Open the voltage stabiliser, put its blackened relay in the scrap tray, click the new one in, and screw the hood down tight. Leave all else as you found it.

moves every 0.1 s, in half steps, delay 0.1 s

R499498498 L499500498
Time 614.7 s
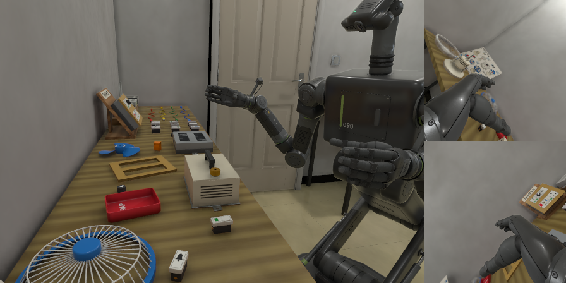C518 R512532516460487409412476542096t515488623i521606624m504606625r487607622l472604602e603604543 L566541372404486526525509596096t515512623i521394624m504394625r487393622l472396602e671607394

hold
Li501500500r500511501l500502501
Li502500500m501500500r500542494l502524507
Li502500500m502500500r502563467l506554496
Lr503550448l507560468
Ll505537455
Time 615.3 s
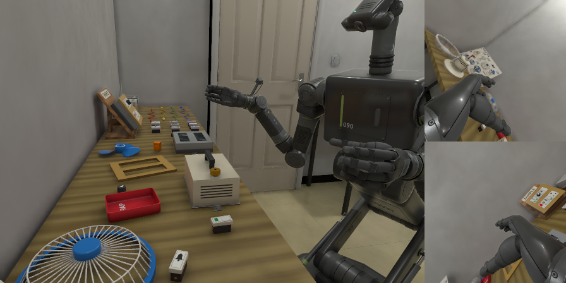C518 R512532516460487409412476542096t515488623i521606624m504606625r487607622l472604602e603604543 L566541372404486526525509596096t515512623i523395624m505394625r488451602l476439605e671607394

Ll501510465
Ll500500486
Lr500499495l500499494
hold
Ri501500500r500489501l500498501 Lr500500498
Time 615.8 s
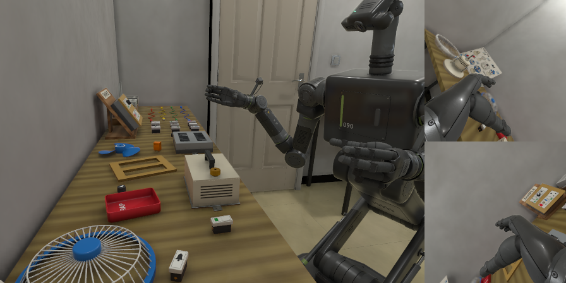C518 R512532516460487409412476542096t515488623i521606624m504606625r487607622l472604602e603604543 L566541372404486526525509596096t515512623i523394624m506394625r490460568l478461561e671607395

Ri502500500m501500500r500458494l502476507 Lr500500499
Ri502500500m502500500r502437467l506446496
Rm502500500r503450448l507440468
Rl505463455
Rr501497480l501490465
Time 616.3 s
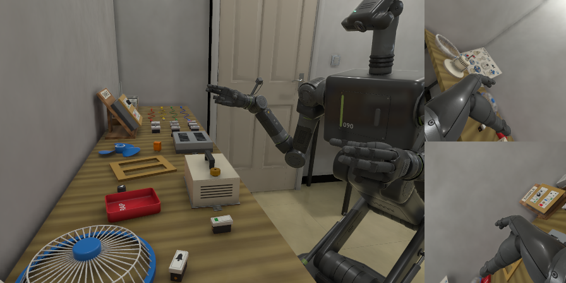C518 R512532516460487409412476542096t515488623i523605624m506606625r490540580l478541586e603604543 L566541372404486526525509596096t515512623i523394624m506394625r490460566l479461560e671607394

Rl500500486
Ri500498501r500501495l500501494 Li500502501
R497500493503498501500t500506501i500491501m500494500 L500498496497500499500t500494501i500509501m500506500
R490502483508496499500t500511501i500486501m500488500 L500498491494502496500t500489501i500514501m500512500
R480504465515492500500t500512501i501488500m500488500 L502498486487506490500t500488501i501512500m500512500
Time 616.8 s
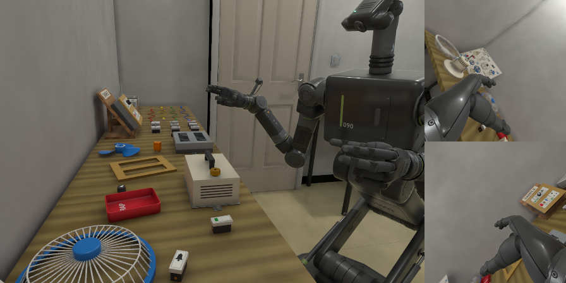C518 R512532515461488409412476541094t515491624i523599626m506603625r490540566l478539560e603604543 L566541372404487526525510596094t515509624i523401626m506398625r490460566l479461560e671607394

R469506446524488500500t500513500i501490500m500488500 L502500479479510487500t500487500i501510500m500512500
R462506429528484499500t500512500i500489500m500488500 L502500475473510484500t500488500i500511500m500512500
R458502416532484499500t500513500i500489500m500488500 L503498472470512483500t500487500i500511500m500512500
R458498407532484499500t500513500i500489500m500488500 L506494473470512483500t500487500i500511500m500512500
R460496402530484500500t500511500i500489500m500488500 L509494476470512483500t500489500i500506500m500512500
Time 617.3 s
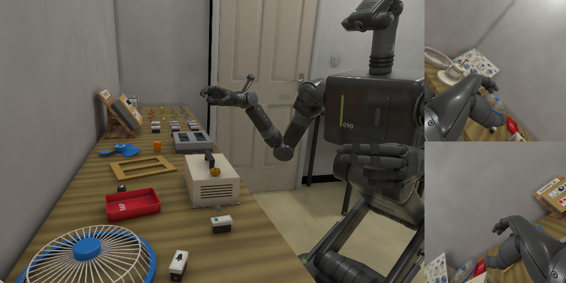C518 R503534498473510404408469523055t515512624i524580626m506582625r490540566l479539560e590599551 L567541367407506535536527590054t515488624i524420626m506418625r490460566l479461560e681596374

R468492398528484499500t500510500i500494500m500490500 L508494479470512483500t500492500i500506500m500505500
R475492395526486499500t500502500i500496500m500495500e399456499 L509494481470512481500t500498500i500504500m501505500
R481490394526488499500t500503500i500498500m500497500e402454487 L509494481468510482500t500501500i500501500m501500500
R489490393524488500500t500503499i500496499m500497499e405452479 L510494483468512483500t501490498i499506499m500507498r500500499l500500499
R498490393522488499500t501515497i499491498m500492498r500500497l500500498e412452469 L510496483470512483500t500498500i500501500m500501500r499500500l501500500
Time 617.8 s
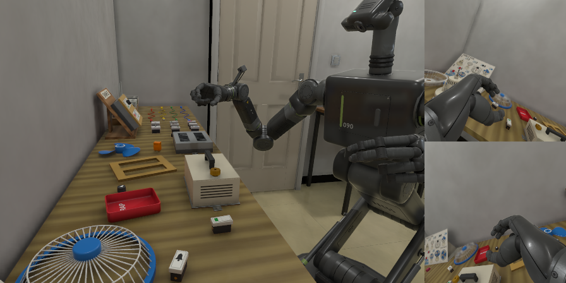C518 R497534471486534407406466502034t515522624i524571626m506571625r490540566l479539560e564588554 L569541362414532539550543575038t515480624i524427626m507427625r490460566l479461560e693571354

R507494394522488499500t500503500i500498500m500498500r500500499l501500500e417458456 L508498483470512483500t500491499i500505499m500505499r500500499l500500499
R516494394522488499500t500497501i500503501m500503501r500500501e421462441 L508498483470512483500t499503501i500498500m500498501r500500501l500500501
R523498394522488499500l500500501e429468429 L508498483470512481500i500498500
R530502395522488499500e437472418 L507500482470512481500
R536506399522488499500e446474414 L506498480468510483500
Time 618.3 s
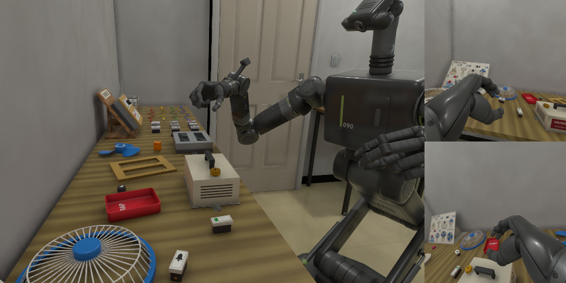C518 R500534444496552415406468485031t515524624i524570626m506570625r490540566l479539560e543577541 L571542357425556536565551556033t515477624i523429625m506429625r490460567l478461560e701539346

R544510402522488499500e456478412 L506500480468510483500
R552512405524486500500e465478411 L507502482470512481500r500500499
R557518411524486500500e472478414 L507502486470514481500
R561522416524486500500e480480415 L508502488468514482500
R564528423526486499500e486480419 L507504486468512483500
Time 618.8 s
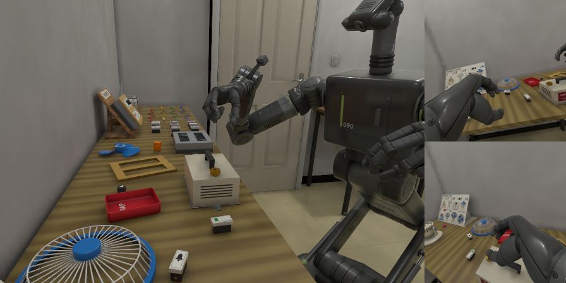C518 R513539419505569428409474468032t515523624i524570626m506571625r490540566l478539560e532571519 L573544351439575525578552534034t515478625i524428625m506428625r490460566l478461560e699534344

R569532430528484499500e491480421 L505504487468512483500
R569536439528484499500e495482425 L505504487470512481500
R570538445526484499500e499486430 L506504489470512481500
R558534459524486500500e503488444 L507504486468512483500
R541524473517490499500 L507506486468512483500
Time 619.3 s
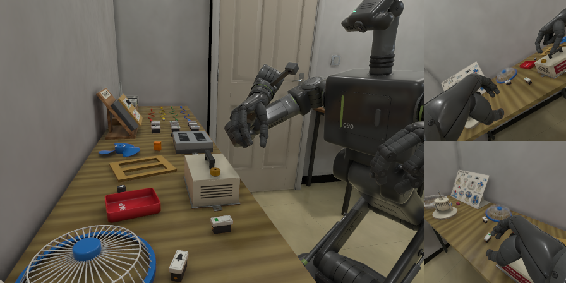C518 R531549402515584448414484451032t515523624i524570626m506571625r490540566l478539560e530566499 L575546346454589508589545511034t515478625i524428625m506428625r490460566l478461560e693541342

R523512488509496500500 L507508486468512482500
R510504498 L505508487470512481500
R502498504500500500500 L505508487470510483500
L506508489471510484500
L505506491476508486500
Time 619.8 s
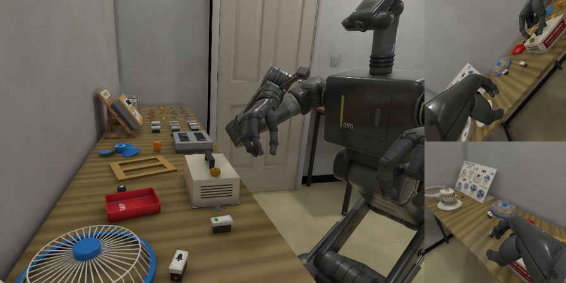C518 R535552400516587454416487447032t515523624i524570626m506571625r490540566l478539560e531565493 L577549341469594487595530491034t515478625i524428625m506428625r490460566l478461560e686543340

R501498502 L504502494483506490500
L503500497490504493500
hold
hold
hold
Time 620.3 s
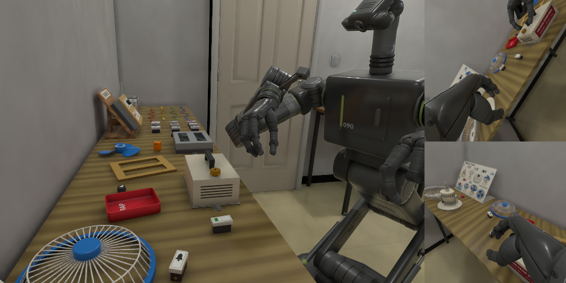C518 R535552400516587454416487447032t515523624i524570626m506571625r490540566l478539560e531565493 L578550339474594478596522484034t515478625i524428625m506428625r490460566l478461560e683544339

hold
hold
R502496505 L501496506
hold
R500496504 L500496504498500501500
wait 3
B501496495
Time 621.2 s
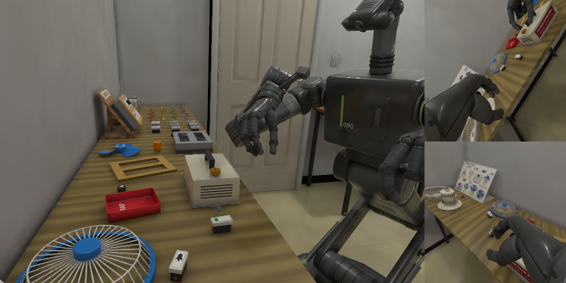C518 R535552400516587454416487447032t515523624i524570626m506571625r490540566l478539560e531565493 L578550339474594478596523484034t515478625i524428625m506428625r490460566l478461560e683544339

B504485482
L498496505 B507471465
B509459450
B511450440
B511446435
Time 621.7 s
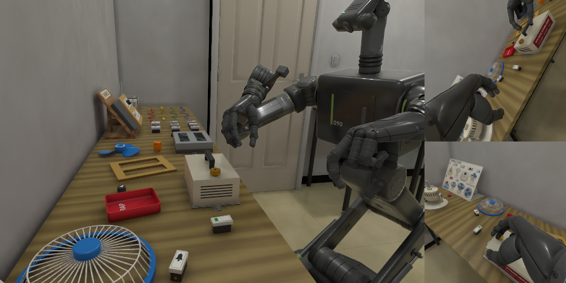C518 R521552419511587452411487456032t515523624i524570626m506571625r490540566l478539560e525565513 L558550354472594481594523475034t515478625i524428625m506428625r490460566l478461560e661544344

B511447436
B510452441
B508461453
B506473467
B503487483
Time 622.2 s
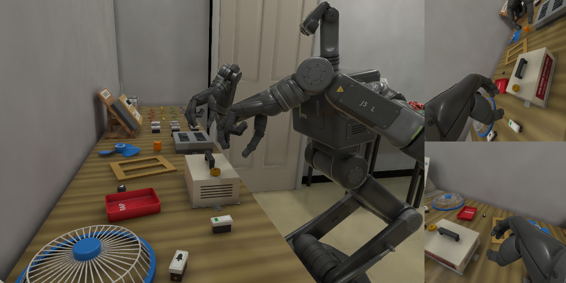C518 R493552470501587451404488477032t515523624i524570626m506571625r490540566l478539560e519565559 L515550399469594487586522454034t515478625i524428625m506428625r490460566l478461560e615543364

hold
hold
hold
hold
hold
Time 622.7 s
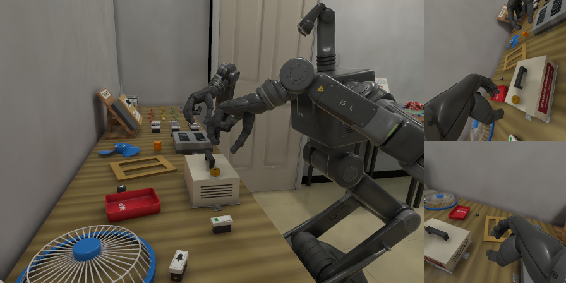C518 R492551475499587451403487479032t515523624i524570626m506571625r490540566l478539560e520565565 L511550403468594488585523452034t515478625i524428625m506428625r490460566l478461560e609543368

hold
hold
hold
L499502503501502497500
L496506506503502492500
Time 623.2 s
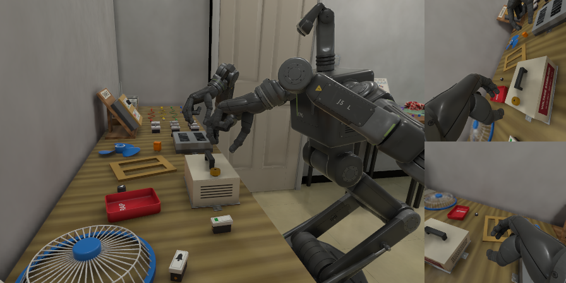C518 R491552476499587451403487480032t515523624i524570626m506571625r490540566l478539560e520565565 L511550404468594488585523452034t515478625i524428625m506428625r490460566l478461560e609543368

L491514509504504485500
L487522510505506478500
L484528509507508473500
L484528509507510473500
L487530510506508475500
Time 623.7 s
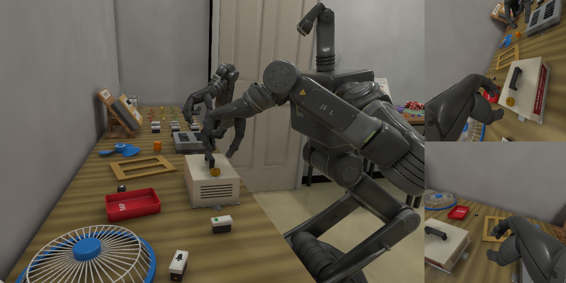C518 R491552476499587451403487480032t515523624i524570626m506571625r490540566l478539560e520565565 L508555406483598494585512449034t515478625i524428625m506428625r490460566l478461560e599547370

L489532509508506479500
L492532508506504484500
L495530504502504490500
L499528503
L501526502
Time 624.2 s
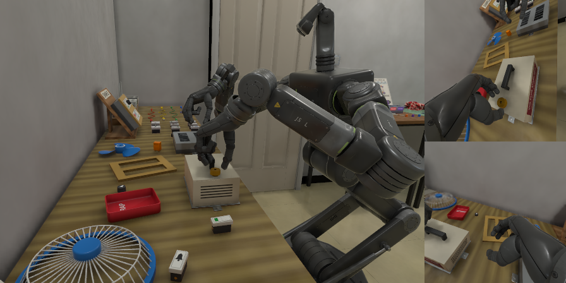C518 R491552476499587451403487480032t515523624i524570626m506571625r490540566l478539560e520565565 L506564407500600500583500444034t515478625i524428625m506428625r490460566l478461560e591550373

L502520504
L501510502
L501504502
hold
hold
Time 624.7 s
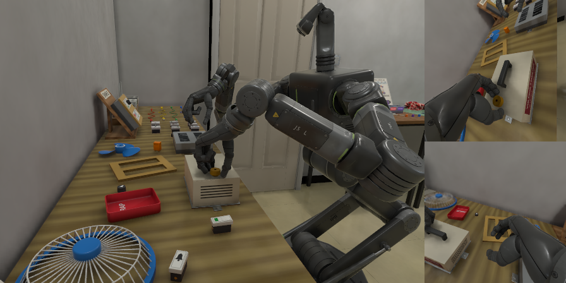C518 R491552476499587451403487480032t515523624i524570626m506571625r490540566l478539560e520565565 L506569407500600500583500444034t515478625i524428625m506428625r490460566l478461560e592552373

hold
Lt500494500i500504500m500505500
hold
Lt500494500i500504500m500505500
Lt500495500i500504500m500505500
Lt500495500i500504500m500505500
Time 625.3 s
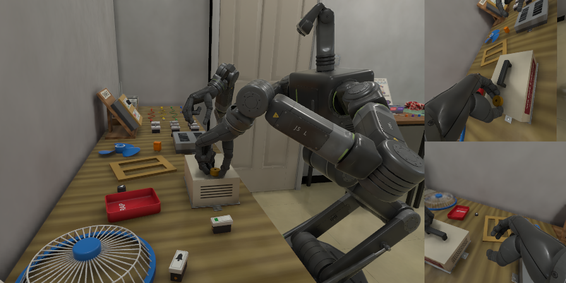C518 R491552476499587451403487480032t515523624i524570626m506571625r490540566l478539560e520565565 L506569407500600500583500444024t515472625i524433625m506434625r490460566l478461560e592552373

Lt500500499i500504500m500505500
Lt500498499i501500500m500501499
Lt502485496i499505498m500506497r500500499l501500498
Lt503473491i498510497m499511495r500500497l501500497
Lt504466486i498515495m499515493
L502496504500494500500i498515495r500500497l501500497
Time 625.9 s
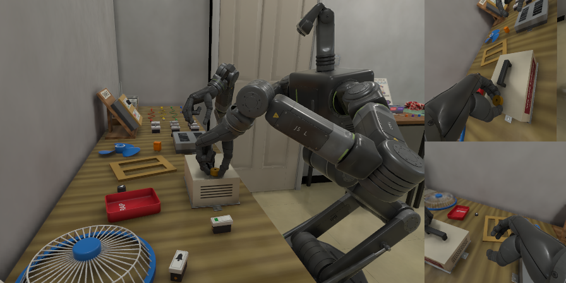C518 R491552476499587451403487480032t515523624i524570626m506571625r490540566l478539560e520565565 L506569407500600500583500444017t515469624i523436625m506438625r490460564l479461558e593552373

L502494504500484500500t504469487r500500497
L502494504500468500500l500500498
R502498504 L502496504500450500500r500500497l500500498
L502496504500430500500
L500496504500412500500r500499497l500499498
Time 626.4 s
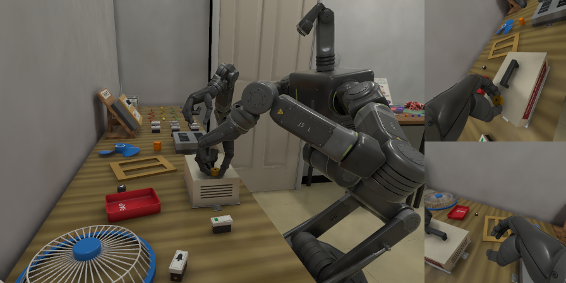C518 R491552476499587451403487480032t515523624i524570626m506571625r490540566l478539560e520565565 L506569407500600500595500470016t514469624i524436625m506438625r490460560l479461554e594551372

L500496504500402500500
L500496504498400501500
L499496503498398501500r500499499l500499498
L499496503500398500500e424496532
L499496503500408500500e432470524
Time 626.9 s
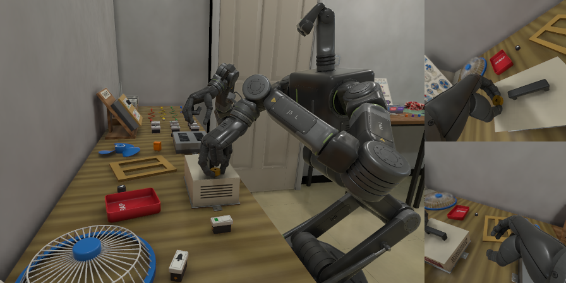C518 R491552476499587451403487480032t515523624i524570626m506571625r490540566l478539560e520565565 L506569408500600501585499553016t514469624i524436625m506438625r490459557l478459552e586553376

L497496503498424501500r499499499l500499499e445444514
L497496503498438501500e457422506
L498496501499454498500e471422500
L500496500499470498500e481440502
L500496500500486500500
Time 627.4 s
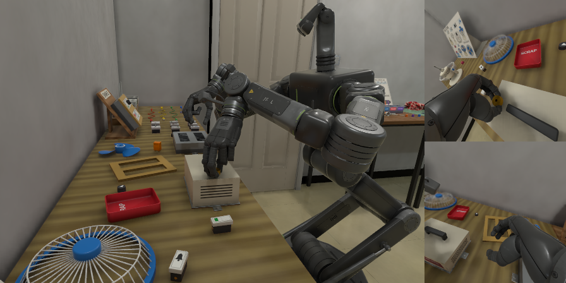C518 R491552476499587451403487480032t515523624i524570626m506571625r490540566l478539560e520565565 L506569408500600500542500591016t513469624i524437625m506438625r490458556l478458551e574540379

hold
Lt507468487r500499499
hold
L498496501t506471489i498513496m500512495r500499500
Lt502486496i499506498m500506498
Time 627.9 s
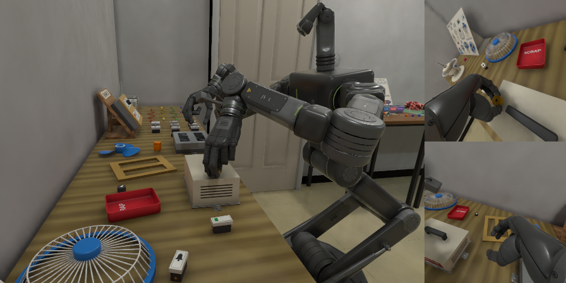C518 R491552476499587451403487480032t515523624i524570626m506571625r490540566l478539560e520565565 L507569408500600500539500592017t514469624i524437625m506438625r490457556l478458551e573536379

Lt499500500i500499500m499500500r500501500
L498496501t499501500m500499500
Lt500501500i500498500m500498500
Lt500501500i500498500m500498500
Lt501502499i500496500m500496500
Lt502505499i500495500m500495500r500502503l500502504
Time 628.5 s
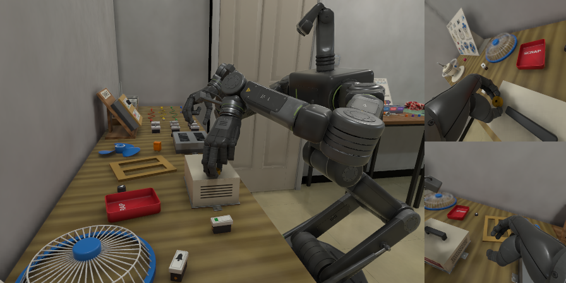C518 R491552476499587451403487480032t515523624i524570626m506571625r490540566l478539560e520565565 L506569408500600500539500592023t513473625i524434625m506436625r490458556l478458550e573536379

Li500497500r500501506l500501503
Lt501502500r500501505l501502505
Lm500499500l501501502
L501496502500506500500r500499504l500500502e503490497
L503496501498514501500r500500504l500500502e511478491
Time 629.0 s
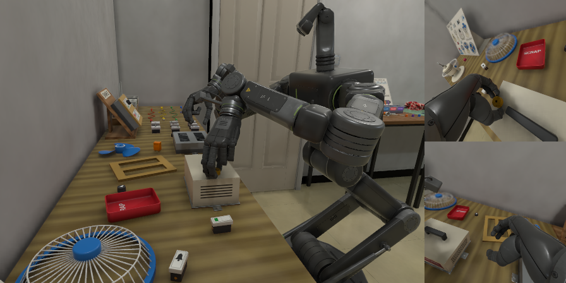C518 R491552476499587451403487480032t515523624i524570626m506571625r490540566l478539560e520565565 L506569408500600500540500592031t514477624i524430625m506431625r490460562l478460555e573536379

L503496501498530501500r500499503
L503496503500546500500r500500502l500500502
L503498501500554500500
L503498501500558500500l501500501e549494478
L501498502500548500500l501500501
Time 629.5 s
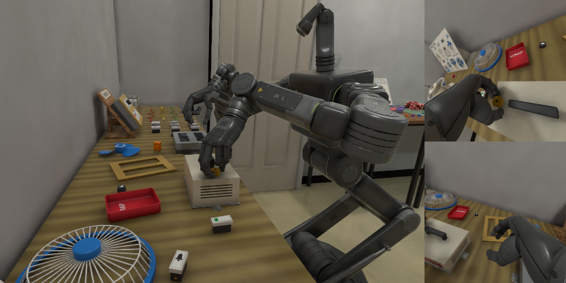C518 R491552476499587451403487480032t515523624i524570626m506571625r490540566l478539560e519565565 L506569407500600500569500572031t514477624i524430625m506431625r490459566l478460558e581533374

L501496502500532500500
L489498505500518500500l500501501
L472498506
L462498504
L465496496t501497500
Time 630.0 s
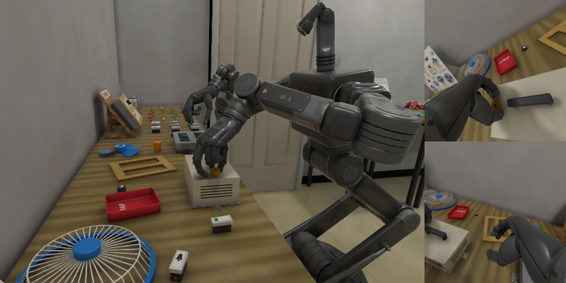C518 R491552476499587451403487480032t515523624i524570626m506571625r490540566l478539560e520565565 L502569408500600500583500556035t514480625i524430625m506431625r490459566l478461560e585533372

L473496484
L485496472t499492499
L501498467t497493499
L515498465t494495499
L526500475t493500500
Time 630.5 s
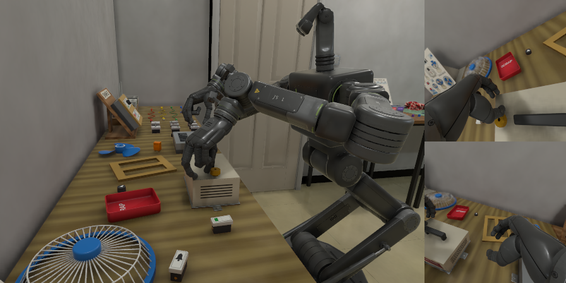C518 R491552476499587451403487480032t515523624i524570626m506571625r490540566l478539560e520565565 L497568403500600500583500556026t520471624i524430625m506431625r490459566l478461560e583533373

L535500489t493504501
L536500506t496506501
L530498519t498507501
L516496530t500507501
L504496533t501505501
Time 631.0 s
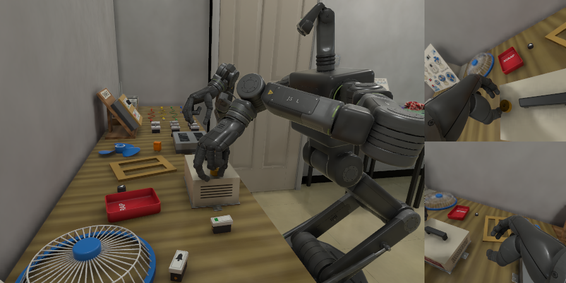C518 R492552476499587451403487480032t515523624i524570626m506571625r490540566l478539560e520565565 L505568402500600500583500556029t511475624i524430625m506431625r490459566l478461560e589533371

L490498531t503503500
L478496525t505501500
L473496512t506498500
L471496498t505495500
L475496483t503493500
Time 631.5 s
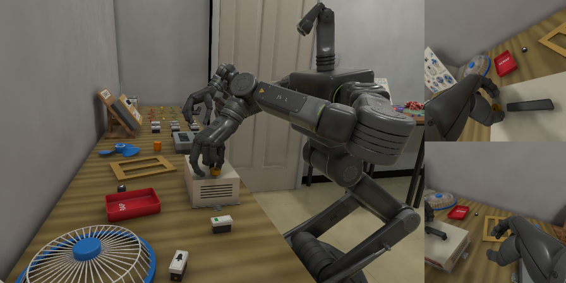C518 R491552476499587451403487480032t515523624i524570626m506571625r490540566l478539560e520565565 L501568408500600500583500556037t515483625i524430625m506431625r490459566l478461560e583534373

L483496472t501492499
L499498468t498492499
L514498467t495494499
L526498475t492498500
L535500489t491503500
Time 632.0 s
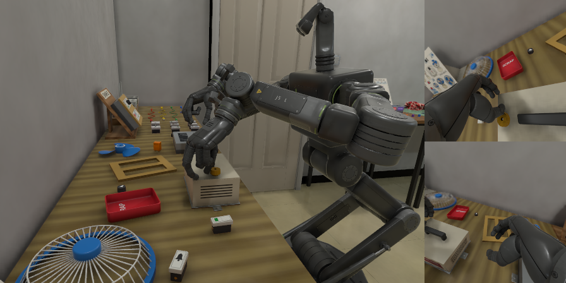C518 R491552476499587451403487480032t515523624i524570626m506571625r490540566l478539560e520565565 L498568402500600500582500557024t520469623i524430625m506431625r490459566l478461560e584534373

L535500504t493507501
L530500519t496509501
L518498529t499508501
L505498535t501506501
L490498531t503504501
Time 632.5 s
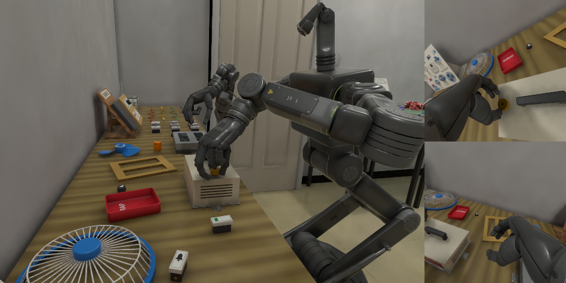C518 R491552476499587451403487480032t515523624i524570626m506571625r490540566l478539560e520565565 L505568404500600500583500556031t510477624i524430625m506431625r490459566l478461560e588534371

L480498524t505501501
L472496510t506499500
L469496499t505496500
L475496483t503493499e491494504
L483496472t501491499e502492499
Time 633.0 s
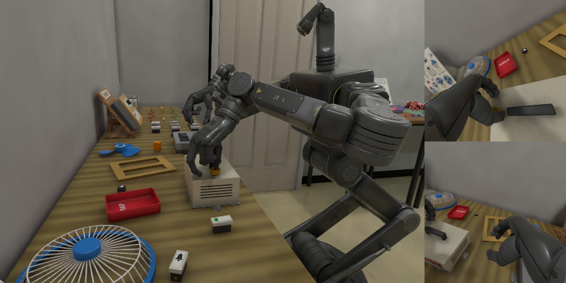C518 R491552476499587451403487480032t515523624i524570626m506571625r490540566l478539560e520565565 L499568408500600500583500556037t517483625i524430625m506431625r490459566l478461560e582535374

L499496468t498492499
L514498467t495494499
L529500476t493498500
L536500488t492502500
L535500504t494507501
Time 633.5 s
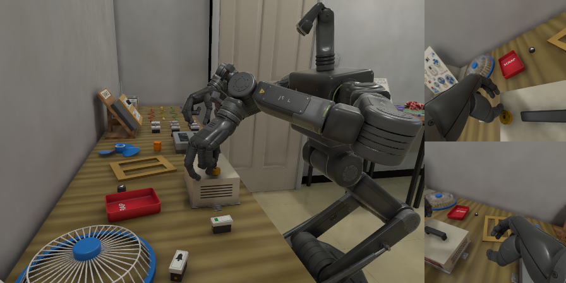C518 R491552476499587451403487480032t515523624i524570626m506571625r490540566l478539560e520565565 L500568401500600500582500557022t517468623i524430625m506431625r490459566l478461560e585533372

L530500519t497508501
L518498529t499507501
L504496533t501505501
L490496531t502503501
L479496522t504500500
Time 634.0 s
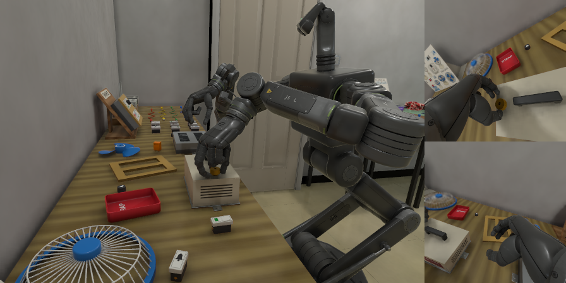C518 R491552476499587451403487480032t515523624i524570626m506571625r490540566l478539560e520565565 L505568406500600500583500556034t511480624i524430625m506431625r490459566l478461560e587534371

L474498510t504498500
L471498498t503495500
L476498485t501493499
L486498473t499493499
L501498467t497494499
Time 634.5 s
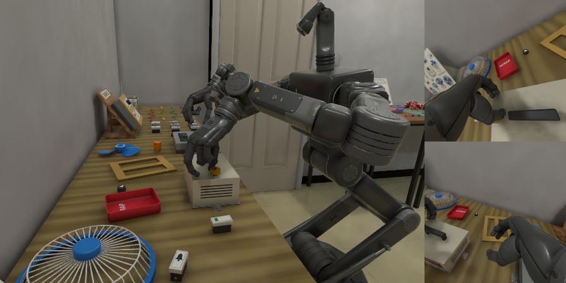C518 R491552476499587451403487480032t515523624i524570626m506571625r490540566l478539560e520565565 L498568407500600500583500556033t519478625i524430625m506431625r490459566l478461560e581534374

L514498467
L526500475t493500500
L535500489t493504501
L536500506t495507501e526494489
L530498519t498507501
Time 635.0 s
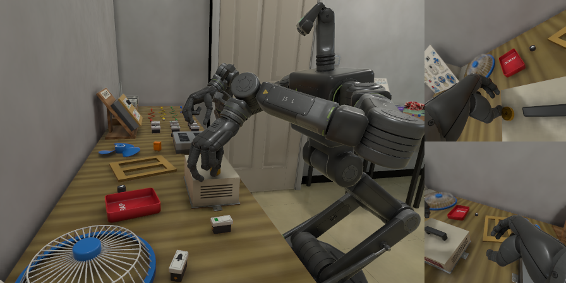C518 R491552476499587451403487480032t515523624i524570626m506571625r490540566l478539560e520565565 L502568400500600500583500556026t513471624i524430625m506431625r490459566l478461560e587534372

L517496528t500506501
L504496533t502504500
L502498530t503502500
L511498519t504500500
L513498510t503498500
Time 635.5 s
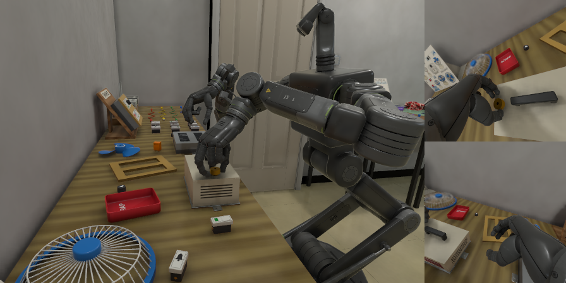C518 R491552476499587451403487480032t515523624i524570626m506571625r490540566l478539560e520565565 L505568407500600500583500556034t513479624i524430625m506431625r490459566l478461560e587534372

Lt501498500
Lt500498500
hold
Lt500499500
L502498504t500496500i500503500m500503500
Lt500495500i500504500m500505500
Lt500495500
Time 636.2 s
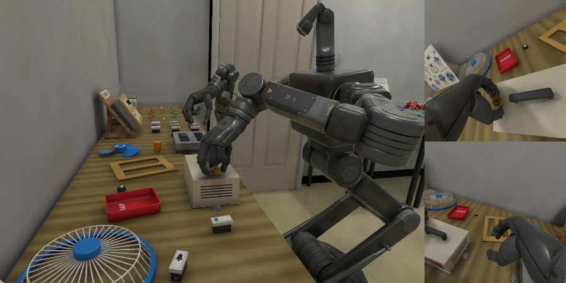C518 R491552476499587451403487480032t515523624i524570626m506571625r490540566l478539560e520565565 L506568408500600500583500556030t515476624i524431625m506431625r490459566l478461560e587534372

L501498502t500495500i500504500m500505500
Lt500495500i500504500m500505500
Lt500501500i500504500m500505500
Lt500495499i500501500m500501500
Lt501488497i499503499m500503498r500500498l501499498
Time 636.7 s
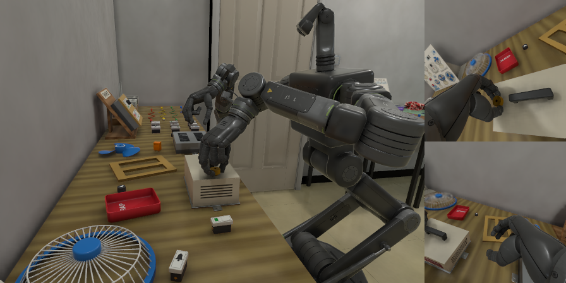C518 R491552476499587451403487480032t515523624i524570626m506571625r490540566l478539560e520565565 L506568408500600500583500556020t515472625i524436625m506438626r490459566l478461560e587534372

Lt502481494i499506498m500505497r500500497
Lt502482494m500507496r500500497l501500497
L501496502t502482495i499509498m500508497r500500497l500500498
L501494502r500500497l500500498
L501490502r500500497l500500498
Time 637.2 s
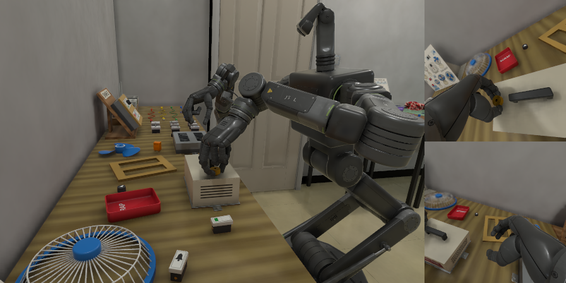C518 R491552476499587451403487480032t515523624i524570626m506571625r490540566l478539560e520565565 L506568408500600500583500556018t515469624i524436625m506438625r490460563l479461556e587534371

L501484502r500500497l501499498
L501480502
L501476502i498509497r500499497l500499498
L501474502
L502480504
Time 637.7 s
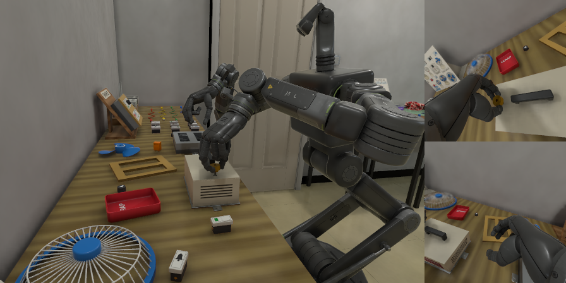C518 R491552476499587451403487480032t515523624i524570626m506571625r490540566l478539560e520565565 L506565407500600500583500556017t515469625i524436626m506438625r490459559l479459553e586533372

L502486504t503483494r499499498l500499498
hold
L501494502
hold
hold
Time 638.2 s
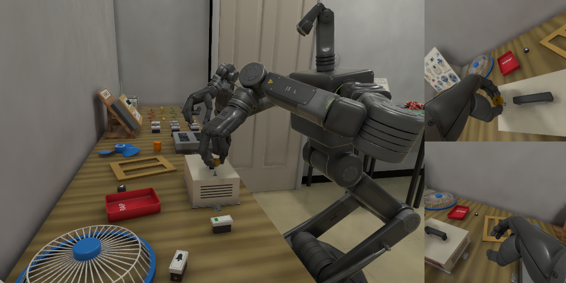C518 R491552476499587451403487480032t515523624i524570626m506571625r490540566l478539560e520565565 L506562408500600500583500556017t515469624i524436626m506438625r490458556l478458551e586532372

L507496497500506500500
L515496489500512500500
L523496477500522500500
L529496467500532500500
R504498494 L536496462501538502500
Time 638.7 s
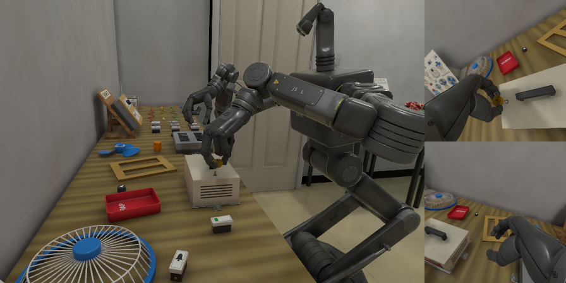C518 R491552476499587451403487480032t515523624i524570626m506571625r490540566l478539560e520565565 L508562405500600500587500549017t515469624i524436626m506438625r490458556l478458551e591532370

R505500482502500499500 L538496461501538502500
R509500465503500497500 L539496459500538500500
R511502451503500497500 L537502460500538500500
R513504441503500497500e488474457 L532518464500536500500
R516504438503500497500e482456464 L528536470500530500500
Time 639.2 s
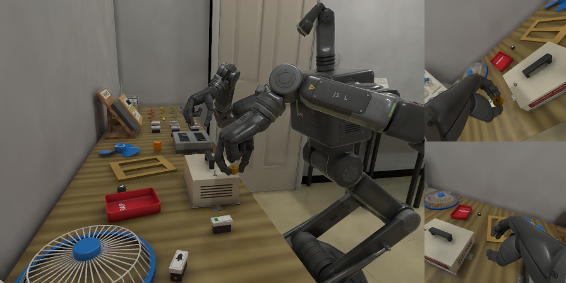C518 R493552469501588452403489479032t515523624i524570626m506571625r490540566l478539560e518563559 L518562394500600500599500517017t515469624i524436626m506438625r490458556l478458551e612530366

R514502439502500495500e480446470 L519560483500520500500
R514504439502500495500e481442467 L511578491500510500500
R514504439503500497500e484440463 L505580498500504500500
R514502439505500496500e488440459 L503572501t501483495r500499500
R514502439505500496500e495446454 L502552504
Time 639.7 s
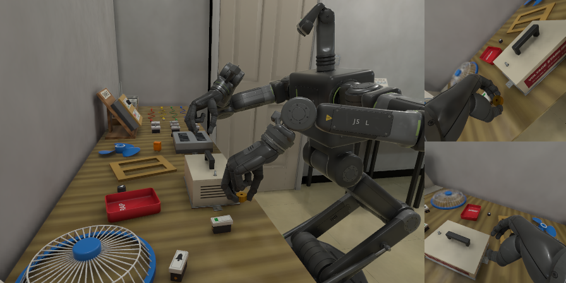C518 R496554452504589455402494479032t515523624i524570626m506571625r490540566l478539560e514550550 L522579389500600500600500500017t515469624i524436626m506438625r490458556l478458551e621531366

R514502439502500495500 L502534504
R514502443502500495500 L502518504
R514502448503500497500 L502510504
R511502460
R508500474500500500500e504484474
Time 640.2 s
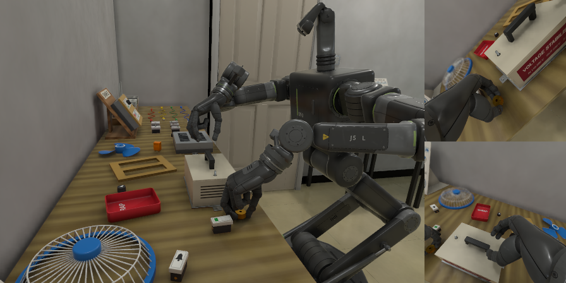C518 R500555436508591458402499479032t515523624i524570626m506571625r490540566l478539560e515541536 L522588389500600500600500501017t515470624i524436625m506438625r490457556l478458551e621532366

R503498488499500498500
L501498502
R501498502500500500500
hold
hold
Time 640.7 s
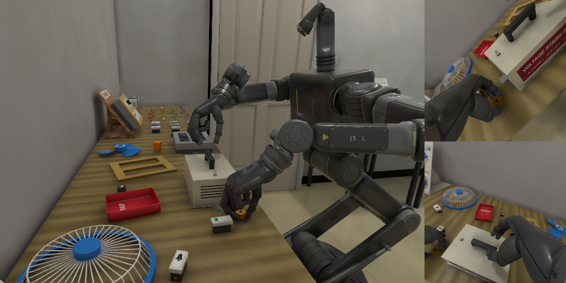C518 R501556433509591459402500479032t515523624i524570626m506571625r490540566l478539560e515539533 L522588389500600500600500501017t515470624i524436625m506438625r490457556l478458551e621532366

Lt501491498i500505499m500504499
Lt500501500i500501500m500501500
Li500499500m500499500
Lt500501500i499498500m500498500
Lt500501500i500497500m500497500
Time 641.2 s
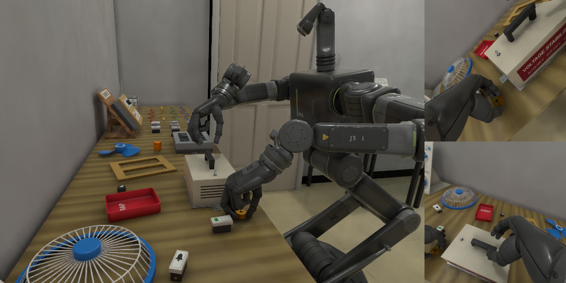C518 R501556433509591459402500479032t515523624i524570626m506571625r490540566l478539560e515539533 L522588389500600500600500501021t514472625i524435626m506437625r490457556l478458551e621532366

Lt500502500i500497500m500497500
Lt500505500i500496500m500495500r500500503l500501503
Li500498500r500501504
Lt501504500r500502507l501502506
Lt501503500l500501503
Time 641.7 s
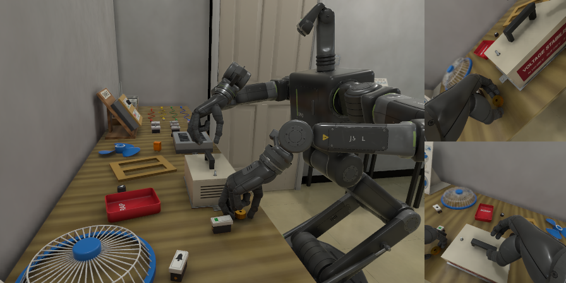C518 R501556433509591459402500479032t515523624i524570626m506571625r490540566l478539560e515539533 L522588389500600500600500501030t514476624i524431626m506431625r490458559l478459554e621532366

R503498501 L501492502t501501500r500499503l500500503
R503500497e501490497 L502482504t500499500r500500502l500500502
R505506491e499486494 L503462501r500500502
R506510484e501486488 L503442501503498501500
R507516482e504492485 L502432499507496501500r500501501l501500501
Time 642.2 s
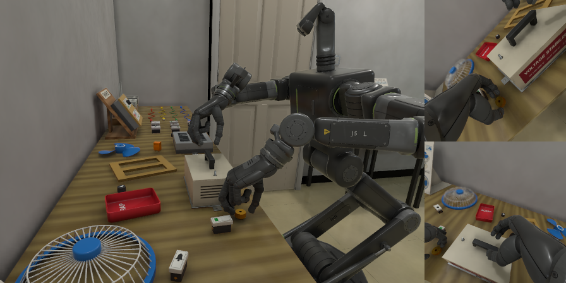C518 R501557431509591459402500479032t515523624i524570626m506571625r490540566l478539560e515537533 L522583389500600500600500501031t515476624i524431626m506431625r490459565l478460558e621532366

R505516482e505490487 L503428497514492502500r500501501
R505520487e502492490 L506434493522488501500
R505520491e501494493 L506444493528484503500l500501501
R503518497e501496497 L506454493529482502500
R503516501e500494500 L506460493528482503500
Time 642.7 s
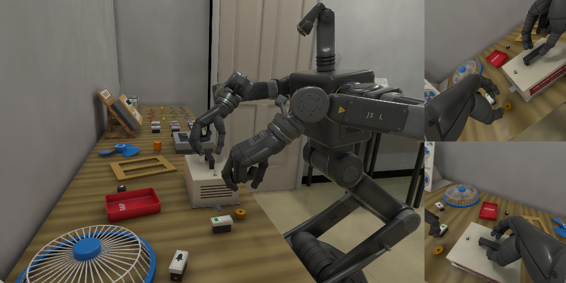C518 R502563427509591459402500479032t515523624i524570626m506571625r490540566l478539560e516535530 L523567388497598518599501511030t515476624i524431626m506431625r490460566l479461559e624529366

R502514504e499492503 L506468493523486503500
R501510502e498490501 L505478498519490503500
R501504502e500490500 L504486498512494501500
hold
hold
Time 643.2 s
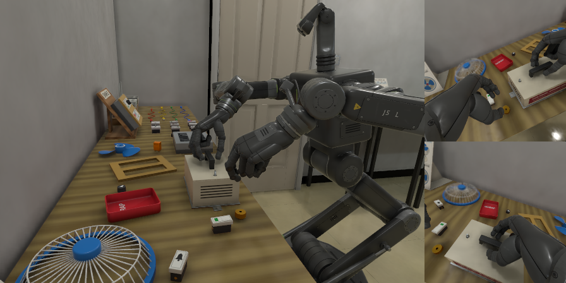C518 R502566427509591459402500479032t515523624i524570626m506571625r490540566l478539560e515533531 L523561387493594534598500521030t515476624i524431626m506431625r490460566l478461560e628528367

L502498504
hold
Rt500504500i500496500m500497500
Rt500506500i500494500m500495500
Ri500494500m500495500
Rt500505500i500494500m500495500
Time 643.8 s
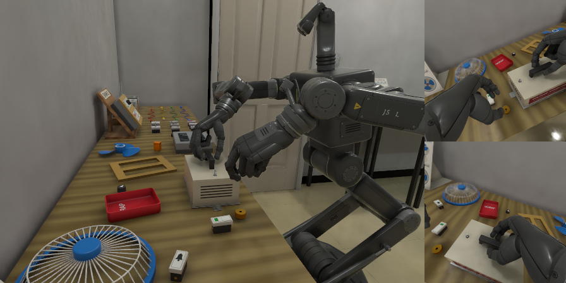C518 R502566427509591459402500479023t515528624i524565626m506567625r490540566l478539560e515533531 L523561387493594534598500521030t515476624i524431626m506431625r490460566l478461560e628528367

Rt500504500i500494500m500495500
Rt500504500i500494500m500495500
Rt500504500i500498500m500495500
Rt499500500m500495500
Rt500501500i500496499m500499500
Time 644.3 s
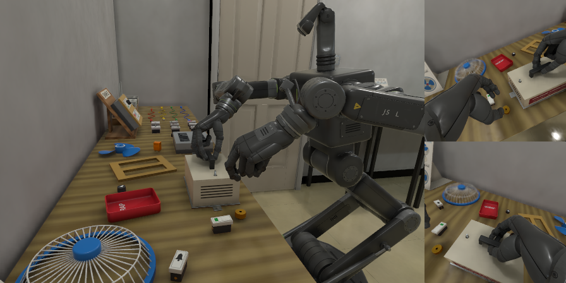C518 R502566427509591459402500479013t515532625i524560626m506560626r490540566l478539560e515533531 L523561387493594534598500521030t515476624i524431626m506431625r490460566l478461560e628528367

Rt500508498i499493498m500497498r500500499l500500499
Rt501515495i499491497m500494497r500500497l501500497
Rt502519493i498490496m500492496
Rr500500497l501501497
R501492502i498489496r500500497
R501486502r500500497l500500498e499478498
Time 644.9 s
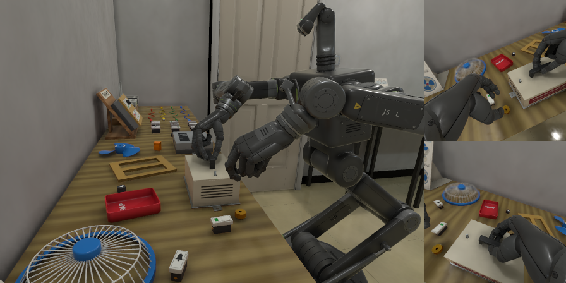C518 R502566427509591459402500479010t515534624i524559626m507559625r490540563l479540556e515533531 L523561387493594534598500521030t515476624i524431626m506431625r490460566l478461560e628528367

R502468504r500500497l500500498e498456501
R502452504e500440500
R502430504r500501497l500501498e504424500
R502416504e509414500
R500410511e511418506
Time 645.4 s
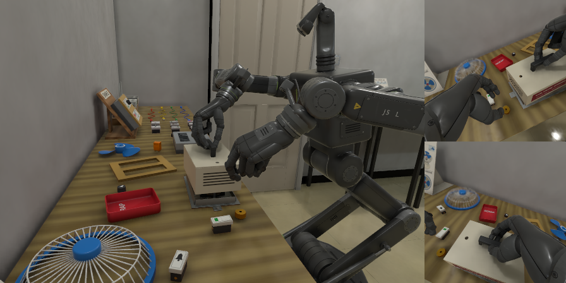C518 R502555427509591459402500479010t515533624i525558626m507559625r490540558l479541553e515521531 L523561387493594534598500521030t515476624i524431626m506431625r490460566l478461560e628528367

R497414523r499501498l500501498e509432516
R493432549
R492456576
R487476598t503518494i497490497r500502499
R484488610 L500496504
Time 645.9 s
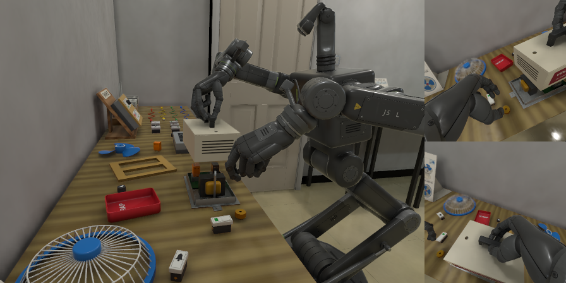C518 R501539438509591459402500479010t515533624i525558626m507559625r490542556l478542551e515507540 L523562387493594534598500521030t515476624i524431626m506431625r490460566l478461560e628528367

R484496612 L498496510
R485498614 L493498518
R485498614 L484498533
R485498614 L477496547
R485498614 L472496554
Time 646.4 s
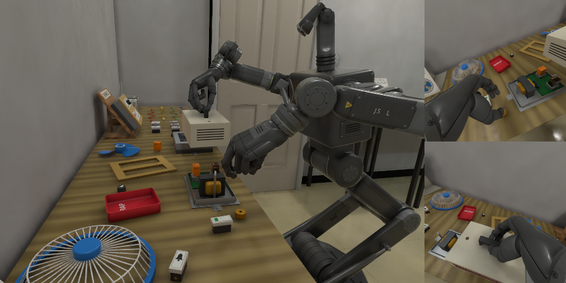C518 R496538467508591459402500479010t515533624i524558626m507559625r490543556l478542551e514509568 L521561392493594534598500521030t515476624i524431626m506431625r490460566l478461560e625528367

R483496615 L471496557
R483496615 L471496557
R484496612 L471496559e452504500
R486498607e548516593 L473496558
R486498601e548516579 L472496556
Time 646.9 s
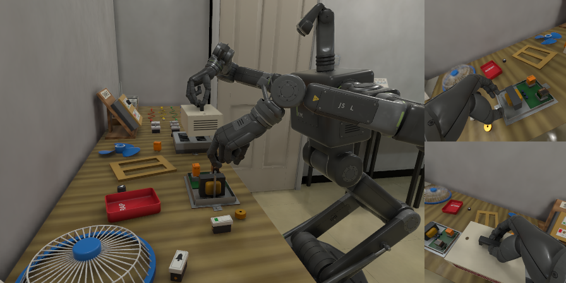C518 R491538496509591459402500479010t515533624i523558626m507559625r490543556l478542551e522514596 L513561406493594534598500521030t515476624i524431626m506431625r490460566l478461560e614531366

R489496579e540514561 L471496557
R493498553e528510538 L471496557
R498498525e514500518 L472498554
Re504500505 L474496549
L482498539
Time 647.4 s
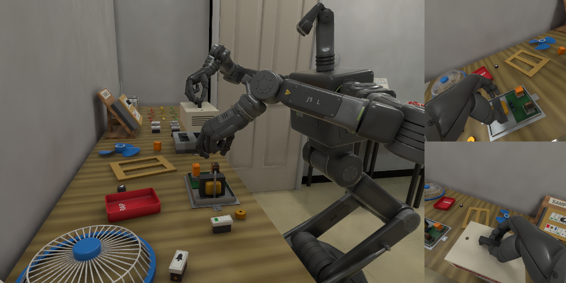C518 R489538511509591459402500479010t515533624i523558626m507559625r490543556l478542551e531517610 L505561421493594534598500521030t515476624i524431626m506431625r490460566l478461560e600532368

L489498525
L495498513
hold
hold
hold
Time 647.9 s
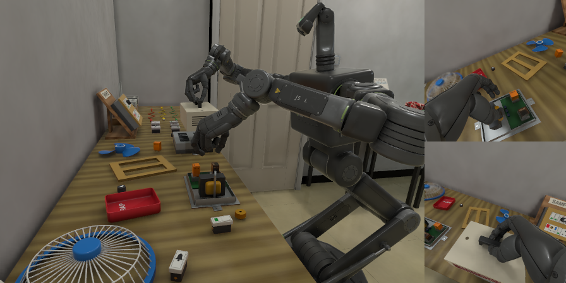C518 R489538511509591459402500479010t515533624i523558626m507559625r490543556l478542551e531517610 L502561425493594534598500521030t515476624i524431626m506431625r490460566l478461560e593532369

hold
hold
L502498499
hold
hold
Rt504518494
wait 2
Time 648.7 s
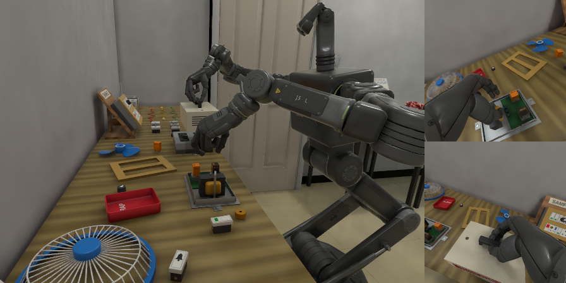C518 R489538511509591459402500479010t515533624i523558626m507559625r490543556l478542551e531517610 L502561425493594534598500521030t515476624i524431626m506431625r490460566l478461560e594532369

L506502508t500499500i500501500
L508508518
L511518530
L512524543
L515530548
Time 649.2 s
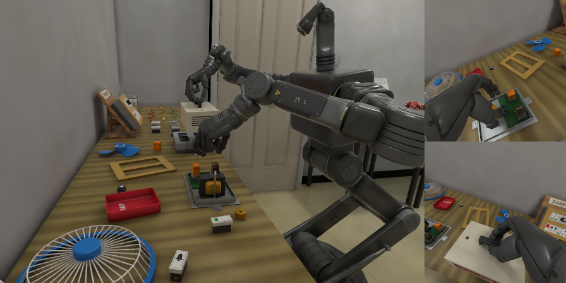C518 R489538511509591459402500479010t516533624i524559626m507559625r490543556l478542551e531517610 L503563428493594534598500521029t515475624i524431626m506431625r490460566l478461560e593533369

L515532548
L513534540
L512534532
L508532518
L504528509
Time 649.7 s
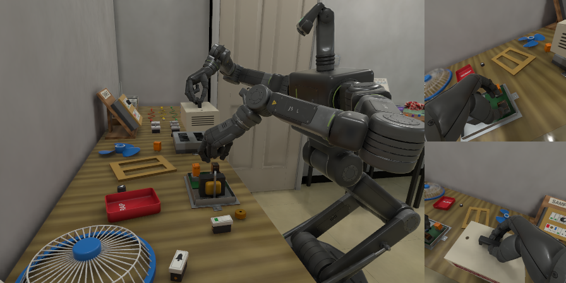C518 R489538511509591459402500479010t516533624i524559626m507559625r490543556l478542551e531517610 L506572439493594533598500521029t515475624i524431626m506431625r490460566l478461560e589537371

L502526504
L503524501
L503518501
L502510499
hold
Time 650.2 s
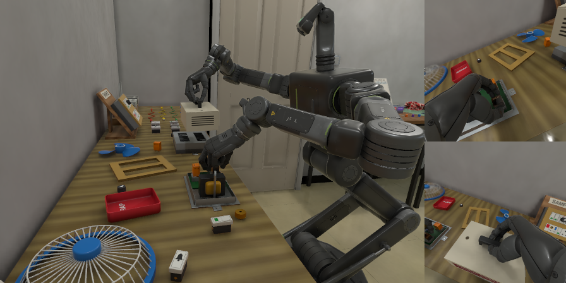C518 R489538511509591459402500479010t516533624i524559626m507559625r490543556l478542551e531517610 L507579440493594534598500521029t515475624i524431626m506431625r490460566l478461560e589540371

L502500499
hold
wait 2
Lt500495500i500506500m500505500
hold
Lt500495500i500506500m500505500
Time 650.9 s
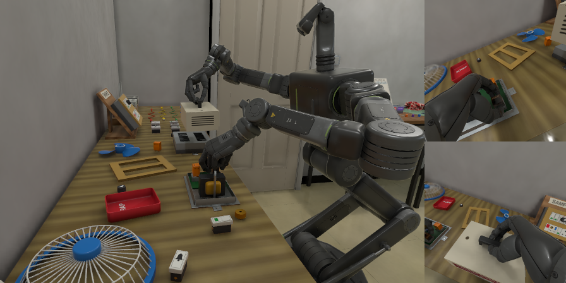C518 R489538511509591459402500479010t516533624i524559626m507559625r490543556l478542551e531517610 L507580440493594534598500521024t515473624i524435626m506433626r490460566l478461560e589540371

Lt500496500i500506500m500506500
Lt500496500i500501500m500506500
Lt500490497i499507498m500505498
Lt504466484i497519492m499516491r500499498l501499498
Lt508449466i495530485m498526483r500500497
Lt509446459i494533482m498529481r500500497l501500497
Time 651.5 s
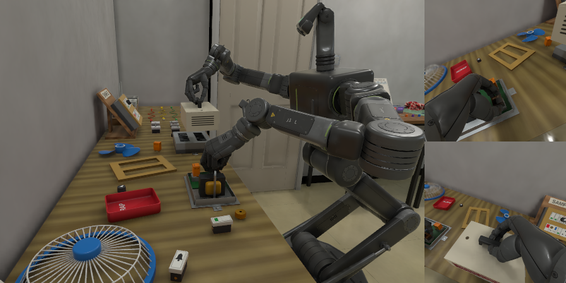C518 R489538511509591459402500479010t516533624i524559626m507559625r490543556l478542551e531517610 L507580440493594534598500521015t515468624i524438626m507438625r490460566l479461559e589540371

L503494501t510446459i493534482m498530481r500500497l500500497
L503490501r500500497
L503484501r500500497l500500498
L501478502i493534481r500500497l501499498
L503468501
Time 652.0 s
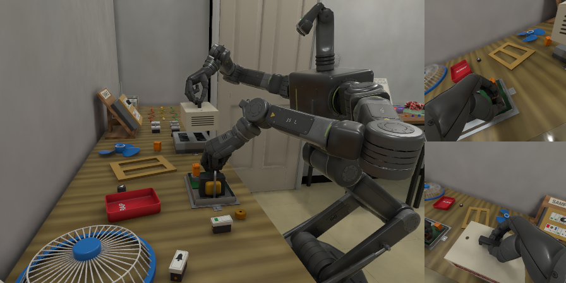C518 R489538511509591459402500479010t516533624i524559626m507559625r490543556l478542551e531517610 L507580440493594533598499521013t515466624i524439626m506438625r490460561l479460555e589540372

L503454501r500499497l500499498
L504448500
L502462499
L498470501r500499499l500499498
L500482500
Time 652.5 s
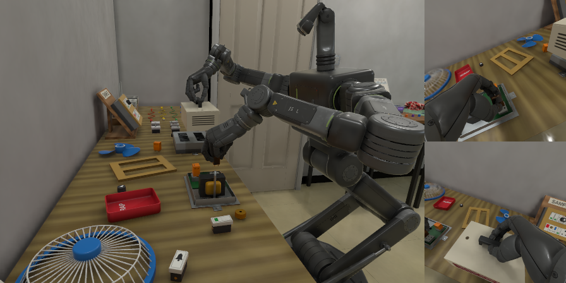C518 R489538511509591459402500479010t516533624i524559626m507559625r490543556l478542551e531517610 L507570440493594534598500521013t516466624i524439626m506439625r490459557l479459552e588537371

hold
Lr499499499
L503496501
hold
L500496500t509448462i494533482m499529482r500499499
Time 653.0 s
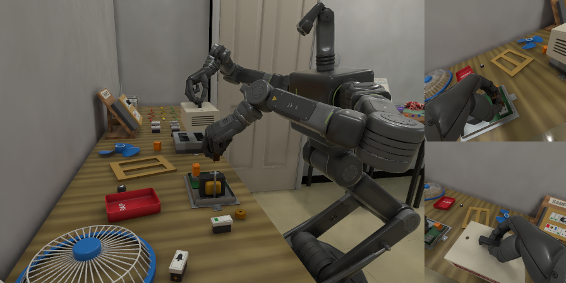C518 R489538511509591459402500479010t516533624i524559626m507559625r490543556l478542551e531517610 L507568440493594534598500521013t516466624i524439626m506439625r490458556l478458551e588536371

L497488497t507453469i494530485m499526485
L491474491t506458476i495526488m499522488r500499499
L478458479500496500500t504465482i496523490m499519490r500499499l500499499
L463450466500494500500t503471488i496519493m499515493e485476505
L443458451500490500500t502477491i497516494m500513494
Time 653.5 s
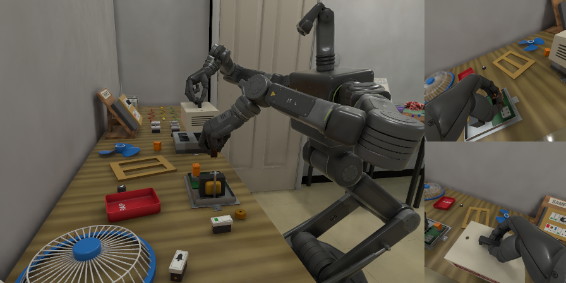C518 R489538511509591459402500479010t516533624i524559626m507559625r490543556l478542551e531517610 L504564438493594534598500522013t515467624i524439626m506438625r490457555l478458550e587535372

L429472440498486501500t502478492i500515495m502511495l500501501
L423486431498484501500t501479493m500510496r500500501
L419492427501482502500t501480493i499513495m500509496
L416496426501482502500t501480494i499512496
L416498426498482501500t502481494m500508497l501500500e459494521
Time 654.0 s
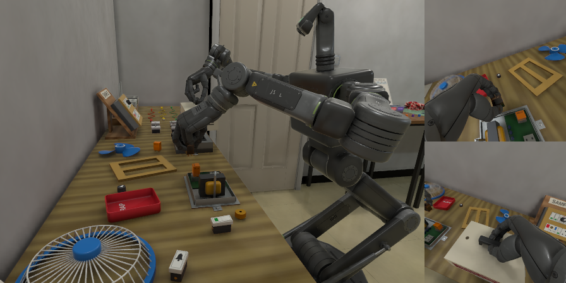C518 R489538511509591459402500479010t516533624i524559626m507559625r490543556l478542551e531517610 L486557422489594532594500533015t514469624i523440626m506439625r490457556l478458551e580533374

L417498427498482501500i498510497e454490525
L418500429499480503500t503481494
L424512433499482503500
L434528440499484503500
L450550457498488501500
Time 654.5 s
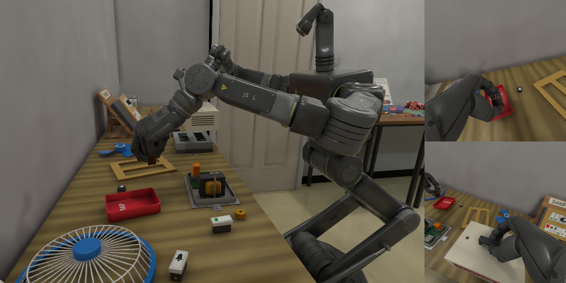C518 R489538511509591459402500479010t516533624i524559626m507559625r490543556l478542551e531517610 L464559403484594530588499548015t514469624i524440626m506439625r490457556l478458551e568532381

L467566471498492501500
L485578485
Rt502517494i499490496 L495576494
L500562500e502522504
L503544501501498502500
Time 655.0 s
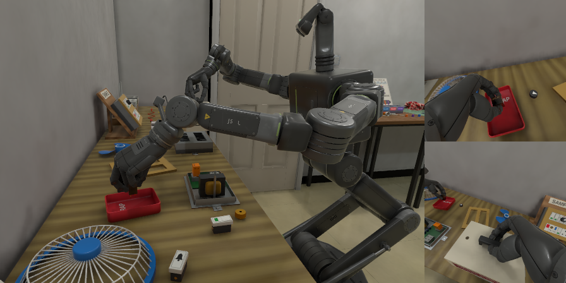C518 R489538511509591459402500479010t516533624i524558626m507559625r490543556l478542551e531517610 L456576396483594529585500553015t514469624i524440626m506439625r490457556l478458551e564539386

L503524501
L503514501
hold
hold
Lt503486496i499507497m500506497
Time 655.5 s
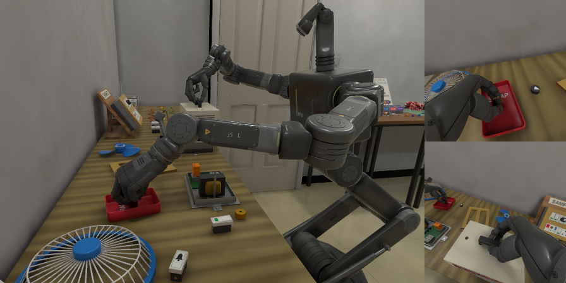C518 R489538511509591459402500479010t515533624i525558626m507559625r490543556l478542551e531517610 L455583396482594529585500553015t514469624i524440626m506439625r490457556l478458551e564541386

Lt501495499i500503499m500502499
Lt500501500i500499500m500499500
Li500499500m500499500
Lt500502500i499498500m500498500
Rt504518494i498491497m499492497 Lt500502500i500498500m500498500
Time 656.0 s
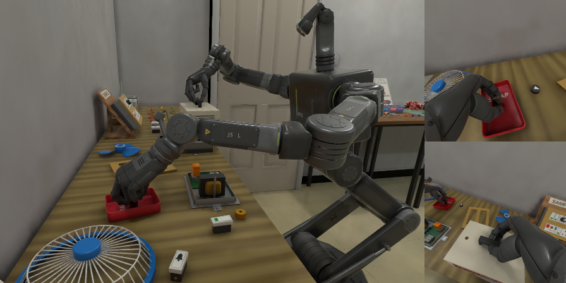C518 R489538511509591459402500479010t515533624i525558626m507559625r490543556l478542551e531517610 L455583396482594529585500553018t515471625i524438626m507437625r490457556l478458551e564541386

Lt500505500i500493500m500495500r500501501l500501501
Lt500506500i500492500m500493500r500500503
Lt500504500r500501504l500501504
Lr500503505l501501503
Lr500502506l501501506
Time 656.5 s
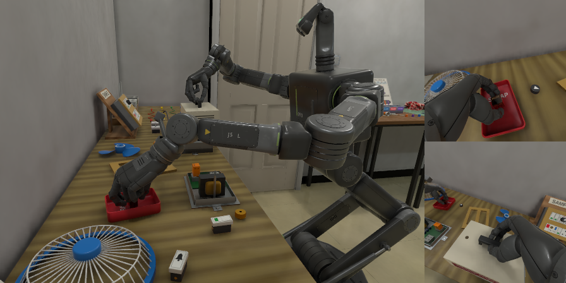C518 R489538511509591459402500479010t516533624i525559626m506559625r490543556l478542551e531517610 L455583396482594529585500553032t514477625i524430626m507430625r490457559l478459552e564541386

Lr500500504
R502496504 Li500501500r500500503l500501504
R499494512 L502486499t501499500r500500502l500500502
R498490525 L503470501l500500501
R494484546 L503444501r500500501
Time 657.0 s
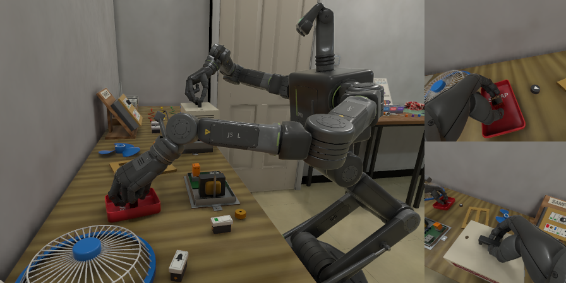C518 R489538512509591459402500479010t516533624i525559626m506559625r490543556l478542551e531517610 L455583396482594529585500553033t515477625i524430626m507429625r490459565l478461559e564541386

R490480566 L503426503
R486476576 L508416512500496500500
R485478579 L513420525500492500500
R485478579 L526434543500486500500
R486480572e536502528 L538454562500478500500e506474493
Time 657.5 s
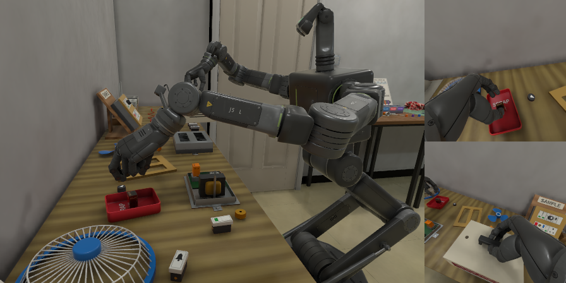C518 R485534528509591459402500479010t516533624i525559626m506559625r490543556l478542551e540519619 L457565398481594528583500556032t515477625i524430626m507429625r490459566l478461559e564534385

R491484554 L548474577500470500500
R494486536 L552488586500466500500
R498492516 L554498592499466498500
R500496504 L555498594499466498500
L555500594500466500500
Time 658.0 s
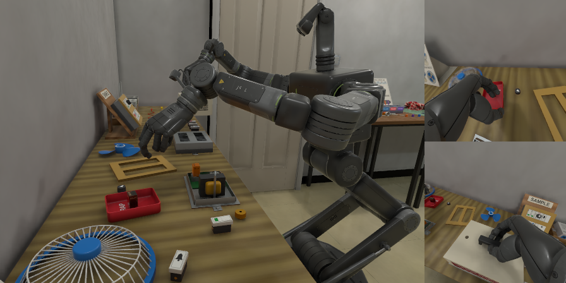C518 R483531541509591459402500479010t516533624i525559626m506559625r490543556l478542551e546520624 L468559418474594522566501575032t515477625i524430626m507429625r490459566l478461559e564531385

L555500594500466500500e457494541
L555500594501466497500e450492551
L555498594501466497500e447482559
L556502596501468497500e448466565
L556504596500470500500e451450572
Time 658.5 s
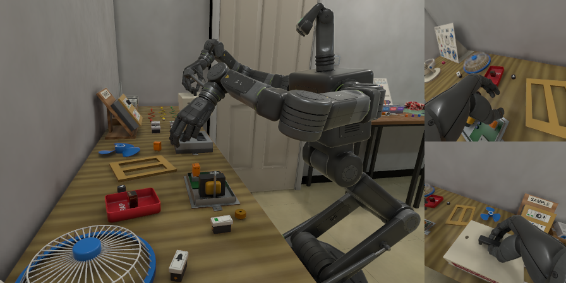C518 R483531541509591459402500479010t516533624i525559626m506559625r490543556l478542551e546520624 L481559442468594513540501592032t515477625i524430626m507429625r490459566l478461559e553529396

L554508592499472498500e455446577
L550508583501474497500e464446575
L538506560501482497500e476458559
L526504539502488499500e486470541
L514502518e493484523
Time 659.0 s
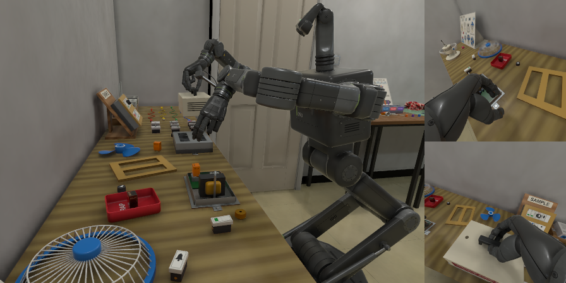C518 R483531541509591459402500479010t516533624i525559626m506559625r490543556l478542551e546520624 L494561463466594505517501598032t515477625i524430626m507429625r490459566l478461559e543516413

hold
L502498499500500500500
hold
Rt502517494i498490496
hold
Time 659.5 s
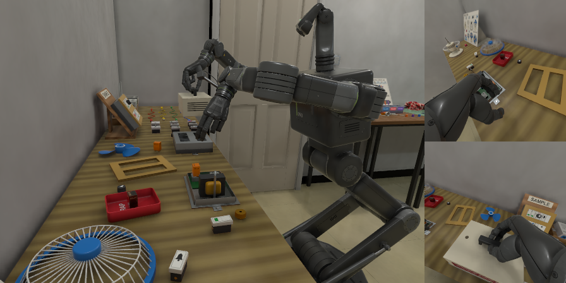C518 R483531540509591459402500479010t516533624i525559626m506559625r490543556l478542551e546520624 L495561465466594504515501599032t515477625i524430626m507429625r490459566l478461559e542514416

hold
R503496497
hold
R503496497
R503496497
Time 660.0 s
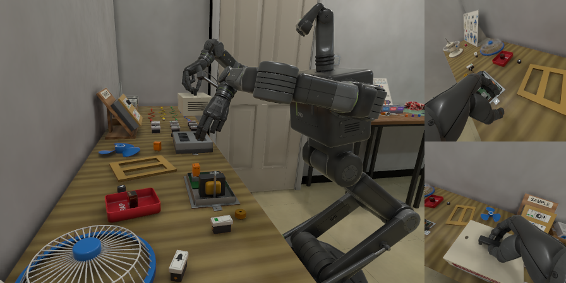C518 R483531540509591459402500479010t516533624i525558626m506559625r490543556l478542551e545520624 L495561466466594504515501599032t515477625i524430626m507429625r490459566l478461559e542514416

hold
hold
B501497500
B506488500
B512476500
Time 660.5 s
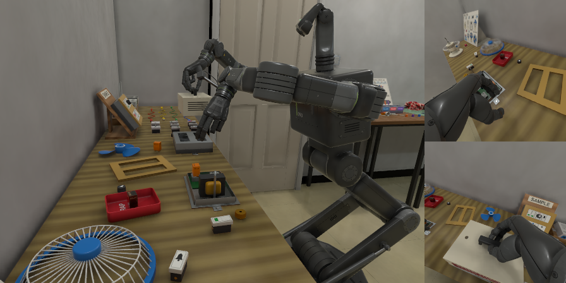C518 R483531540509591459402500479010t516533624i525558626m506559625r490543556l478542551e545520624 L495561466466594504515501599032t515477625i524430626m507429625r490459566l478461559e542514416

B518464500
B523454501
B526449501
B526446501
B525447501
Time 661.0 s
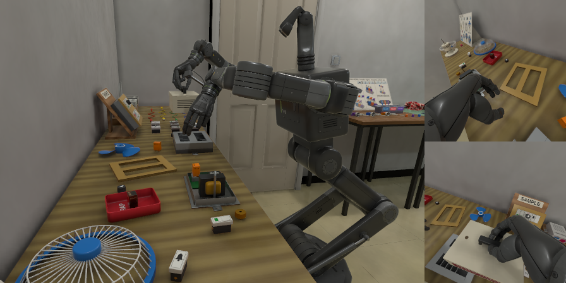C518 R468531558509591459402500479010t516533624i525558626m506559625r490543556l478542551e531520641 L481561484466594504515501599032t515477625i524430626m507429625r490459566l478461559e528514434

B523453501
B520461500
B515471500
B508483500
hold
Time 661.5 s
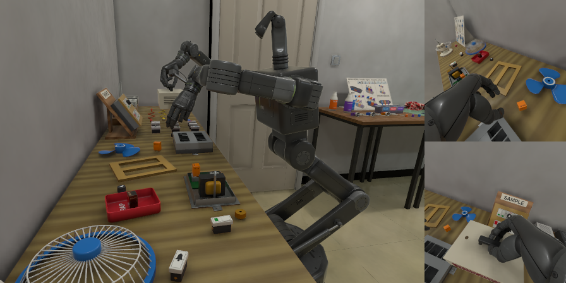C518 R451531579509591459402500479010t516533624i525558626m506559625r490543556l478542551e514520662 L464561505466594504514501599032t515477625i524430626m507429625r490459566l478461559e511514454

hold
hold
hold
hold
hold
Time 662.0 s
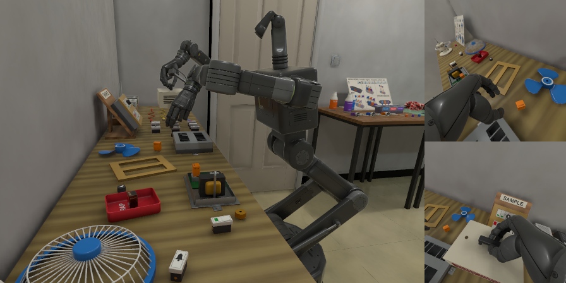C518 R451530579509591459402500479010t516533624i525558626m506559625r490543556l478542551e513520663 L464561505466594504514501599032t515477625i524430626m507429625r490459566l478461559e511514456

hold
hold
hold
hold
L494504501500502496500
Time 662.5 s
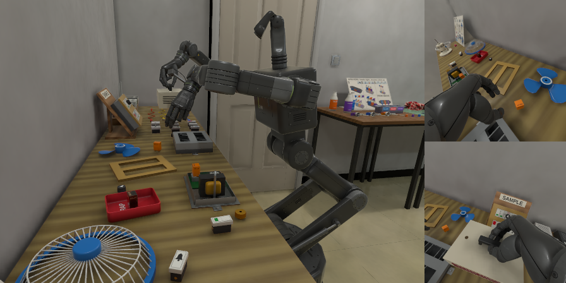C518 R451531580509591459402500479010t516533624i525558626m506559625r490543556l478542551e513520663 L464561505466594504514501599032t515477625i524430626m507429625r490459566l478461559e510514456

L486512502498502490500e496490515
L473522503496504482500e494482525
L462528504496508476500e490480537
Rt504518494i497490497m499492496 L454536505496508471500e487488545
L454538505496508471500
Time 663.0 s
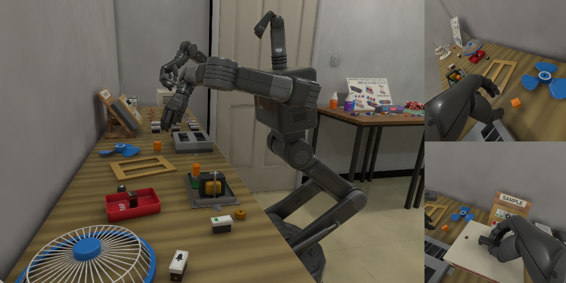C518 R451531580509591459402500479010t516533624i525558626m506559625r490543556l478542551e513520663 L458566506478597503518501598032t515477625i524430626m507429625r490459566l478461559e509511461

L460540505495508474500
L469538503497506479500
L481536502499504487500
L491534500
L499530498
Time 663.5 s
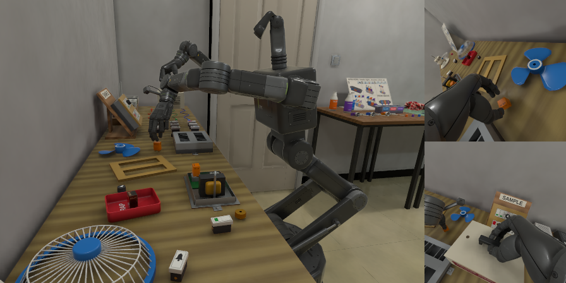C518 R451531580509591459402500479010t517533624i524559626m505558625r490543556l478542551e513520663 L449577507500600501523499597032t515477625i524430626m507429625r490459566l478461559e505516472

L501528497500500500500
Rt502518494i498489496m500493497 L502520499
L502512499
L504506498
L504500498
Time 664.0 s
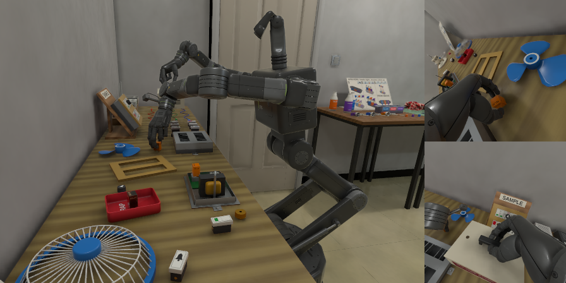C518 R451531580509591459402500479010t516533624i524559626m506558625r490543556l478542551e513520663 L449583507500600500524500597032t515477625i524430626m507429625r490459566l478461559e504520472

hold
hold
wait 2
L503498497
hold
hold
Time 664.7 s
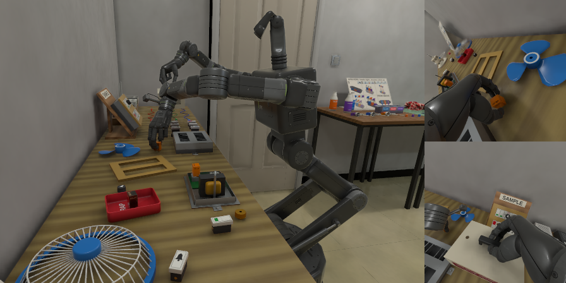C518 R451531580509591459402500479010t516533624i524558626m506559625r490543556l478542551e513520663 L449584507500600500524500597032t515477625i524430626m507429625r490459566l478461559e504520472

hold
Lt500494500i500507500m500506500
hold
Lt500494500i500507500m500506500
Lt500495500i500507500m499506500
Lt500495500i500507500m500506500
Lt500500499i500502499m500506499
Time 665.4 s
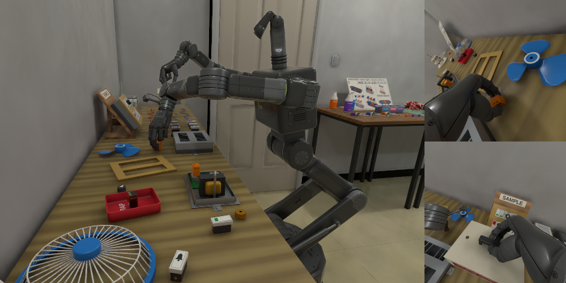C518 R451531580509591459402500479010t516533624i524558626m506559625r490543556l478542551e513520663 L449584507500600500524500597018t515471625i524438626m507437626r490459566l478461559e504520472

Rt501517494 Lt501493498i499504498m500502499
Lt501485496i499506498m499503498r500500498l501500498
Lt502479494i498509497m499506497r500500497
L502496499i498510497l501500497
L502492499i498511496m500509496r500500497
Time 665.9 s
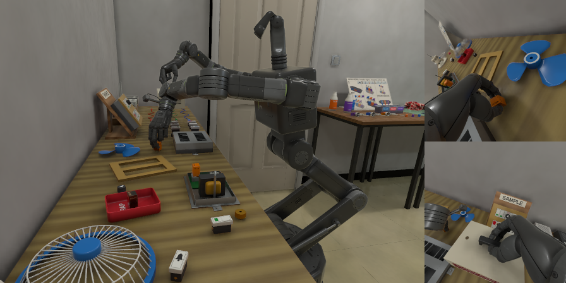C518 R451531580509591459402500479010t515533624i524558626m506559625r490543556l478542551e513520663 L449584507500600500524500597015t515469625i524439626m506438626r490459564l479461558e504520472

L502486499r500500497l500500498
L504468498500504500500r500500497l500500498
L504446498500506500500e505466498
L505426496500510500500r500500497l500499498e509454491
L506414495500516500500e513450485
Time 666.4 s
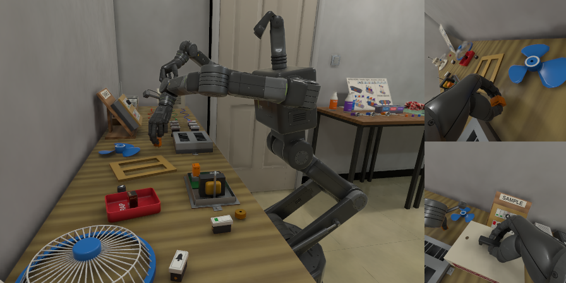C518 R451531580509591459402500479010t515533624i524558626m506559625r490543556l478542551e513520663 L449578507500600500526500597015t515469625i524440626m507439625r490460560l479461554e505517471

L512420488500524500500r500499497l500499498e518450472
L521434479500530500500e523458454
L529454472500534500500e527470442
L534474467500538500500r499499499l500499499
L536486464500540500500
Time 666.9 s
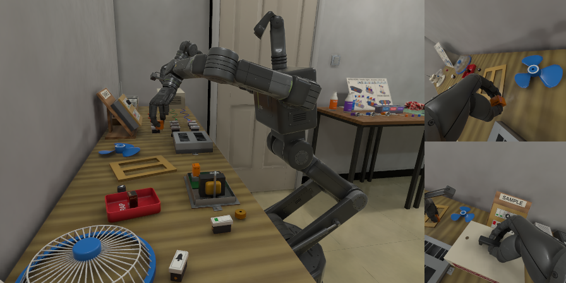C518 R451531580509591459402500479010t515533624i524558626m506559625r490543556l478542551e513520663 L452560504500600500547500588015t515469625i524440626m507439625r490459557l479459552e510505462

L538496463500540500500
L536496464500538500500
L538498461500540500500
L538498463502540499500
L538498463502538499500e552502435
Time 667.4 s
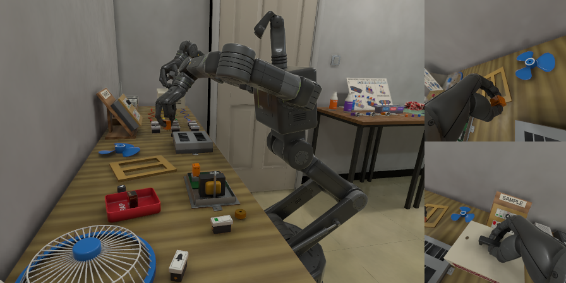C518 R451531580509591459402500479010t515533624i524558626m506559625r490543556l478542551e513520663 L462559494500600499575500566015t515469625i524440626m507439625r490458556l478458551e521504443

L538498463500538500500
L538498461500540500500
L536496464500538500500
L535498465500536500500
L531498471500530500500
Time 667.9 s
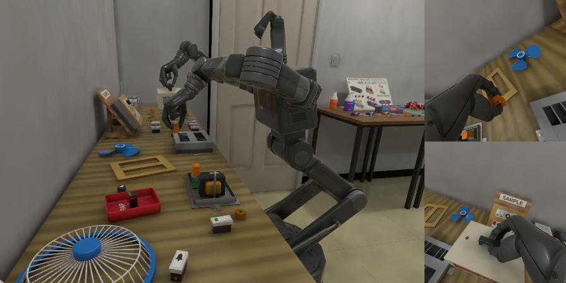C518 R451531580509591459402500479010t515533624i524558626m506559625r490543556l478542551e513520663 L471559485500600500593500536015t515469625i524440626m507439625r490458556l478458551e536507426

L523498477502522499500
L512498488502514499500
hold
L502498499
hold
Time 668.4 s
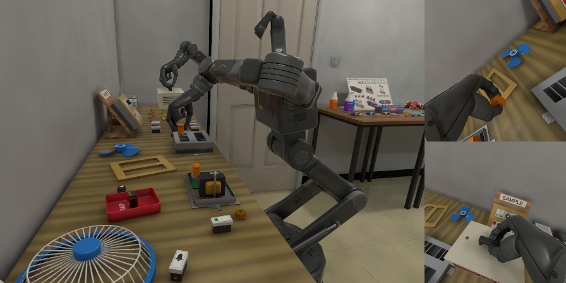C518 R451531580509591459402500479010t515533624i524558626m506559625r490543556l478542551e513520663 L475559480500600500598500519015t515469625i524440626m507439625r490458556l478458551e545510419

hold
Lt503481494r500499499 B500501500
B497507500
B491518500
B485531500
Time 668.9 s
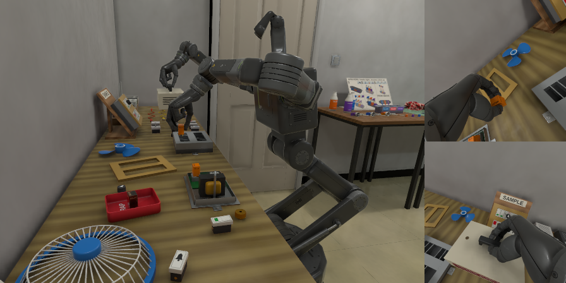C518 R451531579509590458402500479010t515533624i524558626m506559625r490543556l478542551e514520662 L476559479501600500598499519015t515469625i524440626m507439625r490457556l478458551e546510418

Rt503517495i498489496 L511496491501500502500 B480542500
B477550500
B475554500
B475554500
B476550500
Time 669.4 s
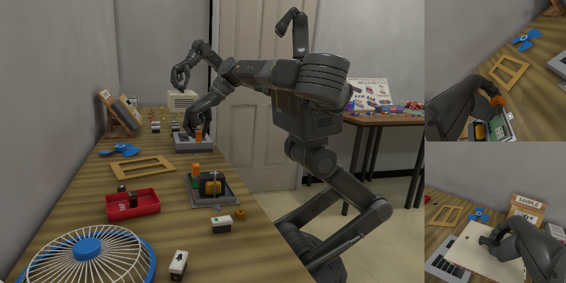C518 R469530555509591459402500479010t515533625i524558626m506559625r490543556l478542551e529520642 L494559456500600500598500519015t515469625i524440626m507439625r490457556l478458551e562510397

B480543500
B484534500
B489523500
hold
hold
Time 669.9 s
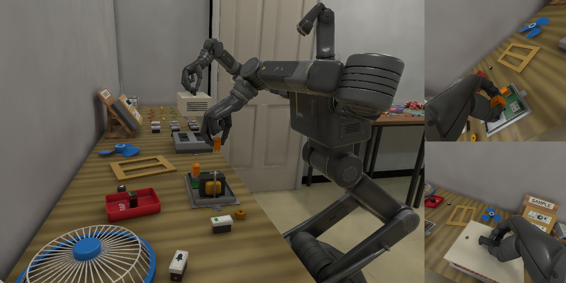C518 R483530538509591459402500479010t515533625i524558626m506559625r490543556l478542551e544520623 L507559439500600501598500519015t515469625i524440626m507439625r490457556l478458551e576510379

hold
hold
hold
hold
hold
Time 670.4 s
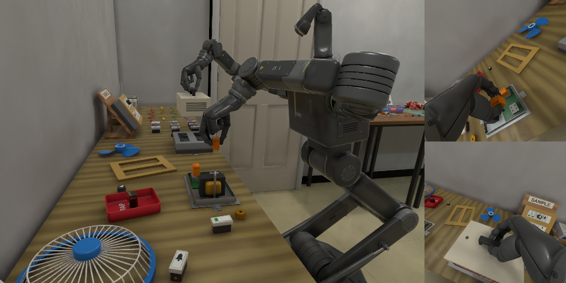C518 R481531540509591459402500479010t515533625i524558626m506559625r490543556l478542551e544520623 L506559440500600500598500519015t515469625i524440626m507439625r490457556l478458551e576510379

hold
hold
L503504501500498500500
R504496498t503518494i497489496m500493497 L503514501500496500500
L503528501500494500500
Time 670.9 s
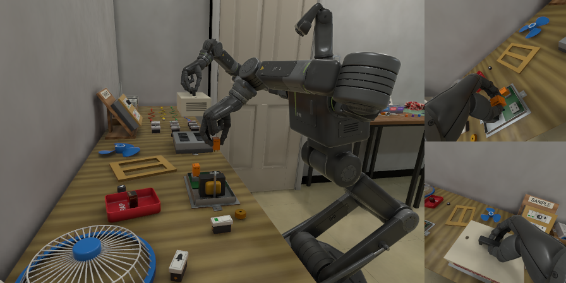C518 R481531540509591459402500479010t515533625i524558626m506559625r490543556l478542551e544520623 L506560440500600500598500520015t515469625i524440626m507439625r490457556l478458551e576510379

L501538502501492502500
L501542502501492502500
L501540502501494502500
L501536502
L503534501500498500500
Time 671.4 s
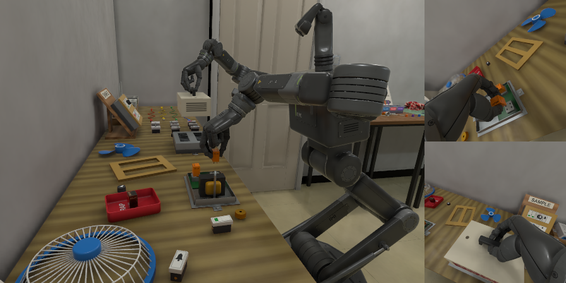C518 R482531540509591459402500479010t515533625i523558626m506559625r490543556l478542551e544520623 L506570441499600500597501525015t515469625i524440626m507439625r490457556l478458551e573514379

L502524499
L502514499
L502506499
hold
hold
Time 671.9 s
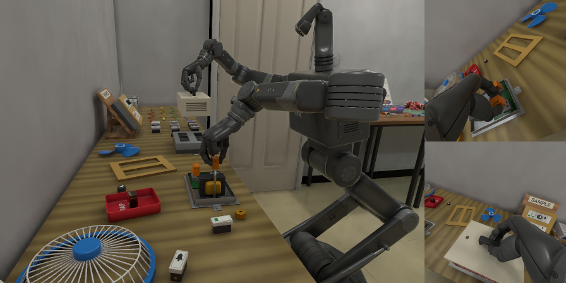C518 R482531540509591459402500479010t515533625i523558626m506559625r490543556l478542551e544520623 L506575441499600500597500526015t515469625i524440626m507439625r490457556l478458551e572517379

hold
L504500498t505473489i498514495m499512494
L503502497t505470488i497515495m499513494e502496499
L503508497500502500500e502498499
L501510497499502498500i497516494
L502512499
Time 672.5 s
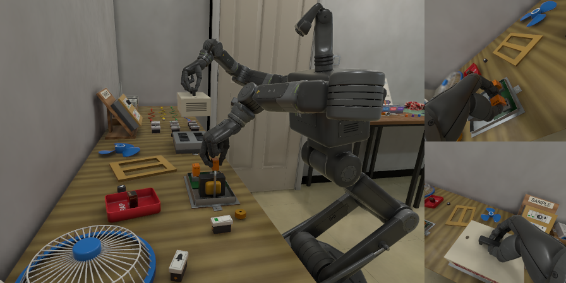C518 R482531540509591459402500479010t515533625i523558626m506559625r490543556l478542551e544520623 L506576441500600500597500525014t516468624i524439626m507439625r490457556l478458551e572517379

L502512499
L502514499
L502516499
L504520498
L504526498
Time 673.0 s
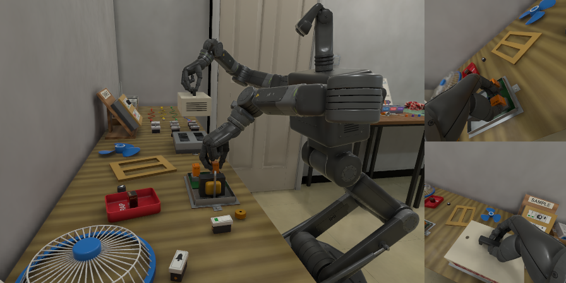C518 R482531540509591459402500479010t515533625i523558626m506559625r490543556l478542551e544520623 L506579441500600500597500525014t516469624i525440626m507439625r490457556l478458551e571518379

L503532497
L503536497t502471488i496516494
L503536497
L504530498
L503530497
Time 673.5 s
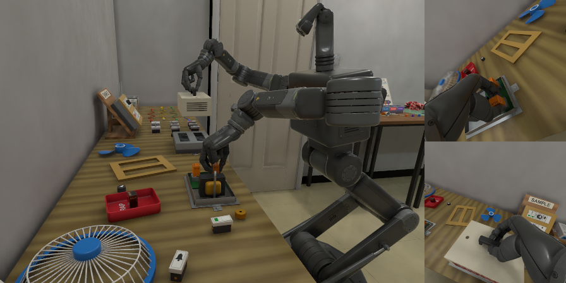C518 R482531540509591459402500479010t515533625i523558626m506559625r490543556l478542551e544520623 L506581441499600500597501525014t514470624i524441626m507440624r490457556l478458551e571520379

hold
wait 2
L503520497t503475491i497512495m499509497
L503514497t503478493i498511496m499507498
L504506498t503481494i498510497m499506498
L504496498t503482495i499509497
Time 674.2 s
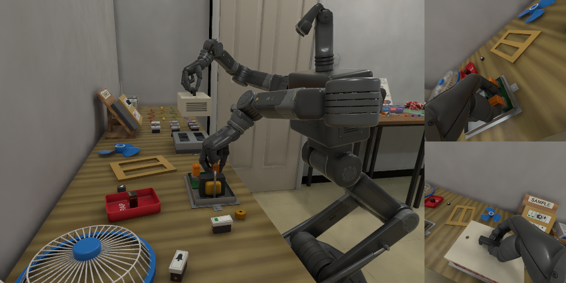C518 R482531540509591459402500479010t515533625i523558626m506559625r490543556l478542551e544520623 L506581441500600500597500525014t514470624i524441625m506440624r490457556l478458551e571520380

L502492499t502484496i498508498m500505499
L502488499t502485496
Lt502485496
Lt502486496i499508497
hold
Lt502487496
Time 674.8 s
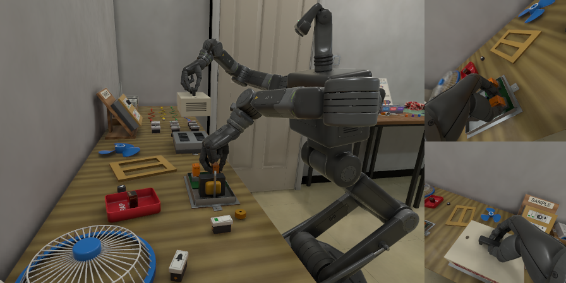C518 R482531540509591459402500479010t515533625i523558626m506559625r490543556l478542551e544520623 L506580441501600500597499525016t514470625i524440626m507439625r490457556l478458551e571520380

Rt502518493m500494497
Lt501493499i499504499m500503499
L502496499t500499500i499500500m500500499
R505498491 Lt500501500i500499500m500499500
R506500475 Lt500501500i500498500m500498500
R510502449 L502494499t500502500i500498500m500498500e500494500
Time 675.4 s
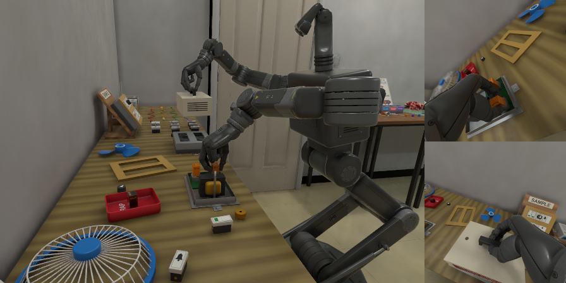C518 R482531539509591459402500479010t515533624i523558626m506559625r490543556l478542551e544520623 L506580441500600500597500525018t514472625i524439626m507438625r490457556l478458551e571520380

R513502422 L502486499503502501500t500502500i500497500m500497500e505490498
R519502400 L504468498505502502500t500507499i500490499m500492500r500500503l501502502e513486494
R523504389 L505446496507502501500t501508499i500489499m500490500r500501503l501503503e523480488
R524504386498500501500 L504430489512504501500t501505500r500502507l500502505e533478485
R524504386 L508428479512506503500r500501504e546482480
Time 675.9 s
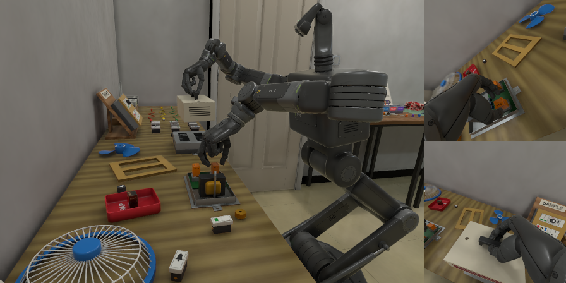C518 R485532519509591459402500479010t515533624i523558626m506559625r490543556l478542551e533517613 L506574441499600503597500524033t514478624i524430625m507430625r490458558l479460553e574516378

R522504387 L513440459515506504500
R521504385 L519456435517508503500t500499500r500500502l501500502
R521506385498500501500 L525474414516508502500
R522506387 L528488402516506502500r500500502l501500502
R522504392e468480398 L528498400514506502500r500500502l500500502
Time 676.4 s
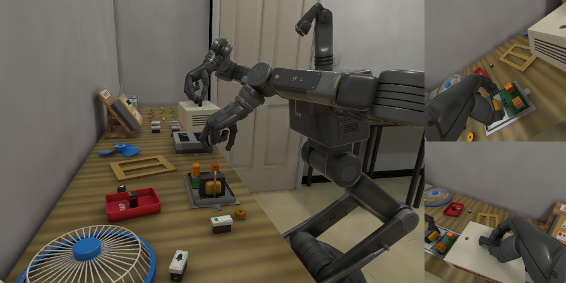C518 R491534489509590458402500479010t515534624i523558626m506559625r490543556l478542551e519512591 L509560428497599516598500518038t515480625i524426625m507426625r490459563l479461558e593517370

R522504392e474482398 L528500400514506502500
R521504390e481484393 L529498399514506502500
R521504390498502501500e487490392 L529498399514508502500r500501501
R522504392e495490395 L528500400514508502500
R522504392498500501500 L527504403514508502500
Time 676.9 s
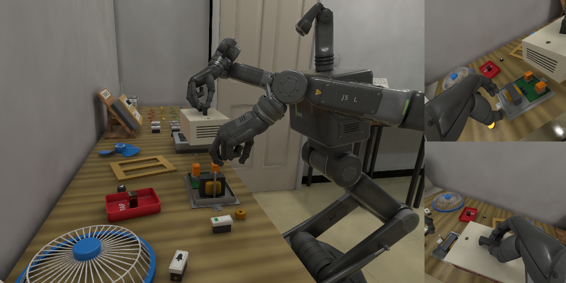C518 R496536459509590458402500479010t515534624i523558626m506559625r490543556l478542551e512508563 L516560402497595530599500512038t515480625i524426625m507426625r490459566l478461559e617525366

R520504393t504517494m499492496 L524512412510508502500
R520508397498500501500 L521526429503508501500
R516518414 L515540454496510500500
R513530435 L507552477491510500500
R508532464 L504550494491508500500
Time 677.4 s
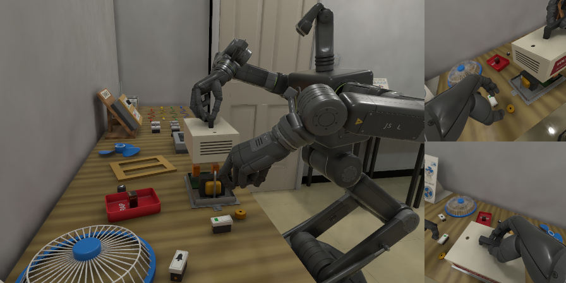C518 R501539431509590458402500479010t516533624i523558626m506559625r490543556l478542551e515507537 L522566381498593536600500505038t515480625i524426625m507426625r490460566l478461560e625528367

R505528487m500493497 L502534504491506500500
R503516501498500501500 L502518504
R503504503 L502506504
hold
hold
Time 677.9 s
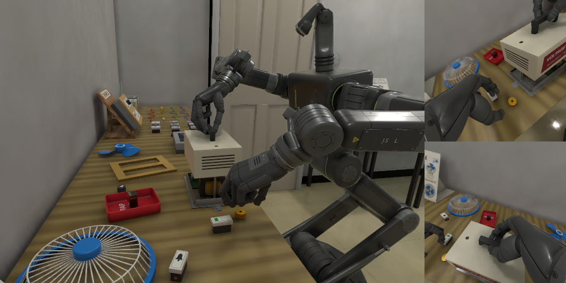C518 R502546426508590457402499479010t516533624i523558626m506559625r490543556l478542551e515510532 L522575380500595531600500500038t515480625i524426625m507426625r490460566l478461560e624528367

hold
hold
R499498507 L501496506
hold
hold
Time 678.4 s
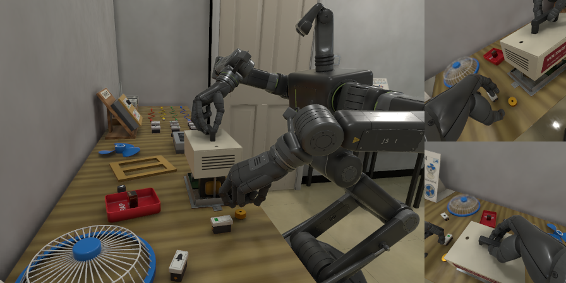C518 R502546426508590457402499479010t516533624i523558626m506559625r490543556l478542551e515510532 L522575380500595531600500500038t515480625i524426625m507426625r490460566l478461560e624528367

hold
R503502503 L501500506496500500500
R503510503 L501502513491500500500
R503524503498502501500 L501508522485500500500
R503536503 L501510526478500501500
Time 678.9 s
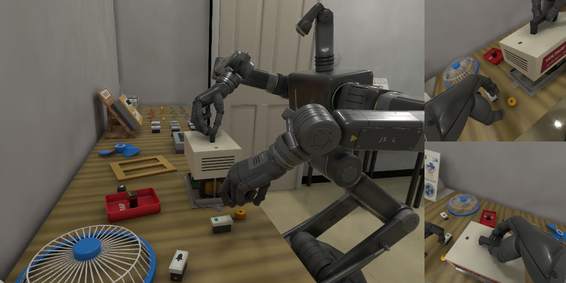C518 R502547427508590457402499479010t516533624i523558626m506559625r490543556l478542551e515511533 L522575381500596529600500500038t515480625i524426625m507426625r490460566l478461560e624528367

R503542503496502502500 L500514530476500500500
R503542503 L499514531476500500500
R503540503 L500516529476500500500
R503532501498500501500t502518494i499489496 L501520526478500501500
R501526502 L501524522483500501500
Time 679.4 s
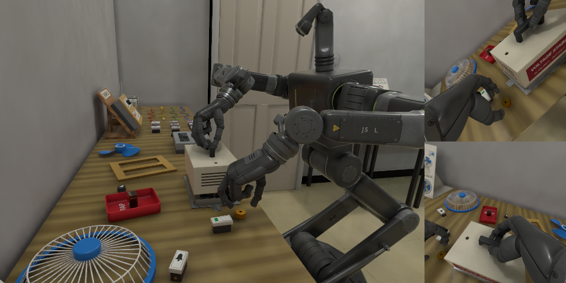C518 R502558427507589455402498480010t516533624i523558626m506559625r490543556l478542551e514517533 L522579387500600509600500500038t515480625i524426625m507426625r490460566l478461560e623528366

R502516504 L500524515489500500500
R502512504 L501522508
R502512504 L502520504
R503510501 L501516502
R503510501 L501510502
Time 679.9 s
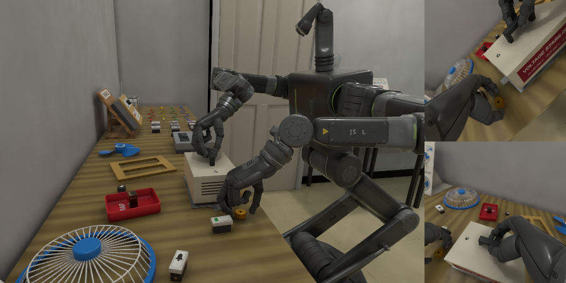C518 R502564427507589455402498480010t515533624i525558626m506559625r490543556l478542551e513520533 L522586390500600500600500500038t515480625i524426625m507426625r490460566l478461560e621529366

R501506502
R502502504
hold
L501498502
hold
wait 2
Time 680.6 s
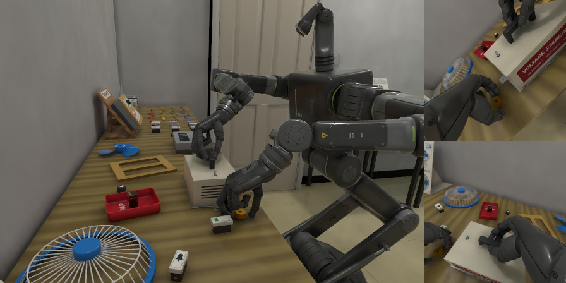C518 R502566427507589455402498481010t516533624i525558626m506559625r490543556l478542551e513521533 L521588390500600500600500500038t515480625i524426625m507426625r490460566l478461560e620529366

Rt501509498i498494498m500497499 Lt500494500i500505500m500505500
Rt500499500i500499500m500499500
Ri500501500m500501500 Lt500494500i500505500m500505500
R501500502t500499500i500502500m500502500 Lt500495500i500505500m500505500
Rt500498500i500502500m500502500 Lt500495500i500505500m500505500
Rt500497500i500503500m500503500 Lt500500499i500505500m500505500
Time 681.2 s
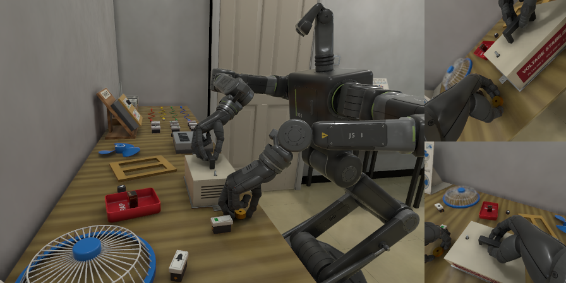C518 R502566427507589455402498480014t516531624i525560626m506561625r490543556l478542551e513521533 L521588390500600500600500500024t515472625i524434625m507434625r490460566l478461560e620529366

Rt500492500i500510500m500508500r500498504l500499503 Li500502500m500506500
Rt500491500i499511499m500510500 Lt500494498m499502499
Rr500498507l501498506 Lt501485497i499504499m499502498r500500498l501499498
Rm500504500 Lt501483496i499505498m499503497r500500497
Rr500500504l500500503 Lt501487497r500500497l501500497
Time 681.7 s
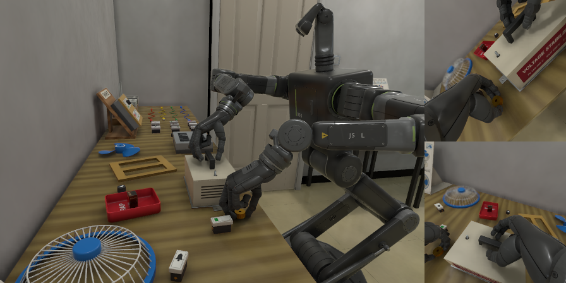C518 R502566426507589455402498480035t515522624i524572625m506571625r490541562l479540556e513521533 L521588390500600500600500500019t515470624i524435626m506436625r490460565l479461558e620529366

Rr500500502l500500502 Li499507498m500506498r500500497l500500498
R502492504r500500502 L501494502i499508498r500500497l500500498
R502482504 L501486502r500500497l500500498
R501468513r500500501l501500501 L501470502500496500500t501488497r500500497l501499498
R497454528499500503500 L503452503500488500500t502487496l501499498
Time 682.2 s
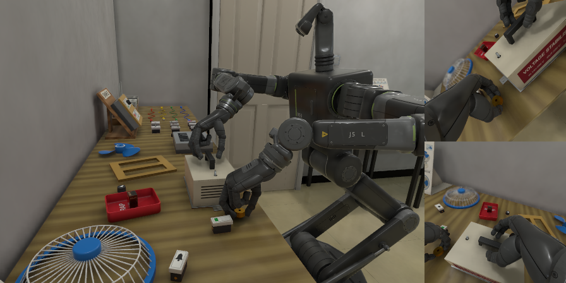C518 R502564427507589455402498480036t515521624i524572625m506572625r490541565l478539559e513521533 L521586390500600500600500501018t515469624i524435625m506436625r490460560l479460555e620529366

R492454552 L503434503498482501500r500499497l500499498
R486464576497500503500 L502420504498476501500t502486496l500500498e493486499
R481474596498500505500 L496416506500472500500t502485495i498509497m500507497l500499498e481480497
R479482606498500505500 L491422515499470498500t502484495r500499499
R478486608498498505500 L481438526499470498500l500499499
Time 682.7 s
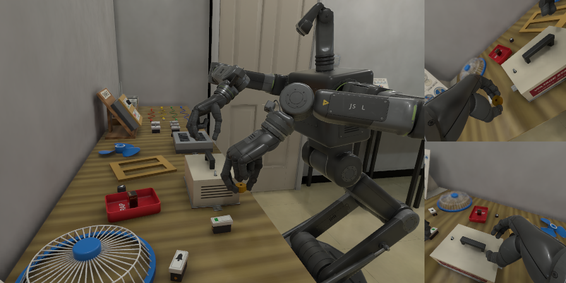C518 R498555444504588453402494481036t515521624i524572625m506572625r490541566l479539559e511515548 L521569390499600500598500520018t515469624i524435625m506437625r490459557l479459552e619526366

R480486607498498505500 L470458540500470500500r499499499
R481486605498498505500 L458476549500472500500
R482486602498498505500 L453488556500474500500
R484488586 L455498555500476500500t501484495r500498499e412472519
R490492561499500503500 L463504549498478501500
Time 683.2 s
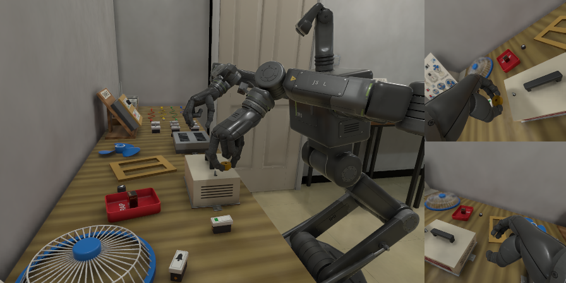C518 R493552471500587451403488479036t515521624i524572625m506572625r490541566l479539559e513516577 L511561401500600500590500544018t515469624i523435625m506437625r490458556l478458551e602521368

R496494535 L474506536498484501500
R499498513 L487510519500492500500
L495506509
hold
hold
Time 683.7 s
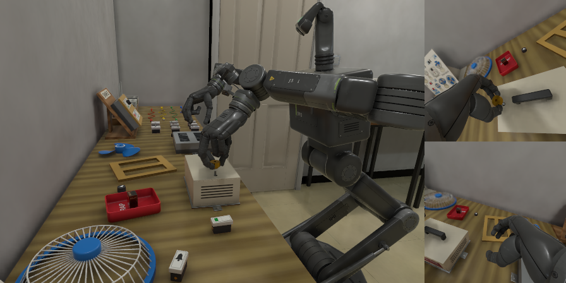C518 R491552477499587451403488480036t515521624i524572625m506572625r490541566l479539559e516516585 L506564408500600500585500553018t515469624i523435625m506437625r490457555l478458551e590518371

L501496502
R502498504
hold
L503500503500498500500
L503502503
L503506503
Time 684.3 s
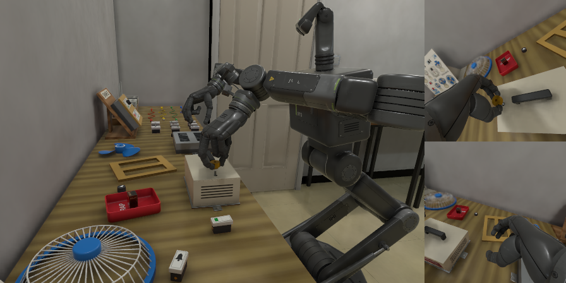C518 R491552477499587451403488480036t515521624i524572625m506572625r490541566l479539559e516516585 L506564408500600500585500553018t515469624i523435625m506437625r490457555l478458551e589518371

L502508504
L502510504
L503510503
L503508501
L503508501
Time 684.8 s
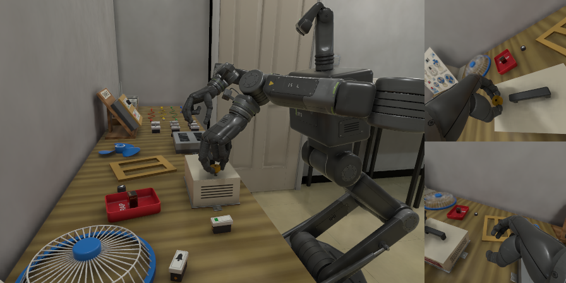C518 R491552477499587451403488480036t515521624i524572625m506572625r490541566l479539559e516516585 L506567408500600500585500553018t515469624i523435625m506437625r490457555l478458551e589519371

L501506502
L501504502
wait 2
Lt501492498i499505499m500503499
Lt500501500i500501500m500501500
Li500499500m500499500
Lt500501500i500498500m500498500
Lt500501500i500498500m500497500
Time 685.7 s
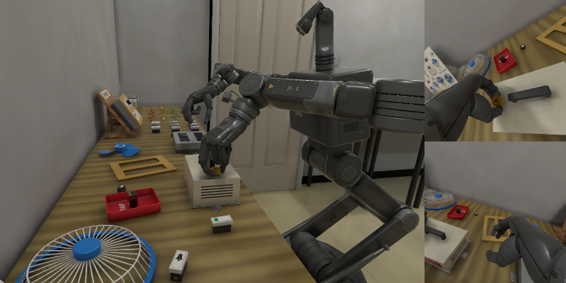C518 R491552477499587451403488480036t515521624i524572625m506572625r490541566l479539559e516516585 L506568408500600500585500553021t514471624i524434625m506436625r490457555l478458551e589520371

Lt500502500i500497500m500497500
Lt500503500i500497500m500497500
Lt500504500i500499500r500501502l500501501
Li500499500m500498500r500504503l501503503
Lr500501505l500501504
L499496492t501501500r500501504l500501503
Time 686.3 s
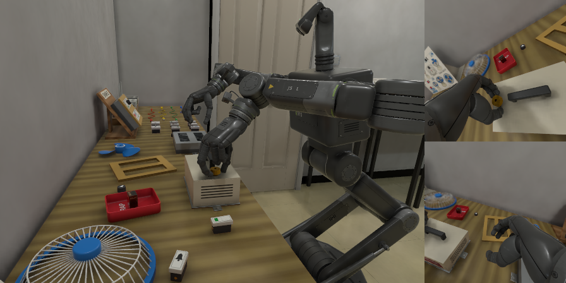C518 R491552477499587451403488480036t515521624i524572625m506572625r490541566l479539559e516516585 L506569408500600500585500553030t514475624i524431625m506431625r490459558l478460553e589520371

L493494475r500500506l500499504
L486494464r500501505l501501504
L479496468r500500504l501501504
L474498481
L470498496t502495499
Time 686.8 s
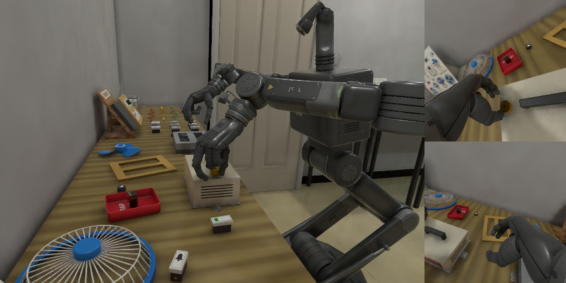C518 R491551477499587451403488480036t515521624i524572625m506572625r490541566l479539559e516516585 L503568401500600500585500553034t513480625i524430625m506430625r490460565l479461559e591520370

L472498510t503494500
L476496524e472490510
L488498536t506498500
L502498539t506502501
L517500534t505506501
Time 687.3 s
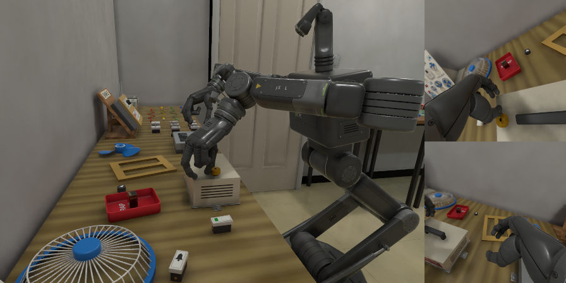C518 R491552477499587451403488480036t515521624i524572625m506572625r490541566l479539559e515517585 L497568404500600500585500553023t515469623i524430625m506430625r490460566l479461560e585519373

L528500525t502507501
L533500509t499508501
L534500493t497508501
L527498481t496506501
L516498471t494503500
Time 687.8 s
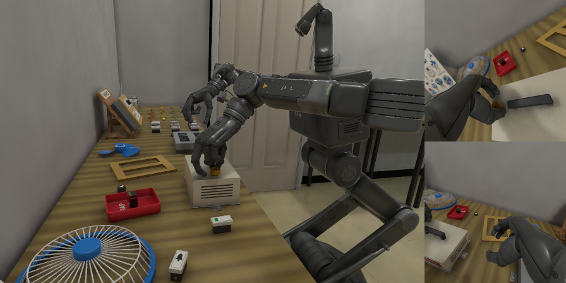C518 R491552477499587451403488480036t515521624i524572625m506572625r490541566l479539559e515517585 L503568407500600500585500553033t520479625i524430625m506430625r490460566l479461560e587519372

L501498469t494499500
L490498472t495496499
L477498482t497494499
L470498496t500493499
L472498510t502494500
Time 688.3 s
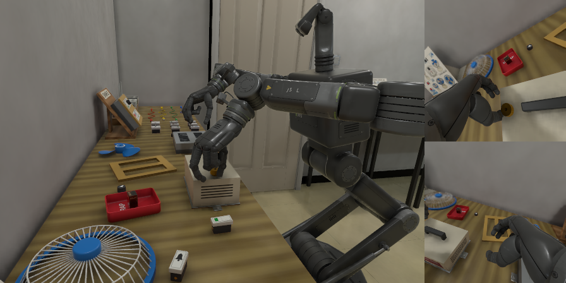C518 R491552477499587451403488480036t515521624i524572625m506572625r490541566l479539559e515517585 L501568400500600500584500554034t511479624i524430625m506430625r490460566l479461560e590520370

L477496523t504495500e471488513
L489496534t506498500
L502498539t507502501
L517502534t506505501
L528502525t504509502
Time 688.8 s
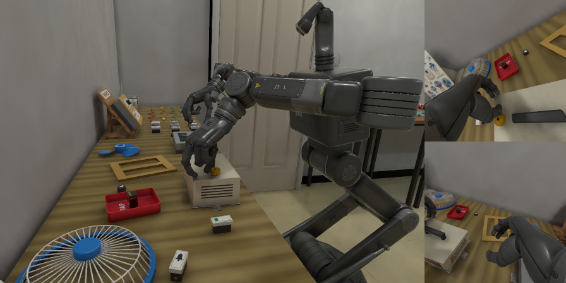C518 R491552477499587451403488480036t515521624i524572625m506572625r490541566l479539559e516516585 L497568406500600500585500553023t516468623i524430625m506430625r490460566l479461560e584518373

L535500509t501510502
L535500495t498509502
L527498481t496506501
L517498470t494503500
L503498468t494500499
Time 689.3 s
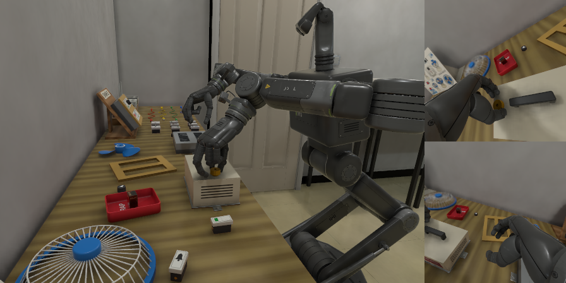C518 R491551477499587451403488480036t515521624i524572625m506572625r490541566l479539559e516516585 L504568406500600500585500553036t519481625i524430625m506430625r490460566l479461560e588519371

L490498472t495497499
L477498482t497494499
L470498496t499494500
L470496511t501494500
L476496524t504494500
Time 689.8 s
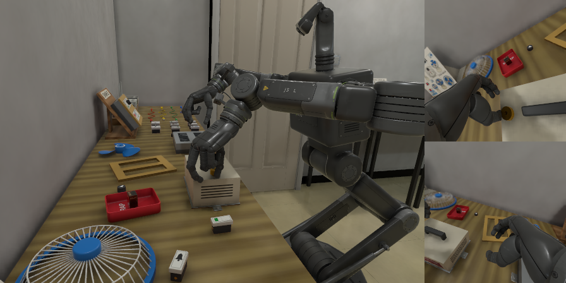C518 R491552477499587451403488480036t515521624i524572625m506572625r490541566l479539559e516516585 L500569400500600500584500554033t510479624i524430625m506430625r490460566l479461560e589520371

L489498534t506497500e473488512
L502500539t507501500e482490508
L517500534t507505501
L529500526t505508502
L535500511t501509502
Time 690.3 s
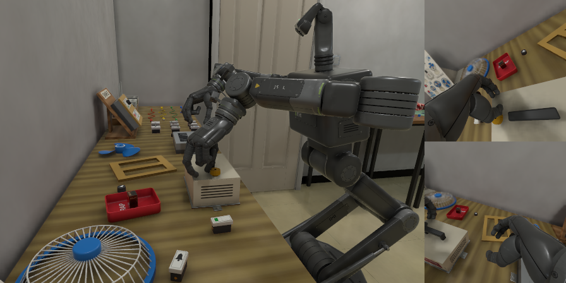C518 R491552477499587451403488480036t515521624i524572625m506572625r490541566l479539559e515517586 L498568408500600500585500553024t518469623i524430625m506430625r490460566l479461560e584518373

L535500495t498509501
L529498481t497507500
L519498470t495504500
L505498467t494500500
L489498470t496497500
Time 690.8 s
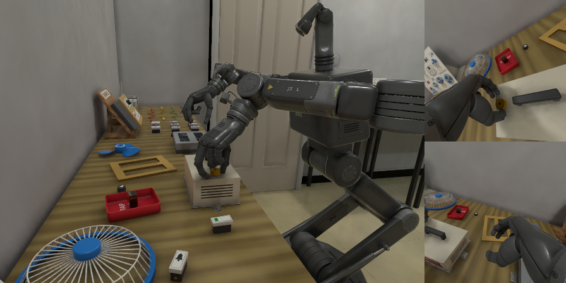C518 R491551477499587451403488480036t515521624i524572625m506572625r490541566l479539559e515517585 L505569404500600500584500554037t517482625i524430625m506430625r490460566l479461560e590520371

L475498483t497496500
L467498495t499495499
L468498512t501495499
L474496525
L488496536t507497500
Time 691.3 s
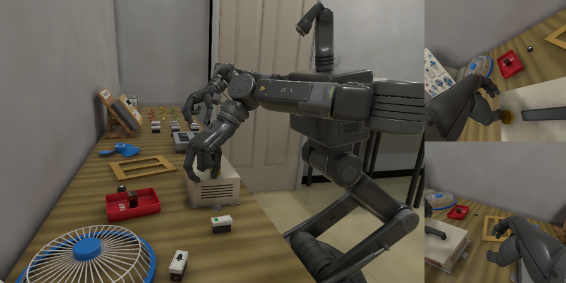C518 R491552477499587451403488480036t515521624i524572625m506572625r490541566l479539559e515517585 L498569401500600500585500553030t508475623i524430625m506430625r490460566l479461560e587520371

L501498541t508501501e480490509
L516498541t510504502
L531500530t507509502
L539500513t504511502
L537498494t500508501
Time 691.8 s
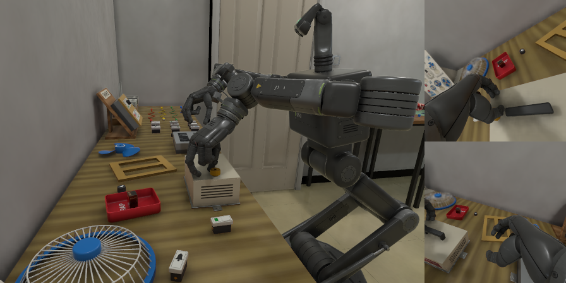C518 R491552477499587451403488480036t515521624i524572625m506572625r490541566l479539559e515517586 L500569409500600500585500553028t519474624i524430625m506430625r490460566l479461560e584519373

L530498489500496500500t498505501
L521498497500488500500t496501500
L513496505500474500500t496498500
L505496506500458500500t497497499
L502498504500448500500
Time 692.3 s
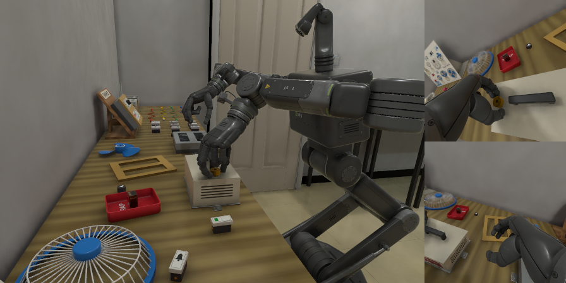C518 R491552477499587451403488480036t515521624i524572625m506572625r490541566l479539559e515517585 L506569407500600500577500564033t516478625i524430625m506430625r490460566l479461560e587519372

L502498504500444500500e450488525
L501498502500452500500t500499500
L501496502499466498500
L503498501499480498500
hold
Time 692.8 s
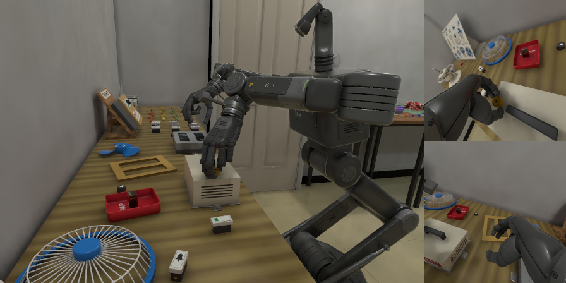C518 R491552477499587451403488480036t515521624i524572625m506572625r490541566l479539559e515517585 L506569408500600500546500589031t515476624i524430625m506430625r490460566l479461560e577517377

L503498501500498500500
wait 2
Lt500496500i500505500m500504500
hold
Lt500496500i500505500m500504500
Lt500501500i500505500m500504500
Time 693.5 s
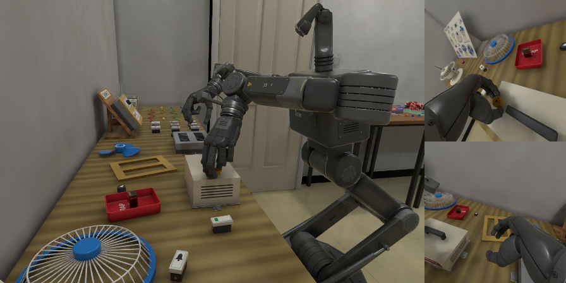C518 R491552477499587451403488480036t515521624i524572625m506572625r490541566l479539559e515517585 L506569408500600500544500590025t515474624i524434625m506433625r490460566l479461560e576517377

Li500505500m500504500
Li500501500m500504500
Li500499500m500504500
Lt500495499i500504499m500501499
Lt501484496i499509497m500506497r500500498l500499498
Lt501483496i498510497m500507497r500500497l501500497
L502498504500504500500t502482495i498510497m500508497l501500497
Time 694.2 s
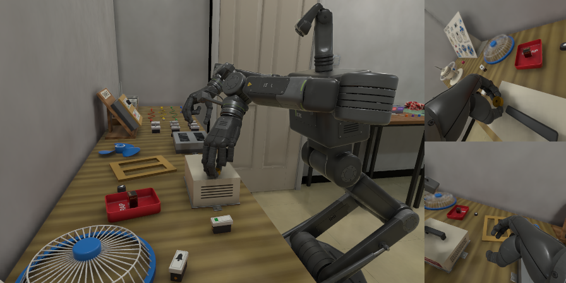C518 R491552477499587451403488480036t515521624i524572625m506572625r490541566l479539559e515517585 L506569408500600500544500590019t515472624i524438625m506438625r490459565l479461558e576517377

L502496504500514500500t502481494i498511496m499509496r500500497l501500497
L501496502500532500500r500500497
L501498502500550500500t503479493i498513495m499510495r500500497l500500498
L501498502501570502500t502481494i498513496m500508496r500500497l500500498e558506474
L502496504501588502500t500478492i498515495m500508496l500499498
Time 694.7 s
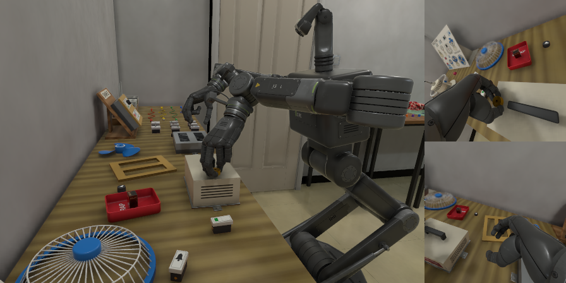C518 R491552477499587451403488480036t515521624i524572625m506572625r490541566l479539559e515517585 L506569407501600500566499575017t518471624i524437625m505441624r490460560l479461554e581518374

L502496504500598500500t498475491i497516494m500509496r500499497l500499498
L502496504500600500500t496475491i497517494
L501496506501598502500t493476491i497518493l500499499
L501496506501594502500t490477491i497519493m501506497r499499499l500499499
L501496506501588502500e518502496
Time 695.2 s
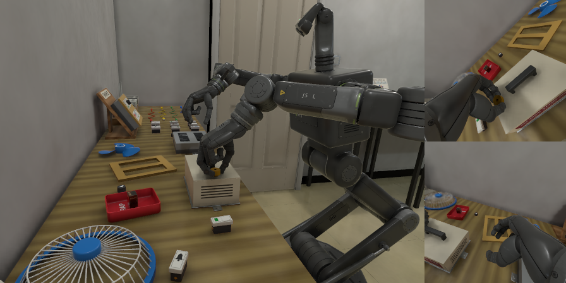C518 R491552477499587451403488480036t515521624i524572625m506572625r490541566l479539559e515517585 L506569407501600500600499500013t524468623i524437626m504443623r490459557l479459552e598522368

L501496508501580502500t488477491r500499499l500499499
L501496508500570500500t487477491r500499499
L503496507500550500500
L503496507500532500500t486477490
L503496507500518500500
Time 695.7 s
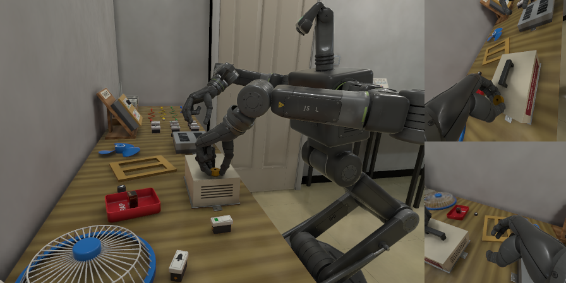C518 R491552477499587451403488480036t515521624i524572625m506572625r490541566l479539559e516516586 L506569407500600500584500446014t523469623i523436626m504443623r490458556l478458551e599523368

Lt484477490m501506498r500499500
hold
hold
L503496507499512498500
L503496507499522498500
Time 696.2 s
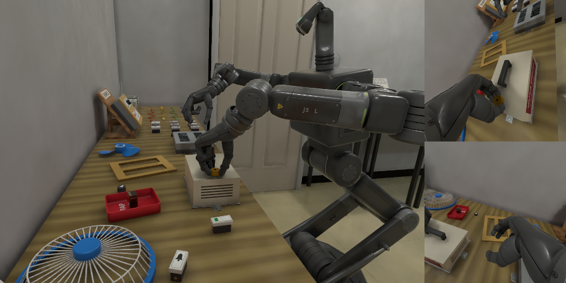C518 R491552477499587451403488480036t515521624i524572625m506572625r490541566l479539559e516516586 L506569407499600500581501442015t521469624i523436626m504443624r490457556l478458551e598524368

L503496507499540498500
L505496506499552498500
L506496508501548497500t492475490i497523492m501507497
L510496509501534497500t504486496i497525491
L513496505499518498500t514487497i498518494m500509496
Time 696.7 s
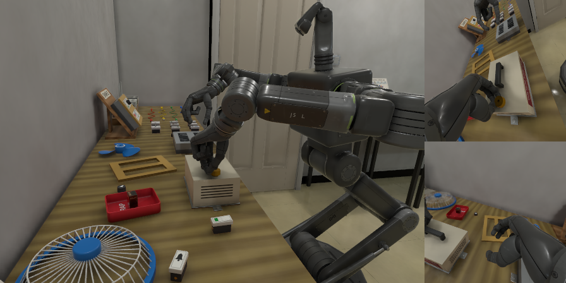C518 R491552477499587451403488480036t515521624i524572625m506572625r490541566l479539559e516516586 L504569408499600501558501418000t502452616i523441625m506446623r490457556l478458551e593525369

Lt514490498i497517494m500510496
L513502494498502496500i496516494m499512494
Lt513490497i497518494m499514494
Li497519493m498515493
L510500498t512494498i497516494m498512494l500500501
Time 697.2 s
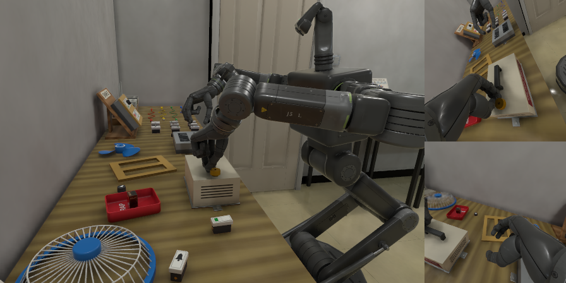C518 R491552477499587451403488480036t515521624i524572625m506572625r490541566l479539559e516516586 L504568409498600501553502416000t505449617i524443626m508444625r490457556l478458551e591525370

L505494502498498496500t511507503i499504497m498502497r500500503l501502503
L503486501498492496500t509522506i500491499m501489499r500504506l501502506
L507478497498484496500t508527507i501486500m501485500r500503508l501502507e510482498
L514478498501474497500t510526506i500485500e517486494
L514482498501466497500t508516503i500492500r500499503l500501503e525490493
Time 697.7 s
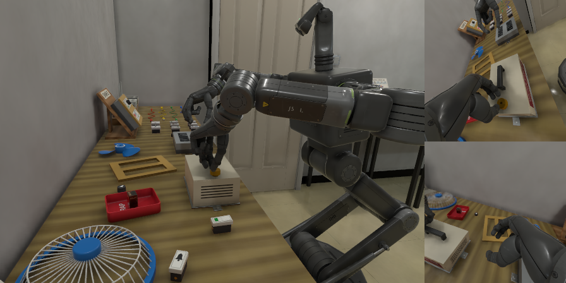C518 R491552477499587451403488480036t515521624i524572625m506572625r490541566l479539559e515516585 L505565408499600500560500420022t511470623i524433626m507432625r490460563l479460557e592523370

L508488499499466498500t503504501i500498500r500500502
L504494498497472499500t500499500
L503500501500468500500
L501498502500454500500
L502496504500438500500t499499500
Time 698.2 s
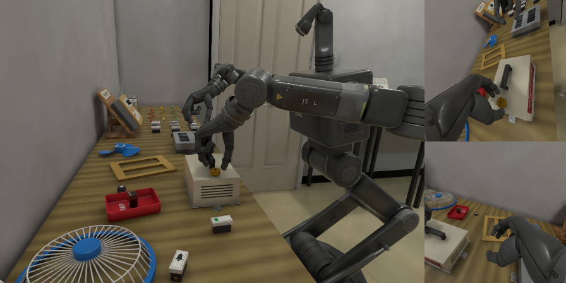C518 R491552477499587451403488480036t515521624i524572625m506572625r490541566l479539559e515517585 L506564407500600500581500442034t516478625i524429626m507429626r490460566l479461559e597522368

L502496504500426500500
L502498504500422500500
L501496502500428500500
L501496502500444500500
L501496502500462500500e486488504
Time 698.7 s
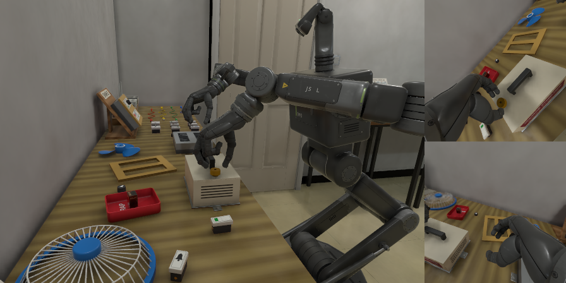C518 R491552477499587451403488480036t515521624i524572625m506572625r490541566l479539559e515517585 L506563408500600500600500500033t515477625i524429626m507429626r490460566l479461559e599520368

L502500504500476500500
L501504502498482501500
L501512502500482500500
L501518502500476500500
L502518504500476500500
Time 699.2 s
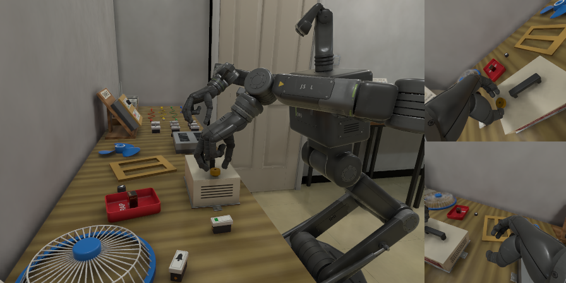C518 R491552477499587451403488480036t515521624i524572625m506572625r490541566l479539559e515517585 L506565407500600500597500522033t515477625i524429626m507429626r490460566l479461559e597519369

L502516504500480500500
L503508501500488500500
L503502501
hold
hold
hold
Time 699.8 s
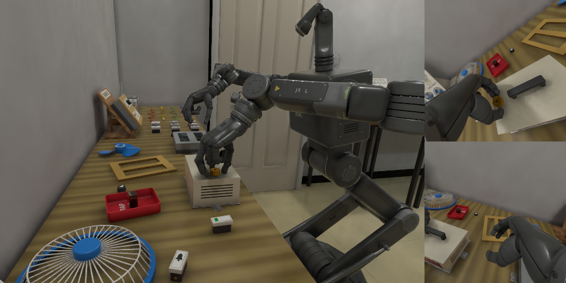C518 R491552477499587451403488480036t515521624i524572625m506572625r490541566l479539559e515517585 L506569408500600500594500534033t515477625i524429626m507429626r490460566l479461559e594520369

Lt500494500i500506500m500506500
hold
Lt500495500i500506500m500506500
Lt500499500i500506500m500506500
Li500506500m500506500
Lt500498499i500502499m500502499
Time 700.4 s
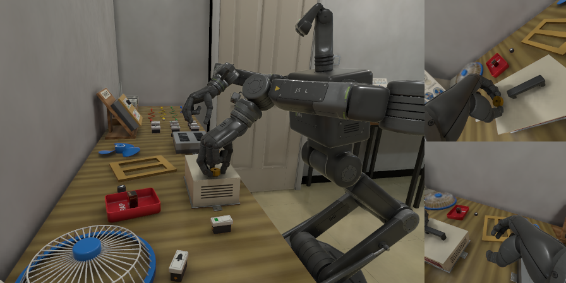C518 R491552477499587451403488480036t515521624i524572625m506572625r490541566l479539559e515517585 L506569408500600500594500534021t515473625i524437626m507436626r490460566l479461559e594520369

Lt501486496i499505498m499505497r500500499l500499499
Lt502475492i498510496m499510495r500500497l501500497
Lt503469488i497514495m499514493l501500497
Lr500500497l501499497
L501496502498504501500i498515495m499515493r500500497l501499497
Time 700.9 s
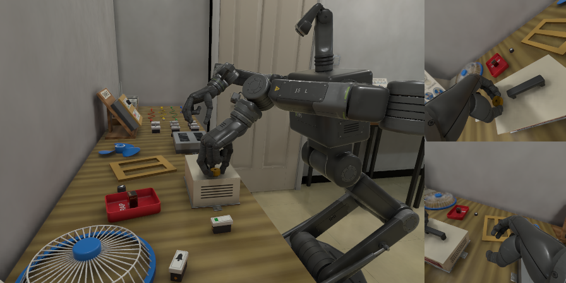C518 R491552477499587451403488480036t515521624i524572625m506572625r490541566l479539559e515517585 L506569408500600500594500534017t515470624i524438625m506437625r490460563l479461557e594520369

L501496502498512501500r500500497
L500496500500524500500r500500497l500500498
L500496500500540500500
L501496502500556500500r500499497l500500498
L501498502500570500500e524506494
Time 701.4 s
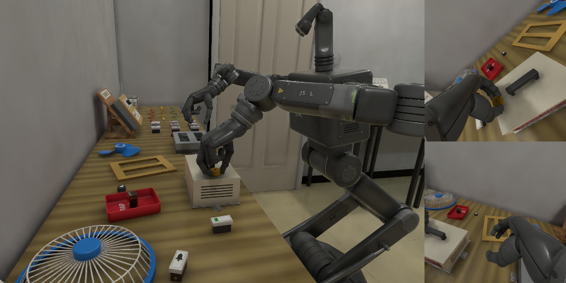C518 R491552477499587451403488480036t515521624i524572625m506572625r490541566l479539559e515517585 L506569408500600500599500513017t519470624i525438626m506439625r491460559l479460553e597521368

L502496504500574500500t496471488m500512494l500499498
L502496504501568502500t494471489i497517494m500510496r499499499
L502496505501554502500
L502496505500536500500
L501496506500522500500t494473489i495518493r500498499l500499500
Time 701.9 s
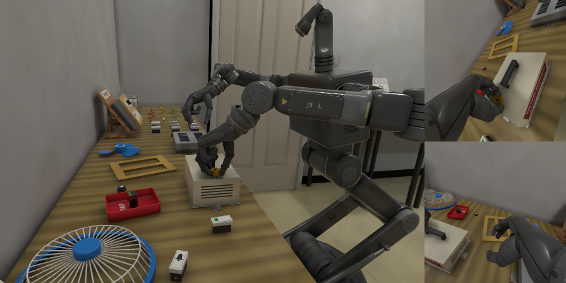C518 R491552477499587451403488480036t515521624i524572625m506572625r490541566l479539559e515517585 L506569407500600500591500459014t520468624i526436626m505442624r490459557l478459551e600523368

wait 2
Lt492473489i497519493m501507496
hold
Lt494480493i498514495m501505497
Lt497493498i499505499m500502499
Lt500501500i499499500m500499500
L503496507497502499500t500501500i499498500
Lt499501500i499498500m500498500
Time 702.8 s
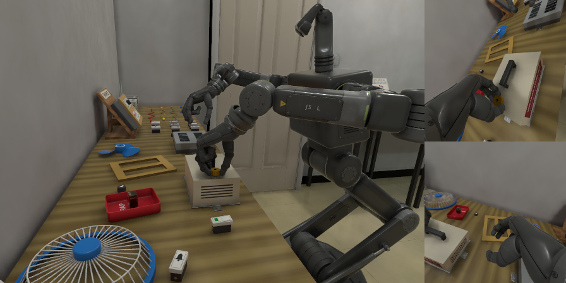C518 R491552477499587451403488480036t515521624i524572625m506572625r490541566l479539559e515517586 L506569407500600501589501454018t521471624i524435626m504441624r490457556l478458551e600523368

Lt499501500i500497500m500498500
Lt498504499i500495499m500493500r500501501l500501501
Lt496507499i500495499m501489500r500501502l500500503
Lt496505500m501489501r500502506l500501504
Lt496502501i500499500m502495501r500501504l501503504
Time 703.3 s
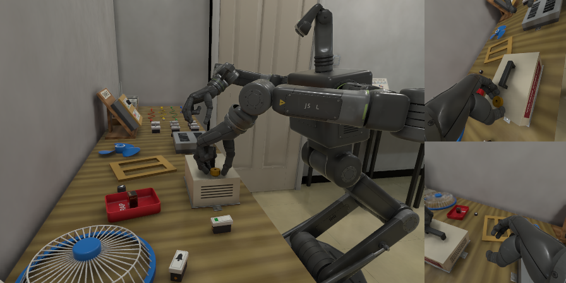C518 R491552477499587451403488480036t515521624i524572625m506572625r490541566l479539559e515517586 L506569408500600500588500453031t518477624i524429625m505431625r490458558l478459553e599523368

Lr500503504l501502505
L501490502m501501500r500502503
L503476501m500501500r500501503
L508458499498498505500l500500502
L518446496497496508500e523486497
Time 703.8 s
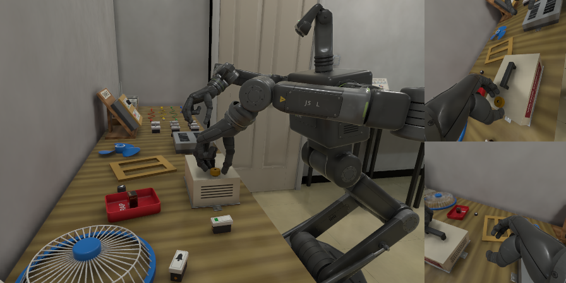C518 R491552477499587451403488480036t515521624i524572625m506572625r490541566l479539559e515517585 L506566407500600500588500453034t515477625i524429625m506429625r490461564l479461559e599523368

L531440491494492516500r500499501e546490495
L542442486490490522500r500499501
L549446482490488526500r500499501
L551454482488486527500
L549456482488486527500
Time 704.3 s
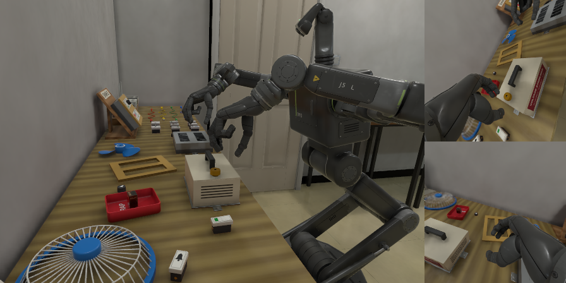C518 R491552477499587451403488480036t515521624i524572625m506572625r490541566l479539559e515517585 L515552403482598492591513461033t515477625i524429625m506429625r490460566l478461560e613522366

L547460483489488525500
L536468488493492518500
L524480494494494511500
L512490497
R501498502 L504494500
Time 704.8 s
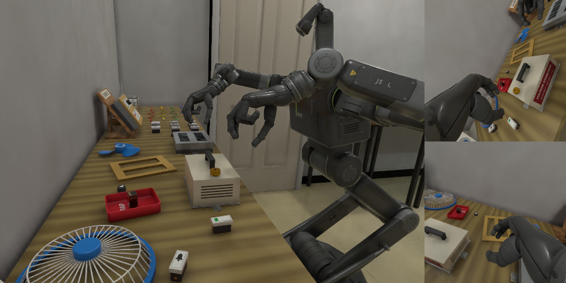C518 R491552477499587451403488480036t515521624i524572625m506572625r490541566l479539559e515517585 L523544399467593483591526467033t515477625i524429625m506429625r490460566l478461560e628527367

hold
hold
hold
hold
hold
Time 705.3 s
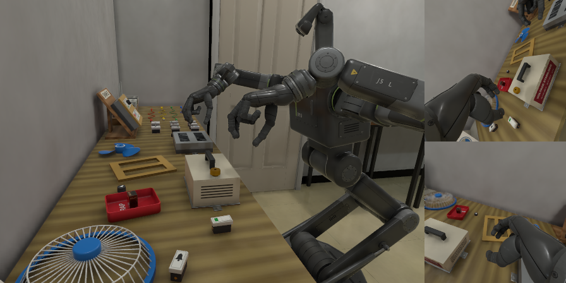C518 R491552477499587451403488480036t515521624i524572625m506572625r490541566l479539559e515517585 L524544399467593482591526467033t515477625i524429625m506429625r490460566l478461560e629527367

hold
hold
hold
hold
hold
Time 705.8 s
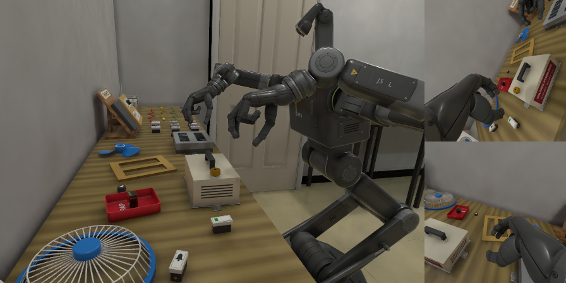C518 R491552477499587451403488480036t515521624i524572625m506572625r490541566l479539559e515517585 L523544399467593482591526467033t515477625i524429625m506429625r490460566l478461560e629527367

done
